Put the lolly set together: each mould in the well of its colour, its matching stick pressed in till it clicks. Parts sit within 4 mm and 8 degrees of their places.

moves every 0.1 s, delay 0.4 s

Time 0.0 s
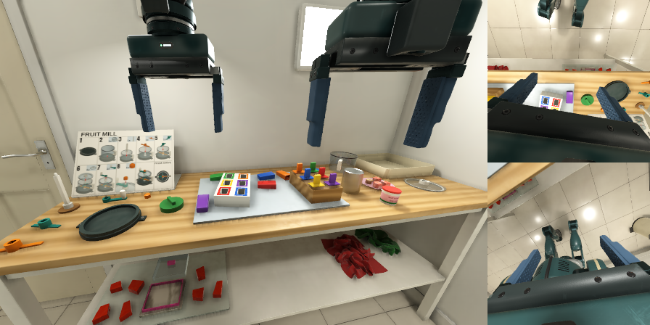C519 R536512296500600500600500496110e589484251 L475511318500600500400500505110e428481265 E503519

hold
R500498500 L500498500
R500494500e500494500 L500494500e500494500
R500488500e500487500 L500488500e500487500
R500482500e500481500 L500482500e500481500
R500477500e499479500 L500477500e501479500
R500474500e498478501 L500474500e502479501
R500476500e499479500 L500476500e501479501
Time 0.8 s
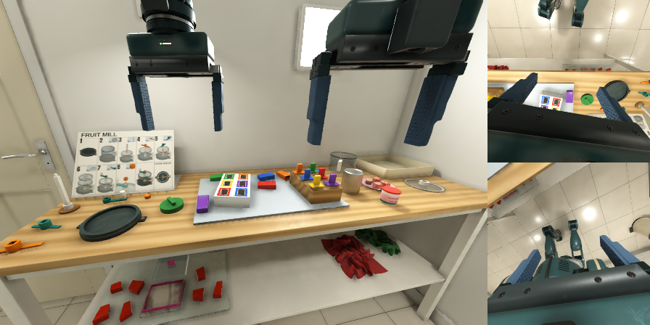C519 R536512296500600500600500496110e589485251 L475511318500600500400500505110e428482265 E503519

R500479500e500479500 L500479500e500479500
R500480500e500479500 L500480500e500479500
R500480500e500480500 L500479500e500479500
R500479500e500479500 L500478500e500479500
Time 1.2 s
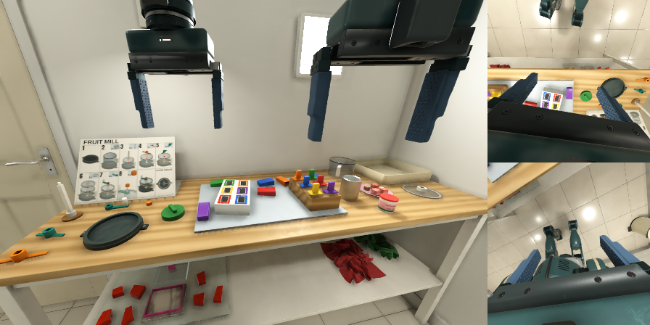C519 R536511296500600500600500496110e589485251 L475509318500600500400500505110e428482265 E503519

R500479500e500479500 L501479500e500479500
R500478500e500479500 L500479500e500479500
R500480500e500479500 L500481500e499479500
R500480500e500479500 L500480500e499479500
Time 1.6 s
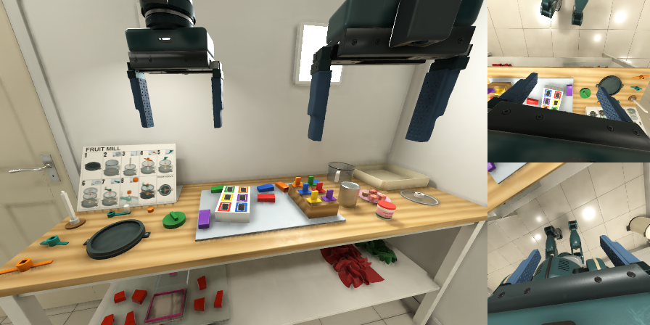C519 R536511296500600500600500496110e589485251 L475509318500600500400500505110e428482265 E503519

R500480500e500479500 L500479500e500479500
R500479500e500479500 L500478500e500479500
R500479500e500479500 L500479500e500479500
R500480500e501479500 L500481500e499479500
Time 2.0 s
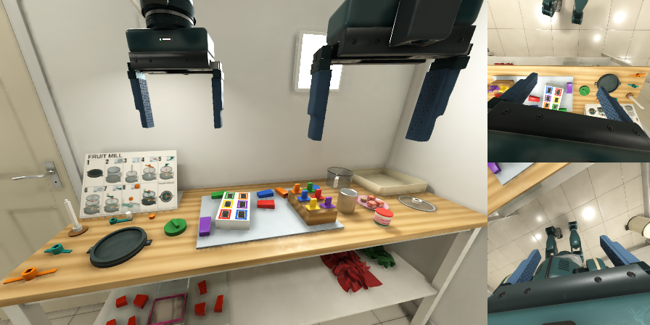C519 R536511296500600500600500496110e589485251 L475510318500600500400500506110e428482265 E503519

R500485500e502480500 L500485500e498479499
R500491500e502486500 L500491500e498484499
R500496500 L500496500
hold
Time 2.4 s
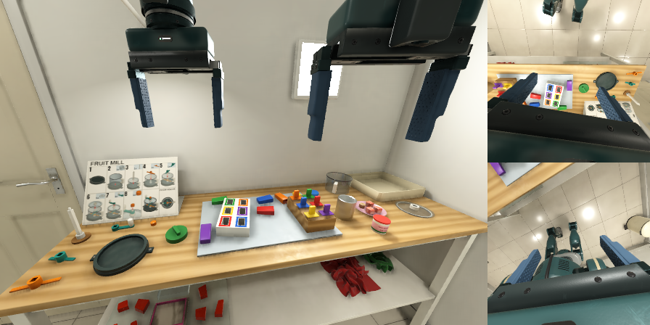C519 R536511296500600500600500496110e589485251 L475509318500600500400500506110e428482265 E503519

hold
hold
hold
B503498497
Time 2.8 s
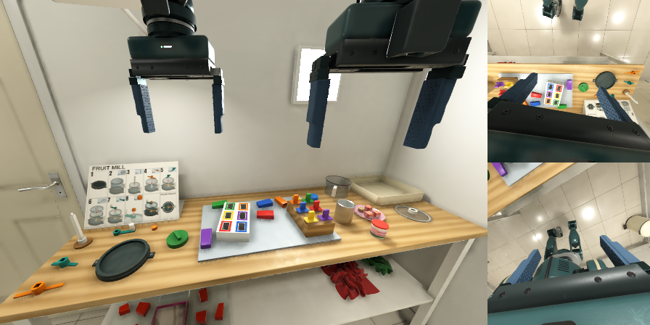C519 R536513296500600500600500496110e590484251 L475511318500600500400500505110e428481265 E503519

B510495491
B520490483
B530484475
B539479468
B546475462
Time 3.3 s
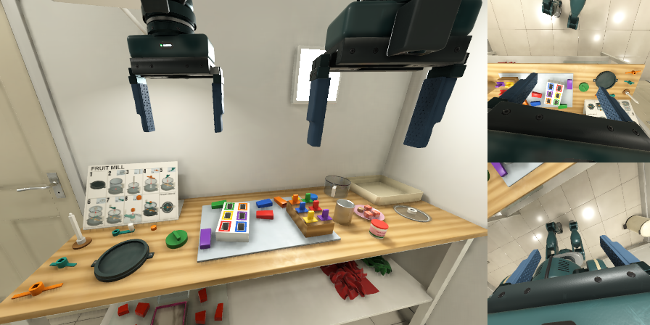C519 R536512296500600501600500496110e589484251 L475511318500600501400500505110e428481264 E503519

B552472456
B555469452
B557468449
B559467448
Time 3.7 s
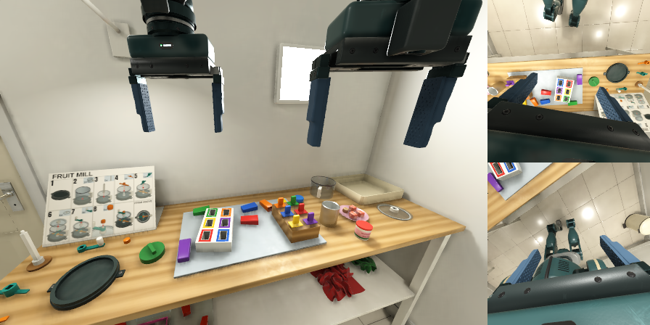C519 R536512296500600501600500496110e588484250 L475511318500600500400500505110e426481261 E503519

B560466448
B558468451
B555470453
B549473457
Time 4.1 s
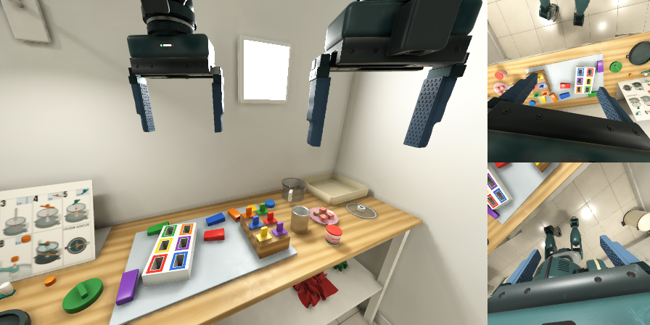C519 R536512296500600500600500496110e587484250 L475511318500600500400500505110e425481260 E503519

B543476462
B536480469
B528485476
B519490484
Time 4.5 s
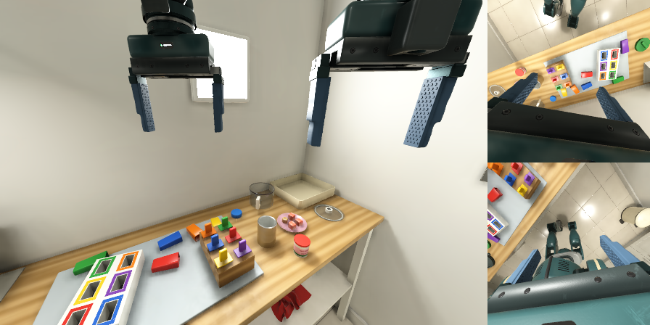C519 R536512296499600500600501496110e587484249 L475511318500600500400500505110e425481260 E503519

B509495492
hold
hold
hold
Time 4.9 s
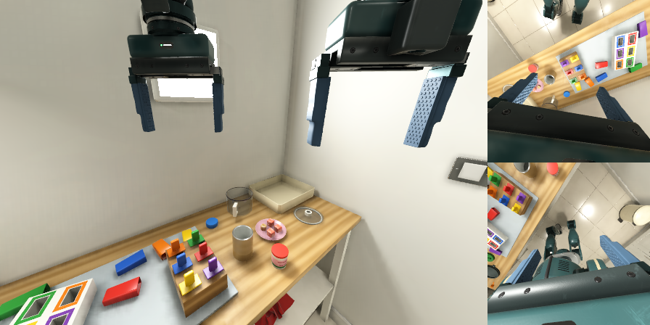C519 R536512296499600500600501496110e588484250 L475511318500600500400500505110e427481263 E503519

hold
hold
hold
hold
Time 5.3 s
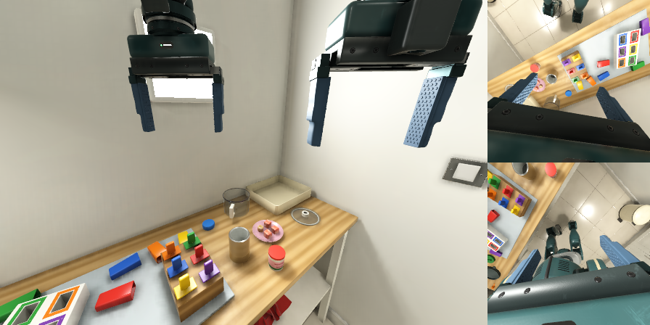C519 R536512296500600500600500496110e590484251 L475511318500600500400500505110e428481265 E503519

E504501
E522508
E552518
E587530
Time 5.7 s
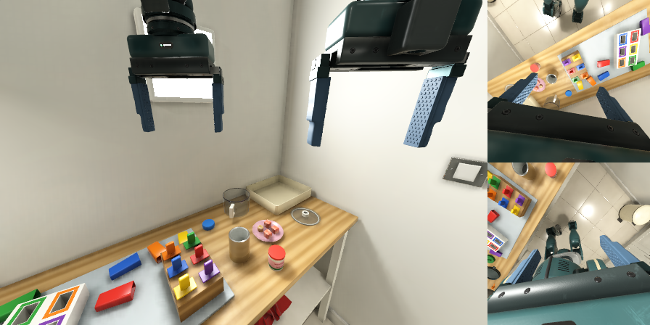C519 R536512296500600500600500496110e589484251 L475511318500600500400500505110e428481265 E503519

E615540
E630545
E628544
E611538
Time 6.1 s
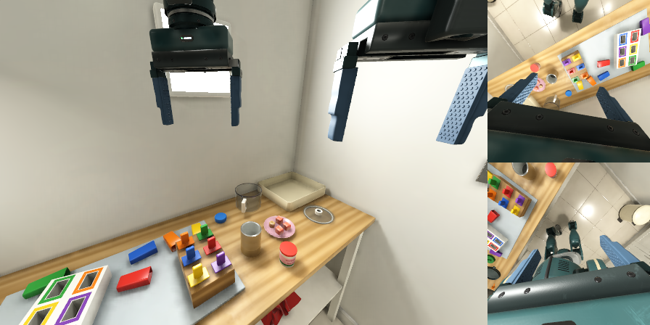C521 R544511291500600500599500484110e592483240 L486510320500600500401500517110e433480273 E509521

E580528
hold
hold
hold
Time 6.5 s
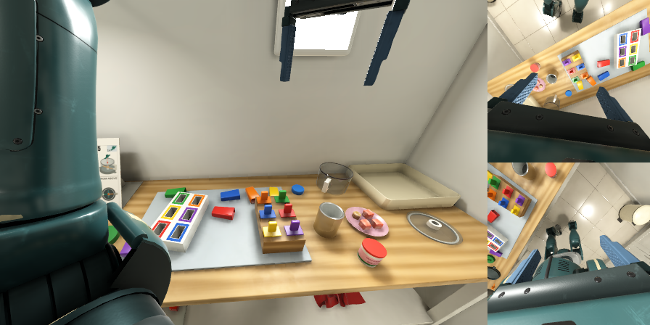C532 R572507260500600501577500436110e587479191 L536505314500600500424500565110e466475300 E540532

hold
hold
hold
hold
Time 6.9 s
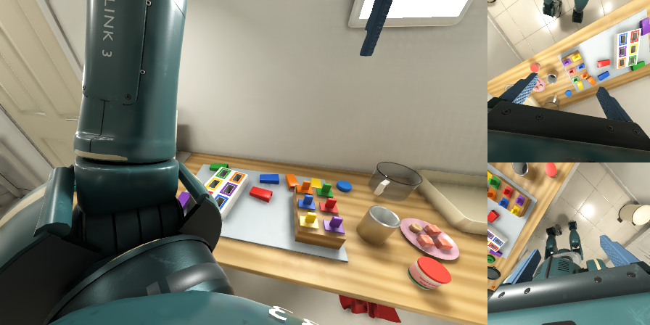C536 R577505244500600501562500421110e578477174 L554504305500600500439500579110e483473306 E552536

L499498502501495500460e501501503
L499496506502490501460e502503506
L497496513502486501460e503505510
L495498519502483501465e501506510
L494501525503481501500e499507513
L494503527504480501500e499506512
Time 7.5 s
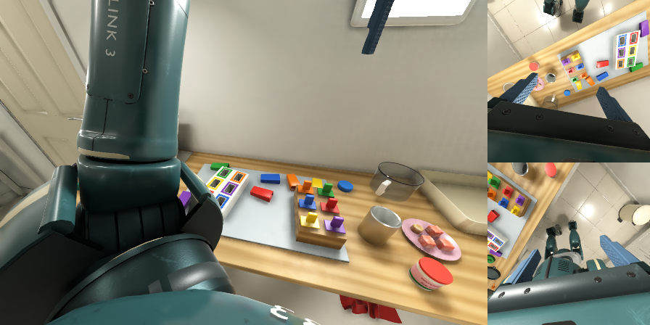C536 R577505244500600501562500421110e578477174 L554503305500600501436499576105e483474306 E552536

L493506529503481501500e497504509
L492509529503481501500
L492511530503481501500
L493513530504481501500e497508514
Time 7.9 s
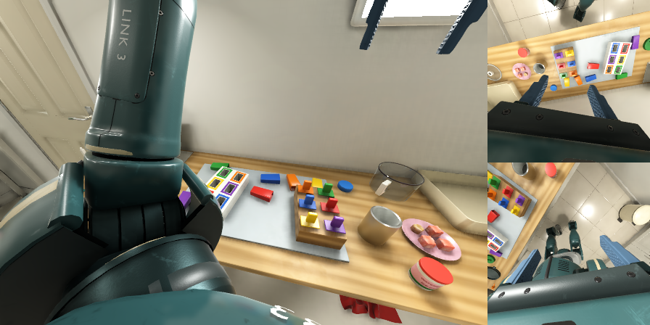C536 R577505244500600501562500421110e578477174 L552503314498600505418496558069e484476311 E552536

L493516530504481501500
L492519529503481501500
L492520529503481501500e497511515
L493521528503481501500e498512516
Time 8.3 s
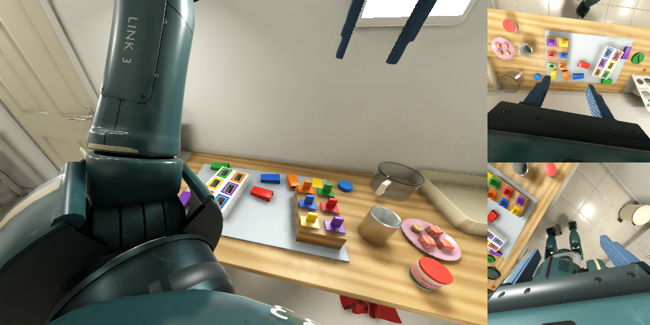C536 R577505244500600501562500421110e578477174 L549506327495600508406492532065e482478314 E552536

L493524528503481501500
L493526527504481501500
L493528525504481502500e498513515
L493529525503481502500e499515516
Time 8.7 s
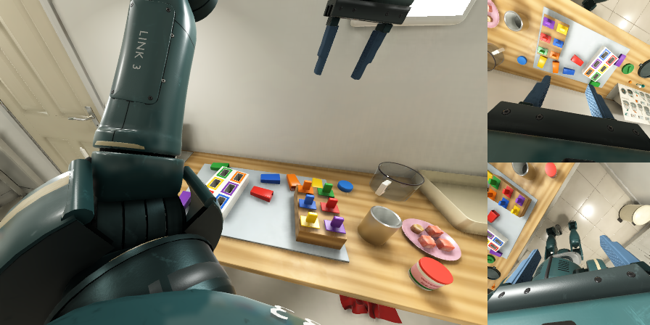C536 R577505244500600501562500421110e578477174 L546514339491599511401490504065e480482321 E552536

L493532525503481501500e499516516
L493532524503482501500e498517516
L494534523504482501500e499517515
L494536522504481501500e500519515
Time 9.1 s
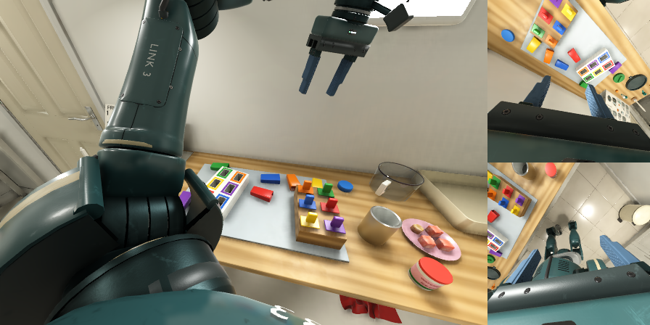C536 R577505244500600501562500421110e578477174 L543526350486598512404489475065e480487327 E552536

L494539522503481501500e500521516
L494540521503481501500e501523517
L494541520504481501500e501524516
L495544519504481501500e502525514
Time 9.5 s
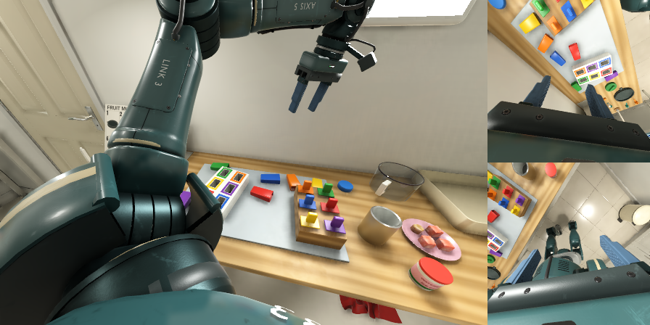C536 R577505244500600501562500421110e578477174 L541539361481597512414490450065e479493333 E552536

L495546518503482501500e503526513
L495548517503482501500e504527512
L495549516504481501500e504530512
L495551516504481501500e505529510
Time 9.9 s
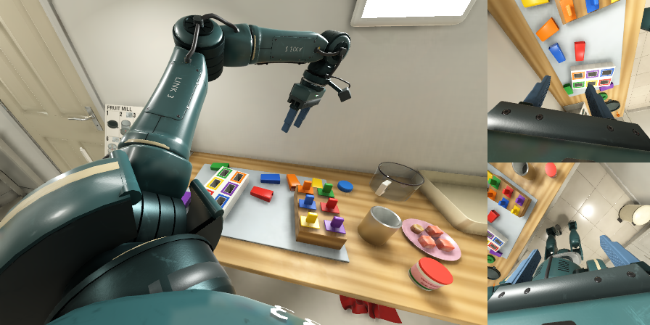C536 R577505244500600501562500421110e578477174 L538557370476597510432491427065e480503340 E552536

L495553515503482500500e505532510
L496553514503483500500e507532508
L496553512503484501500
L497552511503486501500
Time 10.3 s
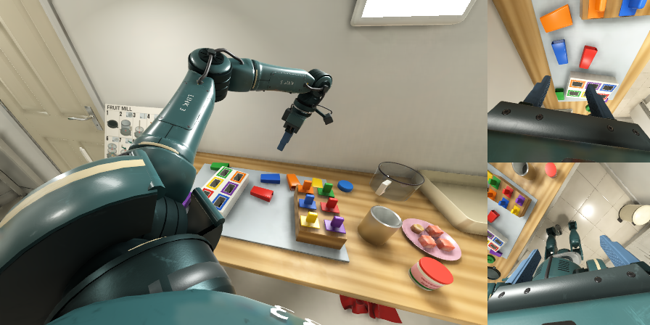C536 R577505244500600501562500421110e578477174 L536577377472596508456494411065e482515346 E552536

L498545509503488500500e510530503
L498535506502491500500
L498519503501495500500
hold
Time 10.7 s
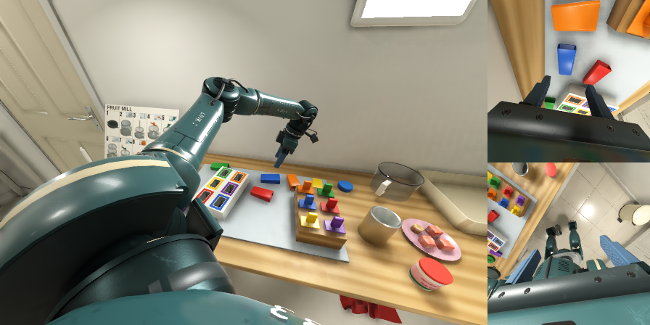C536 R577505244500600501562500421110e578477174 L535600383470595504479497402065e485528349 E552536

hold
hold
L504504499
L508510498
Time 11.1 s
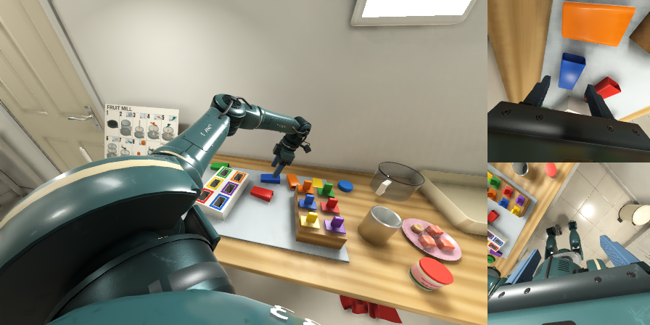C536 R577505244500600501562500421110e578477174 L534613385469595502490499400065e488538349 E552536

L507516498
L502520500
L500521500
L500519500500500500495
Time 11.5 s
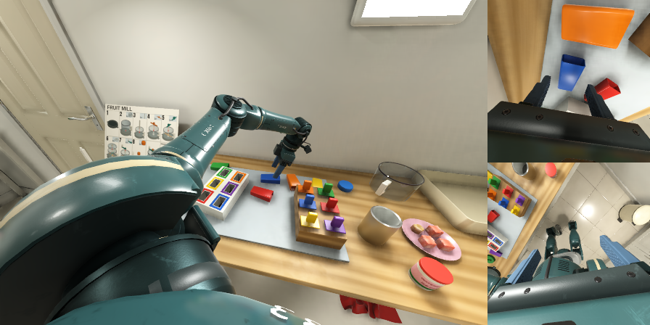C536 R577505244500600501562500421110e578477174 L536614385469595502490499400065e489538349 E552536

L500512500
L500508500
hold
L500501500
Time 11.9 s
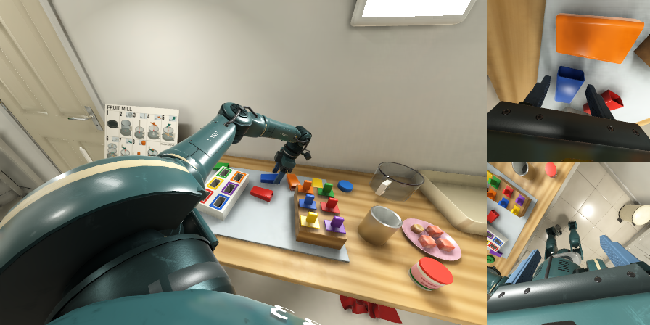C536 R577505244500600501562500421110e578477174 L537622384469595502490499400064e492543348 E552536

hold
L500500500500500500495
hold
L500500500500500500495
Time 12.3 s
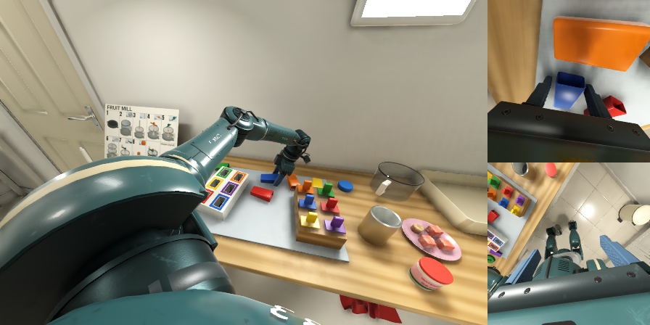C536 R577505244500600501562500421110e578477174 L537625384469595502490499400060e493545348 E552536

L500500500500500500495
L500500500500500500495
L500500500500500500495
L500500500500500500495
L500500500500500500495
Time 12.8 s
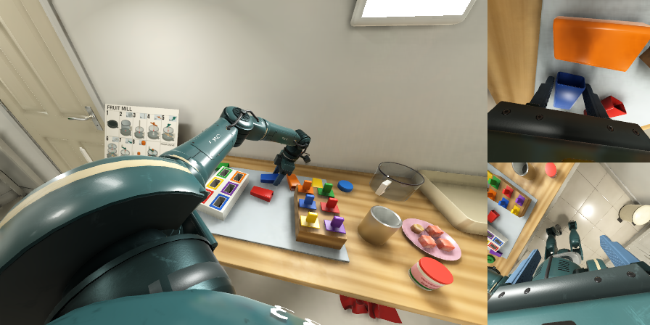C536 R577505244500600501562500421110e578477174 L537625384469595502490499400053e493545348 E552536

hold
L500500500500500500495
L500493500500501499504
L500480499499501496500
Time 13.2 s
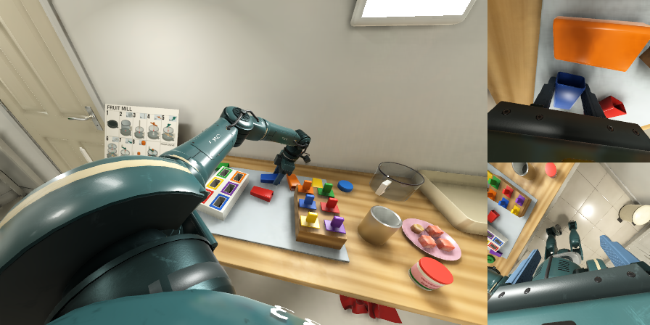C536 R577505244500600501562500421110e578477174 L537625384469595502490499400046e493545348 E552536

L499468498498501491500
L496462494496502486500
L492462491495503483500
L488465488494503482500
L484470486494503482500
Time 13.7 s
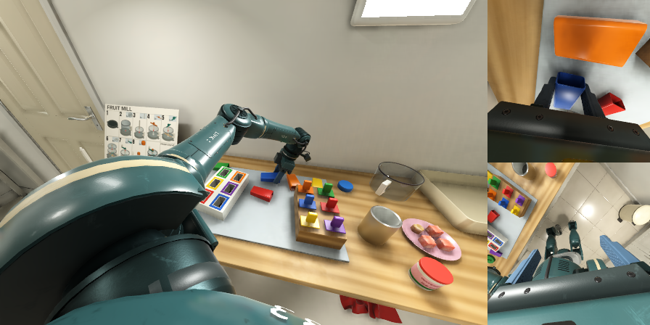C536 R577505244500600501562500421110e577477174 L537621384471596502489499401045e491542349 E552536

L481474485494504481500
L479479483495504482500
L477482482495503482500
L476485481494503482500
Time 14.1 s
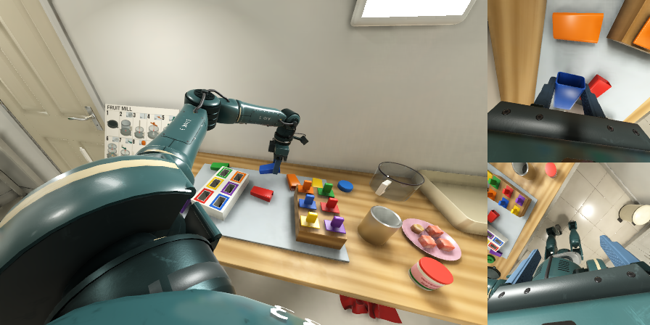C536 R577505244500600501562500421110e578477174 L534605381494600497485496401045e470535352 E552536

L476488481494503482500
L475490480494503481500
L474491480495504481500
L473493480495504482500
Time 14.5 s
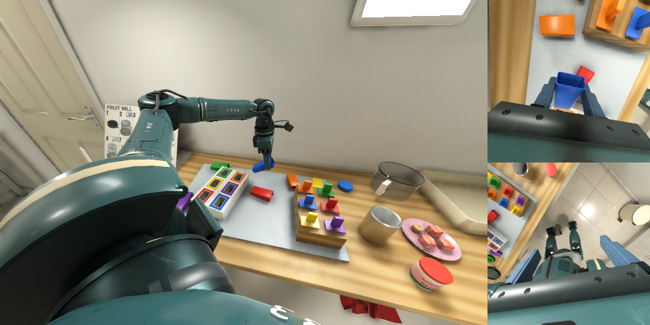C536 R577505244500600501562500421110e578477174 L524595374521597489478494403045e445537348 E552536

L472495480494503482500e463520467
L471496479494503481500
L471498479495504482500
L470501478495504482500
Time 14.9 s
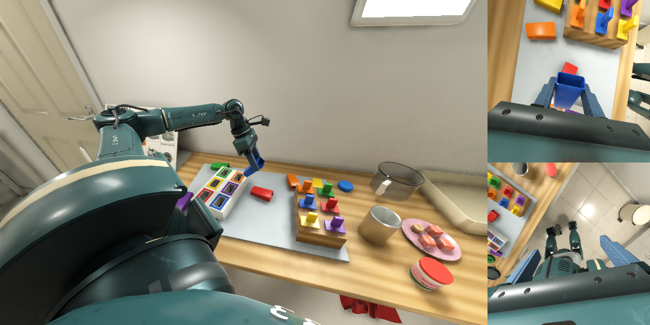C536 R577505244500600501562500421110e578477174 L514591366546587480471493404045e424543338 E552536

L470502478494504482500
L469504479494504482500
L468506479495503481500e486524463
L471508480496503483500e491524468
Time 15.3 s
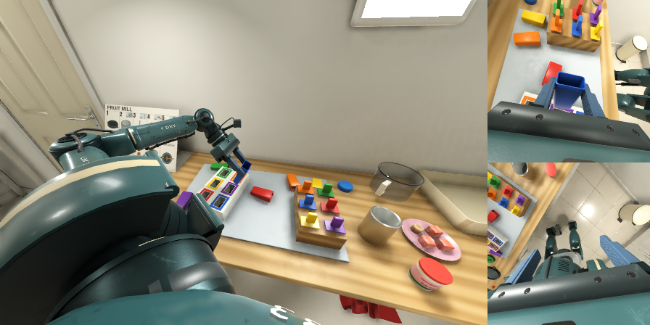C536 R577505244500600501562500421110e578477174 L501589357566570472465495406045e408552323 E552536

L476510484496503487500
L484508489497502491500
L493504495
hold
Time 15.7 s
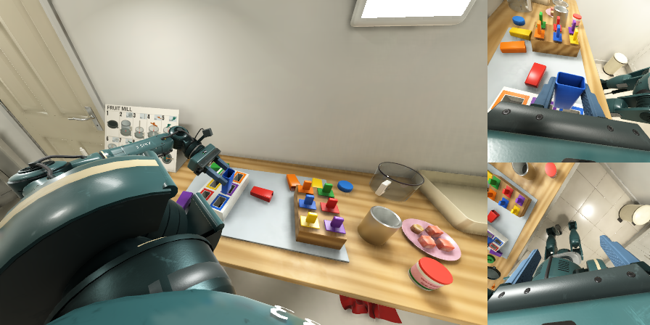C536 R577505244500600501562500421110e578477174 L488591349580547463459498409045e400561307 E552536

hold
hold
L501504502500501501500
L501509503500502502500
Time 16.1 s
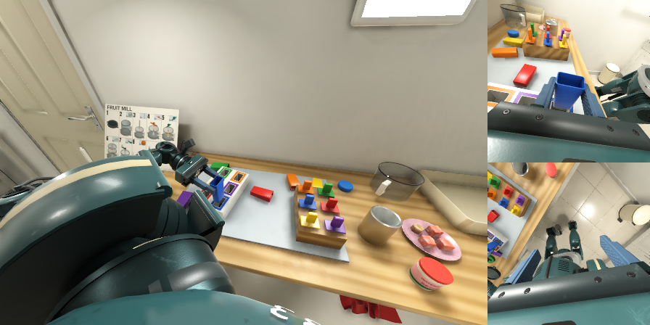C536 R577505244500600501562500421110e578477174 L480593344585534459457500410045e399566300 E552536

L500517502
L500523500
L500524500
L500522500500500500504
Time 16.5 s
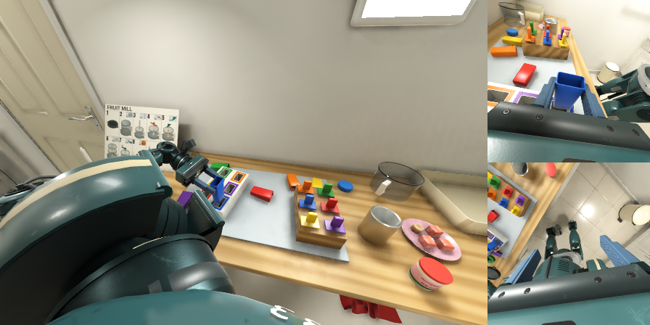C536 R577505244500600501562500421110e578477174 L481595344584535458456500410045e399566301 E552536

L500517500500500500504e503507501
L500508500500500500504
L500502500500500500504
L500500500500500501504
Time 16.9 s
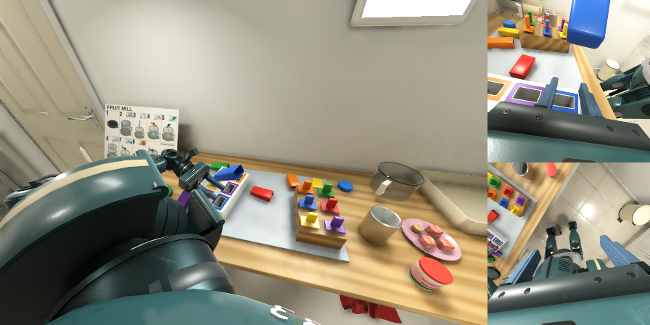C536 R577505244500600501562500421110e578477174 L481604345583535458455499411039e400567303 E552536

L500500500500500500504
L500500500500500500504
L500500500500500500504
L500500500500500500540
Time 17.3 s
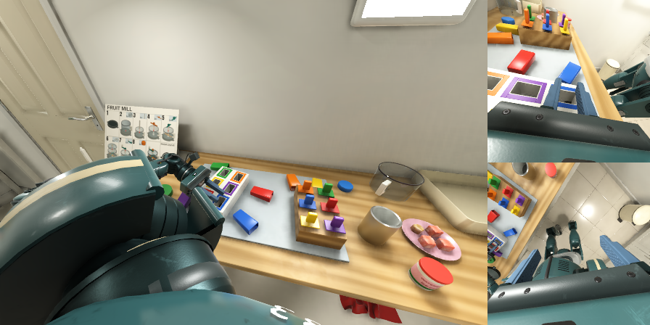C536 R577505244500600501562500421110e578477174 L481607345583535458455499411024e401568303 E552536

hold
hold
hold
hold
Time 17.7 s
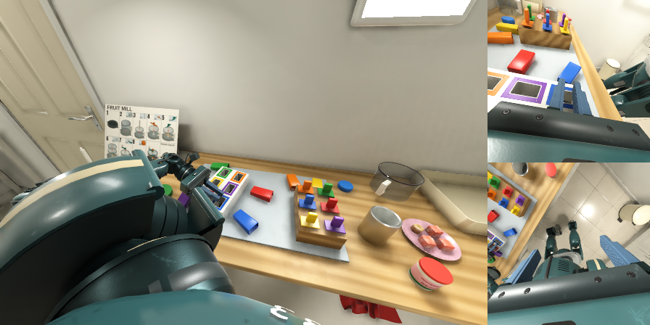C536 R577505244500600501562500421110e578477174 L481607345583536458455499411015e401568303 E552536

hold
hold
hold
hold
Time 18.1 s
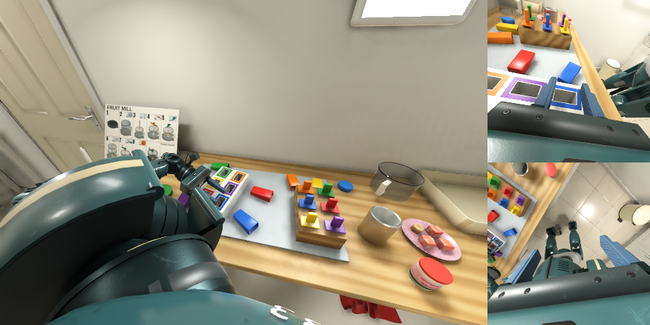C536 R577505244500600501562500421110e578477174 L481607345583535458455499411049e401568303 E552536

hold
L500490500501500502500
L501481500502501503500
L503483498506502508500
L506492495509503513500
L509497493511504515500e497486503
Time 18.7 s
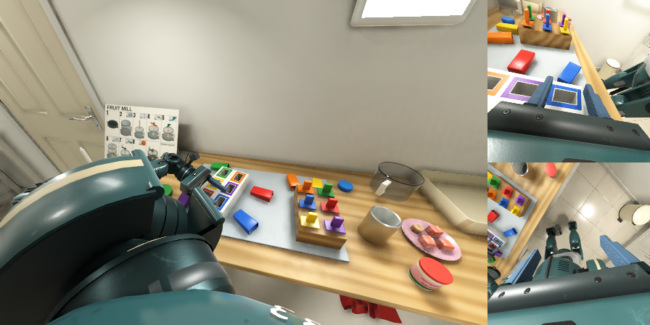C536 R577505244500600501562500421110e578477174 L481607345583536458455499411057e401568303 E552536

L511500493512504515500e499488505
L511501492512504515500e500487507
L511502492511504515509e501485510
L512502492511504515500e502486512
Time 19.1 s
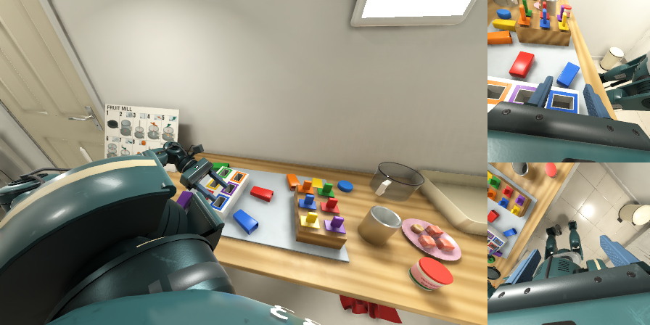C536 R577505244500600501562500421110e578477174 L483601343576551460452502412057e399563303 E552536

L512503492511503515500e505487515
L511503492511503515500e507488517
L511504492511504515500e510488521
L511504492512504516500e514489525
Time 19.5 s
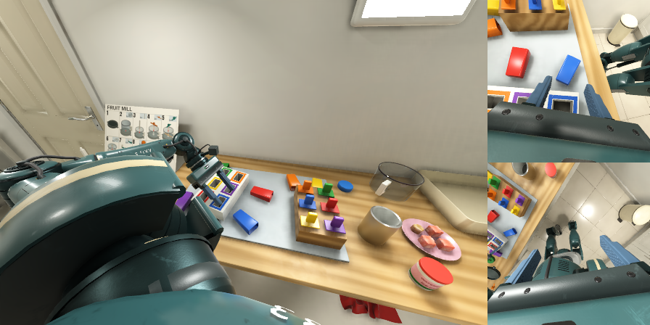C536 R577505244500600501562500421110e578477174 L487602340560573467446505416065e399557307 E552536

L511504492511504516500
L511504492511504515500
L511505492511504515500
L512506492512503515500
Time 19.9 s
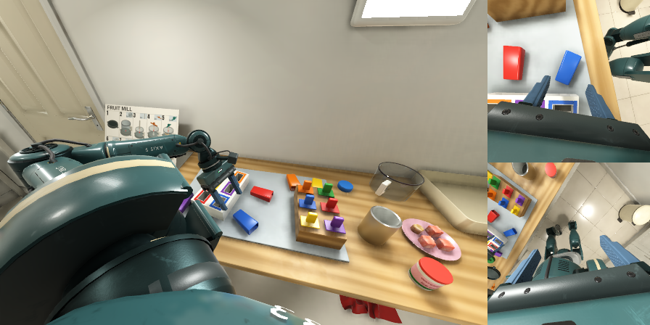C536 R577505244500600501562500421110e578477174 L492603336540589478441507420066e402552314 E552536

L512506493511503515500
L511506493511504516500
L511507493511504516500
L512509493511503515500
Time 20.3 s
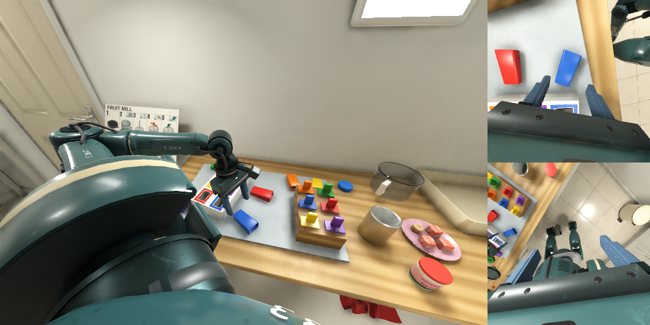C536 R577505244500600501562500421110e578477174 L497606333518598493435506424066e411547327 E552536

L511510493511503515500
L510509494510503513500e555495520
L507508495507503510500
L504504497504502505500
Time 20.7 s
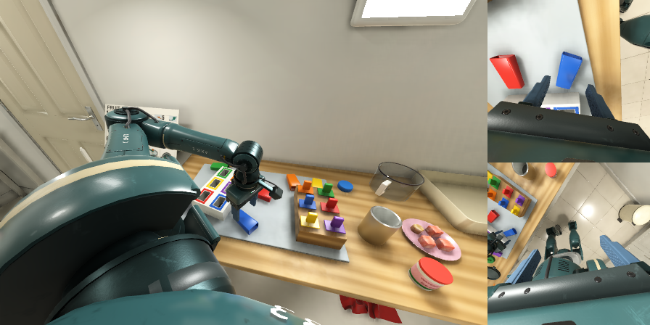C536 R577505244500600501562500421110e578477174 L502608329495599509430503428066e430543342 E552536

hold
L500500500500500500500
hold
L500500500
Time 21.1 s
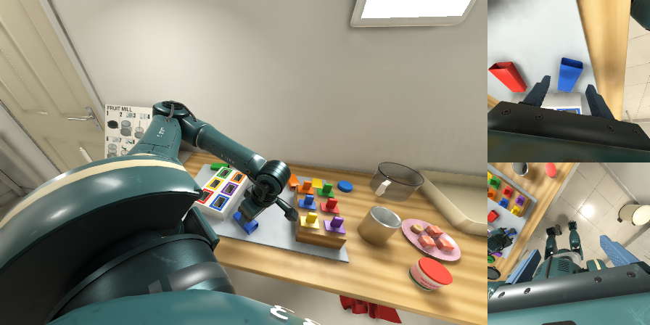C536 R577505244500600501562500421110e577477174 L506613327479595522427500432066e452542350 E552536

hold
hold
hold
hold
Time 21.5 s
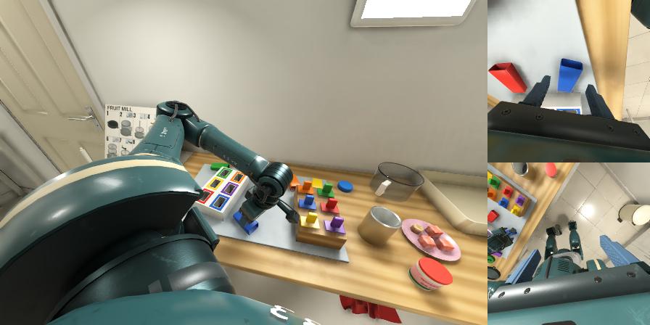C536 R577505244500600501562500421110e578477174 L506613327479595523427500432066e454542351 E552536

L498515502
L496528503500499500500
L497529502
L499521501500500500495
L500513500
L500508500500500500496
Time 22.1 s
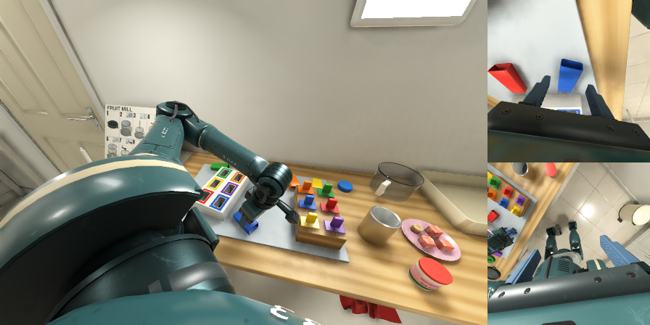C536 R577505244500600501562500421110e578477174 L506615327479595523427500432066e454543351 E552536

hold
L500501500
L500500500500500500495
hold
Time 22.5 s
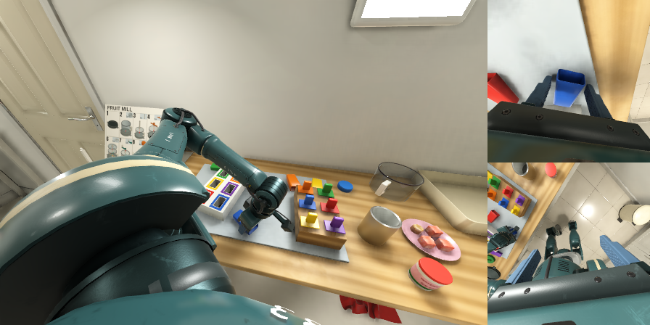C536 R577505244500600501562500421110e578477174 L505624328478595522427500431061e456546351 E552536

L500500500500500500495
hold
L500500500500500500495
hold
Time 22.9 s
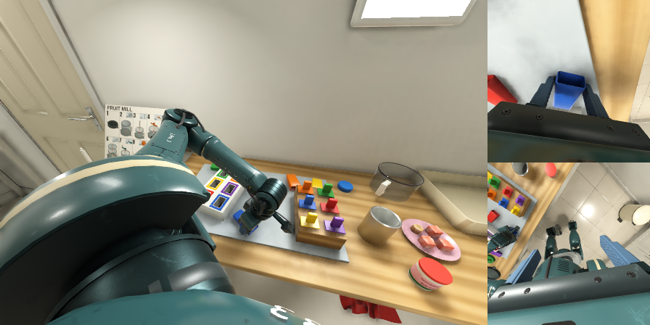C536 R577505244500600501562500421110e578477174 L505625328478595522428500431053e456547351 E552536

L500500500500500500495
hold
L500498500500500500495
L501488499499500498504
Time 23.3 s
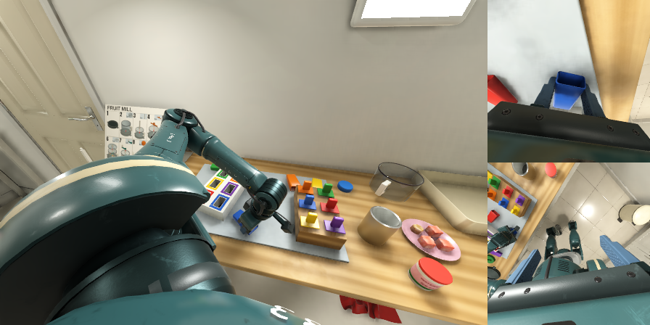C536 R577505244500600501562500421110e578477174 L505625328478595522428500431045e456547351 E552536

L502477499497499495500
L501469499493497490500
L500466500490496486500
L498467501489496485500
L497470502489497485500
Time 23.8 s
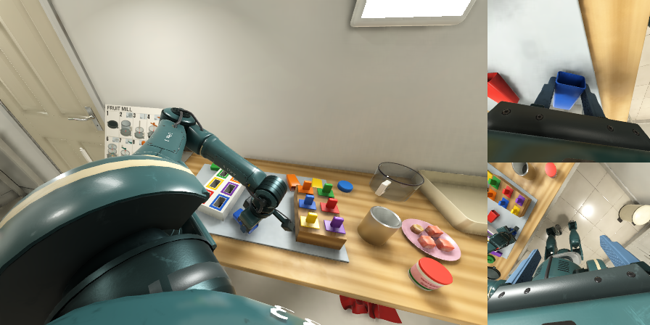C536 R577505244500600501562500421110e578477174 L505622327480596521428501431045e455546351 E552536

L496473503489497484500
L495476503489496484500
L493478504489496485500e460513467
L492480506489496485500e464516467
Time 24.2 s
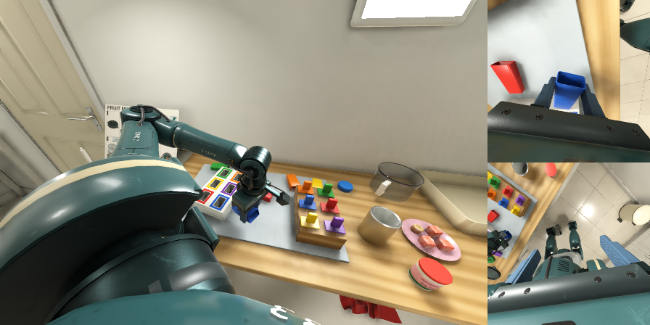C536 R577505244500600501562500421110e578477174 L505608328499600507432504427045e436543345 E552536

L491483507489496485500e468513467
L488485508489496485500e474513467
L487487508489496484500
L487489509489497484500
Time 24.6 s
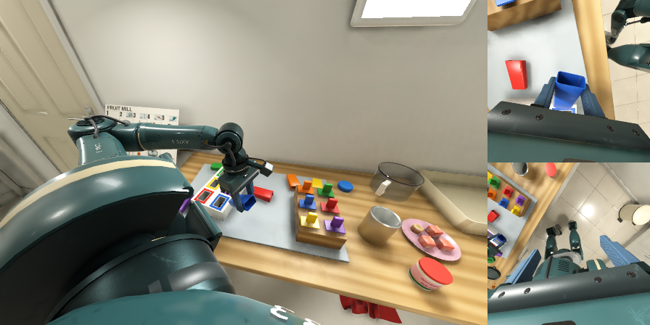C536 R577505244500600501562501421110e578477174 L502597329522597491437507423045e417545333 E552536

L486492509489497485500
L486494510489496485500
L485496510489496485500
L484498511489496485500
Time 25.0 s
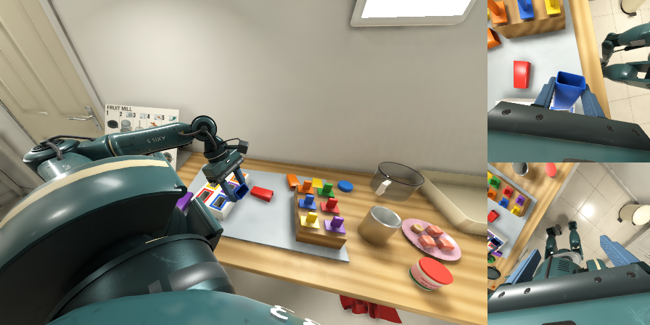C536 R577505244500600501562500421110e578477174 L497591333544587477443508418045e405552318 E552536

L484501511489496485500e497516484
L484503511489496484500e499518486
L484506510489497484500e500516489
L485509510489497486500e501514493
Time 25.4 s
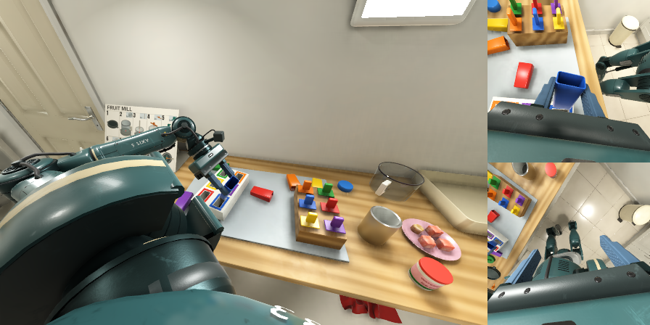C536 R577505244500600501562500421110e578477174 L491588337563570467449506414045e399557308 E552536

L487510509491497488500
L490509507493497490500
L494506504
L498502501499500499500
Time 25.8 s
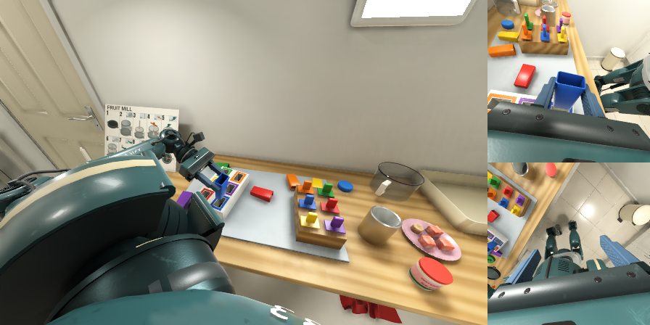C536 R577505244500600501562500421110e578477174 L484590342579548461454503411045e398563301 E552536

hold
hold
L501506500499501500500
L502512499498502501500
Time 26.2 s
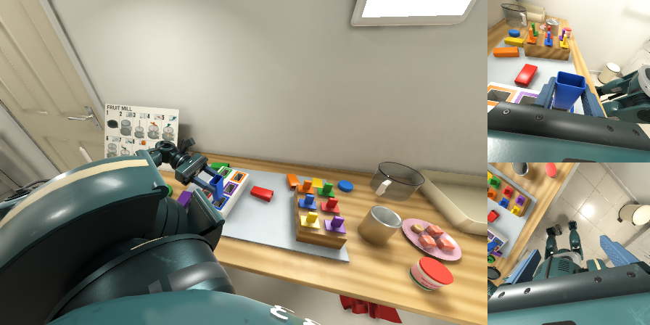C536 R577505244500600501562500421110e578477174 L480593345585535460457500410045e399567300 E552536

L502519499
L501523500
L500525500
L500523500
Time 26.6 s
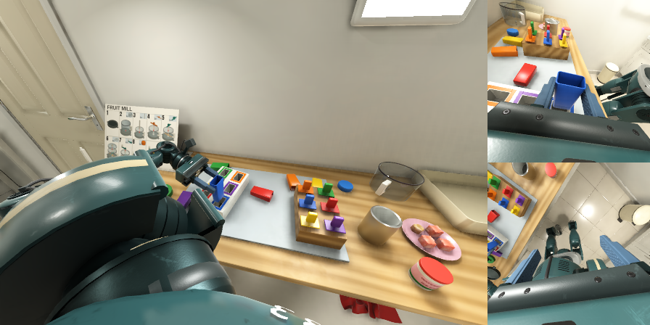C536 R577505244500600501562500421110e578477174 L481595344584534458456499410045e399567301 E552536

L499517500e503507501
L500512500500500500512
L500506500
hold
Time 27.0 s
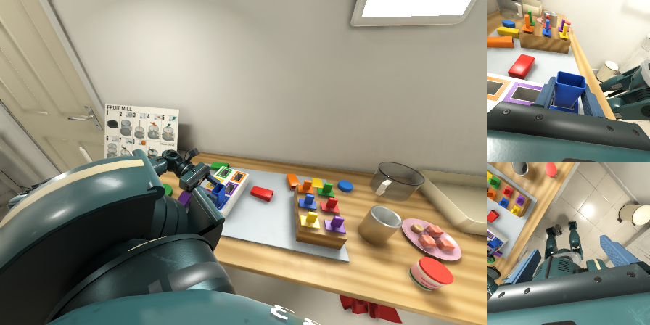C536 R577505244500600501562500421110e578477174 L481604344584534457455498411045e400568303 E552536

hold
L500497500
L500486500
L501473500501500501500
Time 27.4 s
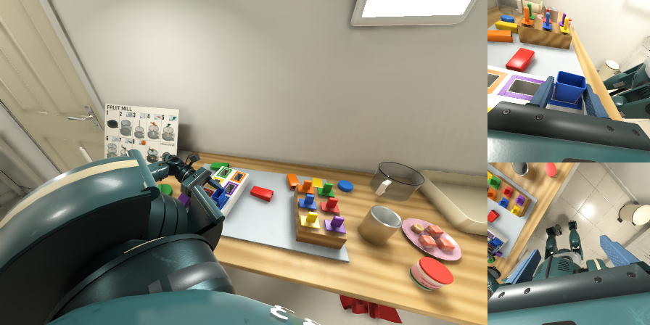C536 R577505244500600501562500421110e578477174 L481608344584534457455498411057e401570303 E552536

L507467499503499506500
L514467499504498512495e495482502
L525475498505497516500e499482510
L534483498507497518495
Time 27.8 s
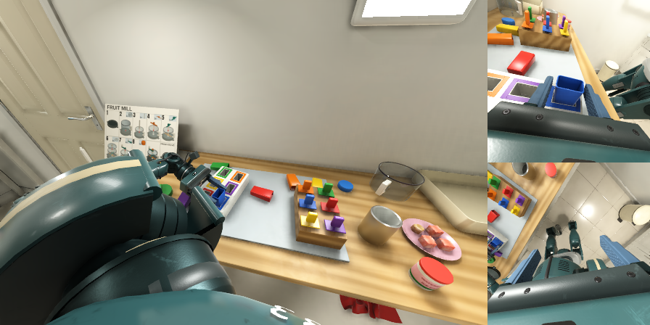C536 R577505244500600501562500421110e578477174 L481604344584535457455498411057e401570303 E552536

L539490497507497518495
L541493497507497518500
L542496497506497519500
L542498497506496518495
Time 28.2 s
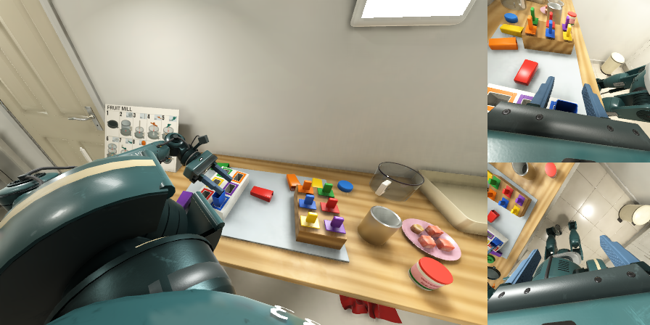C536 R577505244500600501562500421110e578477174 L489593344577552463459496409052e399563304 E552536

L543500496507496518500
L543501496507496518495
L543502496507497518500
L543503497507496518495
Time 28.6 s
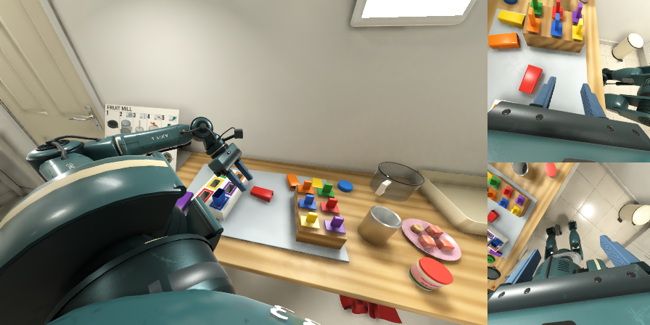C536 R577505244500600501562500421110e578477174 L506590342560575472464495407043e405552319 E552536

L543504497506496518500e570476535
L545505497506496518500
L546506496507497519500
L545509495507497518500
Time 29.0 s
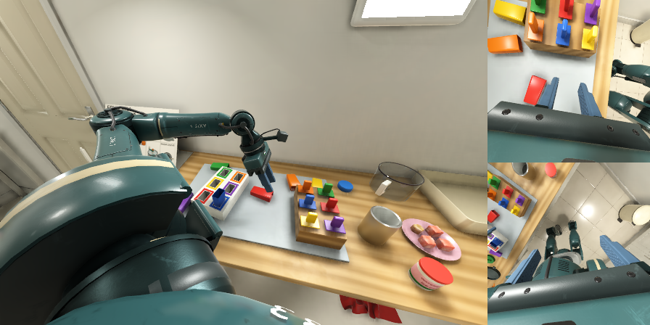C536 R577505244500600501562500421110e578477174 L525591340540590484469496405033e425543339 E552536

L539509496506498515500
L530509497505498511500
L517505498503499506500
hold
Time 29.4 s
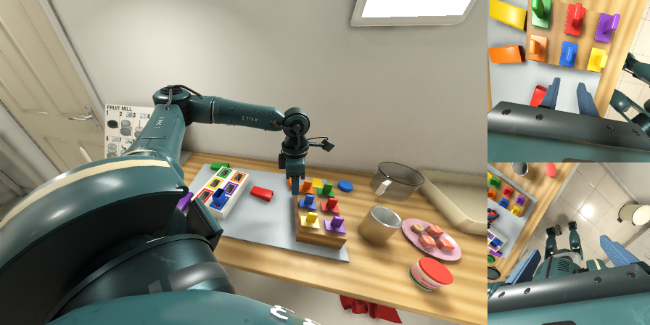C536 R577505244500600501562500421110e577477174 L544593338514599494475498403032e457533351 E552536

hold
hold
L500514500
L500526500
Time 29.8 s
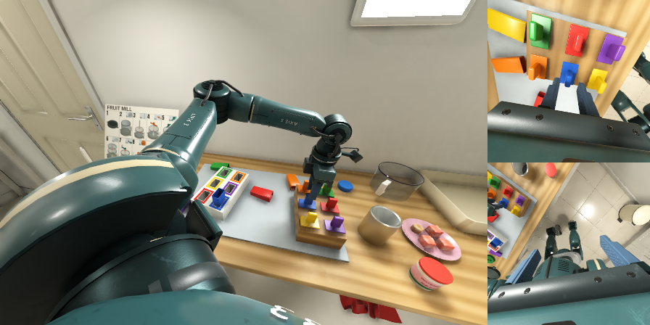C536 R577505244500600501562500421110e577477174 L554596337500600500478500402032e481530350 E552536

L500527500e502509501
L500520501500499500492e503504500
L500513500
L500508500500500500500
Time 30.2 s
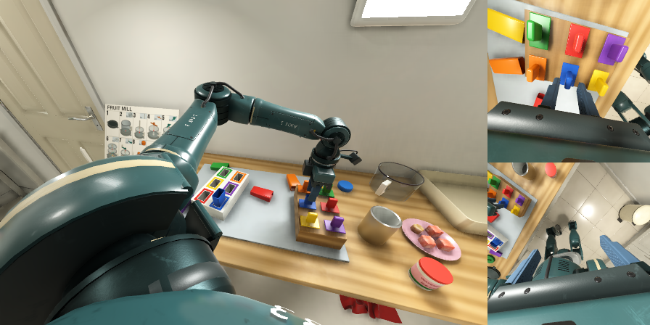C536 R577505244500600501562500421110e578477174 L554600337500600500478500403032e481531350 E552536

hold
hold
L500500500500500500476
hold
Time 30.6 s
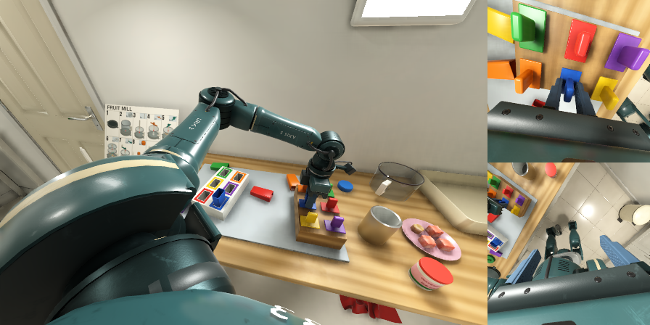C536 R577505244500600501562500421110e578477174 L555607337500600500478500402024e483534350 E552536

hold
hold
L500497500
L500487500
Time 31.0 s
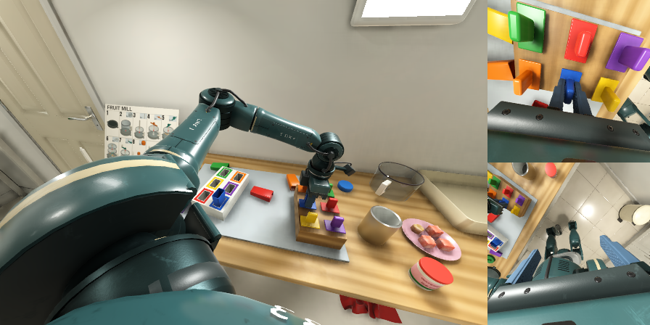C536 R577505244500600501562500421110e578477174 L555608337500600500478500402012e483534350 E552536

L500474500
L499462500500498500500
L497457500500495500500
L489464501499490500500
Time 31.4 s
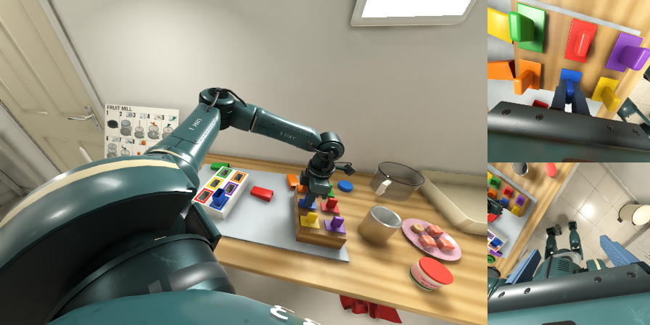C536 R577505244500600501562500421110e578477174 L554607337500600500478500402011e483534350 E552536

L480474502499485500500
L473482503500482500500
L469487503500481500500
L466491503500481501500
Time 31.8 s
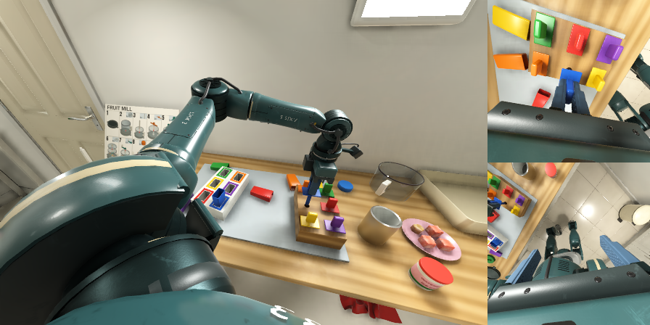C536 R577505244500600501562500421110e577477174 L553591337501600500483500401011e480529350 E552536

L464493503500482501500e464500498
L463495503500482501500
L463496503500481500500
L463497504500482500500
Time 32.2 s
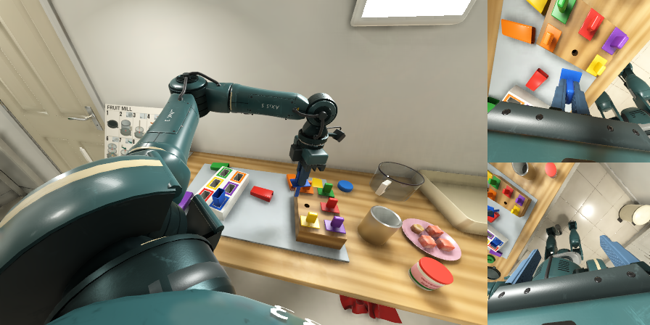C536 R577505244500600501562500421110e578477174 L541584338501600500510500400011e468526350 E552536

L462498504500482501500
L462498503499482501500
L462499503499482501500
L462500503500482500500
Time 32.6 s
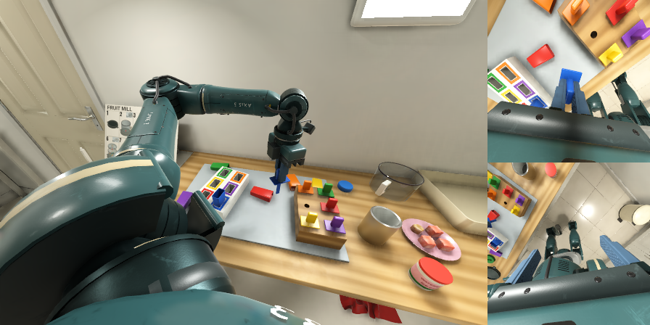C536 R577505244500600501562500421110e578477174 L526582340501600500536500407011e453528349 E552536

L462502504500482500500
L461502504500482501500
L460502503500482501500
L459504503500482501500
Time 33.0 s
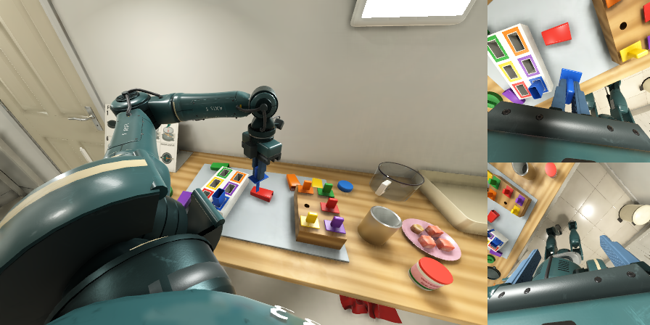C536 R577505244500600501562500421110e578477174 L510582342501600500560499420011e436535345 E552536

L460505503500482501500e471528473
L465506503500484501500e477524475
L473505502500488500500e481516478
L485503501500494501500
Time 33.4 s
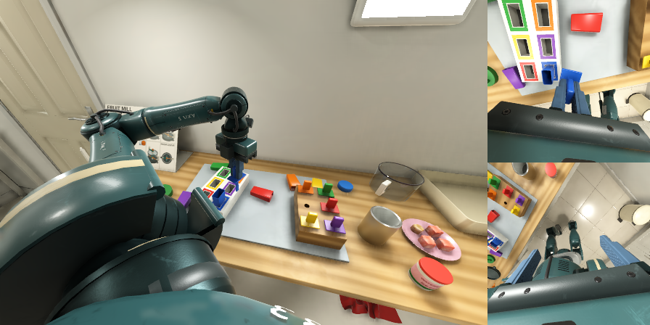C536 R577505244500600501562501421110e578477174 L493583343501600500579499438011e421544336 E552536

hold
L500500501500500500500
hold
L500500500
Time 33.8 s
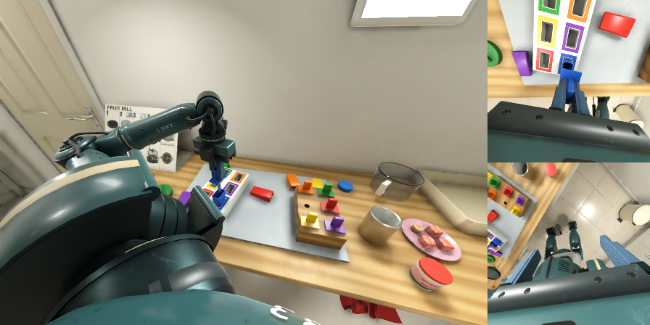C536 R577505244500600501562500421110e578477174 L479585345501600500590499456011e411553326 E552536

L501502500
L501512500e497496497
L500523500e494495494
L499530500e494497493
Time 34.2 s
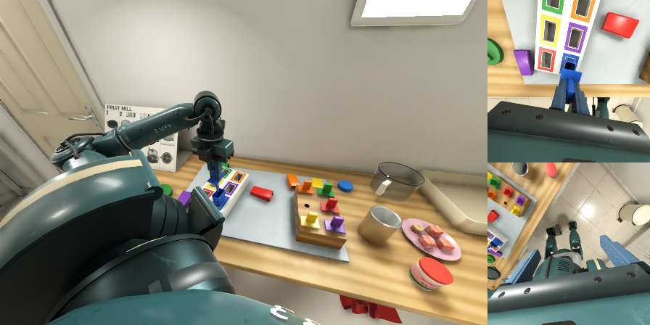C536 R577505244500600501562500421110e578477174 L479585345500600500590500457011e410554325 E552536

L500531500e495501494
L500525500
L500517500
L500514500
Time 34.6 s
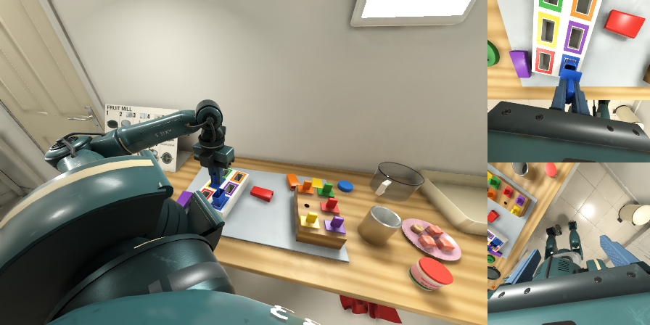C536 R577505244500600501562500421110e578477174 L479591345500600500590500457011e409553324 E552536

L500514500
L500516500
L499520500
L499520500
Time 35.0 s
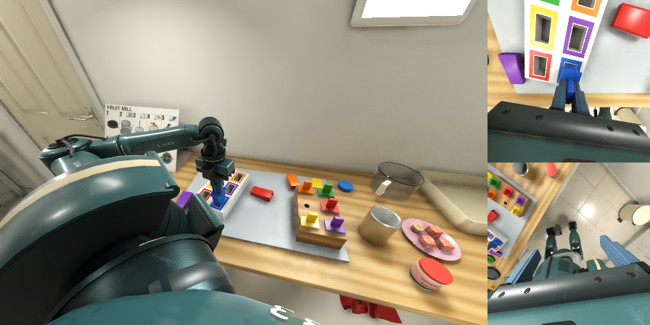C536 R577505244500600501562500421110e578477174 L479601345501600500590499457011e407553322 E552536

L499517500
L500502503500500500500
hold
L500502502500500500500
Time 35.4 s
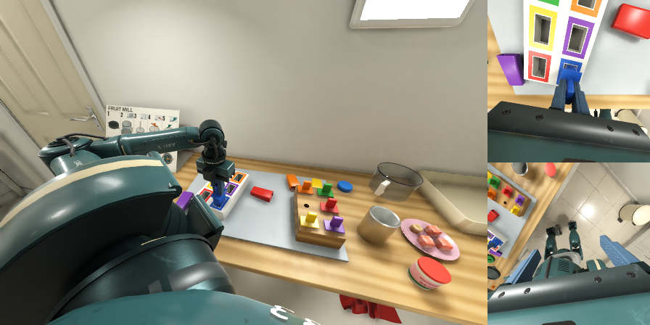C536 R577505244500600501562501421110e578477175 L479602346501600501590500456012e407552323 E552536

hold
hold
L500495501
L500489501
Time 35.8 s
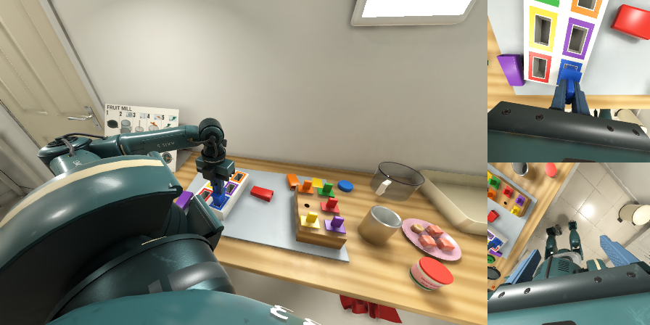C536 R577505244500600501562500421110e578477174 L479602346501600501590500456012e407552322 E552536

L501490500
L501495500
hold
hold
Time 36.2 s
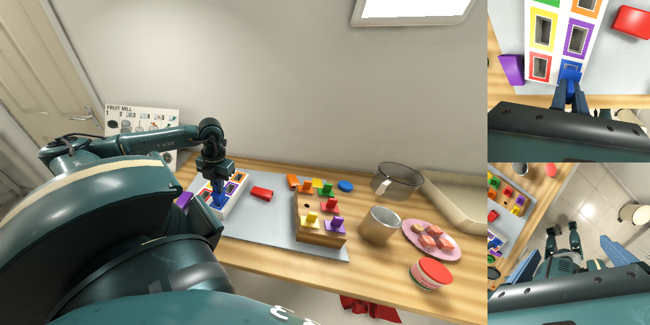C536 R577505244500600501562500421110e578477174 L479601346501600501590500456011e407552322 E552536

L500507500
L500514500500500500517
L500511501
L500504501
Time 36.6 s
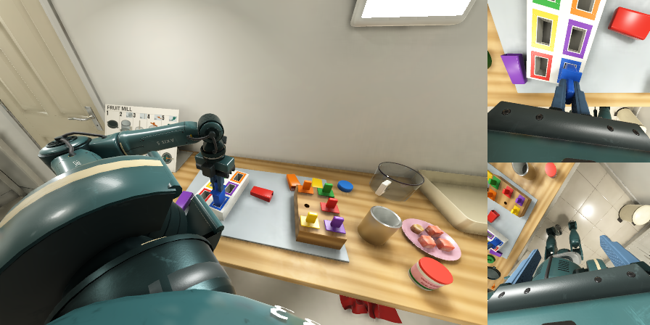C536 R577505244500600501562500421110e578477174 L479599346501600501590500456011e408552322 E552536

hold
hold
hold
hold
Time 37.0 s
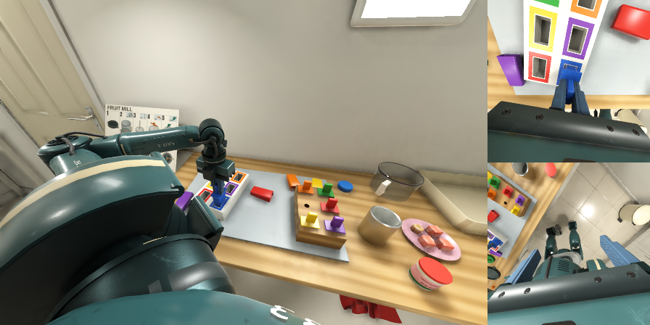C536 R577505244500600501562500421110e578477174 L479602346501600501590500456011e407551322 E552536

hold
L500500500
L500490500
L501477500
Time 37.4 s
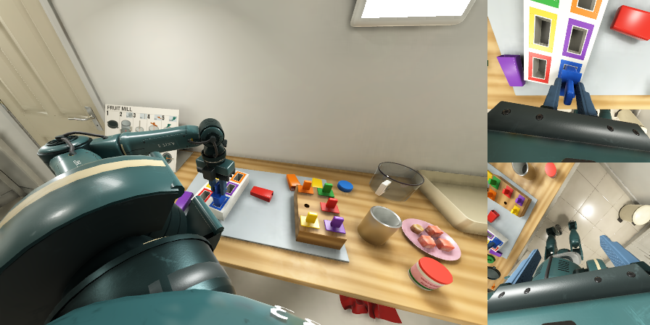C536 R577505244500600501562500421110e578477174 L479602346501600501590500456027e407551322 E552536

L510470504502497500500
L522471509504494499500
L535482516505492499500
L543492520506492499538
L546499521506492499500
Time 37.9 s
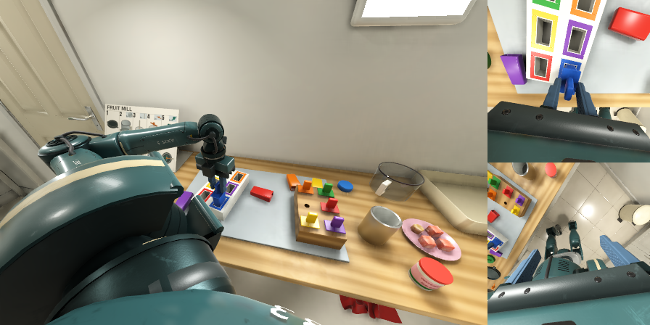C536 R577505244500600501562500421110e578477174 L479597346501600501590500456028e408551322 E552536

L546502520505491499500
L546504520505491499500e542482525
L546506521506492499500e543481522
L546507521506492498500e543482518
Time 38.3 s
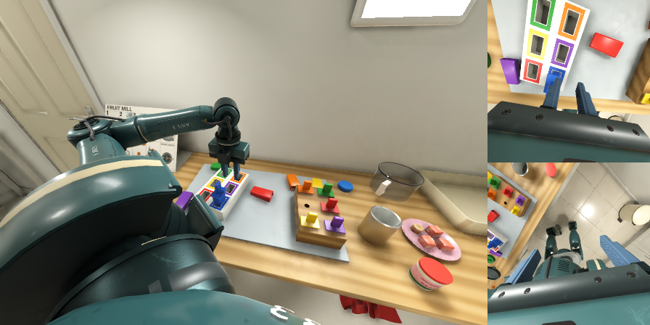C536 R577505244500600501562500421110e578477174 L493589351502600508594501466030e418545334 E552536

L546509521506492498500e544487515
L545511521506493498500
L544514520506493499500
L543517520506493499500
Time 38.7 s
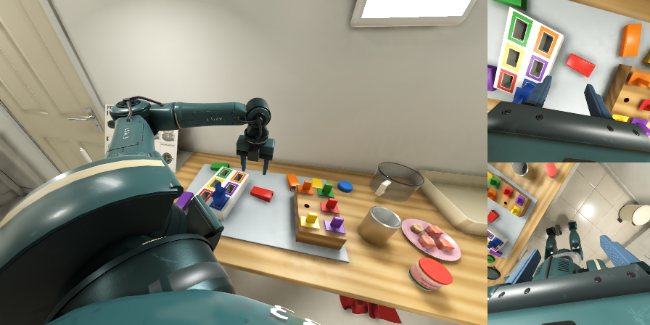C536 R577505244500600501562500421110e578477174 L513591360502599515598502478066e437538345 E552536

L542519519505493499500
L540523519505493498500
L537526518505493498500
L530526515504495499500
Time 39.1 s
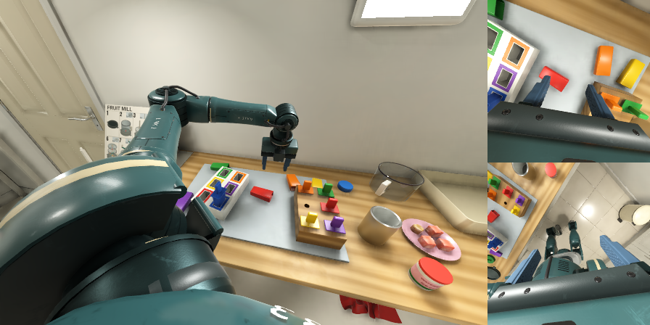C536 R577505244500600501562500421110e578477174 L532595368501597523599501490066e457533351 E552536

L522521511503496499500
L511512506
hold
hold
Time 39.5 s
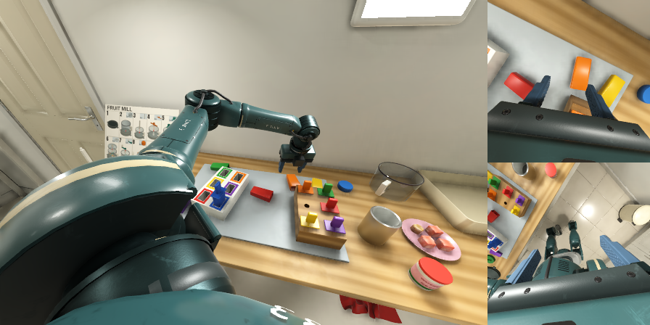C536 R577505244500600501562500421110e578477174 L550604376500596529600500500066e476536351 E552536

hold
hold
hold
L502517499500500501500
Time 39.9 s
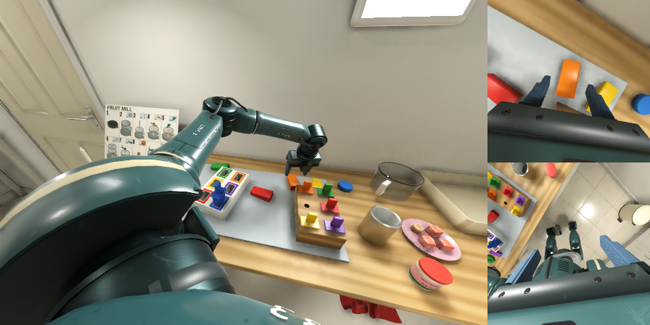C536 R577505244500600501562500421110e578477174 L556610378500595532600499504066e484539350 E552536

L503532497500501502500
L502533497e511512498
L501523499500500500495e506506498
L500514500
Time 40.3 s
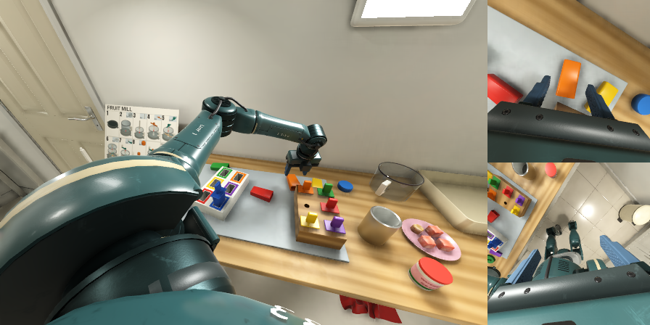C536 R577505244500600501562500421110e578477174 L556610378500595532600499504066e483539351 E552536

L500508500
L500504500500501500497
hold
L500500500500500500500
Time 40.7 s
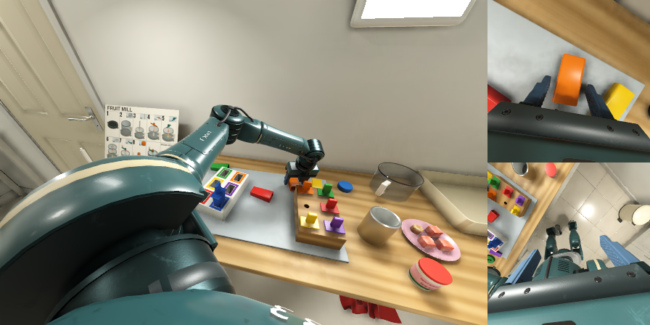C536 R577506244500600500562500421110e578477174 L556623377499595532600500504061e487544350 E552536

L500499500500500500495
hold
L500500500500500500495
hold
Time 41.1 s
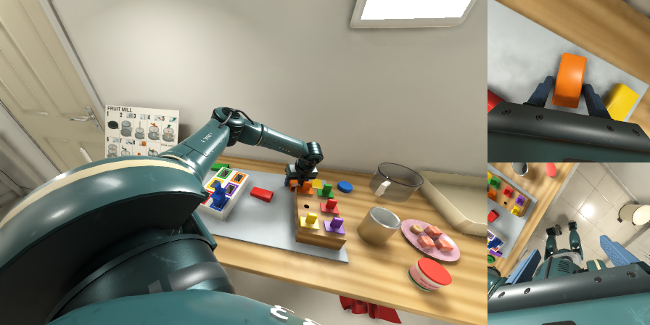C536 R577506244500600501562500421110e578477174 L557625377499595532600500503058e488545349 E552536

L500500500500500500495
hold
L500500500500500500495
hold
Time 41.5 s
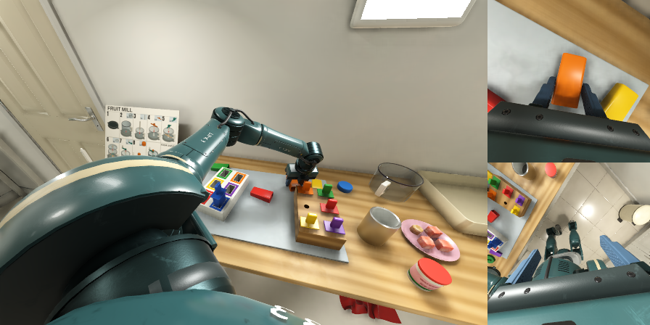C536 R577506244500600501562500421110e578477174 L557625377499595532600500503048e488545349 E552536

L500498500499499500495
L500488500498498499504
L500477499496497497500
L497470498492495494500
L493469497488492492500
L490470497486491491500
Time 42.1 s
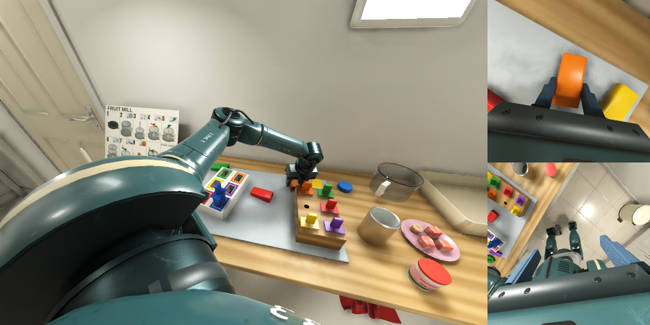C536 R577506244500600501562500421110e578477174 L557625377499595531600500503044e488545349 E552536

L487473498486491490500
L485478498486491491500
L482480498486491491500
L481483498486491491500
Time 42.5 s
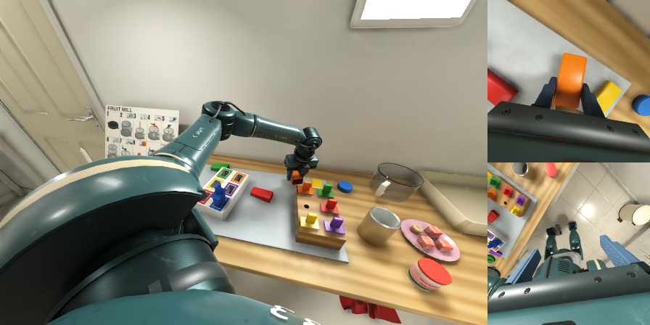C536 R577506244500600501562500421110e578477174 L555614377504598521599493511044e481541351 E552536

L479485499486491490500
L478487499486491491500
L477489499486491491500
L476491499486491491500
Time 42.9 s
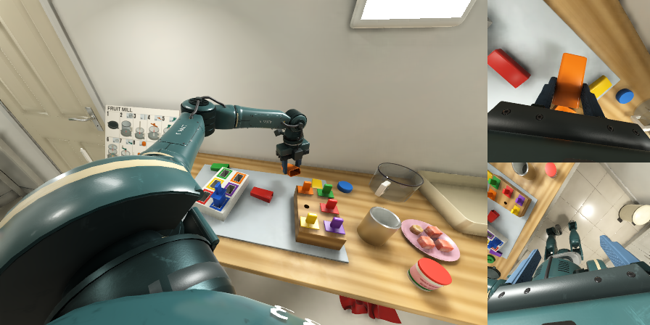C536 R577506244500600501562500421110e578477174 L549603376516599502595484526044e469540352 E552536

L475491500486491491500
L476493500486491491500
L475494500486491490500
L475495500486491490500
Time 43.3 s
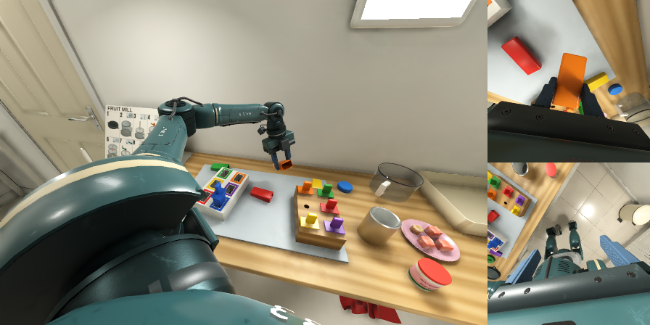C536 R577506244500600501562500421110e578477174 L539597376530594485588479542044e455541351 E552536

L474496500486491491500
L474498501486491491500
L474499501486491491500
L474500501486491491500
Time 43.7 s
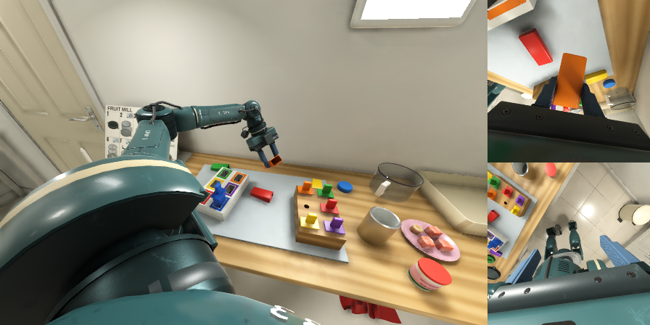C536 R577506244500600501562500421110e578477174 L529594376546584471578477558044e442543348 E552536

L473501501486491491500
L473502501486491491500
L472504502486491491500
L473506502486491491500
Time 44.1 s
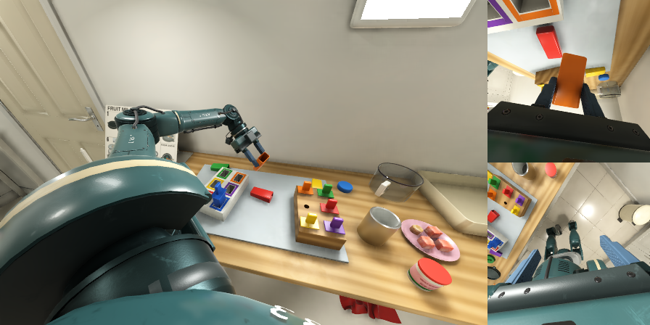C536 R577506244500600501562500421110e578477174 L518593376561570462567481572044e432544343 E552536

L473508502487491491500
L477508502489493492500
L483507502491494494500
L491505501495497497500
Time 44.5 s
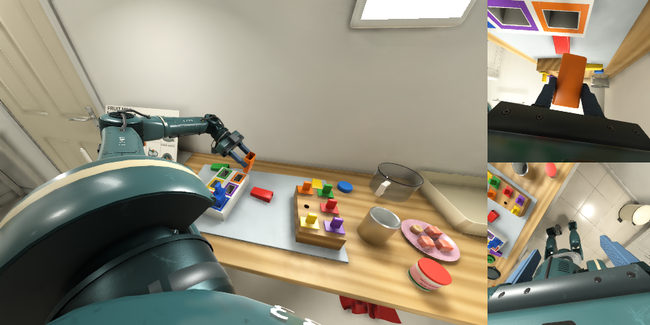C536 R577506244500600501562500421110e578477174 L508593377573554458556488582044e426545339 E552536

hold
L500500500500500500500
hold
L501500500
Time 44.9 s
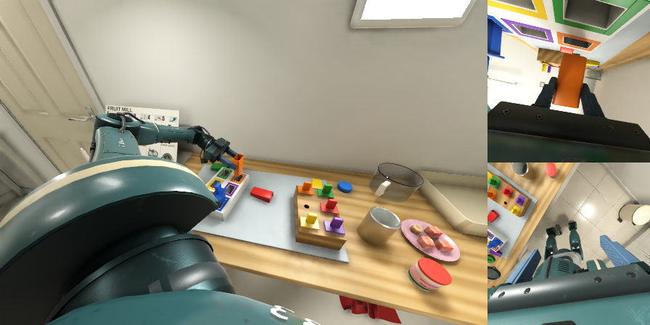C536 R577506244500600501562500421110e578477174 L497597378584536459544499590044e424545338 E552536

L503502499501501499500
L505504499501502498500
L504505499
L502506500500501500500
L500513500
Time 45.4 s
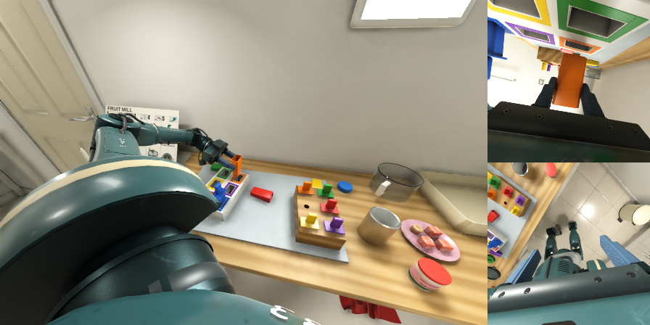C536 R577506244500600501562500421110e578477174 L496598378585535459543500590044e423545338 E552536

L499521500
L500525500
L500524500
L500517499
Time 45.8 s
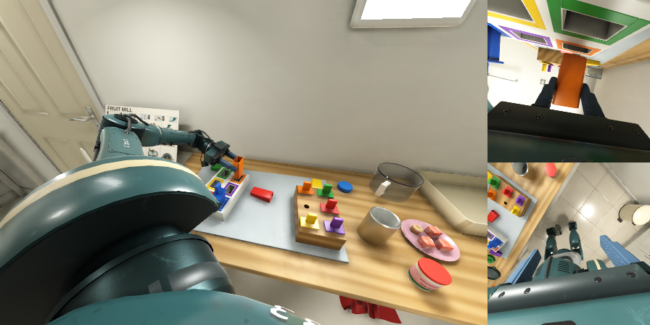C536 R577506244500600501562500421110e578477174 L497600378584534458545498589044e425546339 E552536

L500511499501500500513
hold
L500501500500500500500
hold
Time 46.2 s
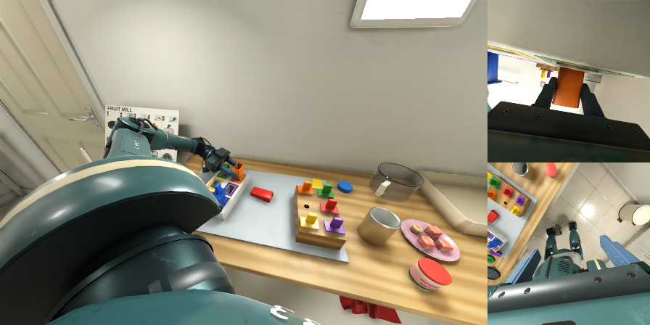C536 R577506244500600501562500421110e578477174 L497609378584534458545498589044e430549342 E552536

L500498500
L500487500
L500473501
L500460501
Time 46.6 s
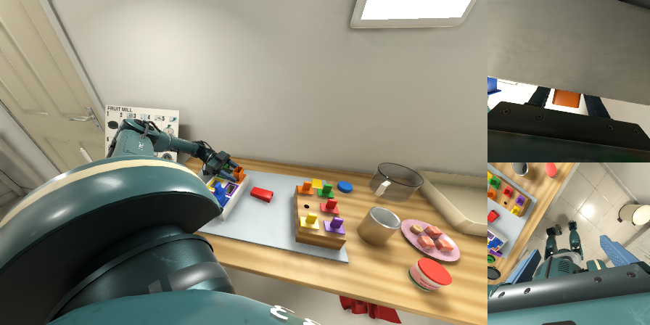C536 R577506244500600501562500421110e578477174 L497612378584534458545498589057e431550342 E552536

L499455499501502501505
L494465497504507502500
L488479494507513503500
L483490492508516504500
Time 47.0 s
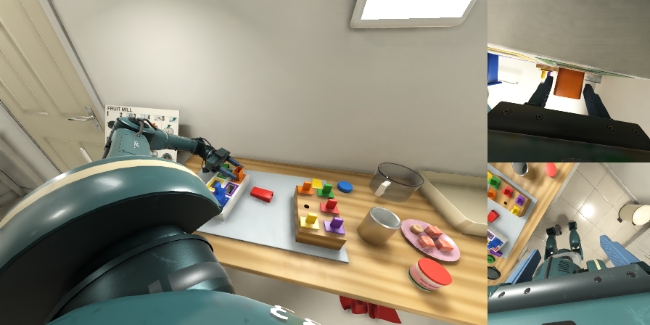C536 R577506244500600501562500421110e578477174 L497606378584534458545498589057e428548341 E552536

L479494490509517505500
L477497488509517505500e497501497
L476500488509516504500e496501496
L476502489509516504500e496500496
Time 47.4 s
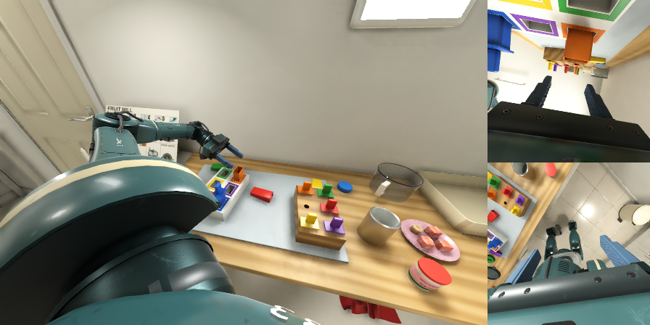C536 R577506244500600501562500421110e578477174 L495592377579539452554494584062e423544338 E552536

L475502489509516504500e496499496
L474504489509516505500e494499495
L474506489509517505500e493499495
Re500499500 L474507489509516505500e493500494
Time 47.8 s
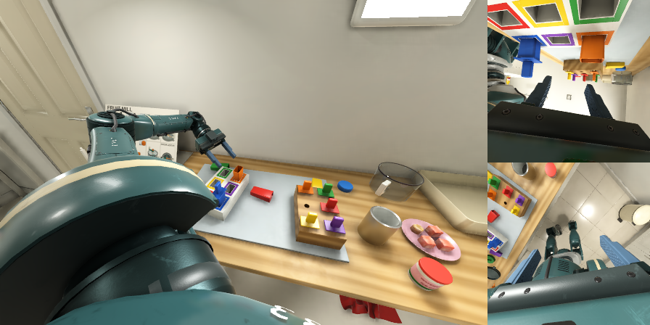C536 R577505244500600501562500421110e578477174 L485590372563551442573488568062e422543337 E552536

L475508490509516504500
L474509490509516504500
L474511490509516505500
L475512491509516505500
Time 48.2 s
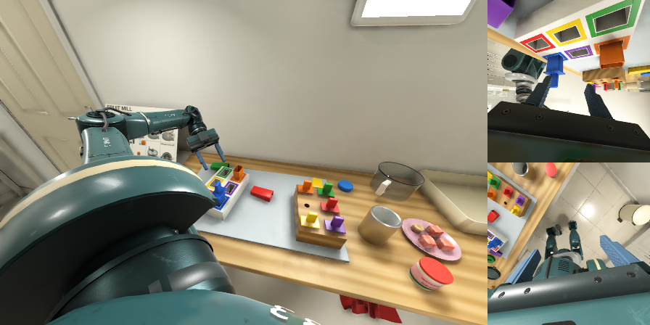C536 R577505244500600501562500421110e578477174 L474591368544564437587485546062e419542335 E552536

L475514491509517505500
L475516491509516505500
L475518492509516504500
L476520492509516504500e489500489
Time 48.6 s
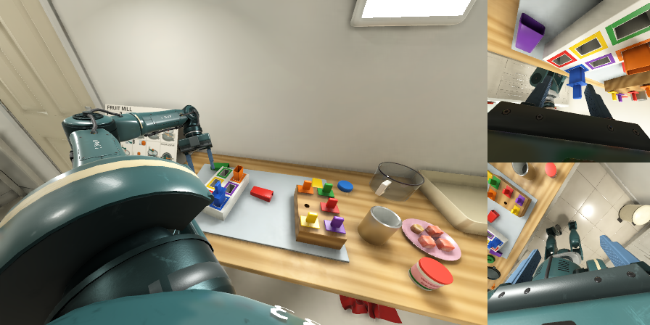C536 R577505244500600501562500421110e578477174 L463595363525575438596486523062e415542331 E552536

L477522493509516505500e490501489
L481522494508513504500
L486519496506510503500
L492511498503506502500
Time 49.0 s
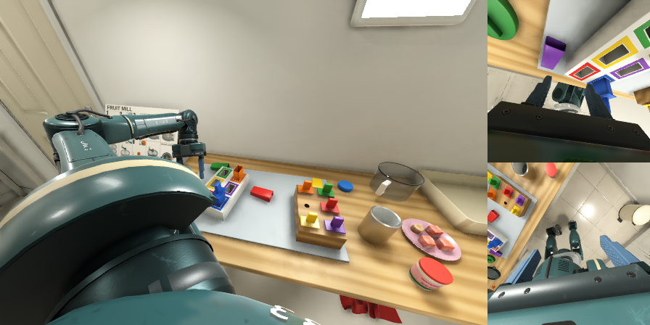C536 R577505244500600501562500421110e578477174 L452602360506584446600492498062e411541327 E552536

hold
L500500500
hold
L500502500
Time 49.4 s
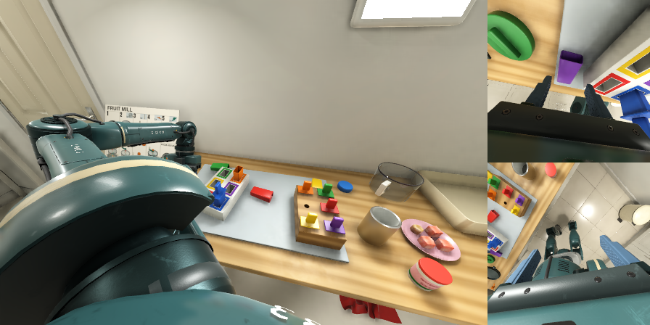C536 R577505244500600501562500421110e578477174 L444612358491589456597499478062e407541323 E552536

L501515500500499500500
L502528500
L501529499
L501522500501500500496
L500513500
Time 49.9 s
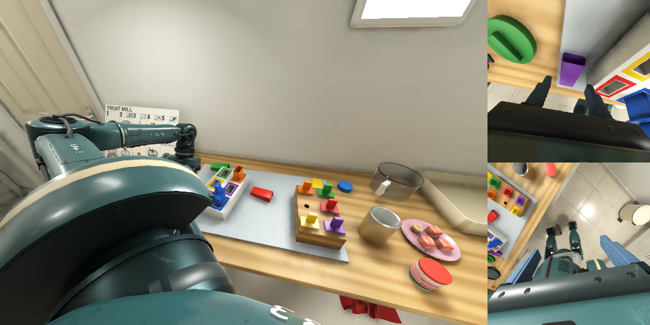C536 R577505244500600501562500421110e578477174 L444613357490590457597500476062e407541323 E552536

L500507500
hold
L500501500
L500500500500500500495
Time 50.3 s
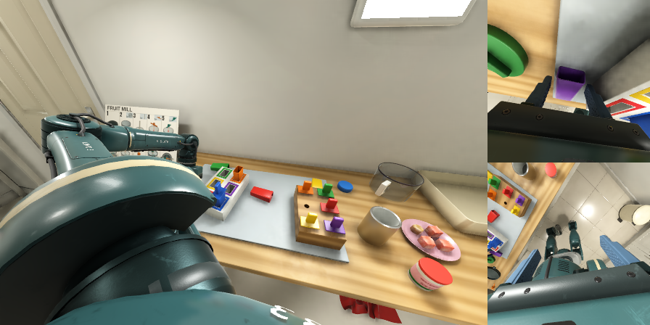C536 R577505244500600501562500421110e578477174 L444624357490590457597500477058e410541326 E552536

hold
L500500500500500500495
hold
L500500500500500500495
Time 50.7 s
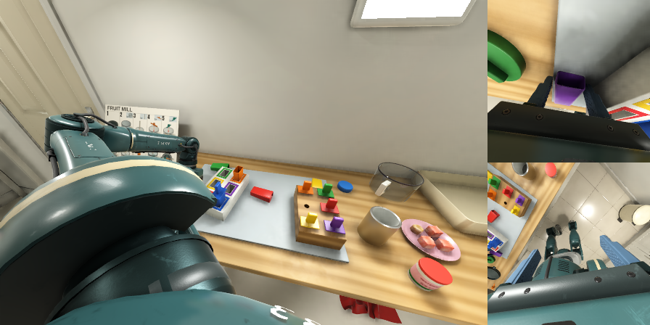C536 R577505244500600501562500421110e578477174 L444626357490590457597500477058e410541326 E552536

hold
L500500500500500500495
hold
L500498500500500500495
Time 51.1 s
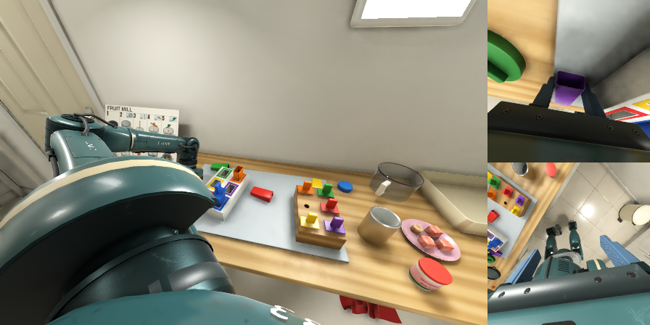C536 R577505244500600501562500421110e578477174 L444626357490590457597500477048e410541326 E552536

L500489500501501498504
L501478500502504495500
L503471501504508491500e486501483
L505468502505511488500
L506468502506512487500
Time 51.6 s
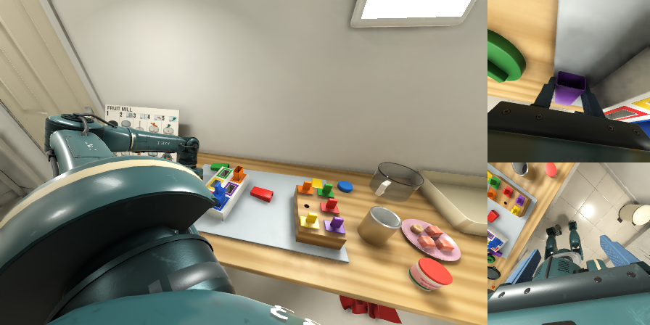C536 R577505244500600501562500421110e578477174 L444625357490590458597500477045e410541326 E552536

L507470502506512486500
L509472502506512486500
L510474503506512486500
L511476503507512486500e493506488
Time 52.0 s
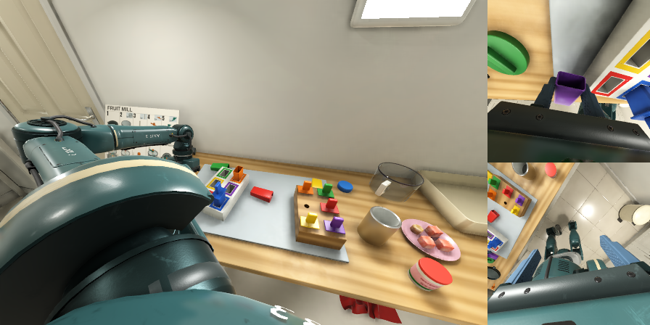C536 R577505244500600501562500421110e578477174 L446612358498593464593488464045e405541319 E552536

L512477503507512486500e494508489
L513478502506512486500e496507493
L513480502506512486500e497505494
L514481502506512486500e497507494
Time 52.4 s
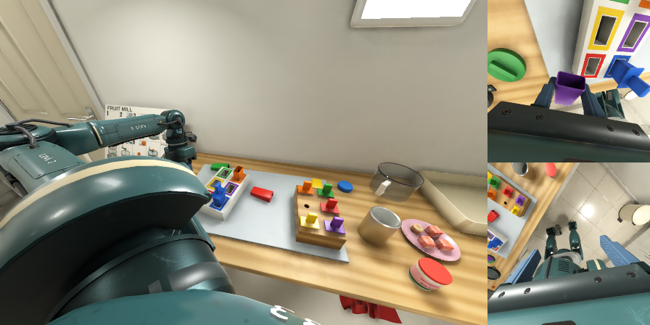C536 R577505244500600501562500421110e578477174 L449601359512595472581475447045e401541313 E552536

L515482503507512486500e499508497
L516483502507512487500e500508499
L517485502506512487500
L518486502506512486500
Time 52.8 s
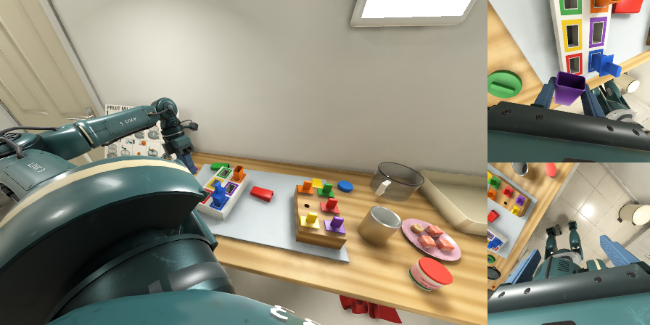C536 R577505244500600501562500421110e578477174 L454591360527594478564466431045e398543309 E552536

L518488502507512486500
L518489502507512486500
L519490502506512486500
L520492502506512486500
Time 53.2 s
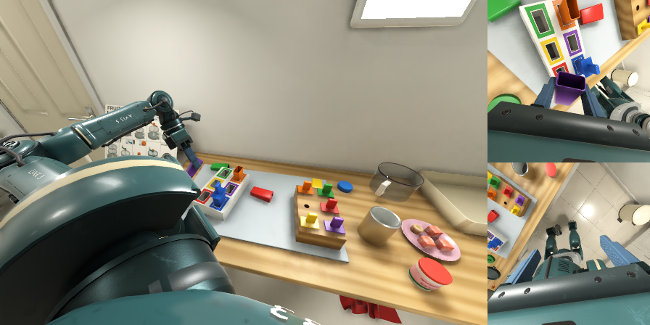C536 R577505244500600501562500421110e578477174 L461584360541589481542463418045e398547308 E552536

L520494502507512486500
L519495502507512486500e503510504
L519497501507512486500e504511505
L519499501507512486500
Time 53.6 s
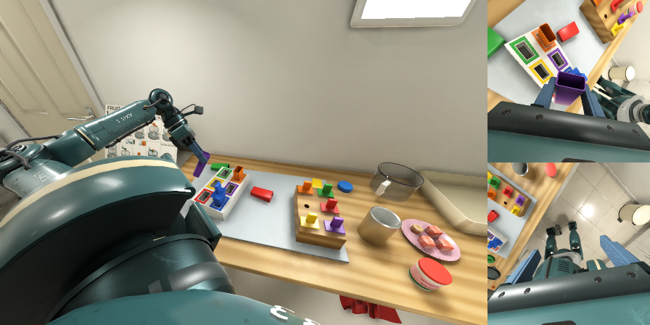C536 R577505244500600501562500421110e578477174 L469579361556581480519465408045e399550309 E552536

L519501501506512487500
L517504500506512487500
L516506500507512486500
L514509500507512486500
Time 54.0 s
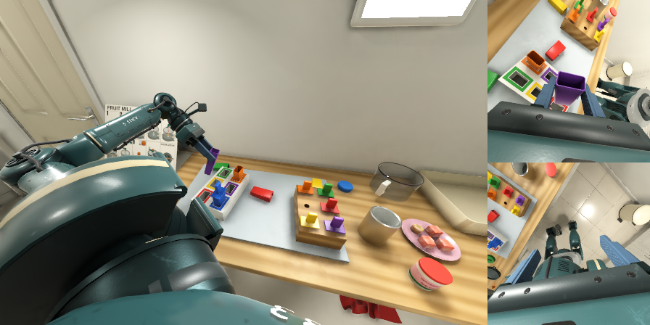C536 R577505244500600501562500421110e578477174 L478577362568570477495473404045e401553311 E552536

L512512500507512486500
L509517500506511487500
L506522499506510489500
L502527499504506493500e504507504
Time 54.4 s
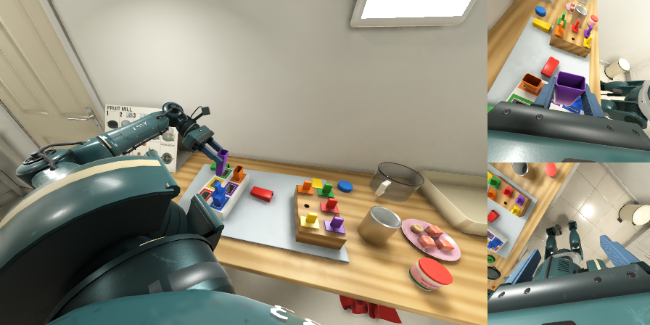C536 R577505244500600501562500421110e578477174 L485579362576558470474485405045e403555314 E552536

L500529499e503505503
L500519499500500500500e502503502
L500507499
hold
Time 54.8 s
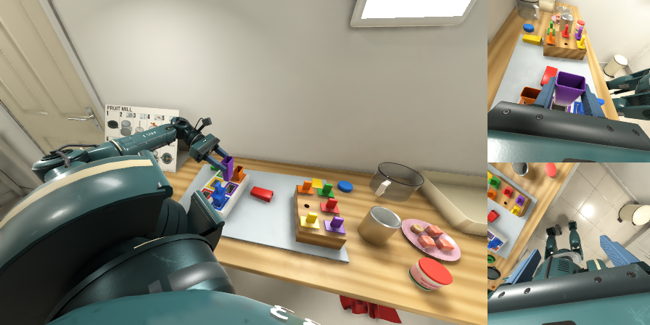C536 R577505244500600501562500421110e578477174 L488587361580547462458499409045e405557317 E552536

hold
L500505500499501501500
L501511500
L501518500
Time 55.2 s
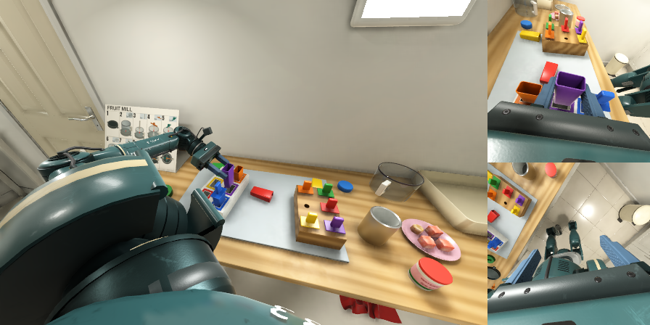C536 R577505244500600501562500421110e578477174 L488594361580547462457500410045e406559318 E552536

L501523500
L500524500
L500523500
L500517500500500501500e503496505
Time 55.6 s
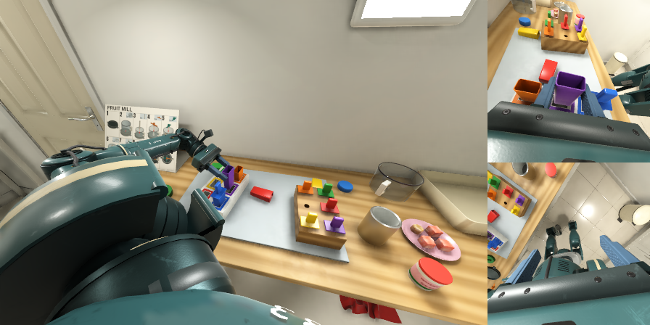C536 R577505244500600501562500421110e578477174 L489597361579547461456499410045e406558319 E552536

L500511500500500501512e503493506
L499506500e501494503
hold
hold
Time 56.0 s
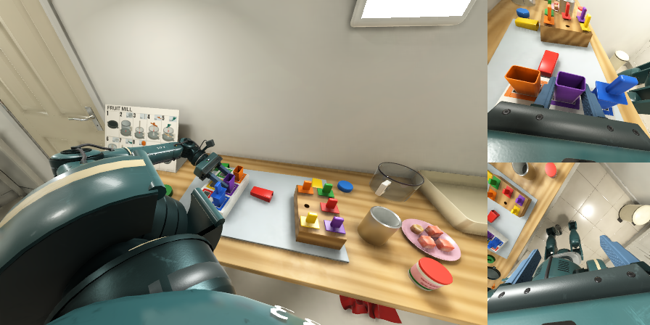C536 R577505244500600501562500421110e578477174 L489607361579547461456499410045e408558321 E552536

L500497500
L500486500
L500474501500499501500
L498470505502498506500
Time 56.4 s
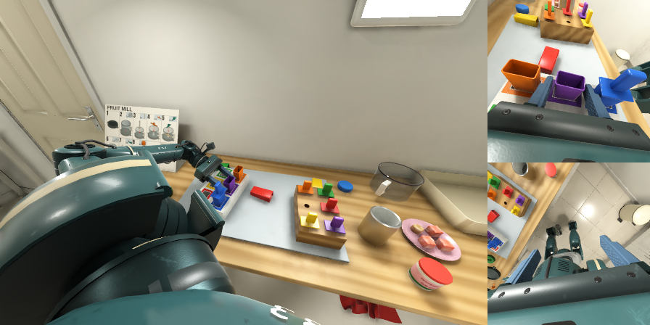C536 R577505244500600501562500421110e578477174 L489609361579548461456499410057e409556322 E552536

L496473511504498512500
L493481519506497515500
L491489525506497517509
L489496530506497518500
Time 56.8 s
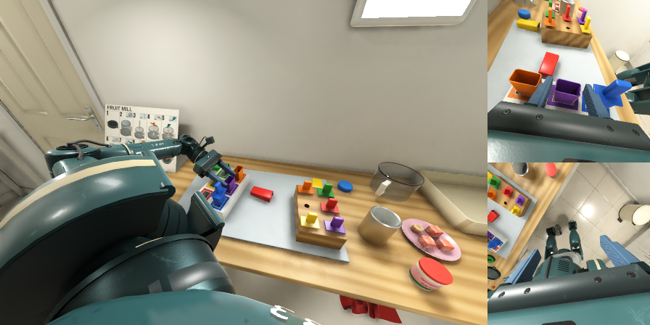C536 R577505244500600501562500421110e578477174 L488602362578549462457498410057e407556321 E552536

L489500531506497518500
L488503532506496518500
L487506532507496518500
L487509532507496518500
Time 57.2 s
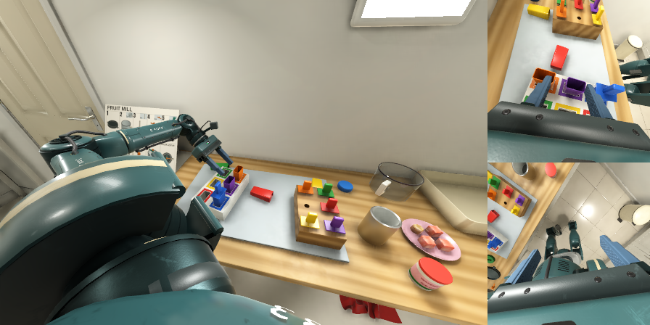C536 R577505244500600501562500421110e578477174 L485594370566569470462497408066e408551322 E552536

L487511532506496518500
L487514532506496518500
L487517532507497518500
L487521532507497518500
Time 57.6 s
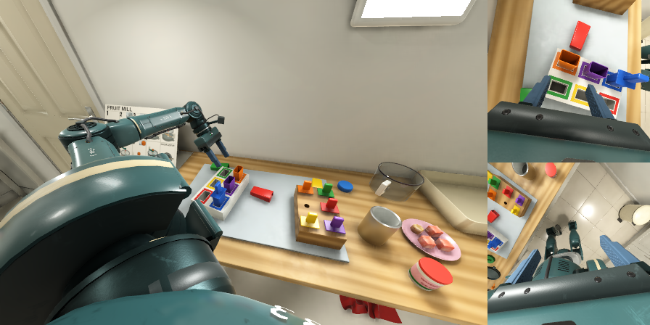C536 R577505244500600501562500421110e578477174 L481596382550584479467496406066e414547330 E552536

L487525530507497518500
L489525525506497516500
L491522518505498512500
L495513510503498507500
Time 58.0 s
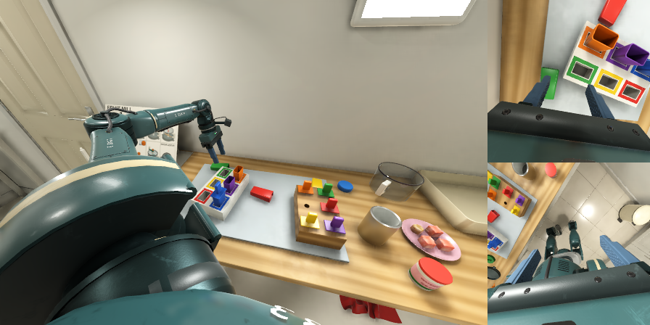C536 R577505244500600501562500421110e578477174 L475603398524597491474498403066e422544337 E552536

Le503498502
L500500500500500500500
hold
hold
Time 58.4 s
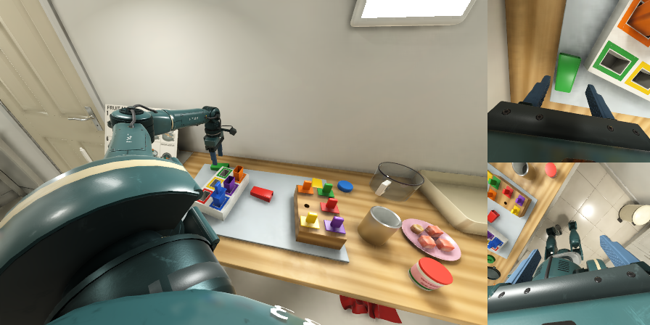C536 R577505244500600501562500421110e578477174 L471612407504600499478500402066e431543343 E552536

L501515501
R500500500 L502529502
L502531501
L500522501500500500495
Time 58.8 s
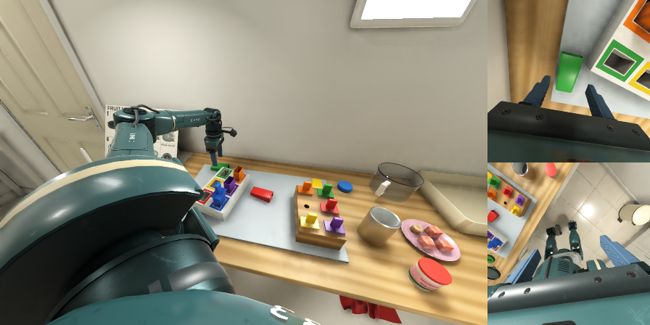C536 R577506244500600501562500421110e578477174 L471613407504600499479500402066e433543344 E552536

L500513500
L500507500
L500504500500500500497e502498502
Le502497502
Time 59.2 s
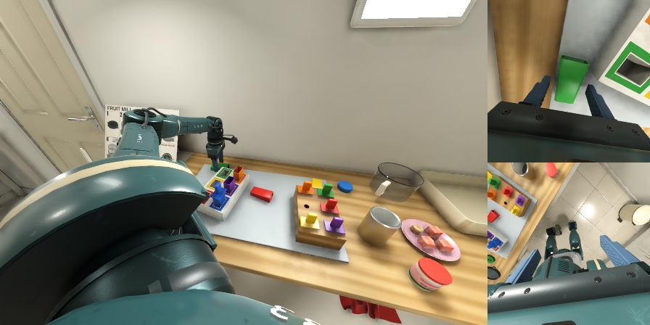C536 R577506244500600501562500421110e578477174 L472624408504600499479500402066e436545345 E552536

hold
L500500500500500500495
hold
L500500500500500500495
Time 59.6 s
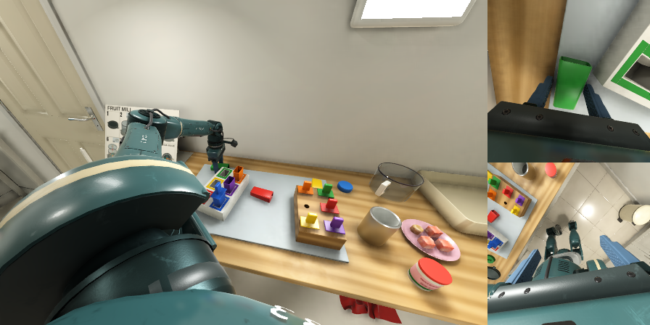C536 R577506244500600501562500421110e578477174 L472627408504600499479500402058e437545346 E552536

hold
L500499500500500500495
hold
L500500500500500500495
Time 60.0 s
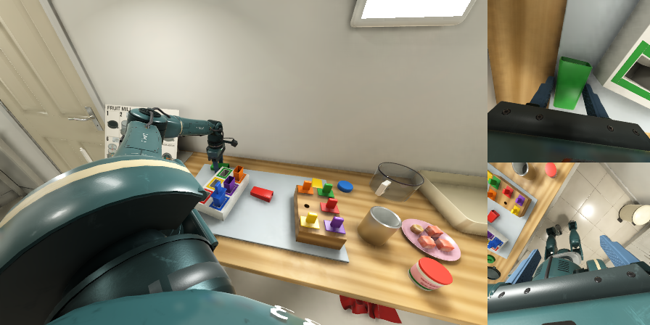C536 R577505244500600501562500421110e578477174 L472626408504600499479500402049e438545346 E552536

hold
L500498500500500500495
L501487500500501500504
L503474499
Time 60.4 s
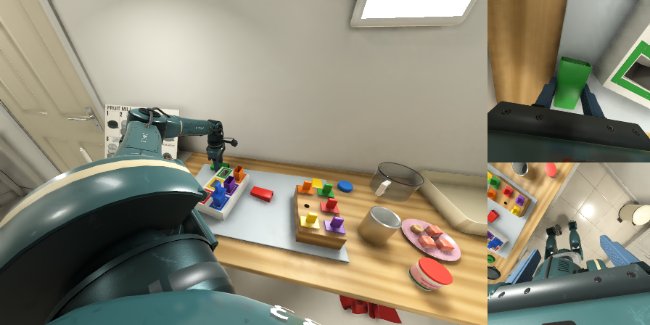C536 R577505244500600501562500421110e578477174 L472626408504600499479500402043e438545346 E552536

L511463496500502500500
L521458492500504500500
L532463488500505500500
L540471486500505500500
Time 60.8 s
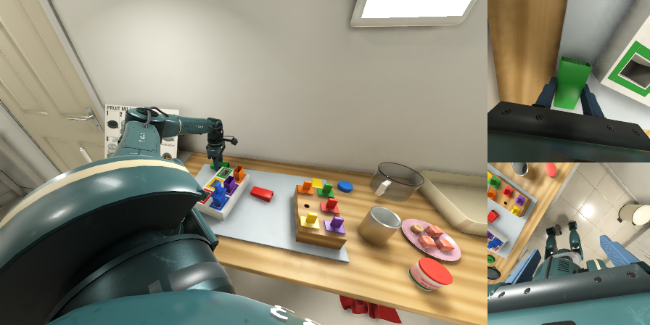C536 R577505244500600501562500421110e578477174 L472623408504600499478500403043e437544345 E552536

L546482484500505500500
L549491482499505500500
L550500482499505500500
L550506482500505500500e527495509
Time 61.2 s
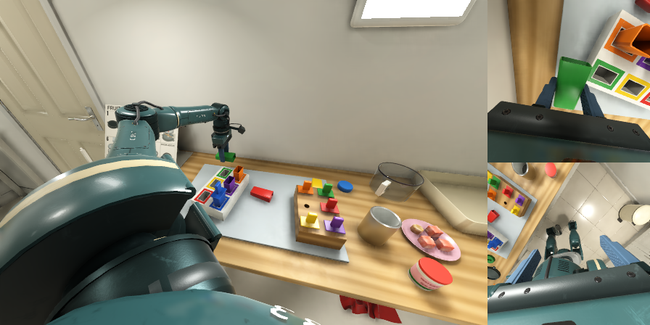C536 R577505244500600501562500421110e578477174 L482606404504600500472501404043e434542344 E552536

L549513482500505500500e530496509
L546519483500504500500e532497508
L543526484500504500500e533502507
L538530486500504499500
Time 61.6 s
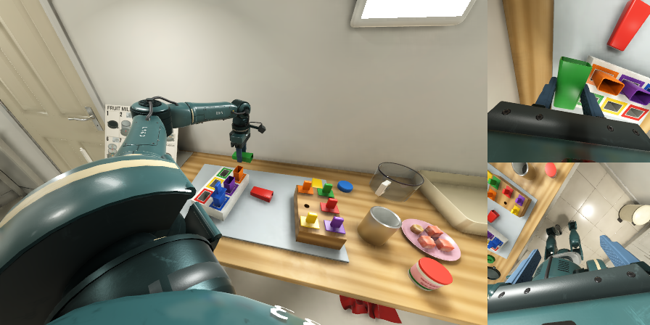C536 R577505244500600501562500421110e578477174 L502603396503600499465500406043e442540348 E552536

L530529489500503499500
L521525493500502499500
L511515496
L504505499500501500500
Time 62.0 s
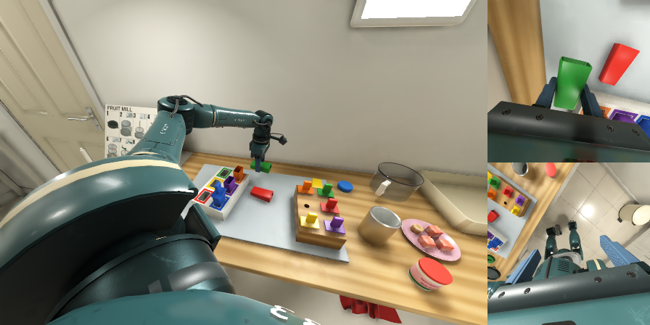C536 R577505244500600501562500421110e578477174 L522613389502600499459500409043e456539351 E552536

hold
hold
L499504499
L499509499500500499500
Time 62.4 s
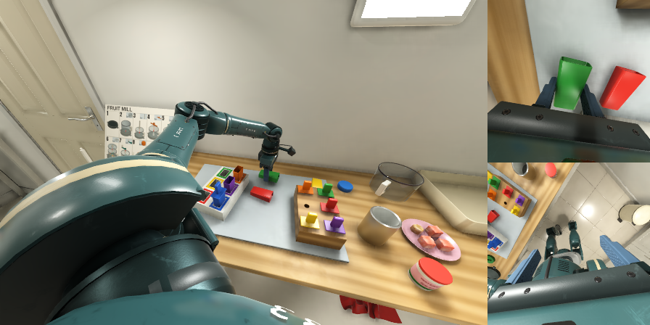C536 R577505244500600501562500421110e578477174 L529621386503600498457500410043e465542352 E552536

L499512499
L499510500500500499514
L500506500
hold
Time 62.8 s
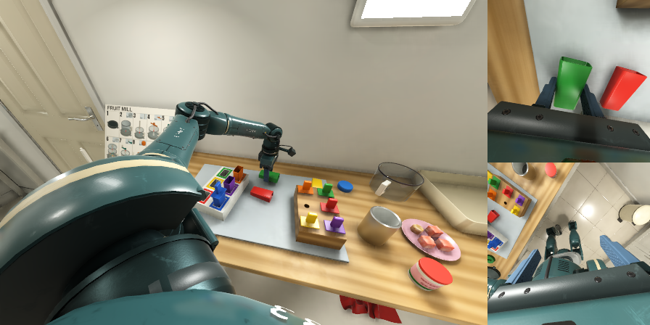C536 R577505244500600501562500421110e578477174 L529622386503600498457500410043e465543352 E552536

hold
L500499500500500501500
L500492500501500502500
L500486500502500505500
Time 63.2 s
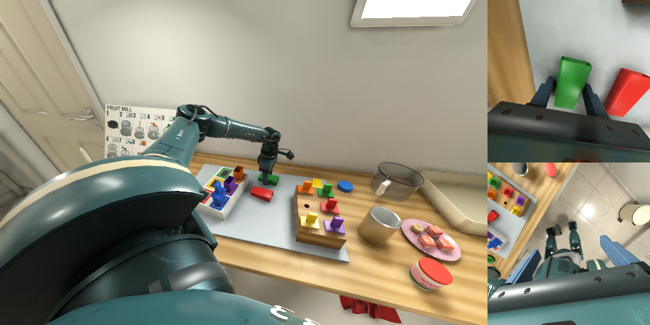C536 R577505244500600501562500421110e578477174 L529626386505600498457500410057e465544352 E552536

L500485500504500509500
L500488499506500513500
L501490499507500515500
L503493498507500516500
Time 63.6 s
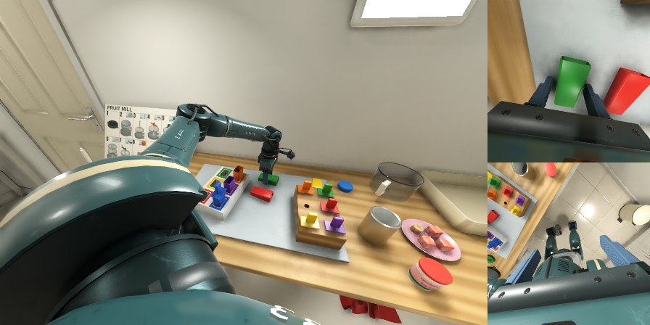C536 R577505244500600501562500421110e578477174 L529624386502600499457500410057e465544352 E552536

L504494498508500516500
L504496498508500515509
L505497498507500515500
L505499498507500515500
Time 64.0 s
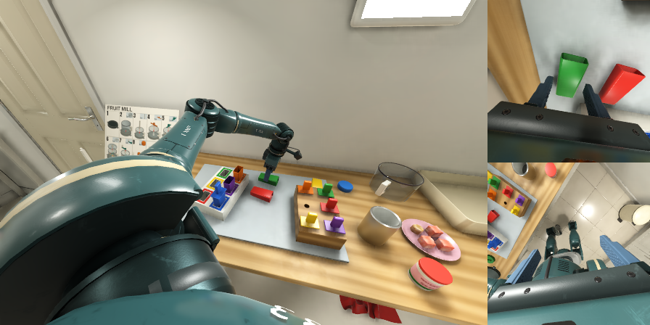C536 R577505244500600501562500421110e578477174 L529619385484598508457500410057e472541352 E552536

L505500497507500516500
L506501497507500515500
L505501498506500513500
L504502498505500510500
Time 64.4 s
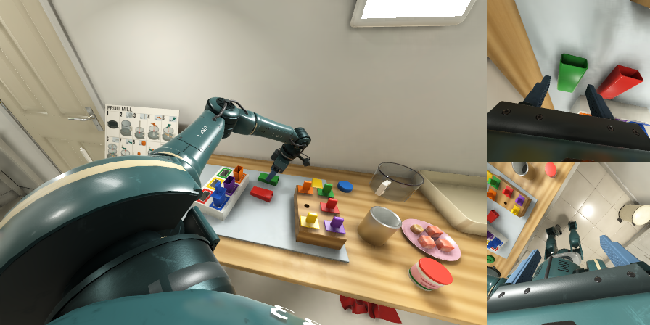C536 R577505244500600501562500421110e578477174 L531617384462591518457500410066e484540350 E552536

L502501499503500506500
hold
hold
L500500500
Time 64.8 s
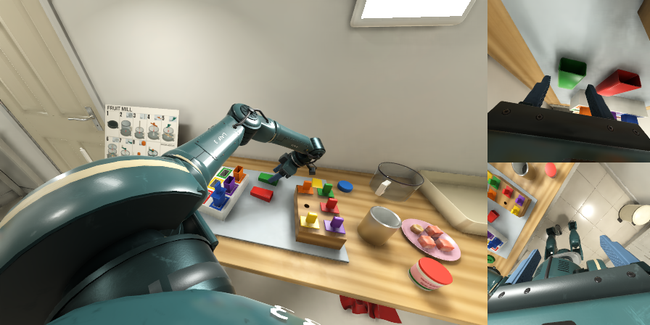C536 R577505244500600501562500421110e578477174 L533618383445579526457500410066e498543346 E552536

L500502500
L499510500
L499517501499499499495
L499516501
L500510500500499500494
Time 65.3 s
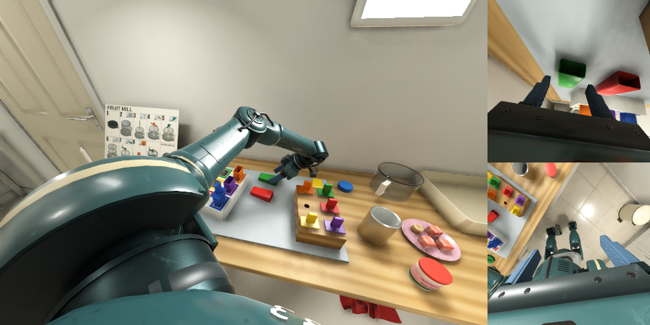C536 R577505244500600501562500421110e578477174 L533618383442577528457500410066e501544345 E552536

hold
hold
hold
L500500500500500500495
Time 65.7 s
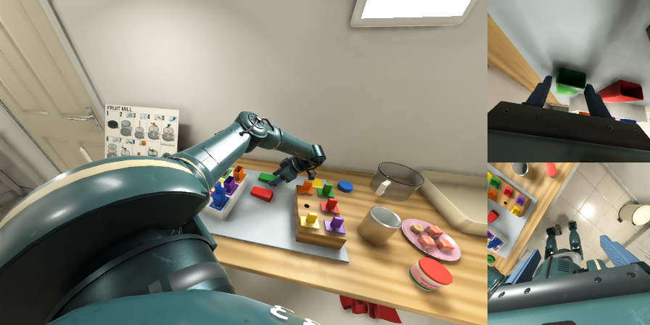C536 R577505244500600501562500421110e578477174 L533623383442577526458500409061e502547344 E552536

hold
L500500500500500500495
hold
L500500500500500500495
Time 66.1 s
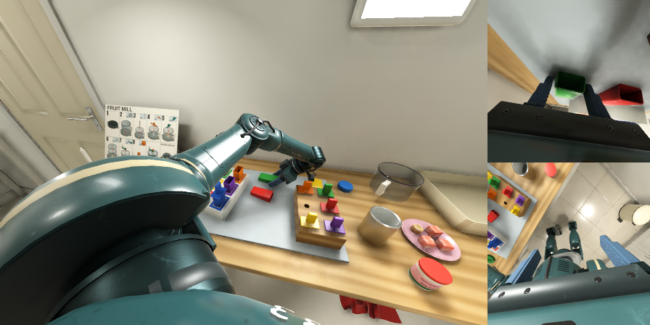C536 R577505244500600501562500421110e578477174 L533624383442577527458500409058e503548344 E552536

hold
L500500500500500500495
hold
L500493500499500499495
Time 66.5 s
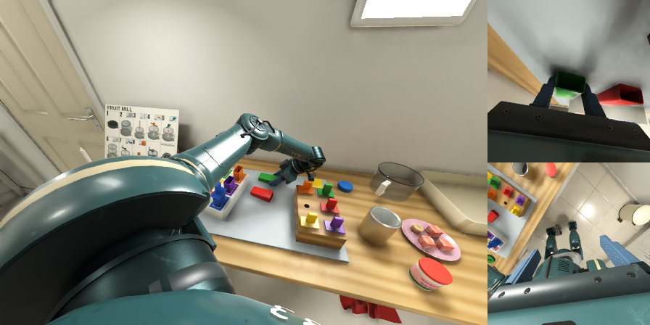C536 R577505244500600501562500421110e578477174 L533624383442577527458500409048e503548344 E552536

L500480500498500497504
L499466500497500492500e478472510
L497457499495500488500e466465512
L494454499492500485500
L492456500491500483500
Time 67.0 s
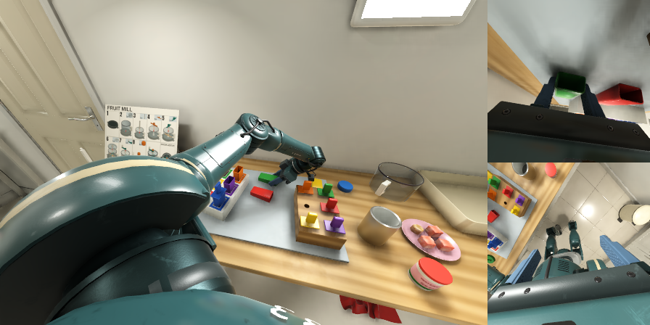C536 R577505244500600501562500421110e578477174 L533624383442577526458500409045e502547344 E552536

L488461500492500483500
L485465500492500483500
L482470500491500483500
L480474501491500483500
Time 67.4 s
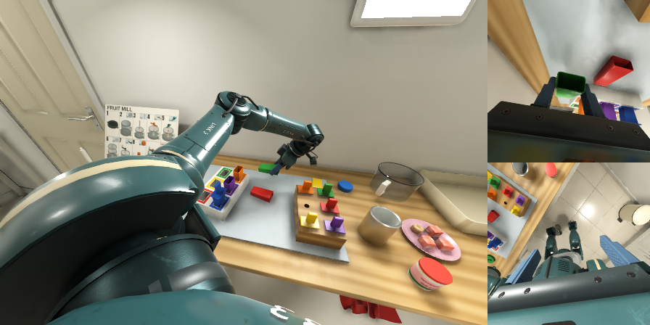C536 R577505244500600501562500421110e578477174 L532607383456587521458500409045e489534349 E552536

L478478501492499483500
L475481501492499483500
L474485501492500483500
L473489501492500483500
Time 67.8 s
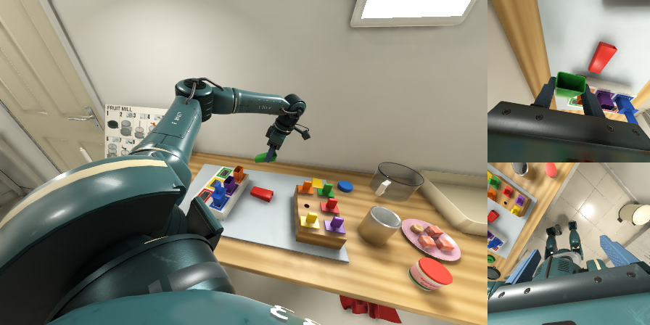C536 R577505244500600501562500421110e578477174 L526591383480597509457500410045e467529351 E552536

L472494501492500483500
L470497501491500482500
L470500501492500483500
L469504501492500483500
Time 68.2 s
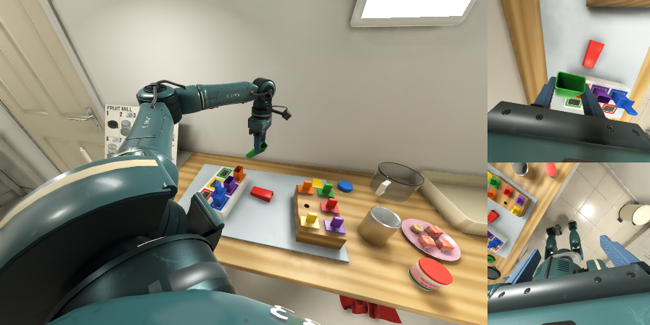C536 R577505244500600501562500421110e578477174 L516583384505600498457500410045e447532348 E552536

L469508501492500483500
L469512501492500483500
L470516502492500483500
L470521502492500483500
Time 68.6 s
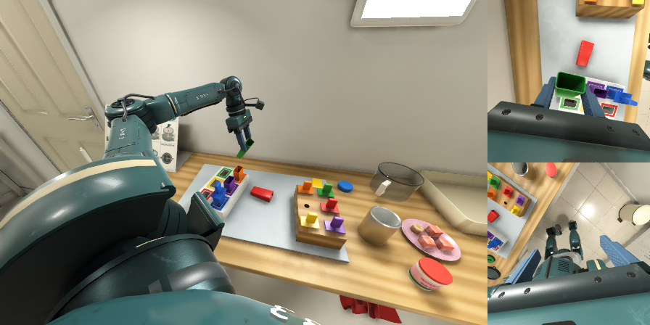C536 R577505244500600501562500421110e578477174 L503581384530594486457500410045e431539342 E552536

L473523501493500484500
L478523500494500487500
L486517500496500492500
hold
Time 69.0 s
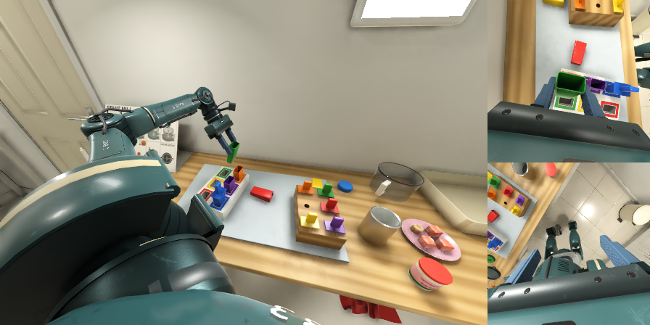C536 R577505244500600501562500421110e578477174 L490585385553581475457500410045e420545336 E552536

L500501500
L500500500500500500500
hold
hold
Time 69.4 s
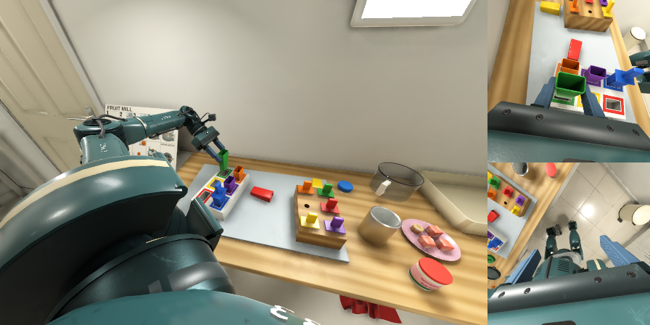C536 R577505244500600501562500421110e578477174 L481594386567567468457500410045e418546333 E552536

L501505500499501500500
L502510499499502501500
L502517499
L501522500
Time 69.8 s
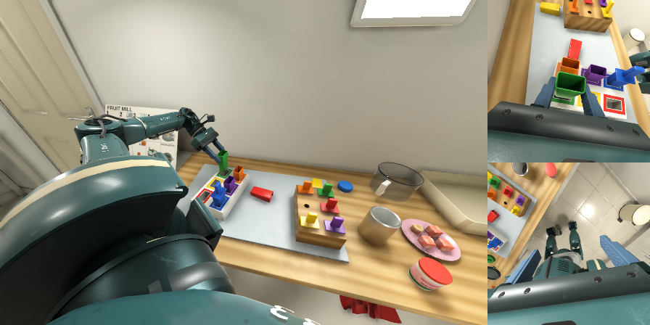C536 R577505244500600501562500421110e578477174 L481595386567567468457500410045e418546334 E552536

L500524500
L500523500
L500518500
L500511500500500500512
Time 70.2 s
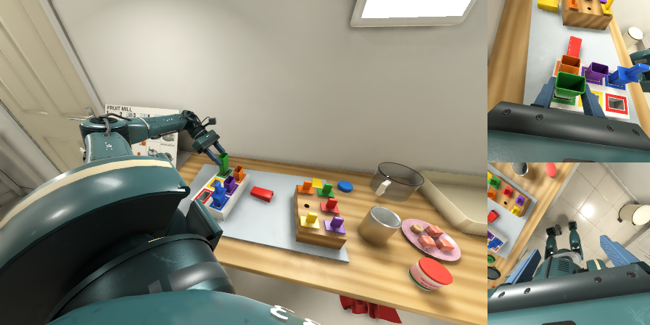C536 R577505244500600501562500421110e578477174 L481599385566567466455499411045e420546335 E552536

L500505500
hold
hold
L500497500
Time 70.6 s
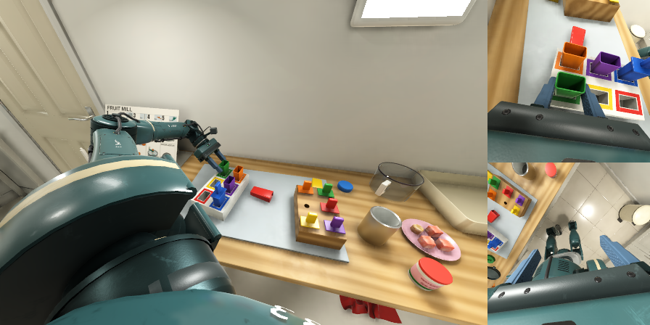C536 R577505244500600501562500421110e578477174 L481608385566567466455499411045e422545337 E552536

L500487500
L501475499500500501500
L509467496501499505500
L519465493503497509495
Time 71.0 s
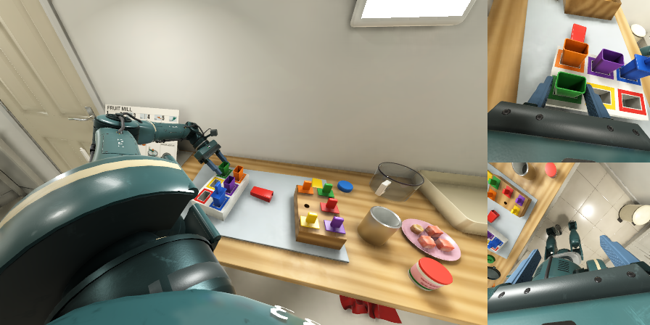C536 R577505244500600501562500421110e578477174 L481610385566567466455499411057e423545338 E552536

L532471489505496512500
L540481486505496513500
L544489483504497513495
L545493482504497513500
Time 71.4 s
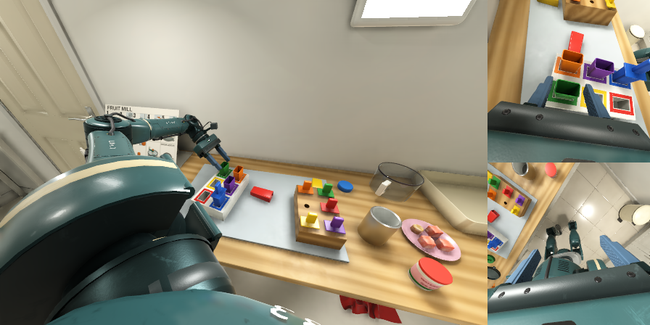C536 R577505244500600501562500421110e578477174 L483601385564569466456498410057e420546335 E552536

L545496482505496513495
L546497482505496513500
L546499482505496512495
L545500482504496512500
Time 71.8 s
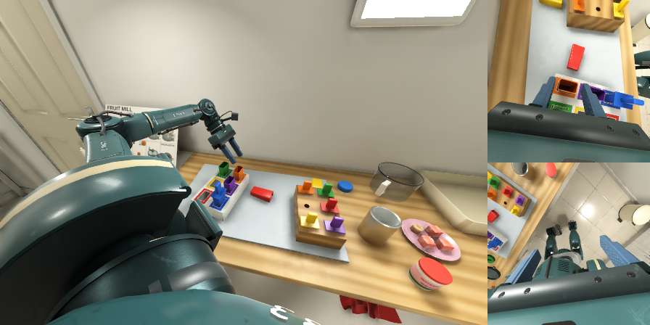C536 R577505244500600501562500421110e578477174 L498591379552582475461497408047e420545335 E552536

L544501482504496512495e544486519
L545502482504497512500e549483517
L546502482505497512500
L545504482505497512500
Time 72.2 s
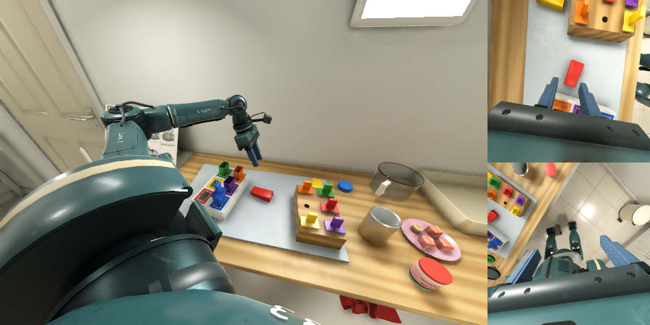C536 R577505244500600501562500421110e578477174 L517590371536592484467497406037e431541343 E552536

L545506482505496511500
L543508483504496511500
L537508485503497509500
L528507489503498507500
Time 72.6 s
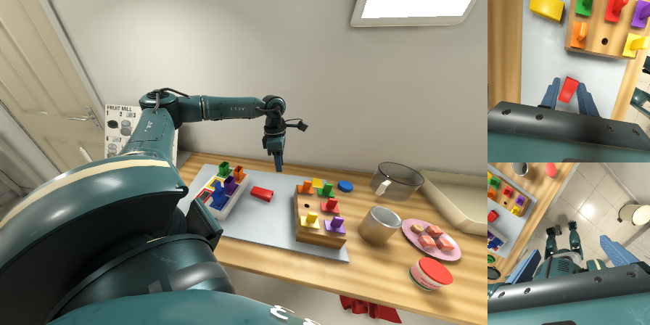C536 R577505244500600501562500421110e578477174 L536590363520598492472498404032e452534350 E552536

L515504494
L506501498
hold
hold
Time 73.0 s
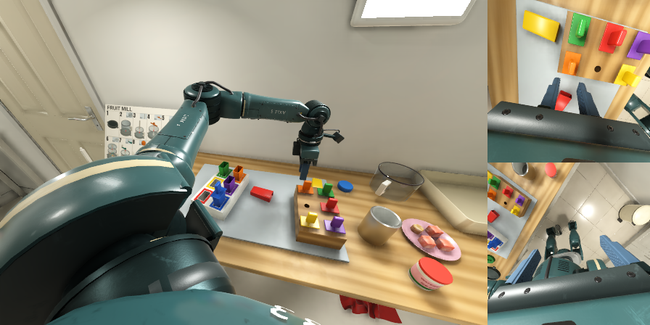C536 R577505244500600501562500421110e577477174 L554594355504600498477499403032e477531351 E552536

L500515501500500501500
L500530501e506508500
L500531501
L500521500500501500492
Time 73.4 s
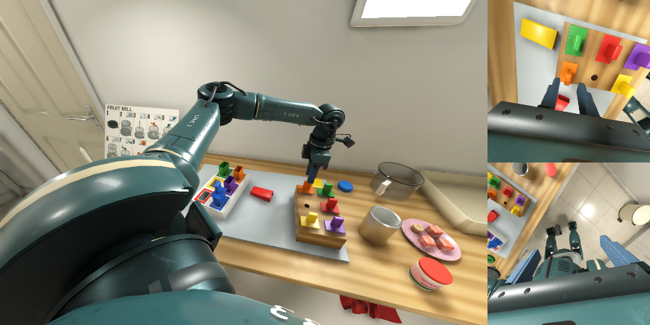C536 R577505244500600501562500421110e578477174 L558595353501600500478500402032e483531350 E552536

L500514500
L500508500
hold
hold
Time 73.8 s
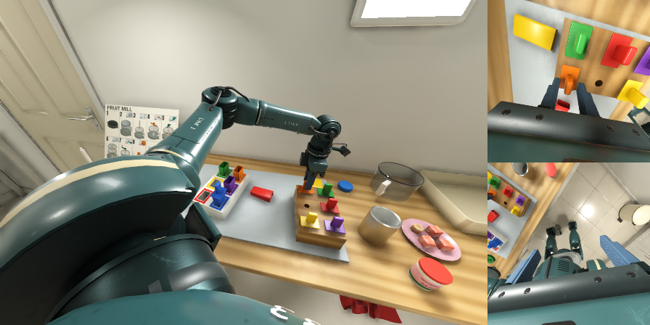C536 R577505244500600501562500421110e578477174 L558604354500600500478500402032e485534350 E552536

L500500500500499500476
hold
hold
hold
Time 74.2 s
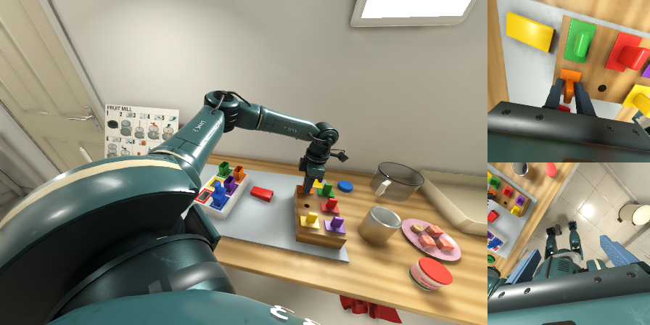C536 R577505244500600501562500421110e578477174 L559608354500600500477500403024e485536350 E552536

L500498500
L500487500
L500474501
L500463501500498500500
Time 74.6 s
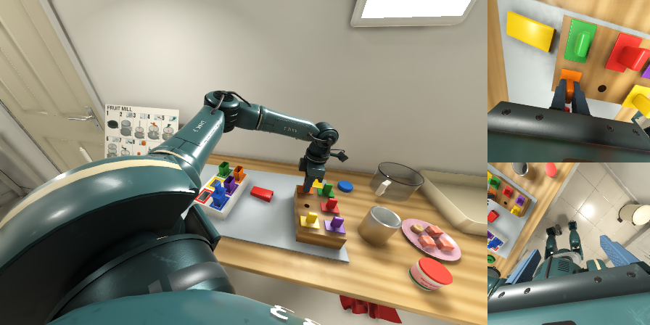C536 R577505244500600501562500421110e578477174 L559608354500600500478500402011e485536350 E552536

L498457501500496500500
L492463503500490500500
L484474506500484500500
L477483509500482500500
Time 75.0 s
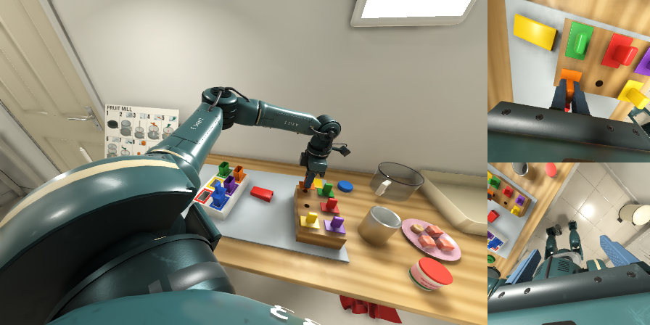C536 R577505244500600501562500421110e578477174 L558601354500600500478500402011e485533350 E552536

L473487510500482501500
L471491511500482501500
L470493511500481500500
L469495511500481500500e471500500
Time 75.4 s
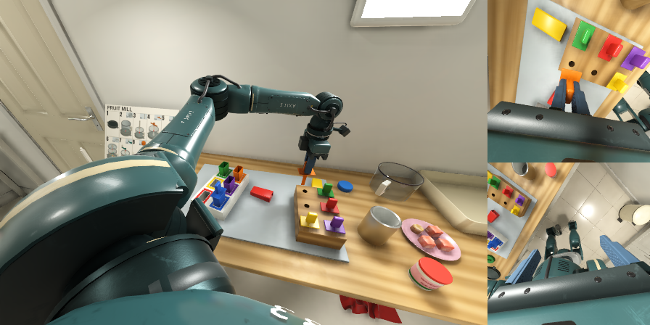C536 R577505244500600501562500421110e578477174 L554587356500600500495500400011e480528350 E552536

L468496512500481500500e471498498
L469497512500482500500e473503498
L469498511500482500500e471506497
L469499512500482501500
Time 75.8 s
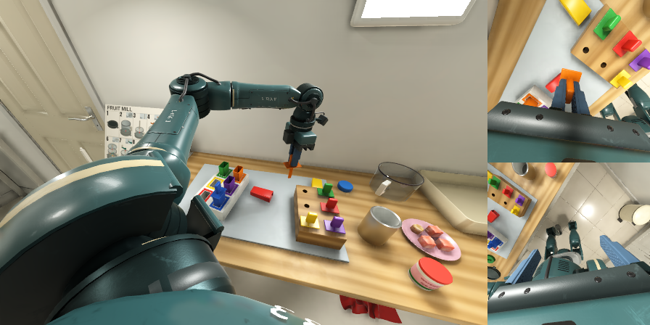C536 R577505244500600501562500421110e578477174 L541583361500600500523500403011e468527351 E552536

L467500512500482501500
L467501512500482500500
L467502512500482500500
L467502512500482500500
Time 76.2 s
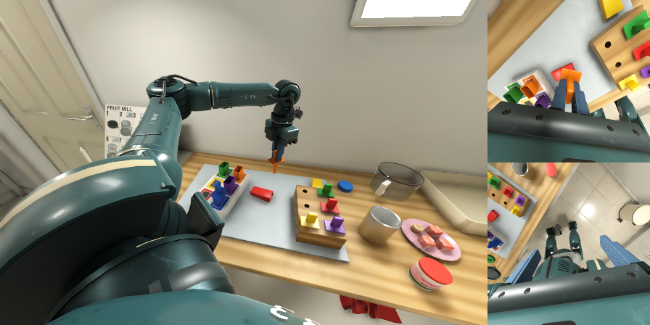C536 R577505244500600501562500421110e578477174 L528582366501600500548500412011e456528350 E552536

L466502513500482501500
L466504512500482501500
L466505512500482500500
L471506511500485500500
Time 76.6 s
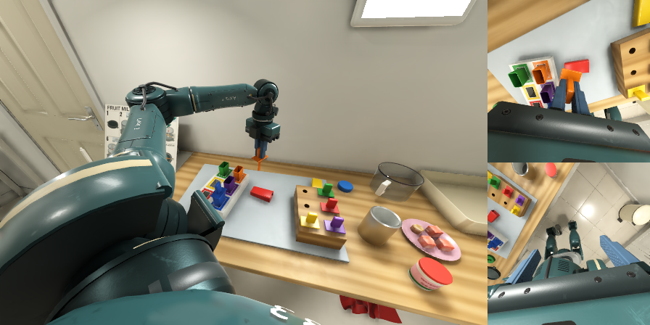C536 R577505244500600501562500421110e578477174 L514582371500600500570500428011e444532347 E552536

L478505508500488501500
L488503504500493501500
L495501502
hold
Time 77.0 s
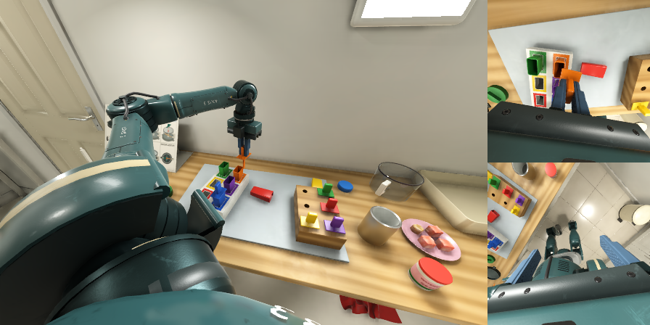C536 R577505244500600501562500421110e578477174 L500584377501600500586499449011e434537344 E552536

hold
L501511499
L502522499500499499500
L501530499
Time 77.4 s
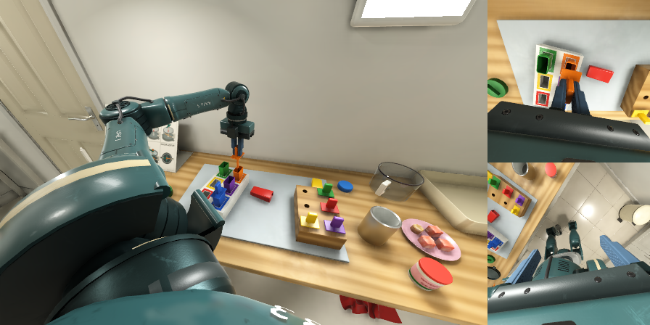C536 R577505244500600501562500421110e578477174 L495585379500600500590500457011e430539342 E552536

L500530499
L500524500
L500517500
L500514500
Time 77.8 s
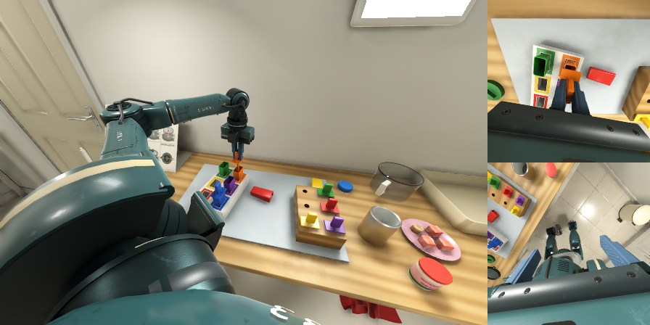C536 R577505244500600501562500421110e578477174 L496591378501600500590499457011e430540342 E552536

L500514500
L500516500
L500520500
L499520500
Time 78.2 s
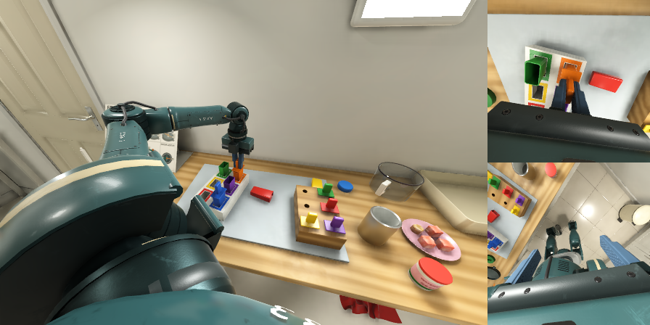C536 R577505244500600501562500421110e578477174 L496601378501600500590499457011e430541342 E552536

L499516499
L499502499
L499487500
L500484500
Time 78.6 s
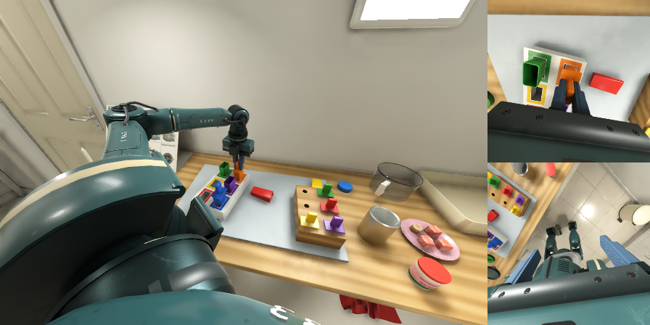C536 R577505244500600501562501421110e578477175 L496602379501600501591499458012e430541343 E552536

L500489499
hold
hold
hold
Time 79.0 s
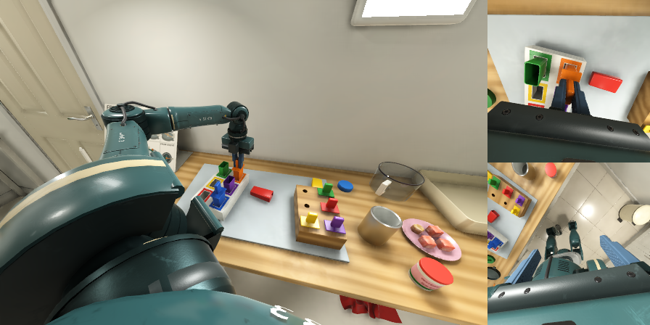C536 R577505244500600500562500421110e578477173 L496599378501600500590499457011e429541341 E552536

hold
L500507500
L500513500500500500517
L500511500
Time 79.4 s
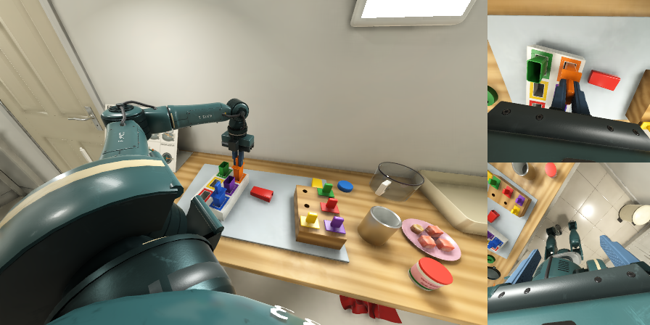C536 R577505244500600501562500421110e578477174 L496598378501600500590499457011e429541342 E552536

hold
hold
L500498500
L500486500
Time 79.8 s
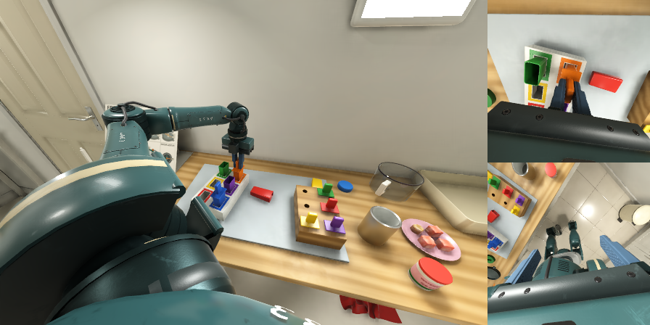C536 R577505244500600501562500421110e578477174 L496601378501600499591499457018e430541342 E552536

L501474500500501500500
L506471498500506500500
L514475495500511500500e510490504
L524484492500516500500e517487508
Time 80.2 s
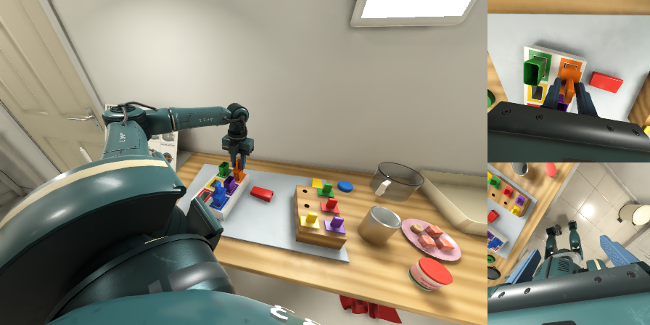C536 R577505244500600501562500421110e578477174 L496601378501600500590499457028e430541342 E552536

L533490489500519500504e522486510
L538496487500519500500e527487511
L540497487500519500500
L540499486500520500500
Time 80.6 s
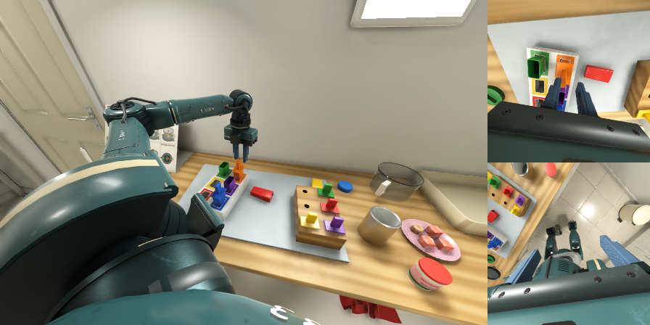C536 R577505244500600501562500421110e578477174 L500590377501600500585499448028e431540343 E552536

L541500486500520500500
L541500486500519499500
L541500486500519499500
L542502486500519499500
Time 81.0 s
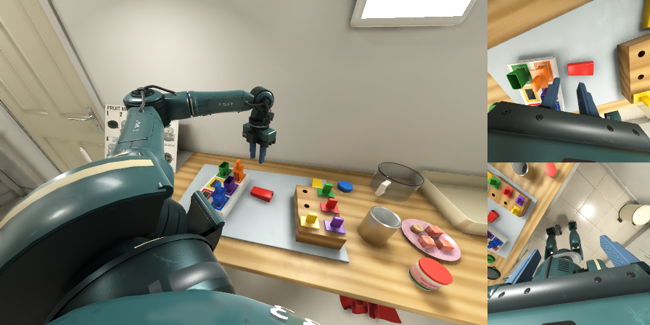C536 R577505244500600501562500421110e578477174 L516587371500600500567500426032e442534347 E552536

L542503486501519499500e538492502
L542503486501520500500
L542503486500520500500
L543505486500519499500
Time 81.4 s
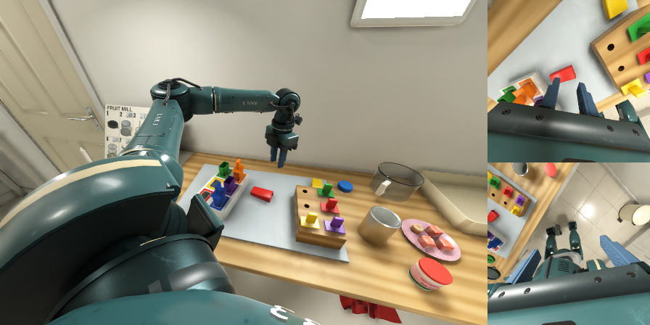C536 R577505244500600501562500421110e578477174 L533588365501600500543500410032e457530350 E552536

L544507486500519499500
L545509485500520500500
L544510485500519500500
L538511487501516499500
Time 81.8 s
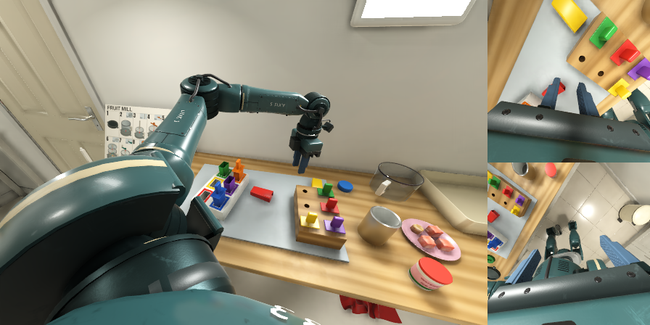C536 R577505244500600501562500421110e578477174 L551589358500600500515500401032e474527350 E552536

L529510491501512499500
L516506495500507499500
hold
hold
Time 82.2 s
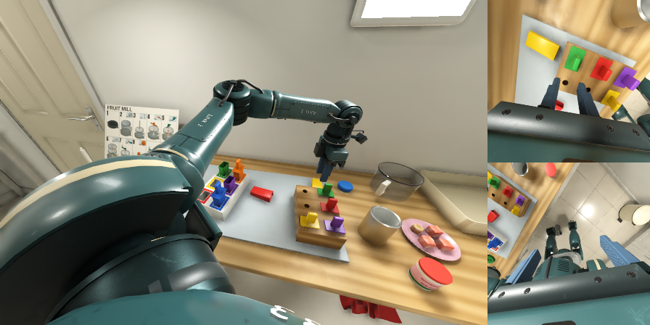C536 R577505244500600501562500421110e577477174 L570593352501600500487500401032e493529347 E552536

hold
hold
hold
L500516500500500501500
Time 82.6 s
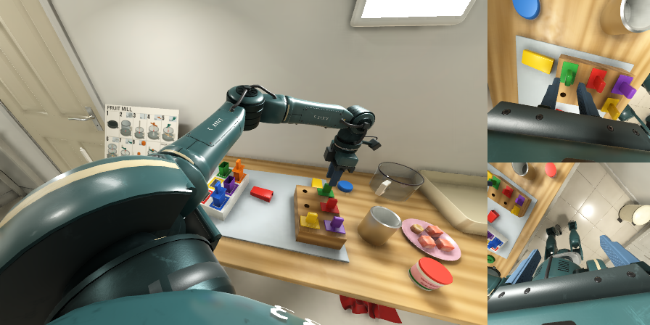C536 R577505244500600501562500421110e578477174 L575595350501600500478500402032e500532344 E552536

L500531500500500502500
L500532500
L500523500500500500492e504506499
L499513500e501503500
L500507500
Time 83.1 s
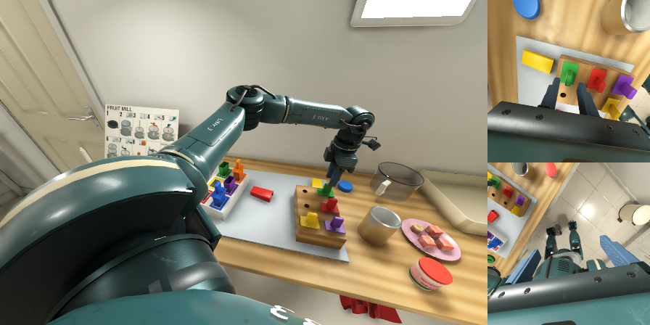C536 R577505244500600501562500421110e578477174 L576597350501600500478501402032e500533344 E552536

hold
hold
L500500500500500500476
hold
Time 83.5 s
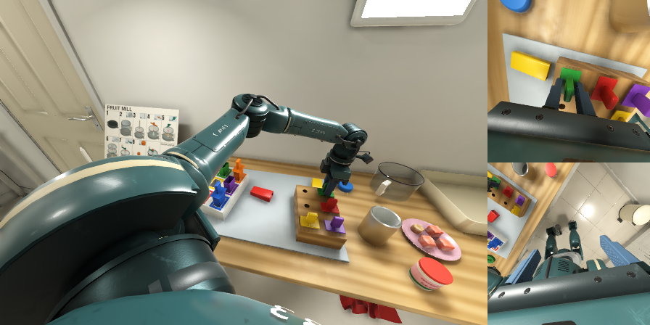C536 R577505244500600501562500421110e578477174 L575607350500600500478500402024e502536344 E552536

hold
hold
L500498500
L500487500
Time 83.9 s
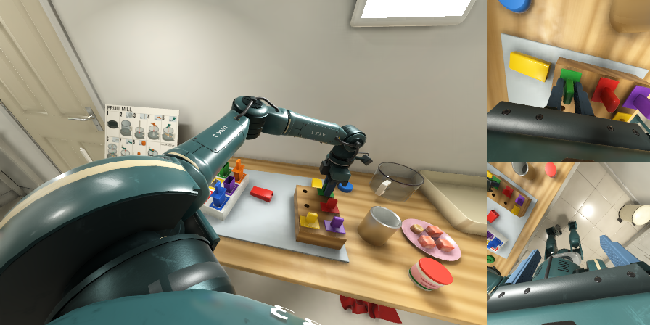C536 R577505244500600501562500421110e578477174 L576608350500600500478500402016e502537344 E552536

L500473500
L499460501500498500500
L497453502500495500500
L486453505500490500500
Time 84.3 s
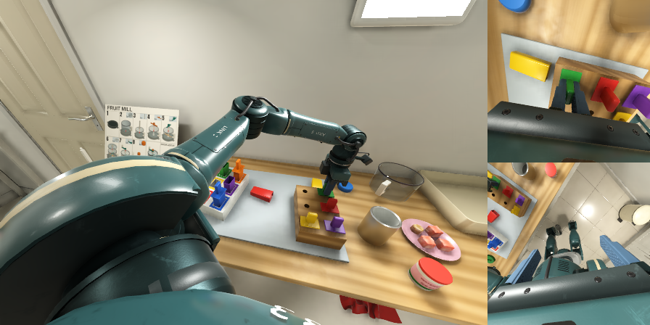C536 R577505244500600501562500421110e578477174 L575608350500600500478500402011e502537344 E552536

L474459509500485500500
L462468514500482500500
L457476515500482501500
L453481517500482501500e456490507
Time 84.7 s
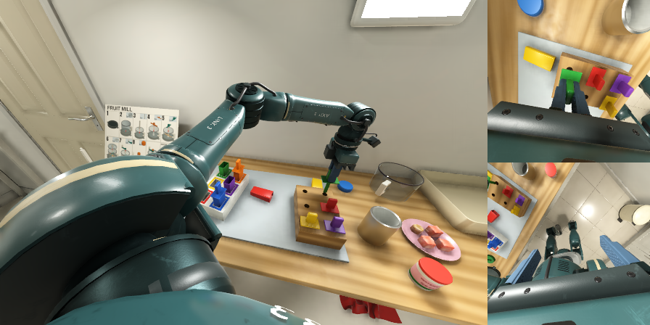C536 R577505244500600501562500421110e578477174 L574590350501600500483500401011e500530344 E552536

L452485517500482501500
L452488517500482500500
L451491518500482500500
L451492518499483501500
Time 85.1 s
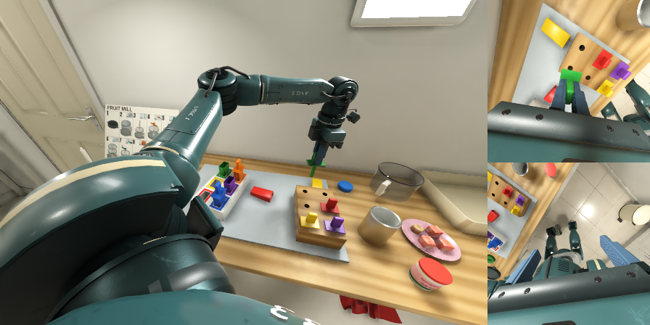C536 R577505244500600501562500421110e578477174 L558577356500600501509501400011e485524348 E552536

L451494518499483501500
L451495517500482501500
L450496518500482500500
L450497518500483500500
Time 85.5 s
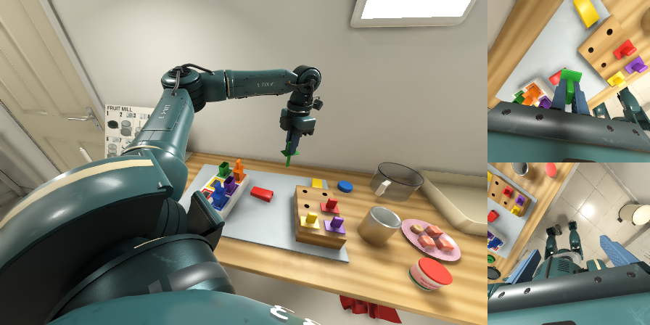C536 R577505244500600501562500421110e578477174 L537573364501600501535500406011e466523350 E552536

L450499518500483501500
L450501518500482501500
L451502517500482501500
L452504517500482501500
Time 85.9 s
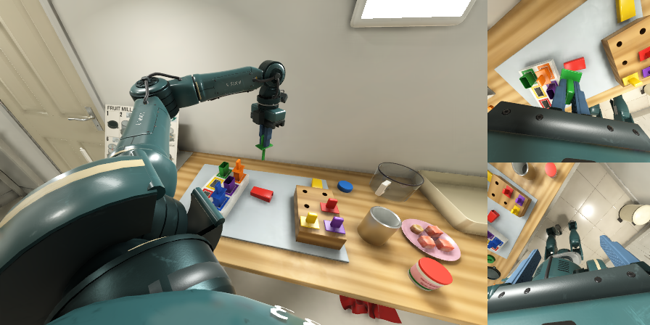C536 R577505244500600501562500421110e578477174 L516571372501600500558500418011e448528348 E552536

L453507517501482501500
L461514514501483500500
L472521510500486500500
L484527505500491501500
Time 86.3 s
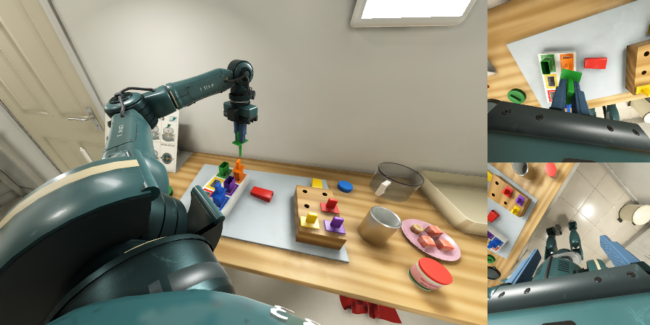C536 R577505244500600501562500421110e578477174 L495571380500600500577500436011e434535344 E552536

L495529502
L500519500
hold
hold
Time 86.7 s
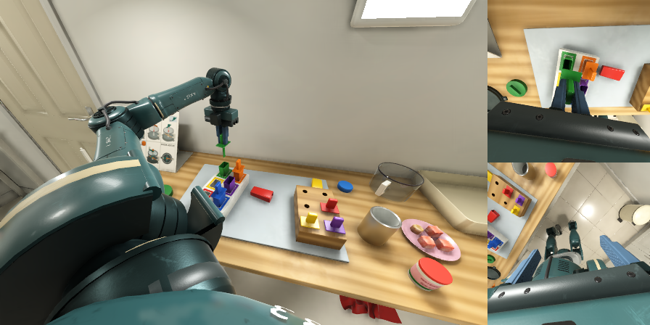C536 R577505244500600501562500421110e578477174 L480578386500600500590500456011e425541339 E552536

hold
L501513500500500499500
L501526500499500499500
L500533500499500499500
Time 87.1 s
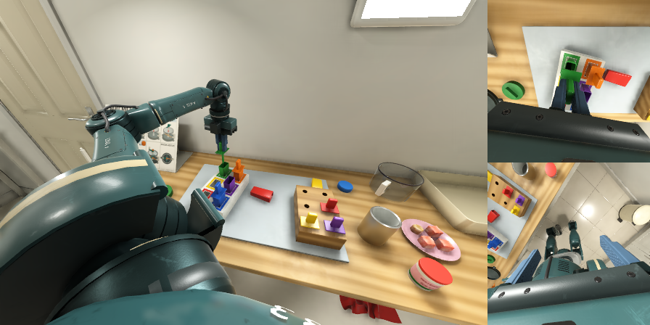C536 R577505244500600501562500421110e578477174 L480585386499600500590501457011e423543338 E552536

L500531500
L500525500
L500517500
L500514500
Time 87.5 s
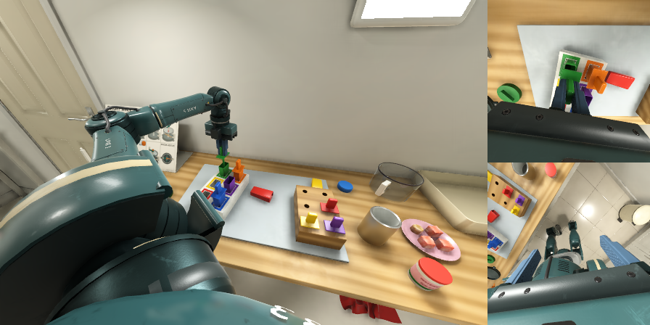C536 R577505244500600501562500421110e578477174 L480592386500600499590500457011e423543338 E552536

L500514500
L500515500
L500519500
L499520500
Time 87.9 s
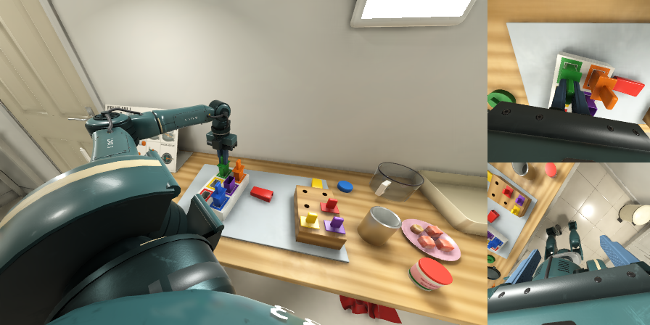C536 R577505244500600501562500421110e578477174 L480601386501600499590499457011e423544337 E552536

L499517500
L499502500
L499488500
L499485500
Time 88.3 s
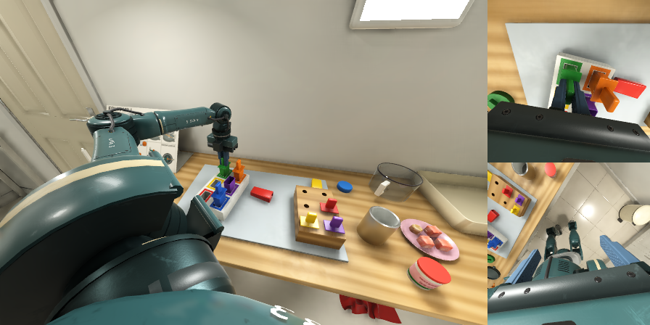C536 R577506244500600501562501421110e578477175 L481602387501600501590500457011e423544339 E552536

L500489499
L500497499
hold
L500501500
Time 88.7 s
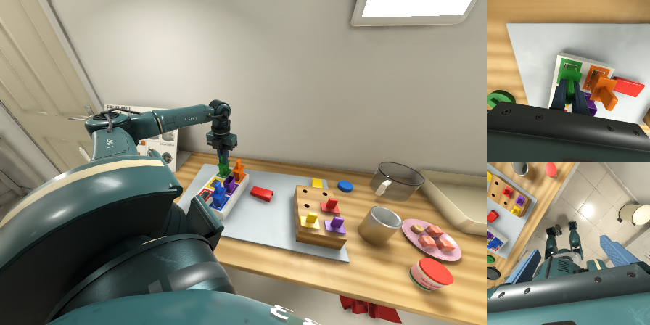C536 R577505244500600500562500421110e578477173 L480599386501600499590499457011e422544337 E552536

L500507500
L500512500500500500517
L500510500
hold
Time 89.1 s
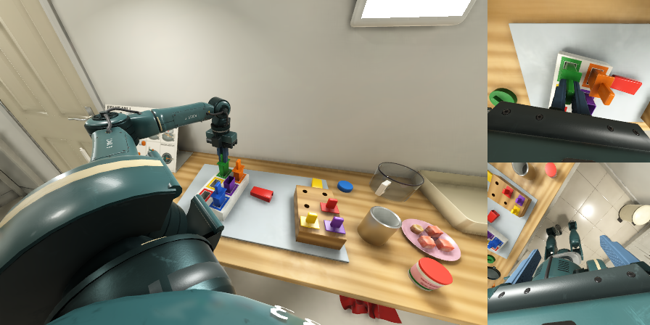C536 R577505244500600501562500421110e578477174 L480598386501600499590499457011e422544337 E552536

hold
L500498500
L500487500
L500473500
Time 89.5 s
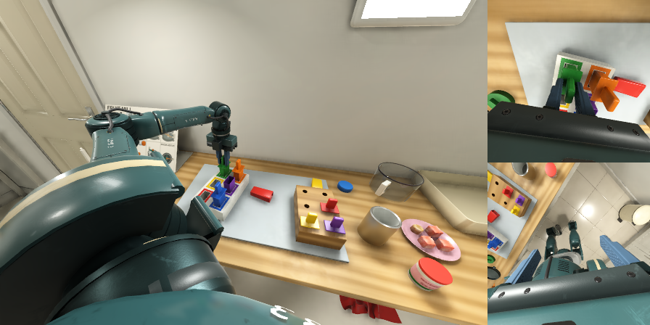C536 R577505244500600501562500421110e578477174 L480602386501600499590499457027e423544337 E552536

L500458500
L503452500501500500538
L519459498503499499500
L536473496506498498500
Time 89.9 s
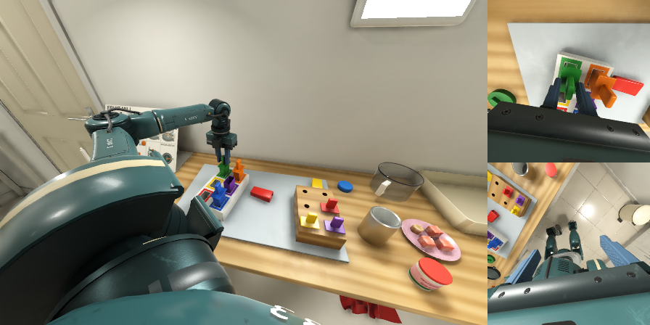C536 R577505244500600501562500421110e578477174 L480598386501600499590499457028e422544337 E552536

L549485494507498497500
L553494493507499497500
L555499492506499497500
L554502492506499497500e530486513
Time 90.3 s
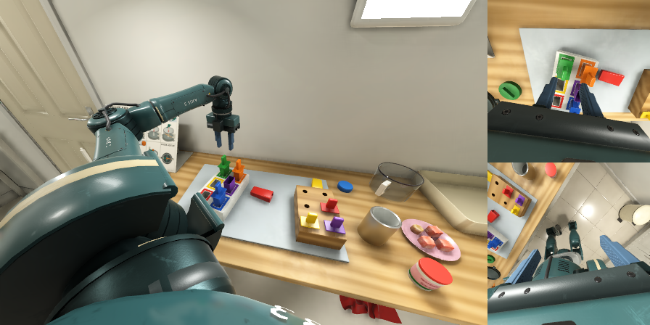C536 R577505244500600501562500421110e578477174 L485581385502600503591499458046e425542339 E552536

L554506492507499497500e532486512
L554507492507499497500
L553510492506499497500
L553512493506498497500
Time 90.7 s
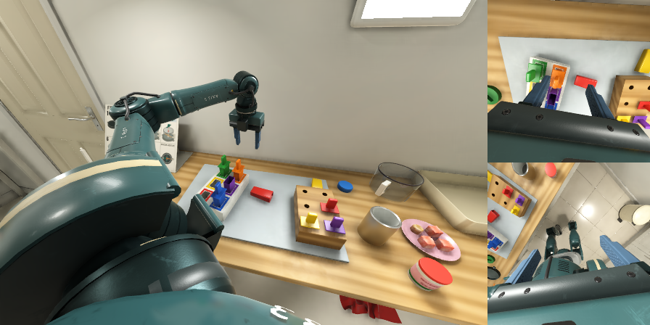C536 R577505244500600501562500421110e578477174 L508578382506599512591500460066e435537344 E552536

L553515493506498497500
L552517492506499497500
L550519493506499497500
L549522493507499497500
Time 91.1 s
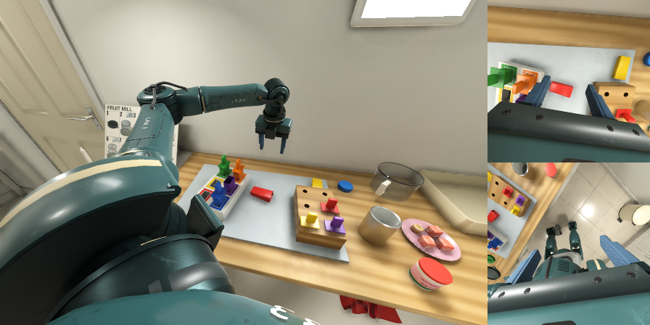C536 R577505244500600501562500421110e578477174 L530581378510597522592500461066e450532349 E552536

L547526494506499498500e545505498
L546529494506499498500e545506495
L543532494506499497500
L538535495505500497500
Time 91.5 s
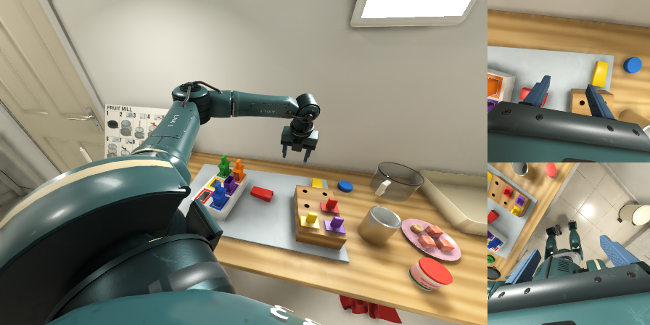C536 R577505244500600501562500421110e578477174 L552589374513594530593499463066e468532351 E552536

L530532497504500498500
L521526498503500499500
L511515499502500499500
hold
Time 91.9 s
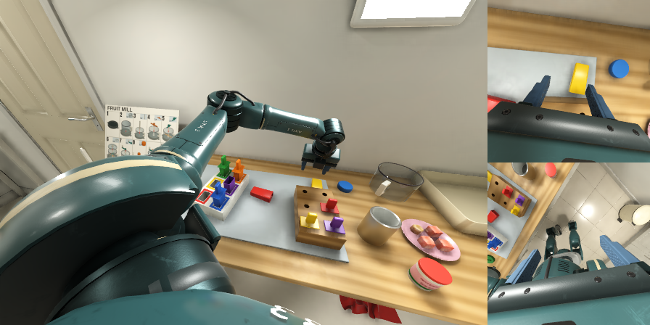C536 R577506244500600501562500421110e578477174 L572602371515591538594499465066e488535349 E552536

hold
L499500500
L500503500
L499516499500500501500
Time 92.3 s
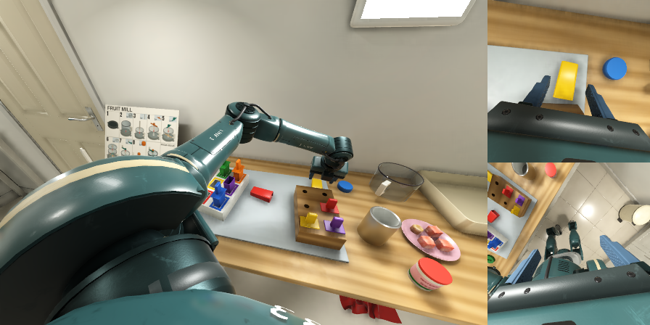C536 R577506244500600501562500421110e578477174 L580611370517590541594499465066e498541346 E552536

L498529498500499502500
L498531499
L500522500500500500495
L500513500
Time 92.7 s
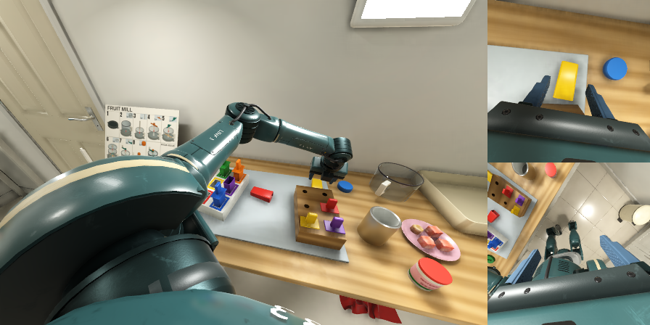C536 R577506244500600501562500421110e578477174 L580612370517590541594498465066e498541346 E552536

L500508500500500500495
hold
hold
L500500499500500500495
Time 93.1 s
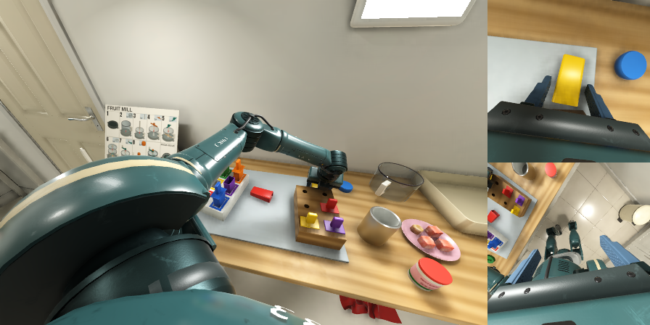C536 R577506244500600501562500421110e578477174 L579623370515590541594500465061e500547345 E552536

hold
L500500500500500500495
hold
L500500500500500500495
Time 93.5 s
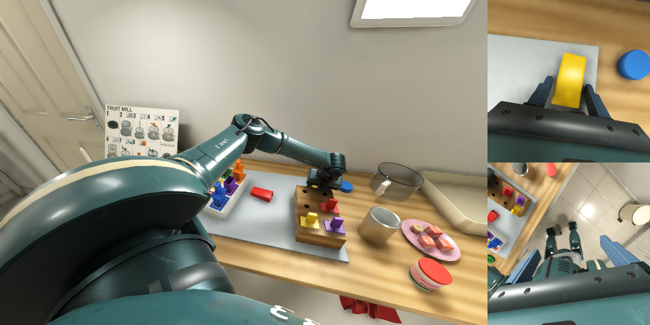C536 R577506244500600501562500421110e578477174 L579625370515590541594500466054e501548345 E552536

hold
L500500500500500500495
hold
L500498500500500500495
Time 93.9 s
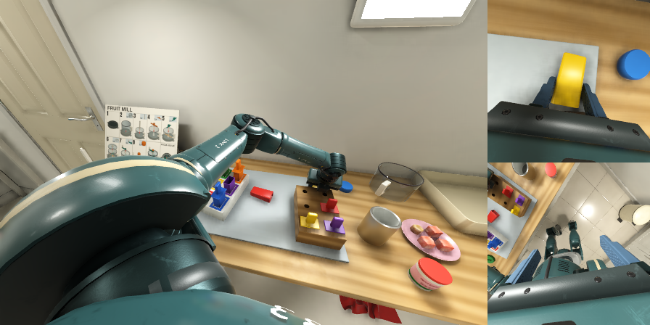C536 R577506244500600501562500421110e578477174 L579625370515590541594500466045e501548345 E552536

L500487500499499499504
L499473499497498499500
Re499500500 L496460499493495497500e488478506
L492452498490492496500
L486450498488490495500
L482451498487490495500
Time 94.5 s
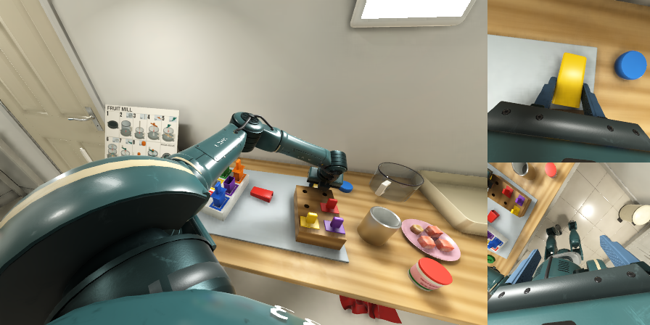C536 R577506244500600501562500421110e578477174 L579621370515590540594499467045e500547345 E552536

L476455498486490494500
L472459498485489494500
L467464498485489494500
L465468498486489494500
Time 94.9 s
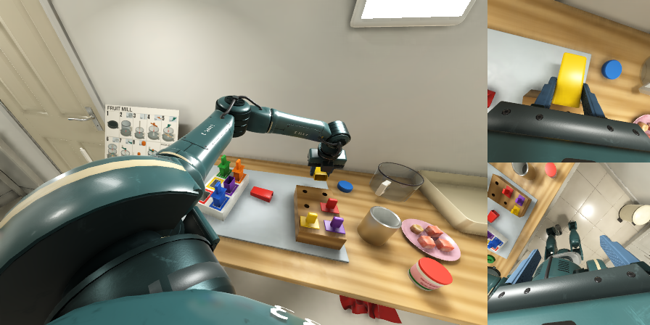C536 R577505244500600501562500421110e577477174 L574601369517594529597489478045e492538348 E552536

L463472498486489494500
L461476498486489495500
L459479498485489495500
L459482498485490494500
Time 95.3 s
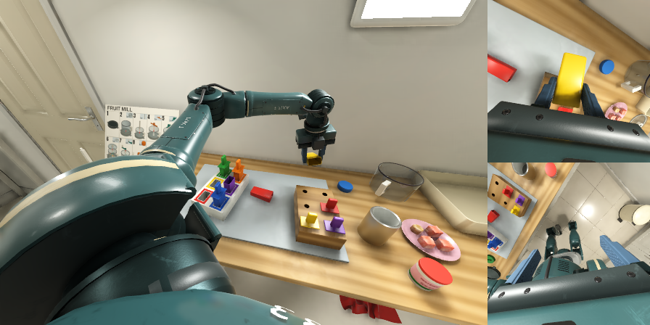C536 R577505244500600501562500421110e577477174 L562584368523597511597477497045e477533351 E552536

L458485499486489494500
L457487499486489494500
L457491499485489494500
L457493499485490494500
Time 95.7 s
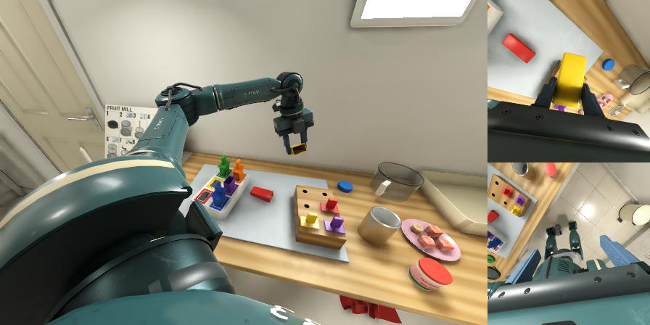C536 R577505244500600501562500421110e577477174 L545574367530595495594471518045e459533351 E552536

L456496499486490495500
L457498499486489495500
L456501499486489494500
L456504499486490494500
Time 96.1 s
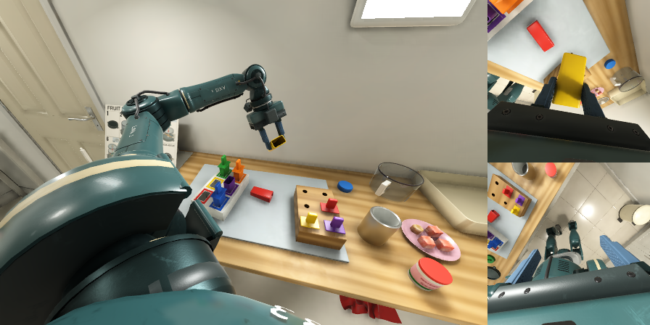C536 R577505244500600501562500421110e578477174 L527569367541589481587469539045e440537347 E552536

L456507500485490494500
L457510500485489494500e474512476
L460513500486489495500e477511477
L460517500486489495500e479511477
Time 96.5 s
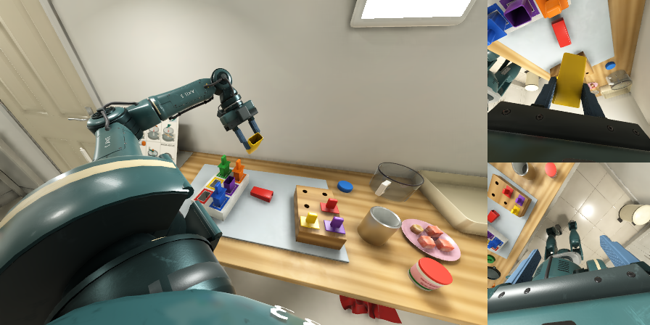C536 R577505244500600501562500421110e577477174 L508568367552580471577472558045e424542339 E552536

L463522500486490494500
L466528500486490494500
L471534500486489495500
L476539500487489495500
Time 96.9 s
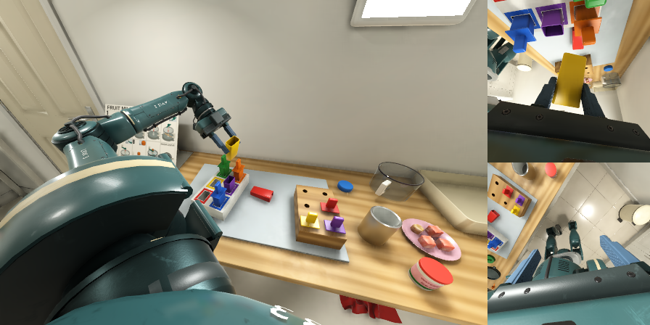C536 R577505244500600501562500421110e577477174 L490573367563568464564480574045e412546328 E552536

L485537500489491496500e498507496
L493531501492493497500
L498518501495496498500
L499507500
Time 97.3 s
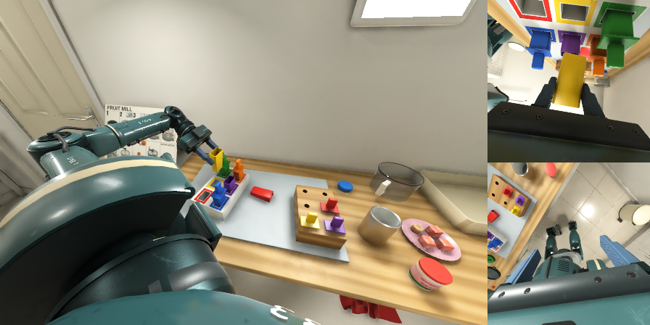C536 R577505244500600501562500421110e577477174 L476586368574554461550493586045e406549321 E552536

hold
hold
L500504502501502500500
L499510503501503499500
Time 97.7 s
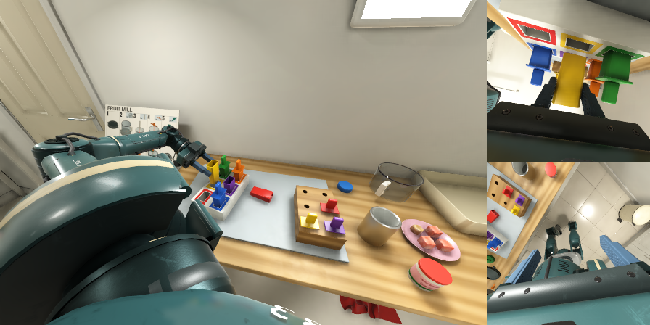C536 R577506244500600501562500421110e578477174 L474597368580547462543500590045e406551320 E552536

L500517502
L500523500
L500525500
L499523500
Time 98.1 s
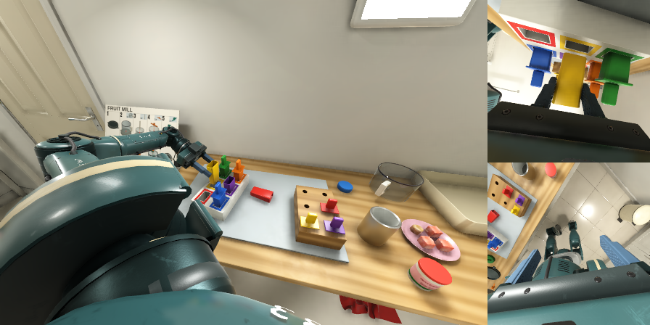C536 R577506244500600501562500421110e578477174 L473598369579547461544499590045e406551321 E552536

L500517501
L500511500500500501512e505494506
L500505500e503496504
hold
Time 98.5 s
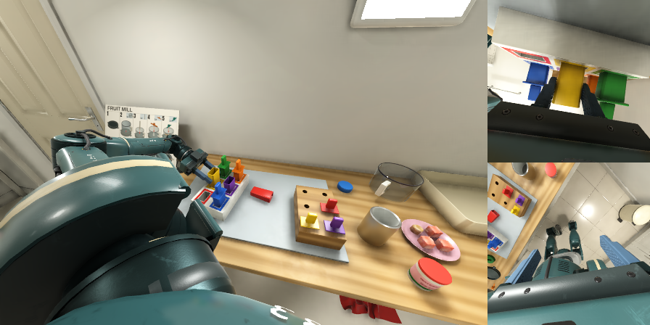C536 R577506244500600501562500421110e578477174 L474607369579546461545499589045e409550325 E552536

hold
L500498500
L500487500
L500474500
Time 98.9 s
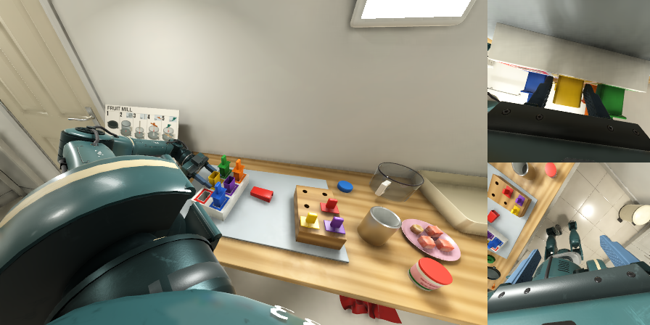C536 R577505244500600501562500421110e577477174 L473611369579547461545499589057e411549327 E552536

L502463499503500505500
L505457499505500510509
L509458499507500514500e490496487
L514464498508500515500
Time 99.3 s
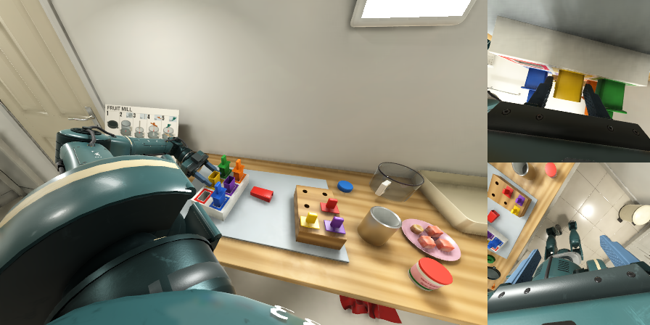C536 R577505244500600501562500421110e577477174 L473607369579547461545499589057e411549326 E552536

L520470498508501516500
L523476496507501517500
L526481496508500516500
L527485496508500516500
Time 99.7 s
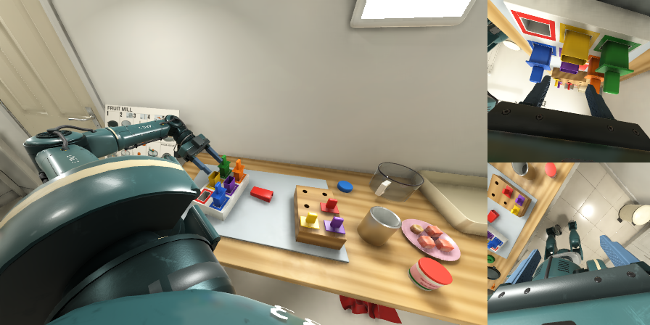C536 R577505244500600501562500421110e577477174 L476591368570562465545499589066e405547320 E552536

L529490495508500516500
L530494494508500516500
L530498494508500516500
L530501495508500516500
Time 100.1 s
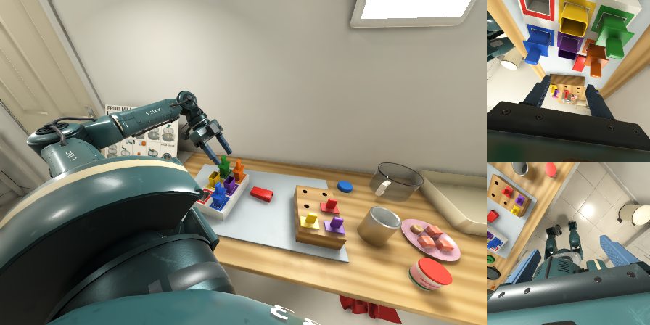C536 R577506244500600500562500421110e577477174 L486581367553581474546498589066e407544323 E552536

L530504495508500516500
L529508495508500517500
L528512495508501517500
L528515496508501516500
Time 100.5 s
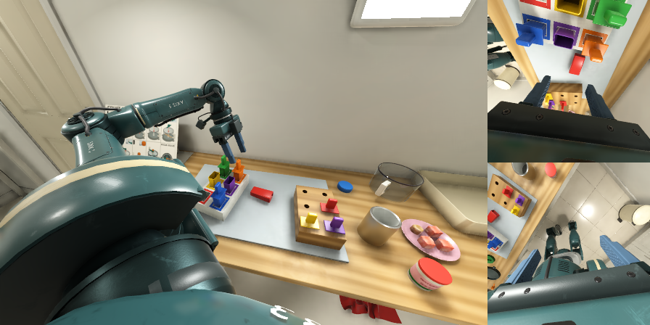C536 R577506244500600501562500421110e577477174 L498579364532594485546499589066e416542332 E552536

L526518496508500516500
Re500501500 L524523496508500517500e546499517
L521528496508500517500
L519531497508500516500
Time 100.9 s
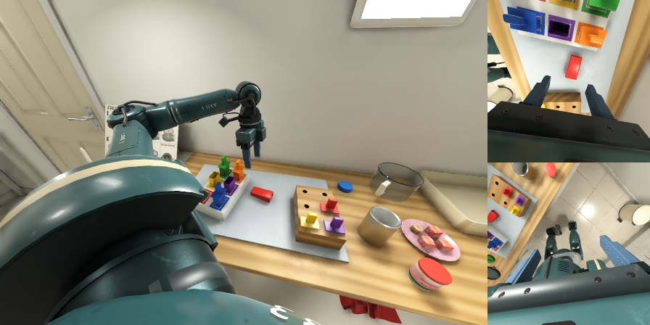C536 R577506244500600501562500421110e577477174 L510583362508600497547499588066e432542343 E552536

L514537498508500516500
L510540499508501516500
L505538500507501513500
L502531501505500509500
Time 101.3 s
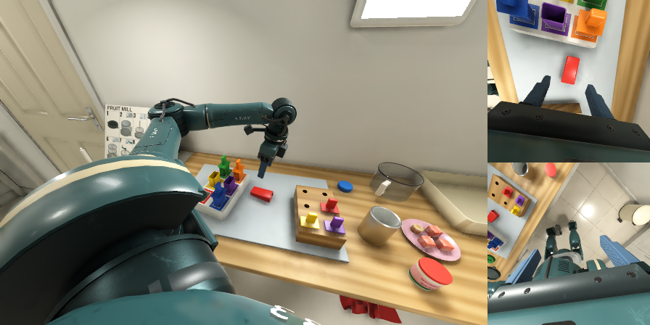C536 R577505244500600501562500421110e577477174 L520593360484598509546500589066e452542350 E552536

L500518501503500505500
hold
hold
hold
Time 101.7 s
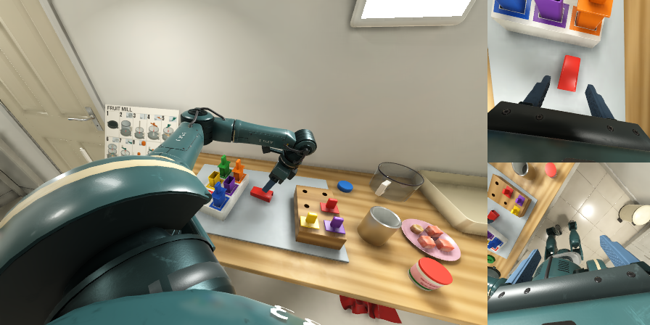C536 R577505244500600501562500421110e577477174 L524609360464591519547500588066e468547352 E552536

hold
L500515501
L499529502499499500500
L499530502
L500522501500500500495
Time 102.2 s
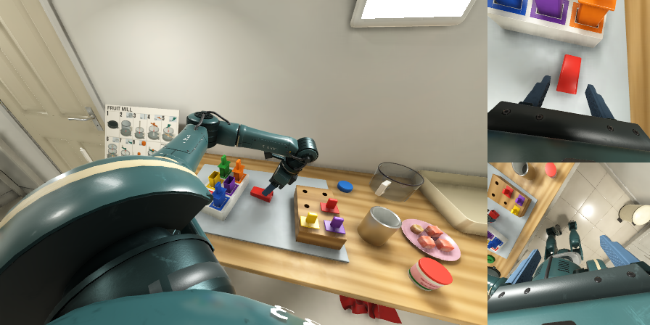C536 R577505244500600501562500421110e577477174 L524612360461590521547500588066e472549352 E552536

L500513500
L500508500500500500495
L500503500500500500500
L500501500500500500496
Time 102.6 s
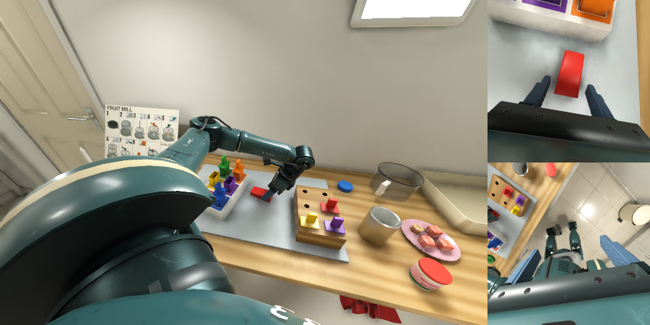C536 R577505244500600501562500421110e577477174 L524621360461590519546501589066e473552351 E552536

L500500500500500500495
L500500500500500500495
L500500500500500500495
L500500500500500500495
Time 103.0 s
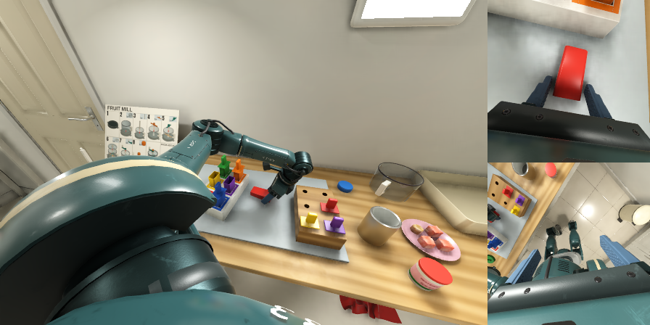C536 R577505244500600501562500421110e577477174 L524625361461590520546501589061e474554351 E552536

L500500500500500500495
L500500500500500500495
L500500500500500500495
hold
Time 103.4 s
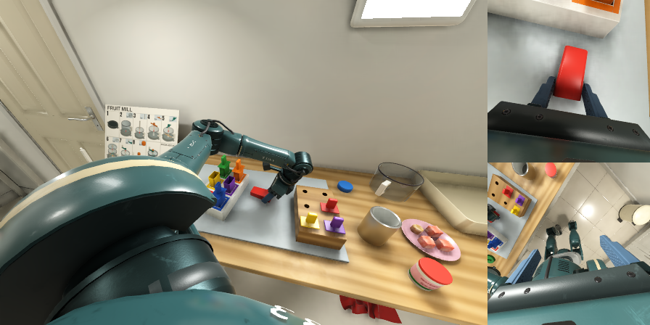C536 R577505244500600501562500421110e577477174 L524625361461590520546501589051e474554351 E552536

L500497500500500500495
L500486499499500498504
L500472499498500496500
L499459499496500491500e476481502
L496451498494499487500e467478501
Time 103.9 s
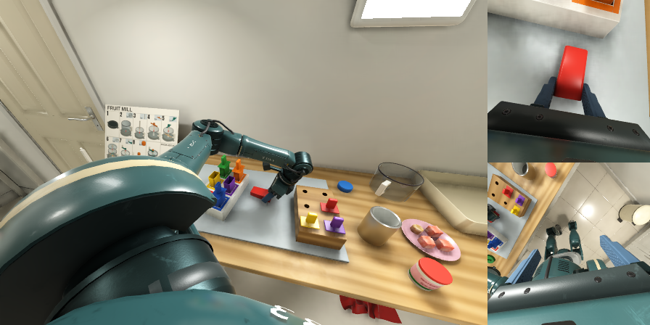C536 R577505244500600501562500421110e577477174 L524625361461590520546501589046e474554351 E552536

L491448498492499485500e459481498
L486450497491499484500e453485495
L482455496491499483500
L478460496491499482500
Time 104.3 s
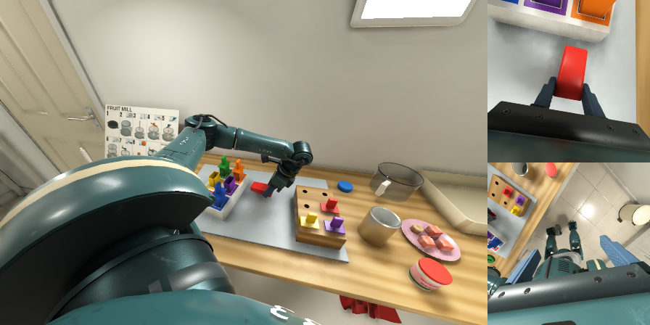C536 R577506244500600501562500421110e577477174 L524615360467593517546500589045e468550352 E552536

L475465496491500483500
L472470495491500483500
L469474495491499482500
L467479495492499483500
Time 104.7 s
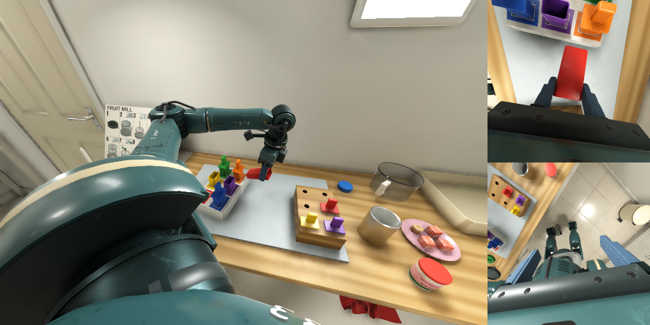C536 R577505244500600501562500421110e578477174 L518593359490599505545500589045e449543350 E552536

L465483495492499483500
L465488495491500482500
L464492496491500482500e464508460
L463497496491499483500e469512461
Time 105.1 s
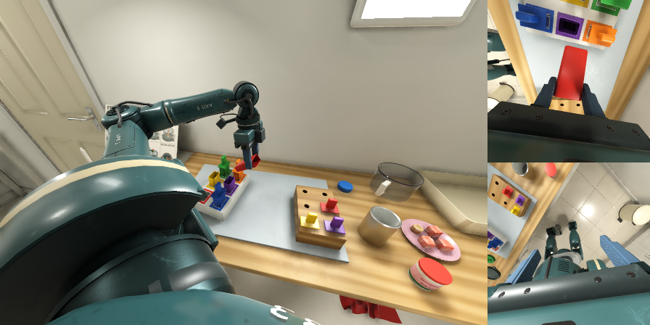C536 R577505244500600501562500421110e578477174 L506580357516598492545500589045e427542340 E552536

L463502495491499483500
L464507495491500483500
L466513495492500483500
L468518496492499483500
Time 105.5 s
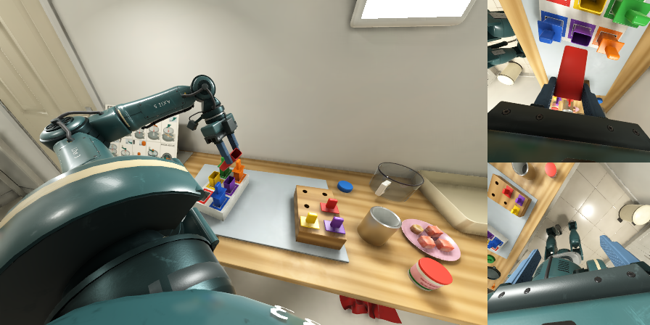C536 R577505244500600501562500421110e578477174 L491574355541589481545499589045e409543325 E552536

L472526496492499483500
L477532496492500483500e496517486
L485533497493500486500e500518494
L493529498495500490500
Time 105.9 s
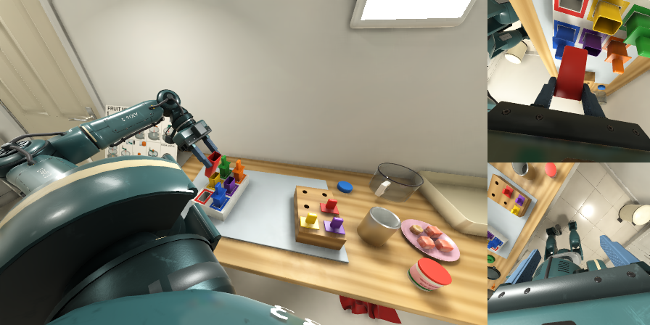C536 R577506244500600501562500421110e578477174 L476577353562573470544500590045e399549309 E552536

L498517499497500495500
L500506500499500498500
hold
hold
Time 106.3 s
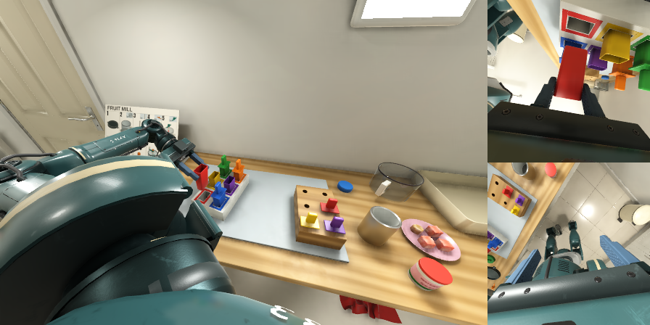C536 R577505244500600501562500421110e578477174 L466589352577552463543500590045e397555302 E552536

L499506500501501501500
L498512500502502501500
L498519500502502501500
L499522500e502504503
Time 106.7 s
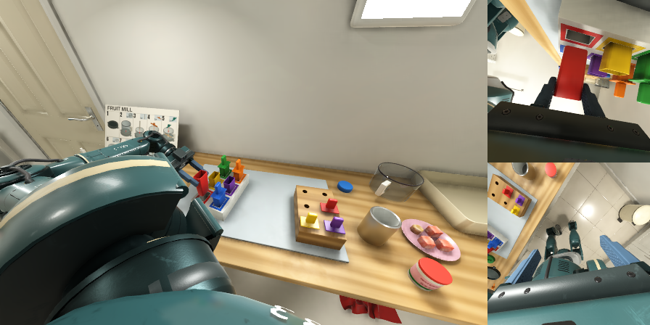C536 R577505244500600501562500421110e578477174 L466594352580547462543500590045e397557303 E552536

L500524500e503507504
L500523500e503507504
L500518500
L500511500500500500512
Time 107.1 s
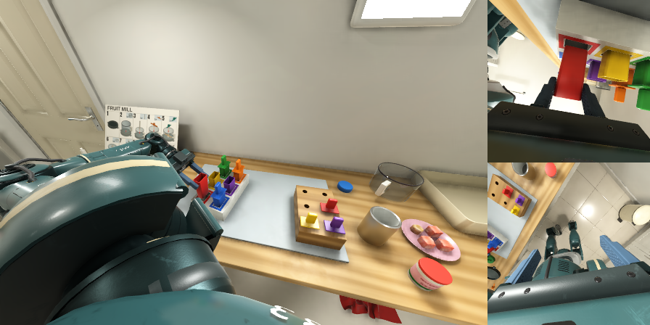C536 R577505244500600501562500421110e578477174 L465598352579548461545499589045e397557304 E552536

L500505500
hold
hold
L500497500
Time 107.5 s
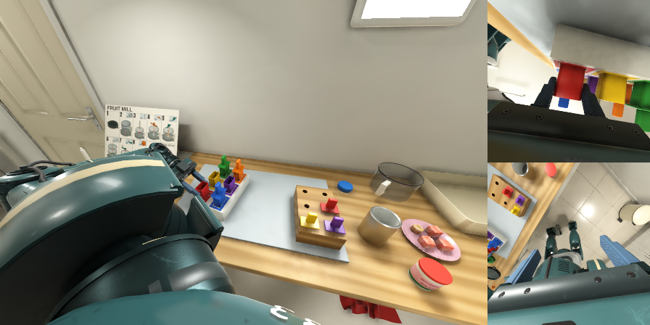C536 R577505244500600501562500421110e578477174 L465607352578548461545499589045e399559305 E552536

L500486500
L500474500500501500500
L501468499503506499500e499495500
L503469497506511498500e501498503
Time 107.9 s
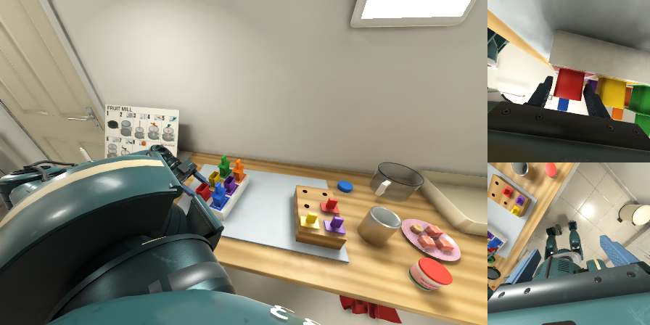C536 R577505244500600501562500421110e577477174 L465609352579548461545498589057e399559306 E552536

L506473496508514497500
L509478495509516497495
L512482493509517496500
L514484492509518496495
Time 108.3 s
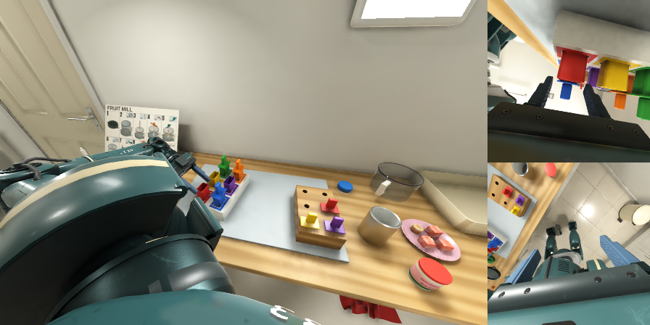C536 R577505244500600501562500421110e578477174 L465600352577549459548497588057e398557305 E552536

L516486492509517497495
L517488492509517497500e508501514
L517490491509517497495
L518491492509516496500
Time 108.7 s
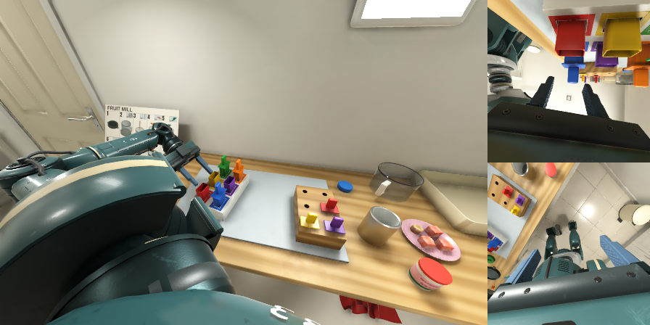C536 R577505244500600501562500421110e578477174 L469590350569551449566484574052e400556309 E552536

L518492491509517496495
L519494491509517497500
L519495491509516497494
L520496492509516497500
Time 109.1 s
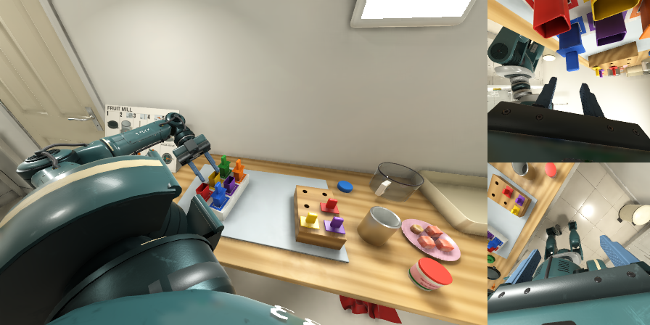C536 R577505244500600501562500421110e578477174 L475585346557556440581472552043e403555315 E552536

L520496492509517497500
L520497492509517497500
L520498492509516496500
L520499492509516496500
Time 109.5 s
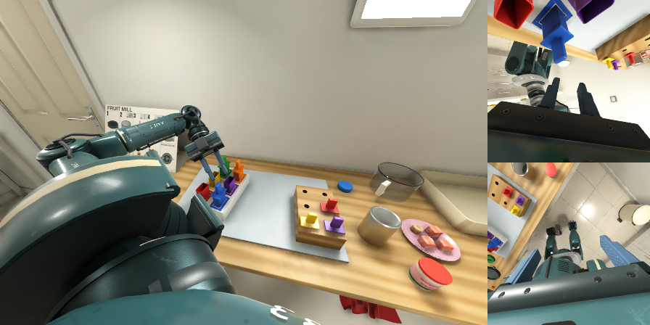C536 R577505244500600501562500421110e577477174 L483582342545562436589462526032e407552322 E552536

L520500492509517497500
L520500492509517497500
L521500492509516497500
L521501492509516497500
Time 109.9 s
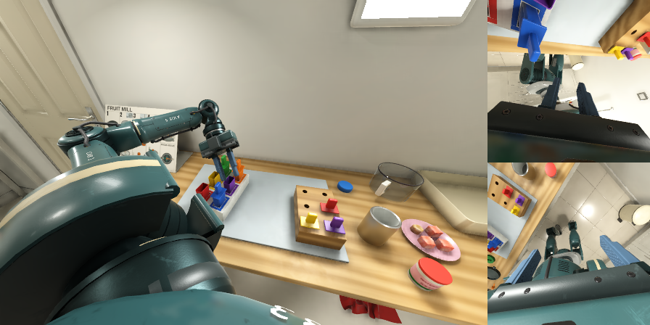C536 R577505244500600501562500421110e577477174 L492581338532569435590456498032e414549329 E552536

L521502492509517497500
L521502493509517496500
L521503493510516496500
L521503493509516497500
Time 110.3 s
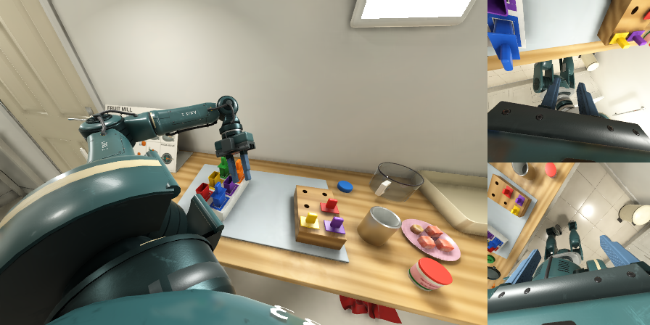C536 R577505244500600501562500421110e577477174 L500581335520576439584455470032e422544337 E552536

L522503493509517497500
L522504493509516496500e526486510
L522505493509516496500
L522505494510516497500
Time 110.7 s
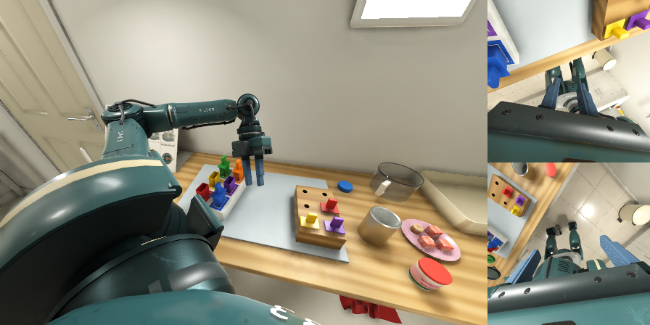C536 R577505244500600501562500421110e577477174 L509582331509584446571457445032e431540343 E552536

L523506494509517497500
L523506494509517497500
L523507494509516496500
L523508493509516496500
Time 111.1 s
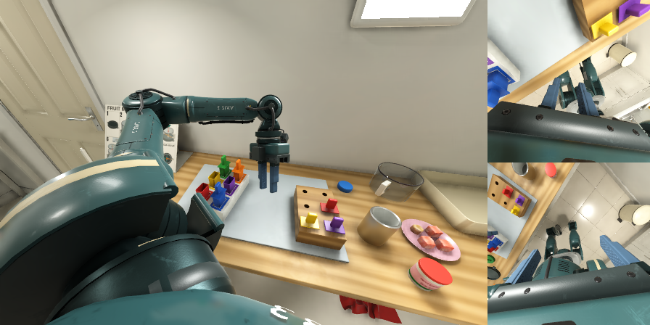C536 R577506244500600501562500421110e577477174 L519583328501590457553463424032e443534347 E552536

L523508493509517497500
L524509494510517497500
L525510494510517496500e532491499
L525511494509516496500
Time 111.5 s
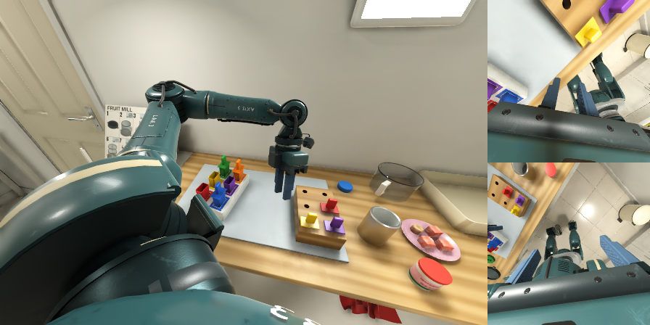C536 R577506244500600501562500421110e577477174 L528586325496595470530472409032e456531350 E552536

L524513494509516497500
L523515494509516497500
L520513495508514497500
L515510496506511498500
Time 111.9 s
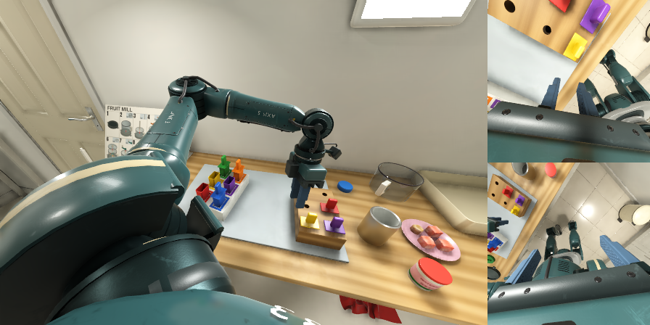C536 R577505244500600501562500421110e577477174 L539590322495599484505485401032e469527351 E552536

L508506498503506499500
hold
hold
L500500500
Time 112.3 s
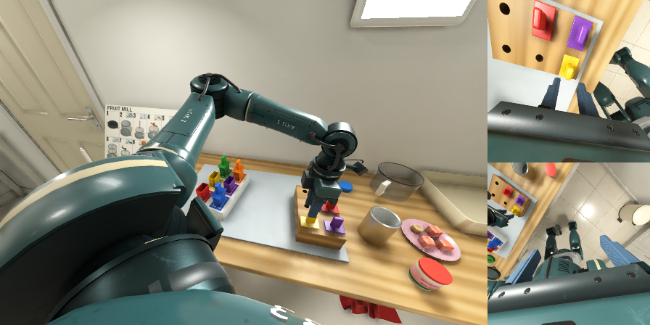C536 R577505244500600501562500421110e577477174 L548595320498600498482498402032e481526349 E552536

L500502500
L500513501500499499500
L500524502499499498500
L500525501
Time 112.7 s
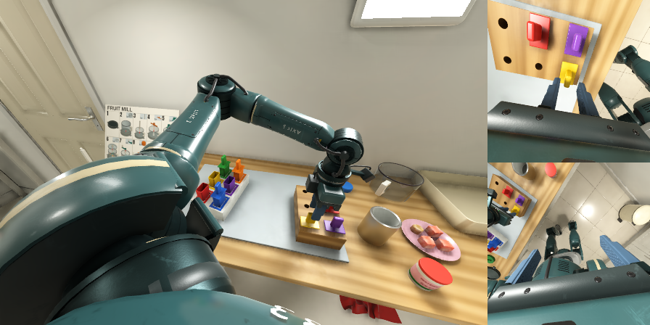C536 R577505244500600501562500421110e577477174 L550597319498600501477500403032e484527349 E552536

L500519500500500500492
L500512500
L500507500
L500504500
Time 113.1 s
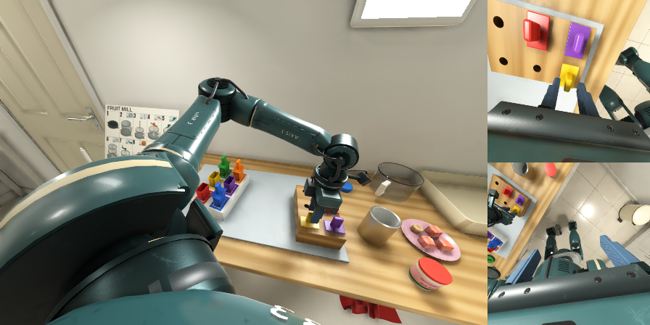C536 R577505244500600501562500421110e577477174 L551602320500600500478500402032e484529349 E552536

hold
hold
L500499500500500499476
hold
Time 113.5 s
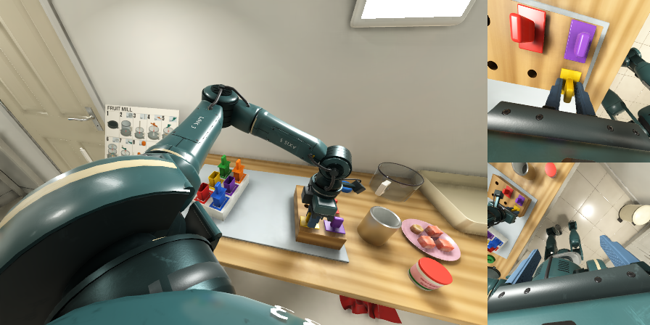C536 R577505244500600501562500421110e577477174 L551608320500600500478500402024e485532350 E552536

hold
L500500500
L500498500
L500487500
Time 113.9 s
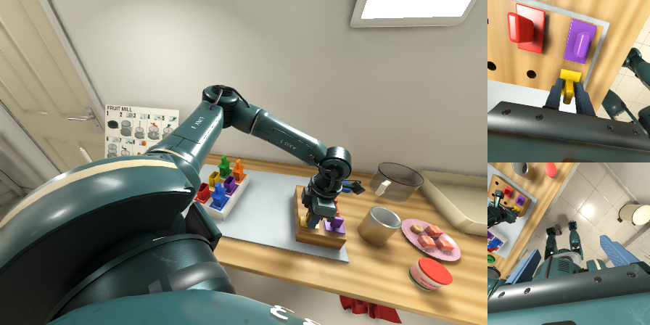C536 R577505244500600501562500421110e577477174 L551609320500600500478500402021e485532350 E552536

L500474500500499500500
L500461501500498501500e494481498
L498454502500495501500e492478497
L490458507500490500500e481482499
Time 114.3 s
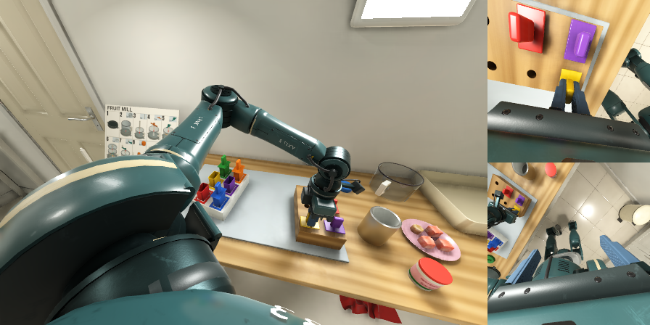C536 R577505244500600501562500421110e577477174 L551608320501600500478500402011e484532350 E552536

L480466512500485500500e472489501
L471475517499482500500e464495501
L467482520499481500500
L464487522500481501500
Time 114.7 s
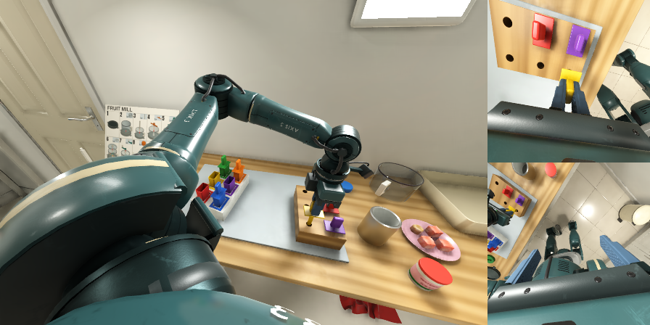C536 R577505244500600501562500421110e577477174 L550593320500600500482500402011e482525349 E552536

L462490523500482501500
L461493523500482501500
L460495524500482501500
L460497524500482501500
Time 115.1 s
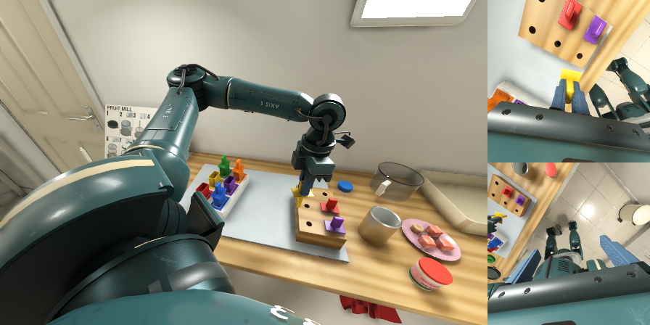C536 R577505244500600501562501421110e577477174 L539581327501600500506500400011e467523349 E552536

L460498524500482500500
L460499524501482500500
L460501525500481501500
L460503525500481501500
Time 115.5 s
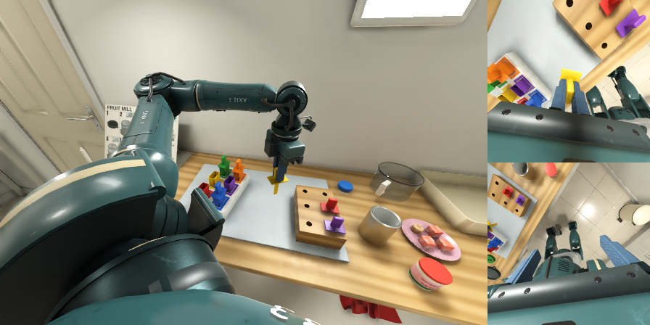C536 R577505244500600501562500421110e577477174 L523578337501600500533499406011e448528348 E552536

L459504525500482501500
L458505525500482501500
L457507526500482501500
L457510526501482500500e478521480
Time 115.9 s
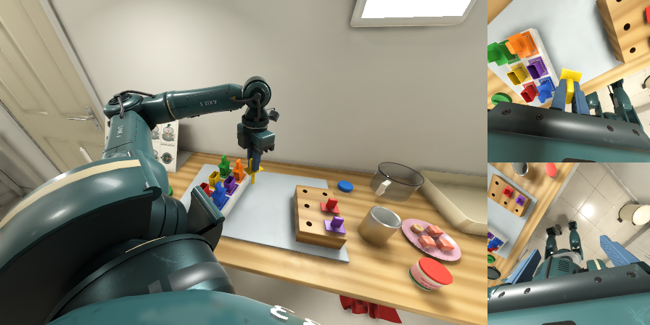C536 R577505244500600501562500421110e578477174 L506577348501600500557499418011e432537343 E552536

L458512525501482500500e481521481
L464512521500485501500e485517484
L473511516500489501500
L486507509500494501500
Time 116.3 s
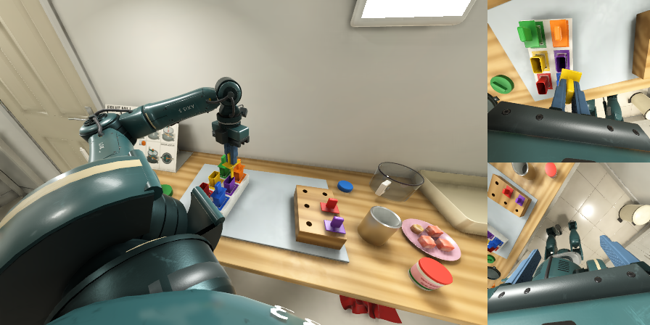C536 R577505244500600501562500421110e577477174 L488580359501600499577499436011e420545335 E552536

L495503503
hold
hold
L500510501501500500500
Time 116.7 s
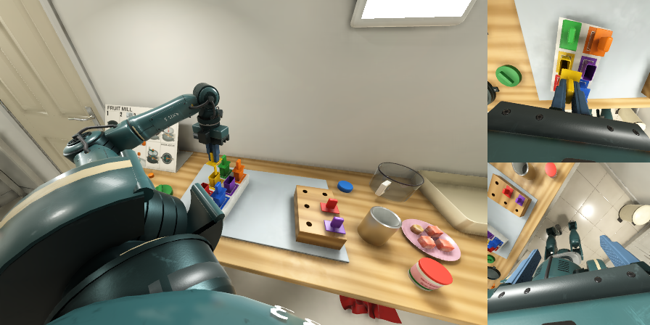C536 R577505244500600501562500421110e578477174 L473585368501600500589499455011e413553328 E552536

L500522502
L501529502
L501530501
L500524500e497505496
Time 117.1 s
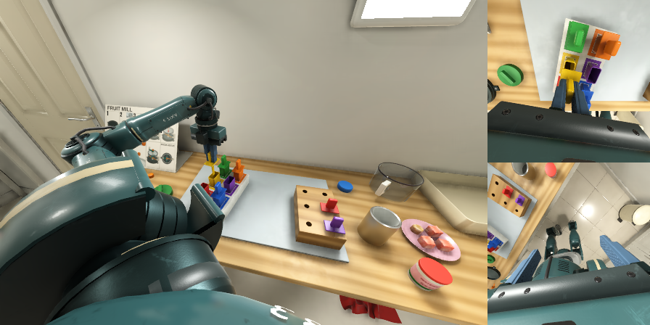C536 R577505244500600501562500421110e578477174 L472586369500600500590500457011e413553328 E552536

L500517499
L500514500
L500515500
L500515500
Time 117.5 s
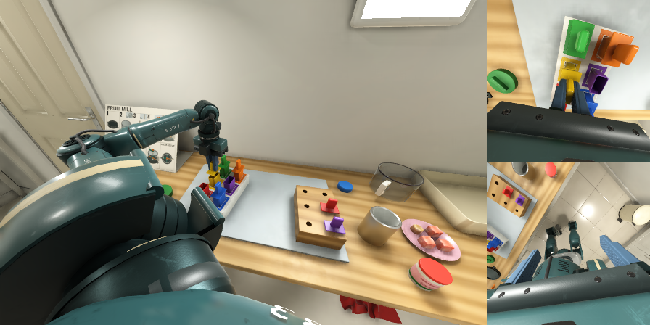C536 R577505244500600501562500421110e577477174 L472598370500600500590500457011e411553327 E552536

L499519500500500500500
L498520500
L498515500
L498501500
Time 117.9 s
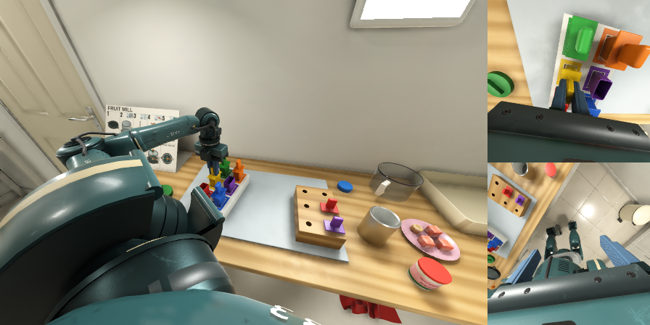C536 R577505244500600501562501421110e577477175 L472602371500600501590500457011e411554327 E552536

L499487500
L499483500
hold
hold
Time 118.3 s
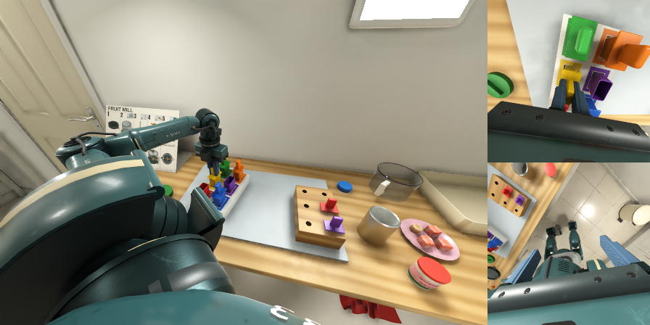C536 R577506244500600501562501421110e578477175 L472602371501600501590500457012e411554327 E552536

hold
hold
hold
L501507500e502503501
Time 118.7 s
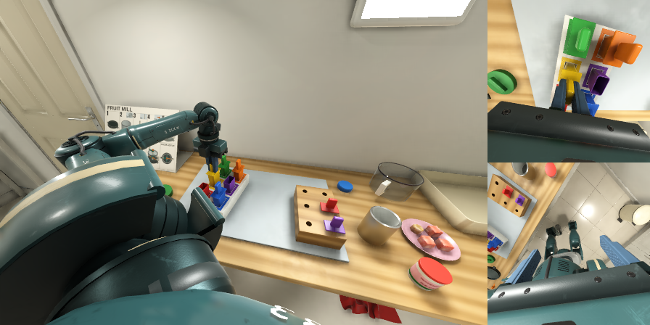C536 R577505244500600501562501421110e577477174 L472598370500600501590500457011e411554326 E552536

L501513500500500500517
L500510500
hold
hold
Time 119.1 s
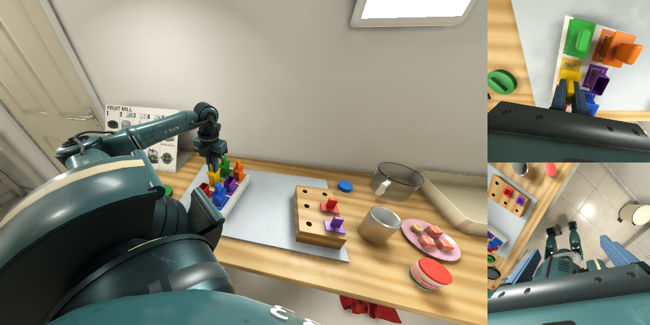C536 R577505244500600501562500421110e577477174 L472598370500600501590500457011e411553326 E552536

L500498500
L500488500
L501476499500501500500
L506471496500505500500
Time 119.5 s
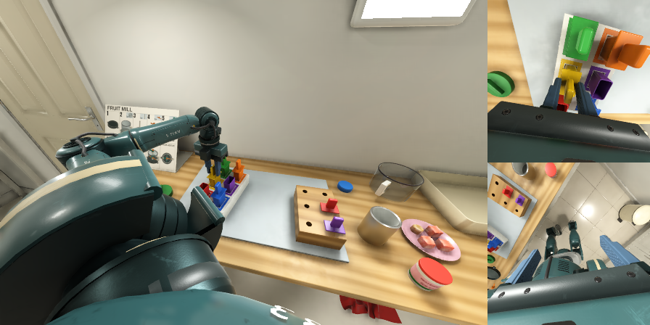C536 R577505244500600501562500421110e577477174 L472601370500600501590500457028e411554326 E552536

L514474492500510500500
L526483486500515500500
L537491481500517500504
L542496477500518500500
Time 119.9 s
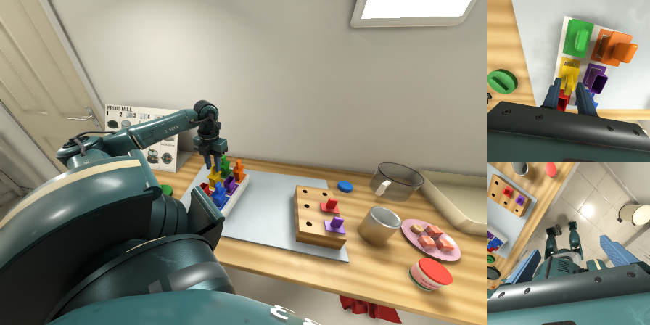C536 R577505244500600501562500421110e578477174 L473595369501600501590500456028e411554326 E552536

L545498475499518500500
L545499475499518500500
L546499475500518500500
L546500475500518500500e535475520
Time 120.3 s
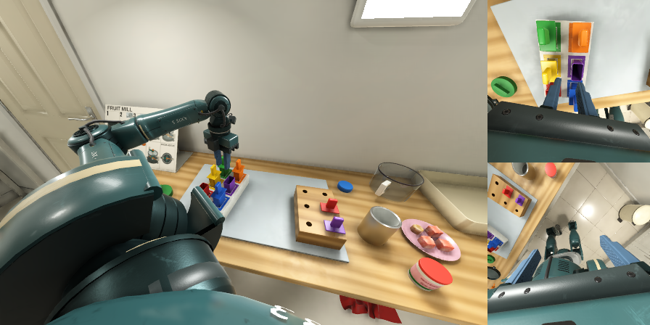C536 R577505244500600501562500421110e578477174 L485588363501600501578500437032e416549331 E552536

L547501474500518499500
L546501476500518499500
L546502475500518500500
L547502475500518500500
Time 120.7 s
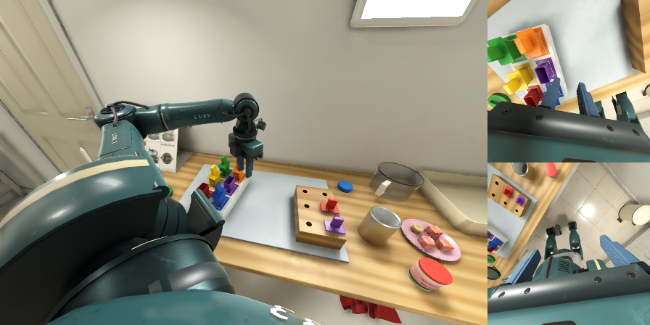C536 R577505244500600501562500421110e577477174 L504588351500600501558501419032e427541341 E552536

L547503475500518499500e550484508
L546504476500517499500e551485504
L546505476500517499500e553487500
L546506476500517499500
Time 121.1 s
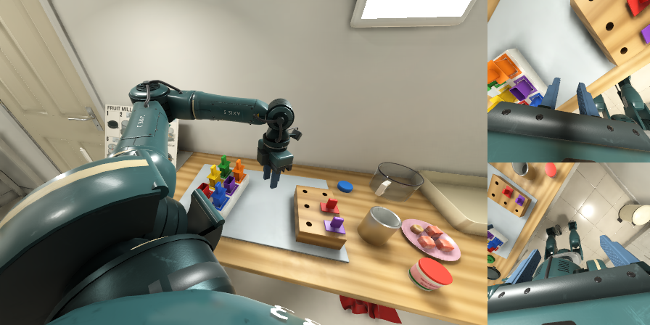C536 R577505244500600501562500421110e578477174 L524588340500600501534501406032e446530348 E552536

L547506475500517499500
L546508475500516500500
L545509476500516500500
L538509480500514499500
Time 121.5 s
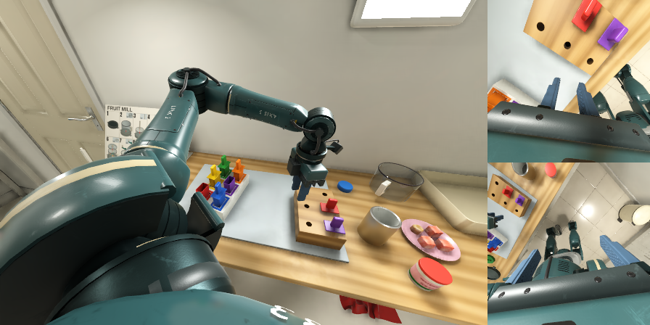C536 R577505244500600501562500421110e578477174 L543590329500600501509501400032e469524350 E552536

L529509485500510499500
L515505493500505499500
L505502498
hold
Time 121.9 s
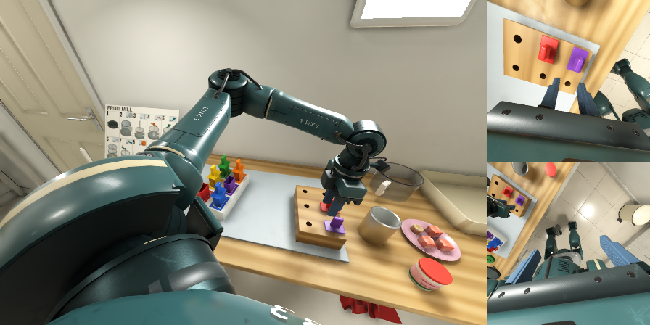C536 R577505244500600501562500421110e577477174 L562594319500600501485501401032e491524346 E552536

L500500500500500500500
hold
L500502500
L499515500
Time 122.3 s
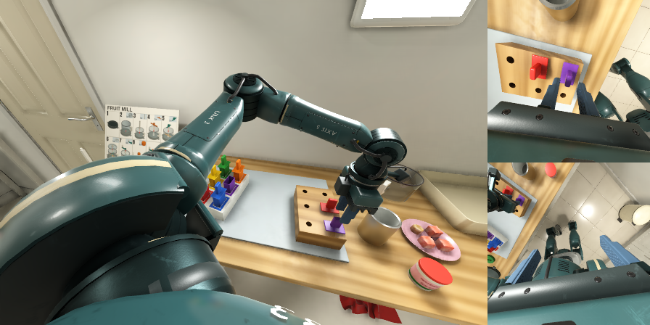C536 R577505244500600501562500421110e577477174 L568596316501600501478501402032e499525343 E552536

L498528500499500501500
L499529500e505511500
L500521500500500500492
L500513500
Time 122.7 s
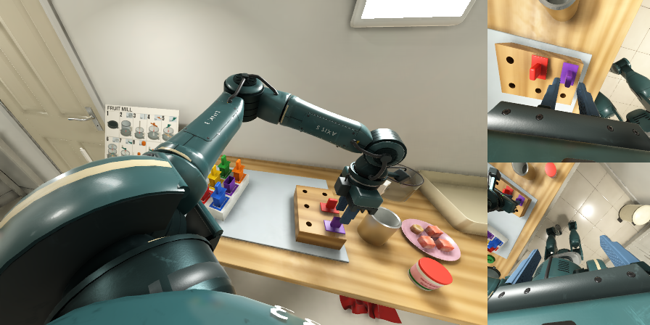C536 R577505244500600501562500421110e577477174 L568596316501600501478501402032e499526343 E552536

L499508500
hold
L500501500
hold
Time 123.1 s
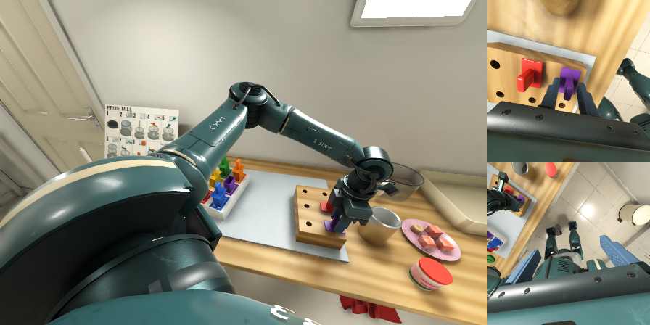C536 R577505244500600501562500421110e577477174 L568607315500600500478500402032e501530343 E552536

L500500500500500500476
hold
hold
hold
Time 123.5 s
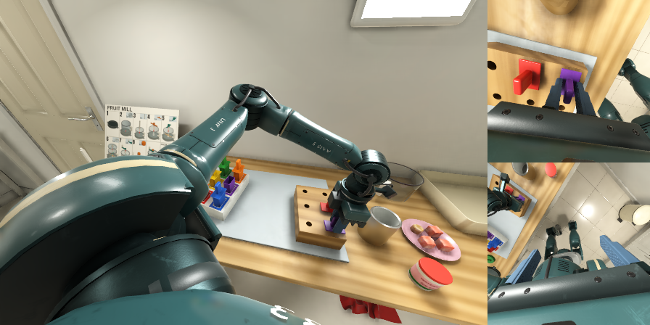C536 R577505244500600501562500421110e577477174 L568608316500600500478500402024e501531344 E552536

L500493500
L500480500
L500467501500499500500
L500458501500497500500
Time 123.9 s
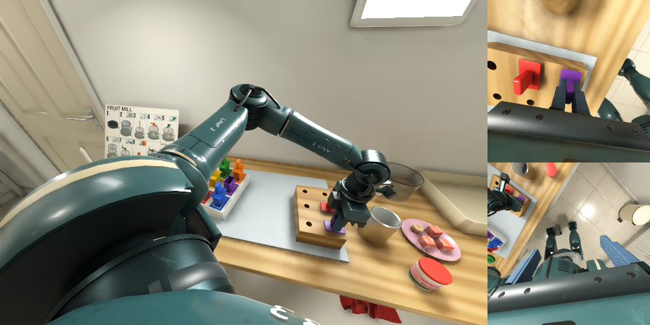C536 R577505244500600501562500421110e577477174 L568608316500600500478500402011e501531344 E552536

L494459504500493500500
L483467509500487500500
L473478515499483500500
L467485518499482501500e464491508
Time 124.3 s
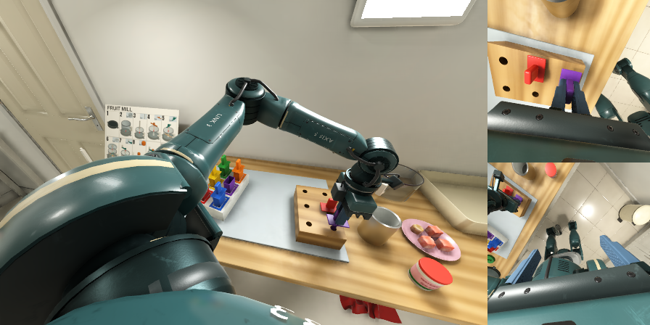C536 R577505244500600501562500421110e577477174 L567599316500600500479500402011e500528344 E552536

L464489520500482501500
L462492521501482501500
L461494522500482500500
L461495523500481500500
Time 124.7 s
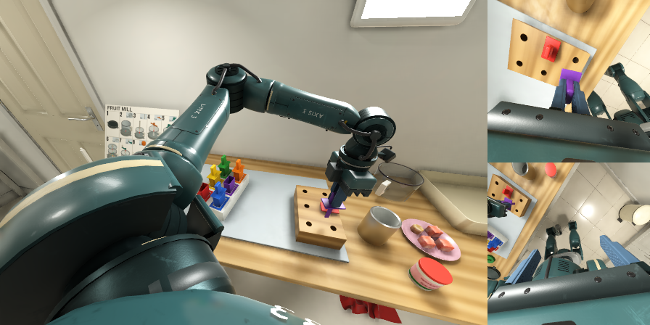C536 R577505244500600501562500421110e578477174 L559586321501600500499500400011e491521346 E552536

L460496522500481501500
L460497522500482501500
L460498522500482501500
L460500522500482501500e458512494
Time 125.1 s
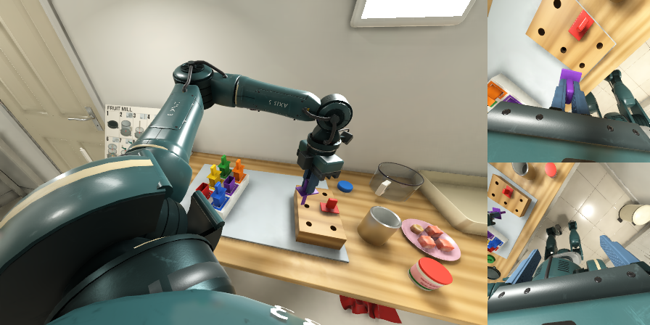C536 R577505244500600501562501421110e577477174 L543583330501600500526500403011e473521349 E552536

L460500523500482501500
L459500523500482500500
L458501523501482500500
L457503523501481501500
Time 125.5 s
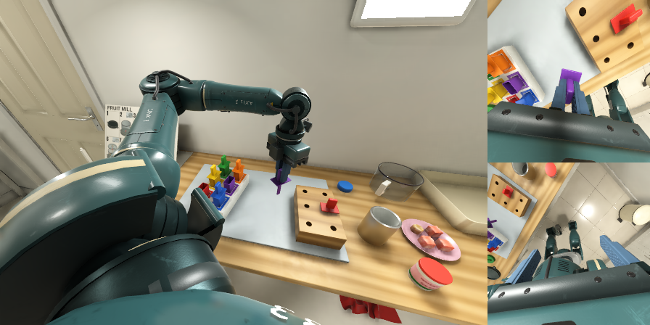C536 R577505244500600501562500421110e578477174 L526582340500600500551500414011e454526349 E552536

L457504523500482501500
L456504524500482501500
L459504522500483501500
L467505518500486501500
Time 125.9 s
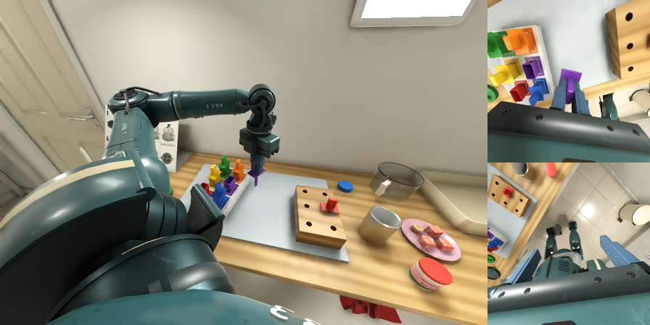C536 R577505244500600501562500421110e578477174 L509582350501600500572500431011e436534344 E552536

L478504513500491501500
L490502506
L498501501501499500500
hold
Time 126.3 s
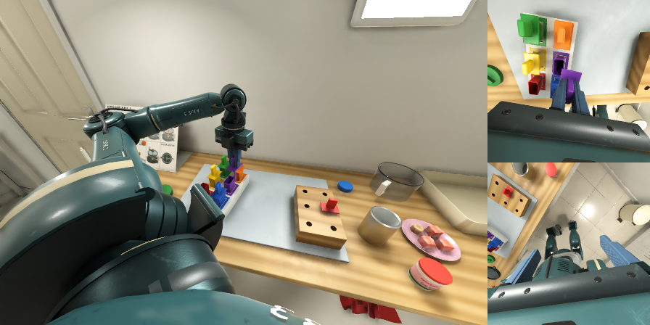C536 R577505244500600501562500421110e578477174 L491584359500600500587500452011e423544337 E552536

L500500500
L500506501499501500500
L500519501499502499500
L500529500
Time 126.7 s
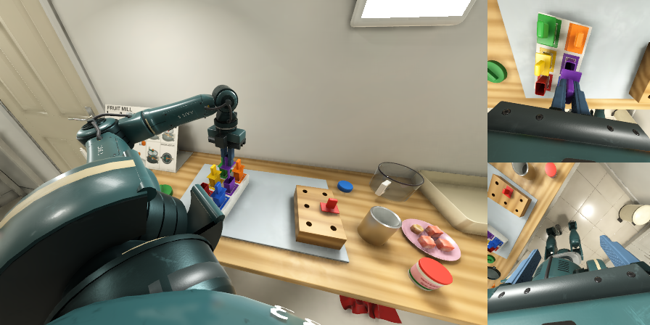C536 R577505244500600501562500421110e577477174 L487585362500600500590500457011e419547335 E552536

L500533500
L501528500e499504498
L500521500e500505499
L500514500
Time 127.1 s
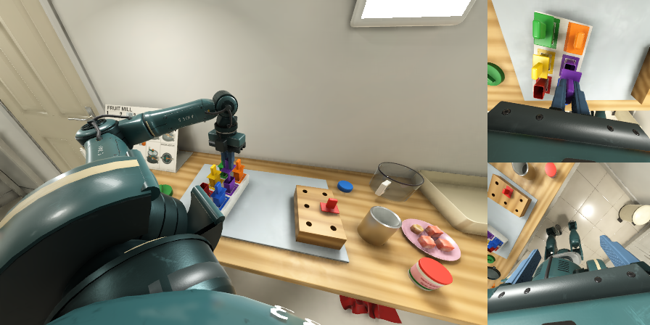C536 R577505244500600501562500421110e577477174 L487590362500600499589499455011e419547334 E552536

L500514499
L500514499
L500518499
L499520500
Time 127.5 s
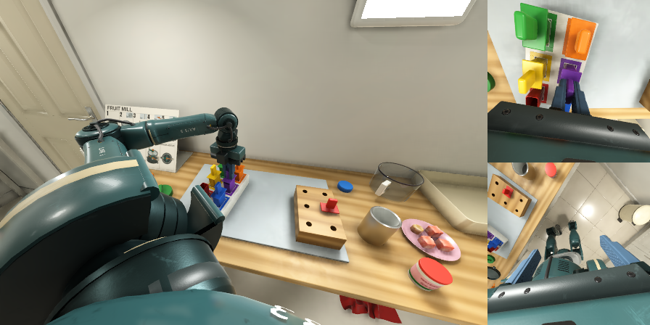C536 R577505244500600501562500421110e577477174 L487601362500600500589499455011e418549333 E552536

L499519500
L499510500
L499494500
L499485500
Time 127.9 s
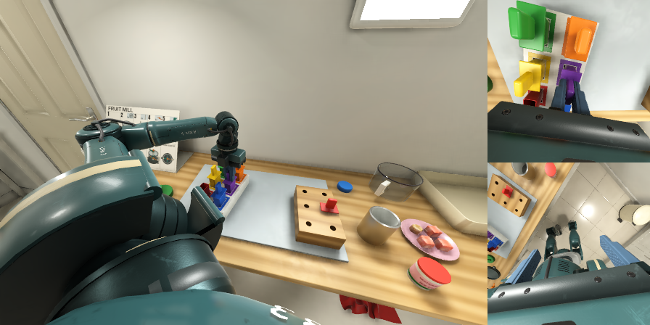C536 R577506244500600501562501421110e578477175 L488602363501600501589500455012e418549334 E552536

L500486499
hold
L500499500
hold
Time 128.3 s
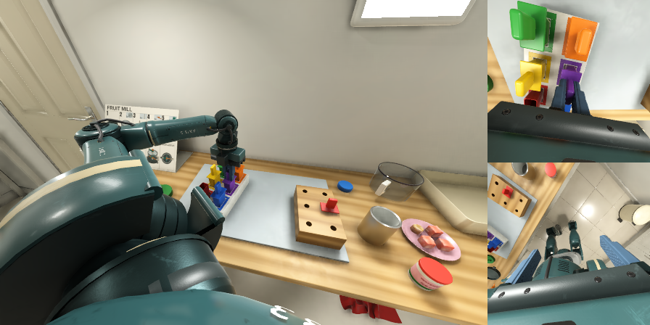C536 R577505244500600500562500421110e577477173 L487600362501600500589499455011e417549333 E552536

hold
L500501500
L500507500
L500513500500500500517
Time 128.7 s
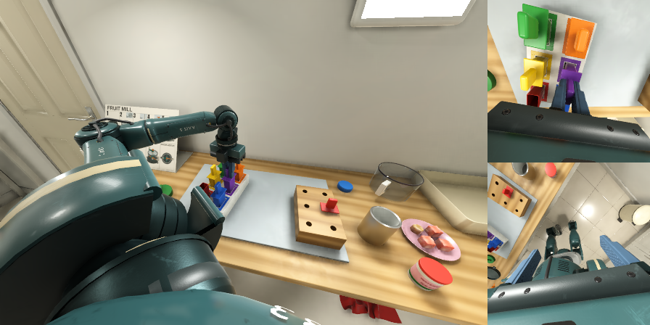C536 R577505244500600501562500421110e577477174 L487598362501600500589499455011e418548333 E552536

L500510500
hold
hold
L500498500
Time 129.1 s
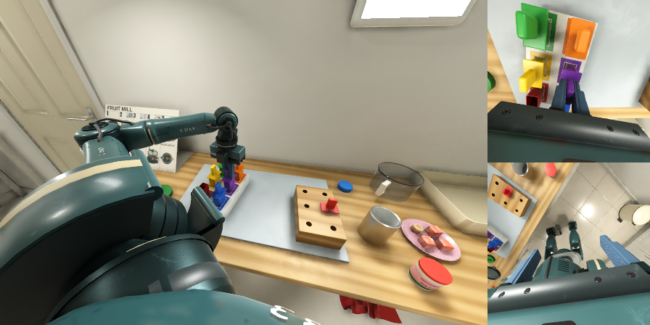C536 R577505244500600501562500421110e577477174 L487600362501600500589499455011e418548333 E552536

L500487500
L501475500500501500500
L507471498500506500500
L514474495500511500500
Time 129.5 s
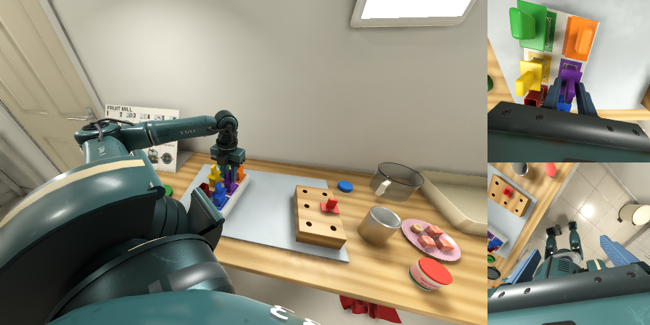C536 R577505244500600501562500421110e577477174 L487602362501600500589499455028e418548333 E552536

L525483492500515500500
L535490489500518500504
L541496486500519500500
L542497486500519500500
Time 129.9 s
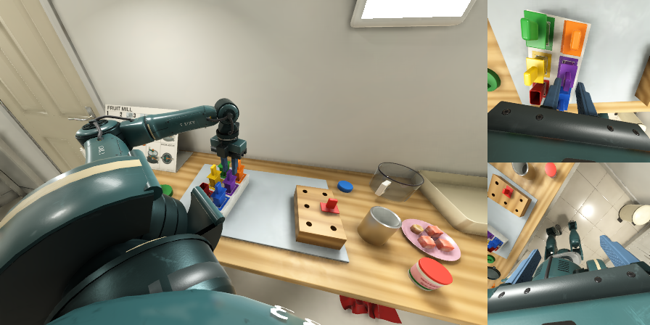C536 R577505244500600501562500421110e578477174 L489592362501600500587499450028e419547334 E552536

L542499486500519500500
L543499486500519499500
L544500485500519499500e540481513
L544500485500519499500e540480510
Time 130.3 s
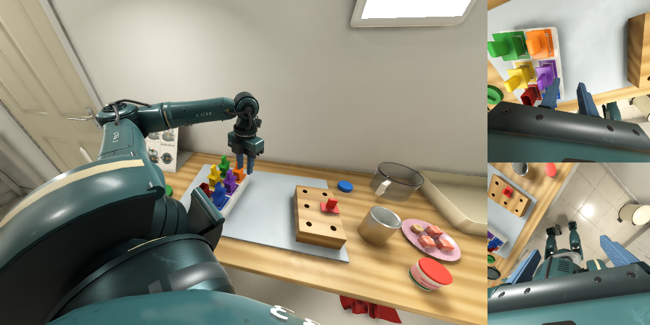C536 R577505244500600501562500421110e577477174 L504588356500600500571500429032e428540341 E552536

L543501486500519499500
L544502486500519500500
L544503486500519500500
L546504485500520499500
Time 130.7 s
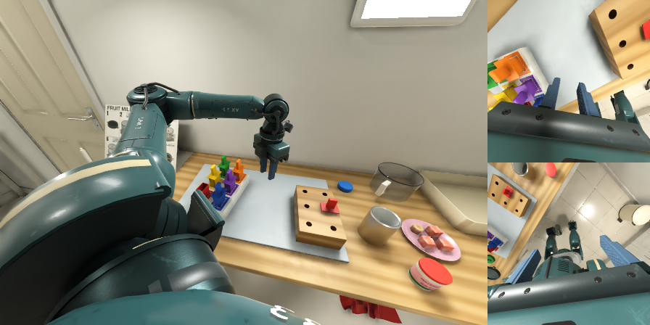C536 R577505244500600501562500421110e577477174 L522588350500600500548500412032e445532348 E552536

L545505485500519499500
L545506485500519499500
L547508485500519499500
L546510485500518500500
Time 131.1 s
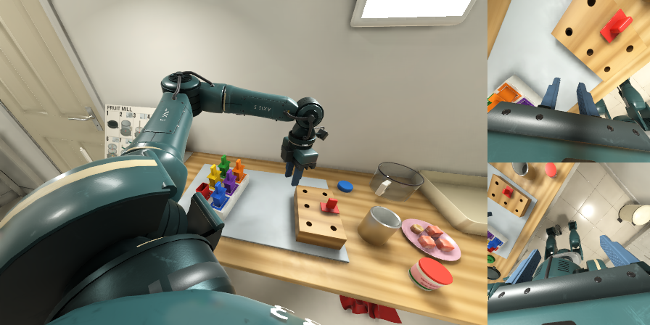C536 R577505244500600501562500421110e577477174 L541588343500600500521500402032e464526350 E552536

L540510487500516500500e541502489
L531510490501512499500
L518506495501507499500
hold
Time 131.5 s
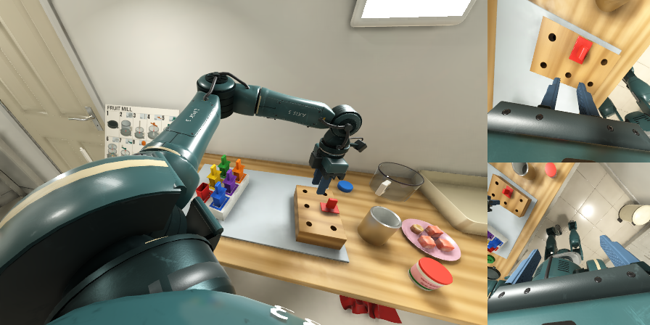C536 R577505244500600501562500421110e577477174 L561591336501600500493500400032e484526348 E552536

hold
hold
hold
hold
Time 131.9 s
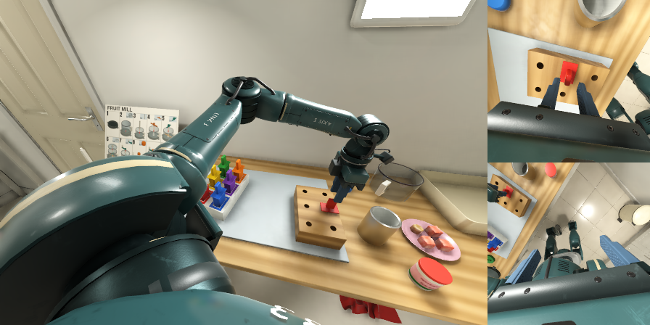C536 R577505244500600501562500421110e577477174 L572595333500600500478500402032e498527344 E552536

L500516500
L499531500
L499532500
L500523500500500500492
L500514500
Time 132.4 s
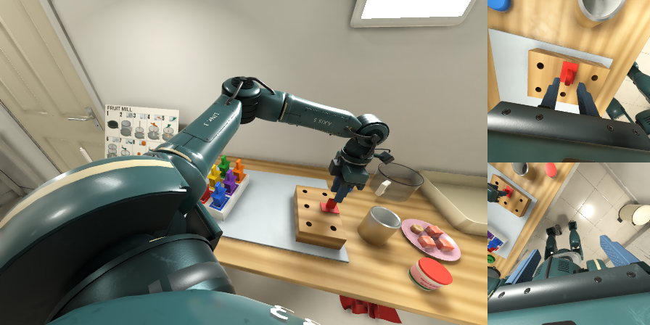C536 R577505244500600501562500421110e577477174 L572595333501600500478500402032e498527344 E552536

L500508500
L500504500
hold
hold
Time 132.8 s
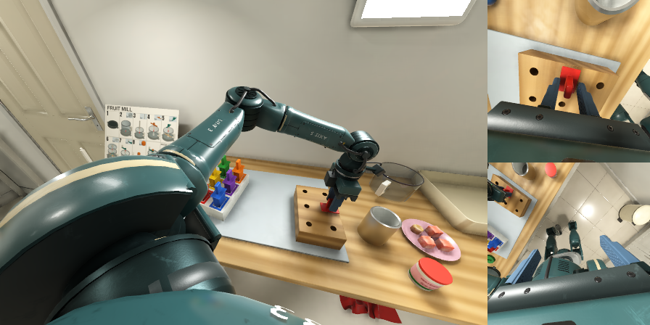C536 R577505244500600501562500421110e577477174 L572606333501600500478500402031e499533345 E552536

L500500500500500500476
hold
hold
hold
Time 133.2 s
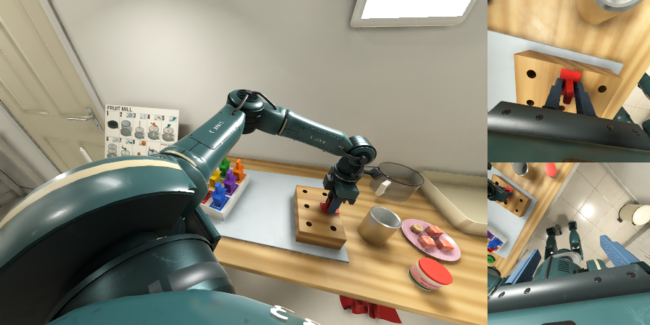C536 R577505244500600501562500421110e577477174 L572609333501600500478500402024e500534345 E552536

hold
hold
L500497500
L500486500
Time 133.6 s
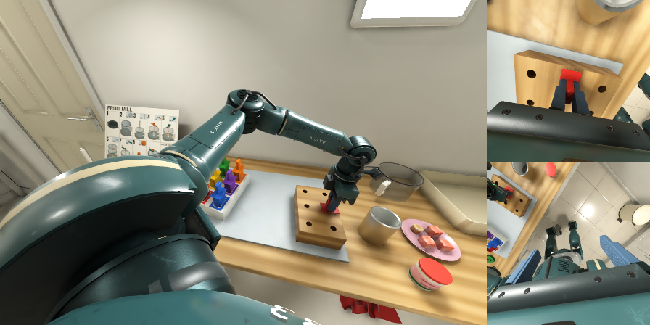C536 R577505244500600501562500421110e577477174 L572609333501600500478500402011e500534345 E552536

L500472500
L499458501500498500500
L495450502500494500500
L482453503500489500500e479475502
L467460505499484500500
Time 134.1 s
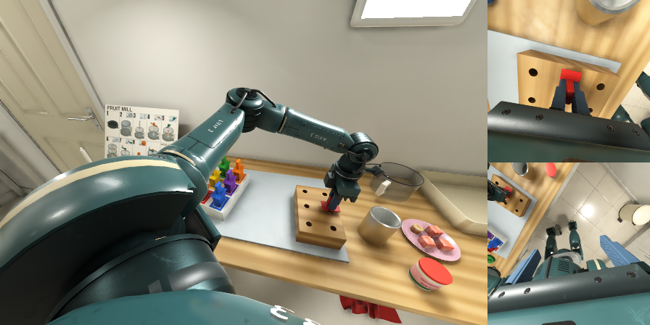C536 R577505244500600501562500421110e577477174 L572605333501600500478500402011e499533345 E552536

L456470507499482500500
L451477509499482501500
L448483509500483501500
L447487508500483501500
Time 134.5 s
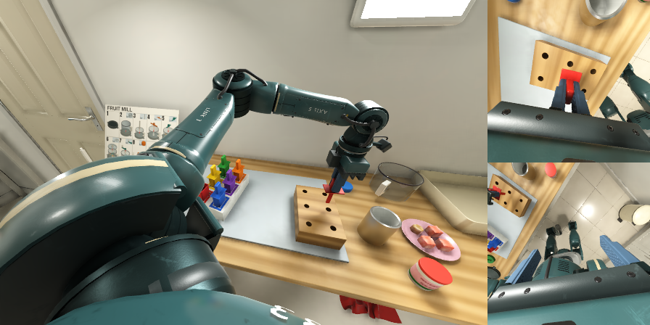C536 R577505244500600501562500421110e577477174 L566585334501600500490500401011e493524345 E552536

L446490509500482501500
L445492509499482501500
L445493509499482501500
L445495509500482501500
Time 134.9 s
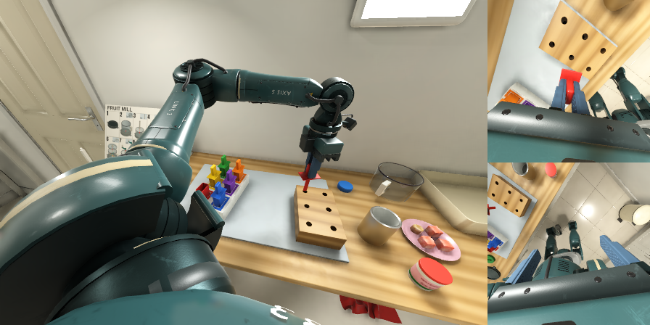C536 R577505244500600501562500421110e577477174 L545576338501600500516500401011e473520349 E552536

L445496510500483501500
L445497510500483501500
L445499509500482501500
L445500509500482501500
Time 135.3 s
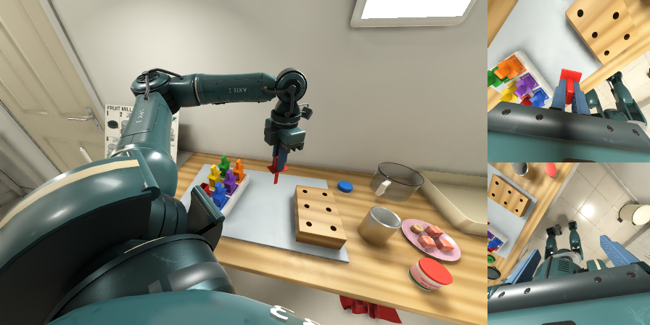C536 R577505244500600501562500421110e578477174 L522572342501600500541499409011e450525348 E552536

L445501510500483501500
L446503509499483501500
L452504508499485501500e472523473
L459504508500487501500e475510474
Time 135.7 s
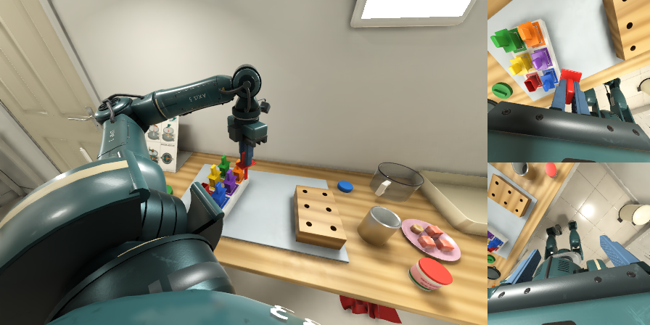C536 R577505244500600501562500421110e578477174 L499571346501600500563499422011e429537341 E552536

L461506507500487502500e474504472
L464513506500485501500e477501471
L470521505500485501500e477498470
L482528503501491500500e483492475
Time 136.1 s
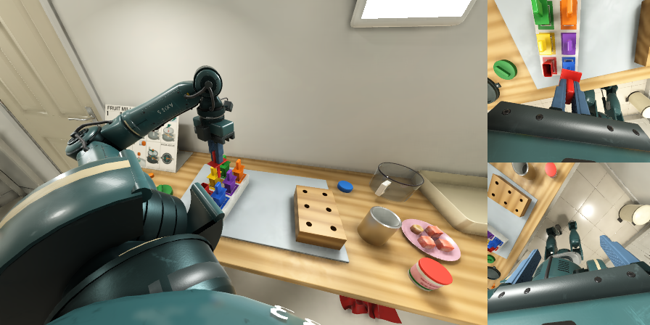C536 R577505244500600501562500421110e578477174 L478573350501600499579498439011e415551330 E552536

L493528501501497500500e490488484
L499518500e496490493
L501507500
hold
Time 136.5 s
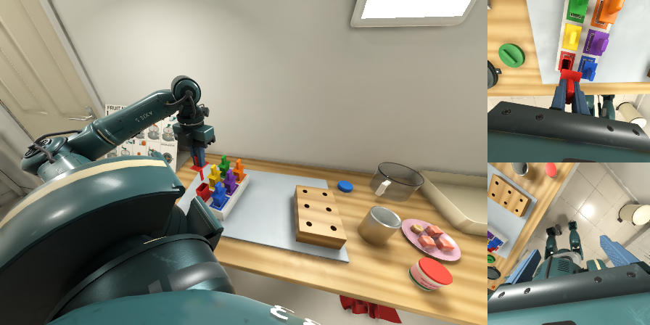C536 R577505244500600501562500421110e578477174 L464579352500600499590499456011e404551318 E552536

hold
L499511501
L498523501
L498531501
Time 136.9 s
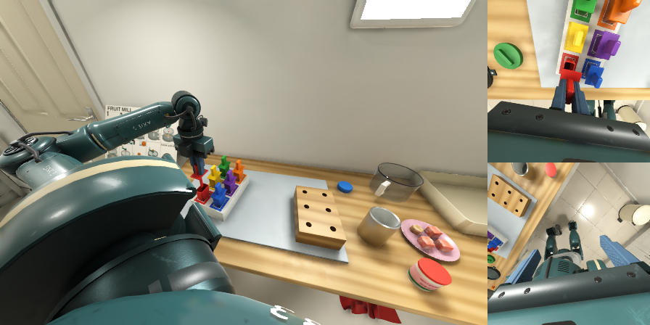C536 R577506244500600501562500421110e578477174 L464586352501600500590500457011e401548314 E552536

L499530500501500500500
L500524500
L500517500e501503500
L500514500
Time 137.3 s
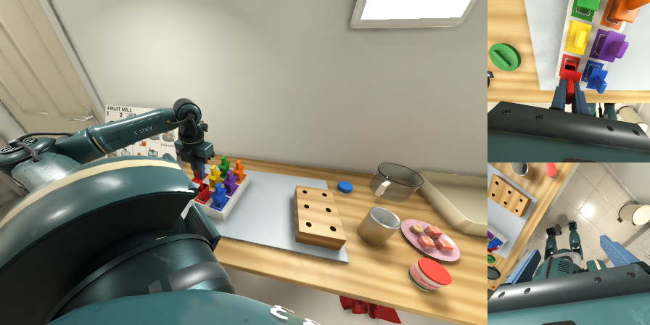C536 R577506244500600501562500421110e578477174 L463593353500600500590499457011e401548313 E552536

L500514500
L500515500
L499519500
L499519500
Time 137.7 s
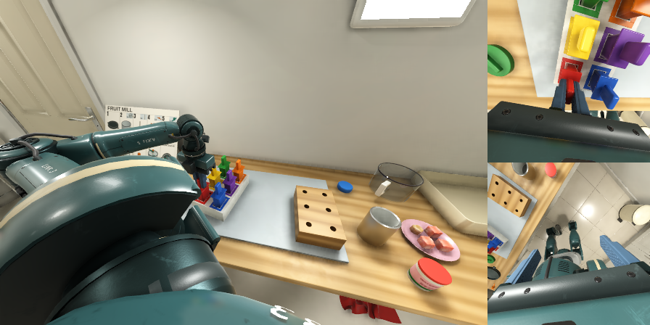C536 R577506244500600501562500421110e578477174 L464602353500600500590500457011e400547312 E552536

L498516500
L499502500
L499487500
L499485500
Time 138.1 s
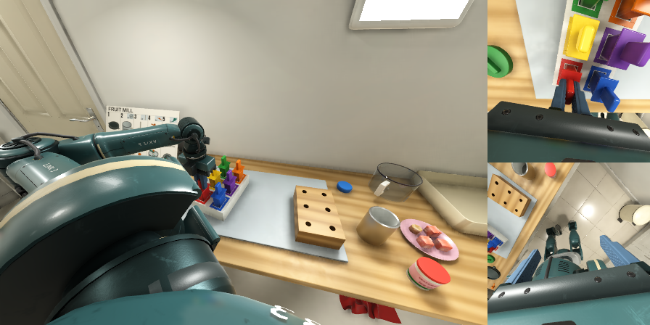C536 R577506244500600501562501421110e577477175 L464603354501600502590500457012e400547313 E552536

L499490499
L500497499
hold
L500501500e501503501
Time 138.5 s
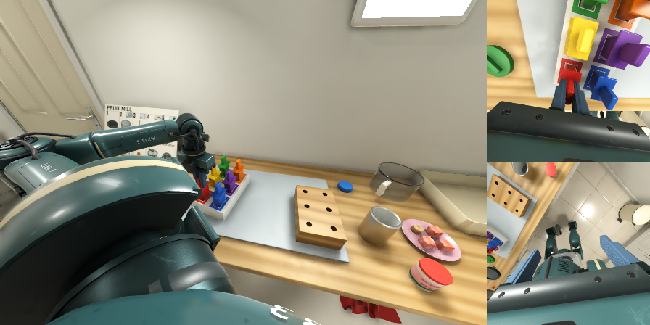C536 R577505244500600500562500421110e578477173 L464600353501600500590499457011e400547311 E552536

L500507500e500503500
L500513500500500500517e500500500
L500510500e500499500
L500504500
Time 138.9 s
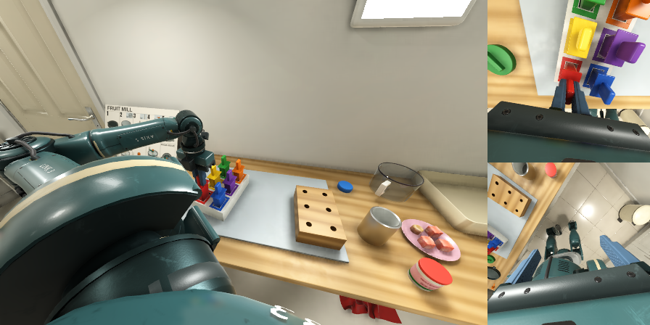C536 R577505244500600501562500421110e578477174 L464599353501600501590500457011e400547311 E552536

hold
L500498500
L500489500
L500478499500500500530
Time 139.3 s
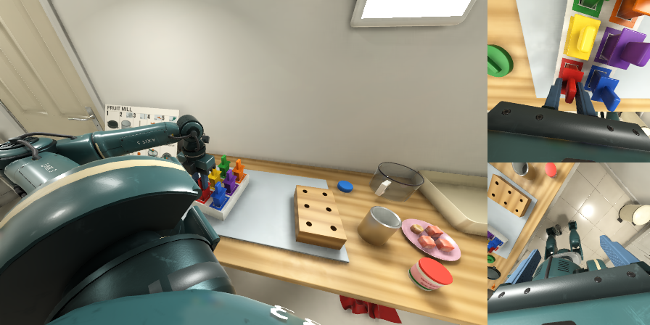C536 R577505244500600501562500421110e577477174 L464602353501600501590500457028e400547311 E552536

L501467497
L502460494
L503458489
L504459486e501487504
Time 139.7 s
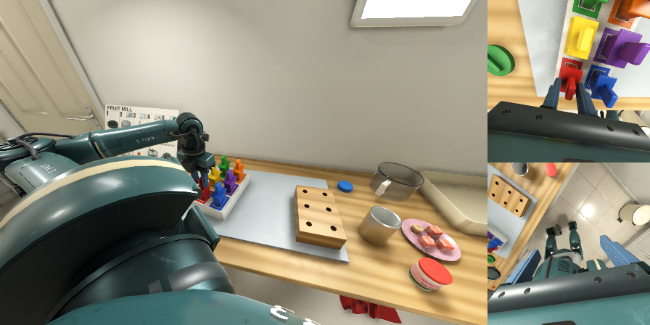C536 R577505244500600501562500421110e577477174 L464599353501600501590500457028e400547311 E552536

Re500500499 L503466486e501481502
L503474488e501485501
L502486493e502491501
Le501497501
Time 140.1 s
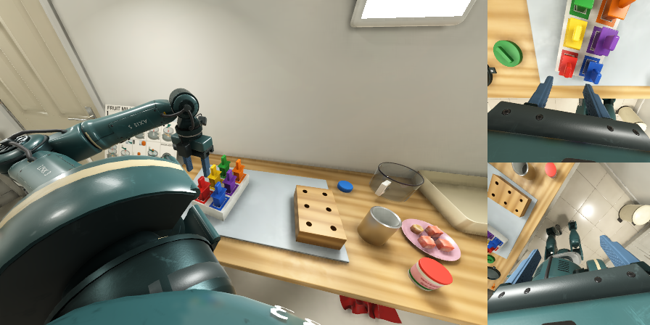C536 R577505244500600501562500421110e577477174 L464582349501600501590500457058e400546312 E552536

L499500500
hold
hold
hold
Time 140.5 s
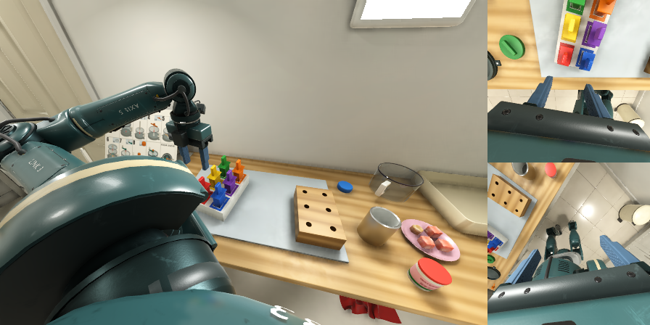C536 R577506244500600501562500421110e578476174 L465573345500600501590500457058e400541313 E552536

hold
hold
hold
hold
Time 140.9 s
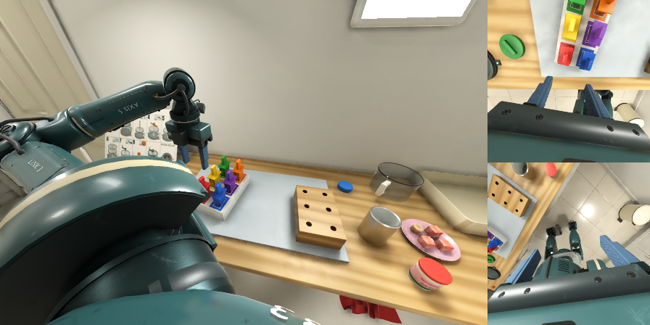C536 R577505244500600501562500421110e577477174 L465573345500600501590500457058e400541313 E552536

hold
hold
hold
hold
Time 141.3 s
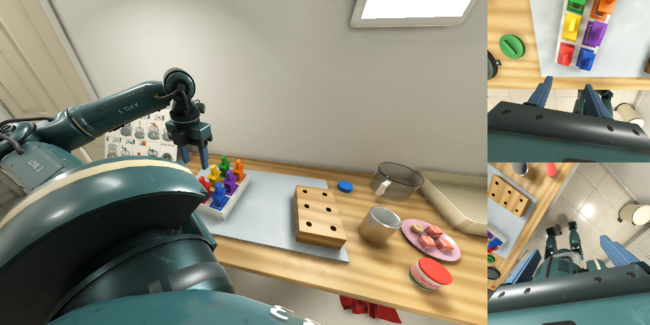C536 R577505244500600501562500421110e577477174 L465573345500600501590500457058e400541313 E552536

hold
hold
hold
hold
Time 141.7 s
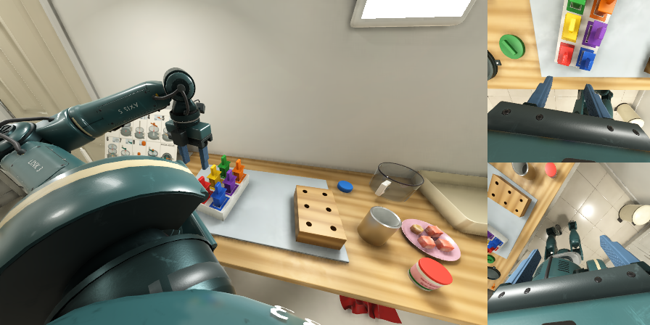C536 R577505244500600501562500421110e577477174 L465573345500600501590500457058e400541313 E552536

done
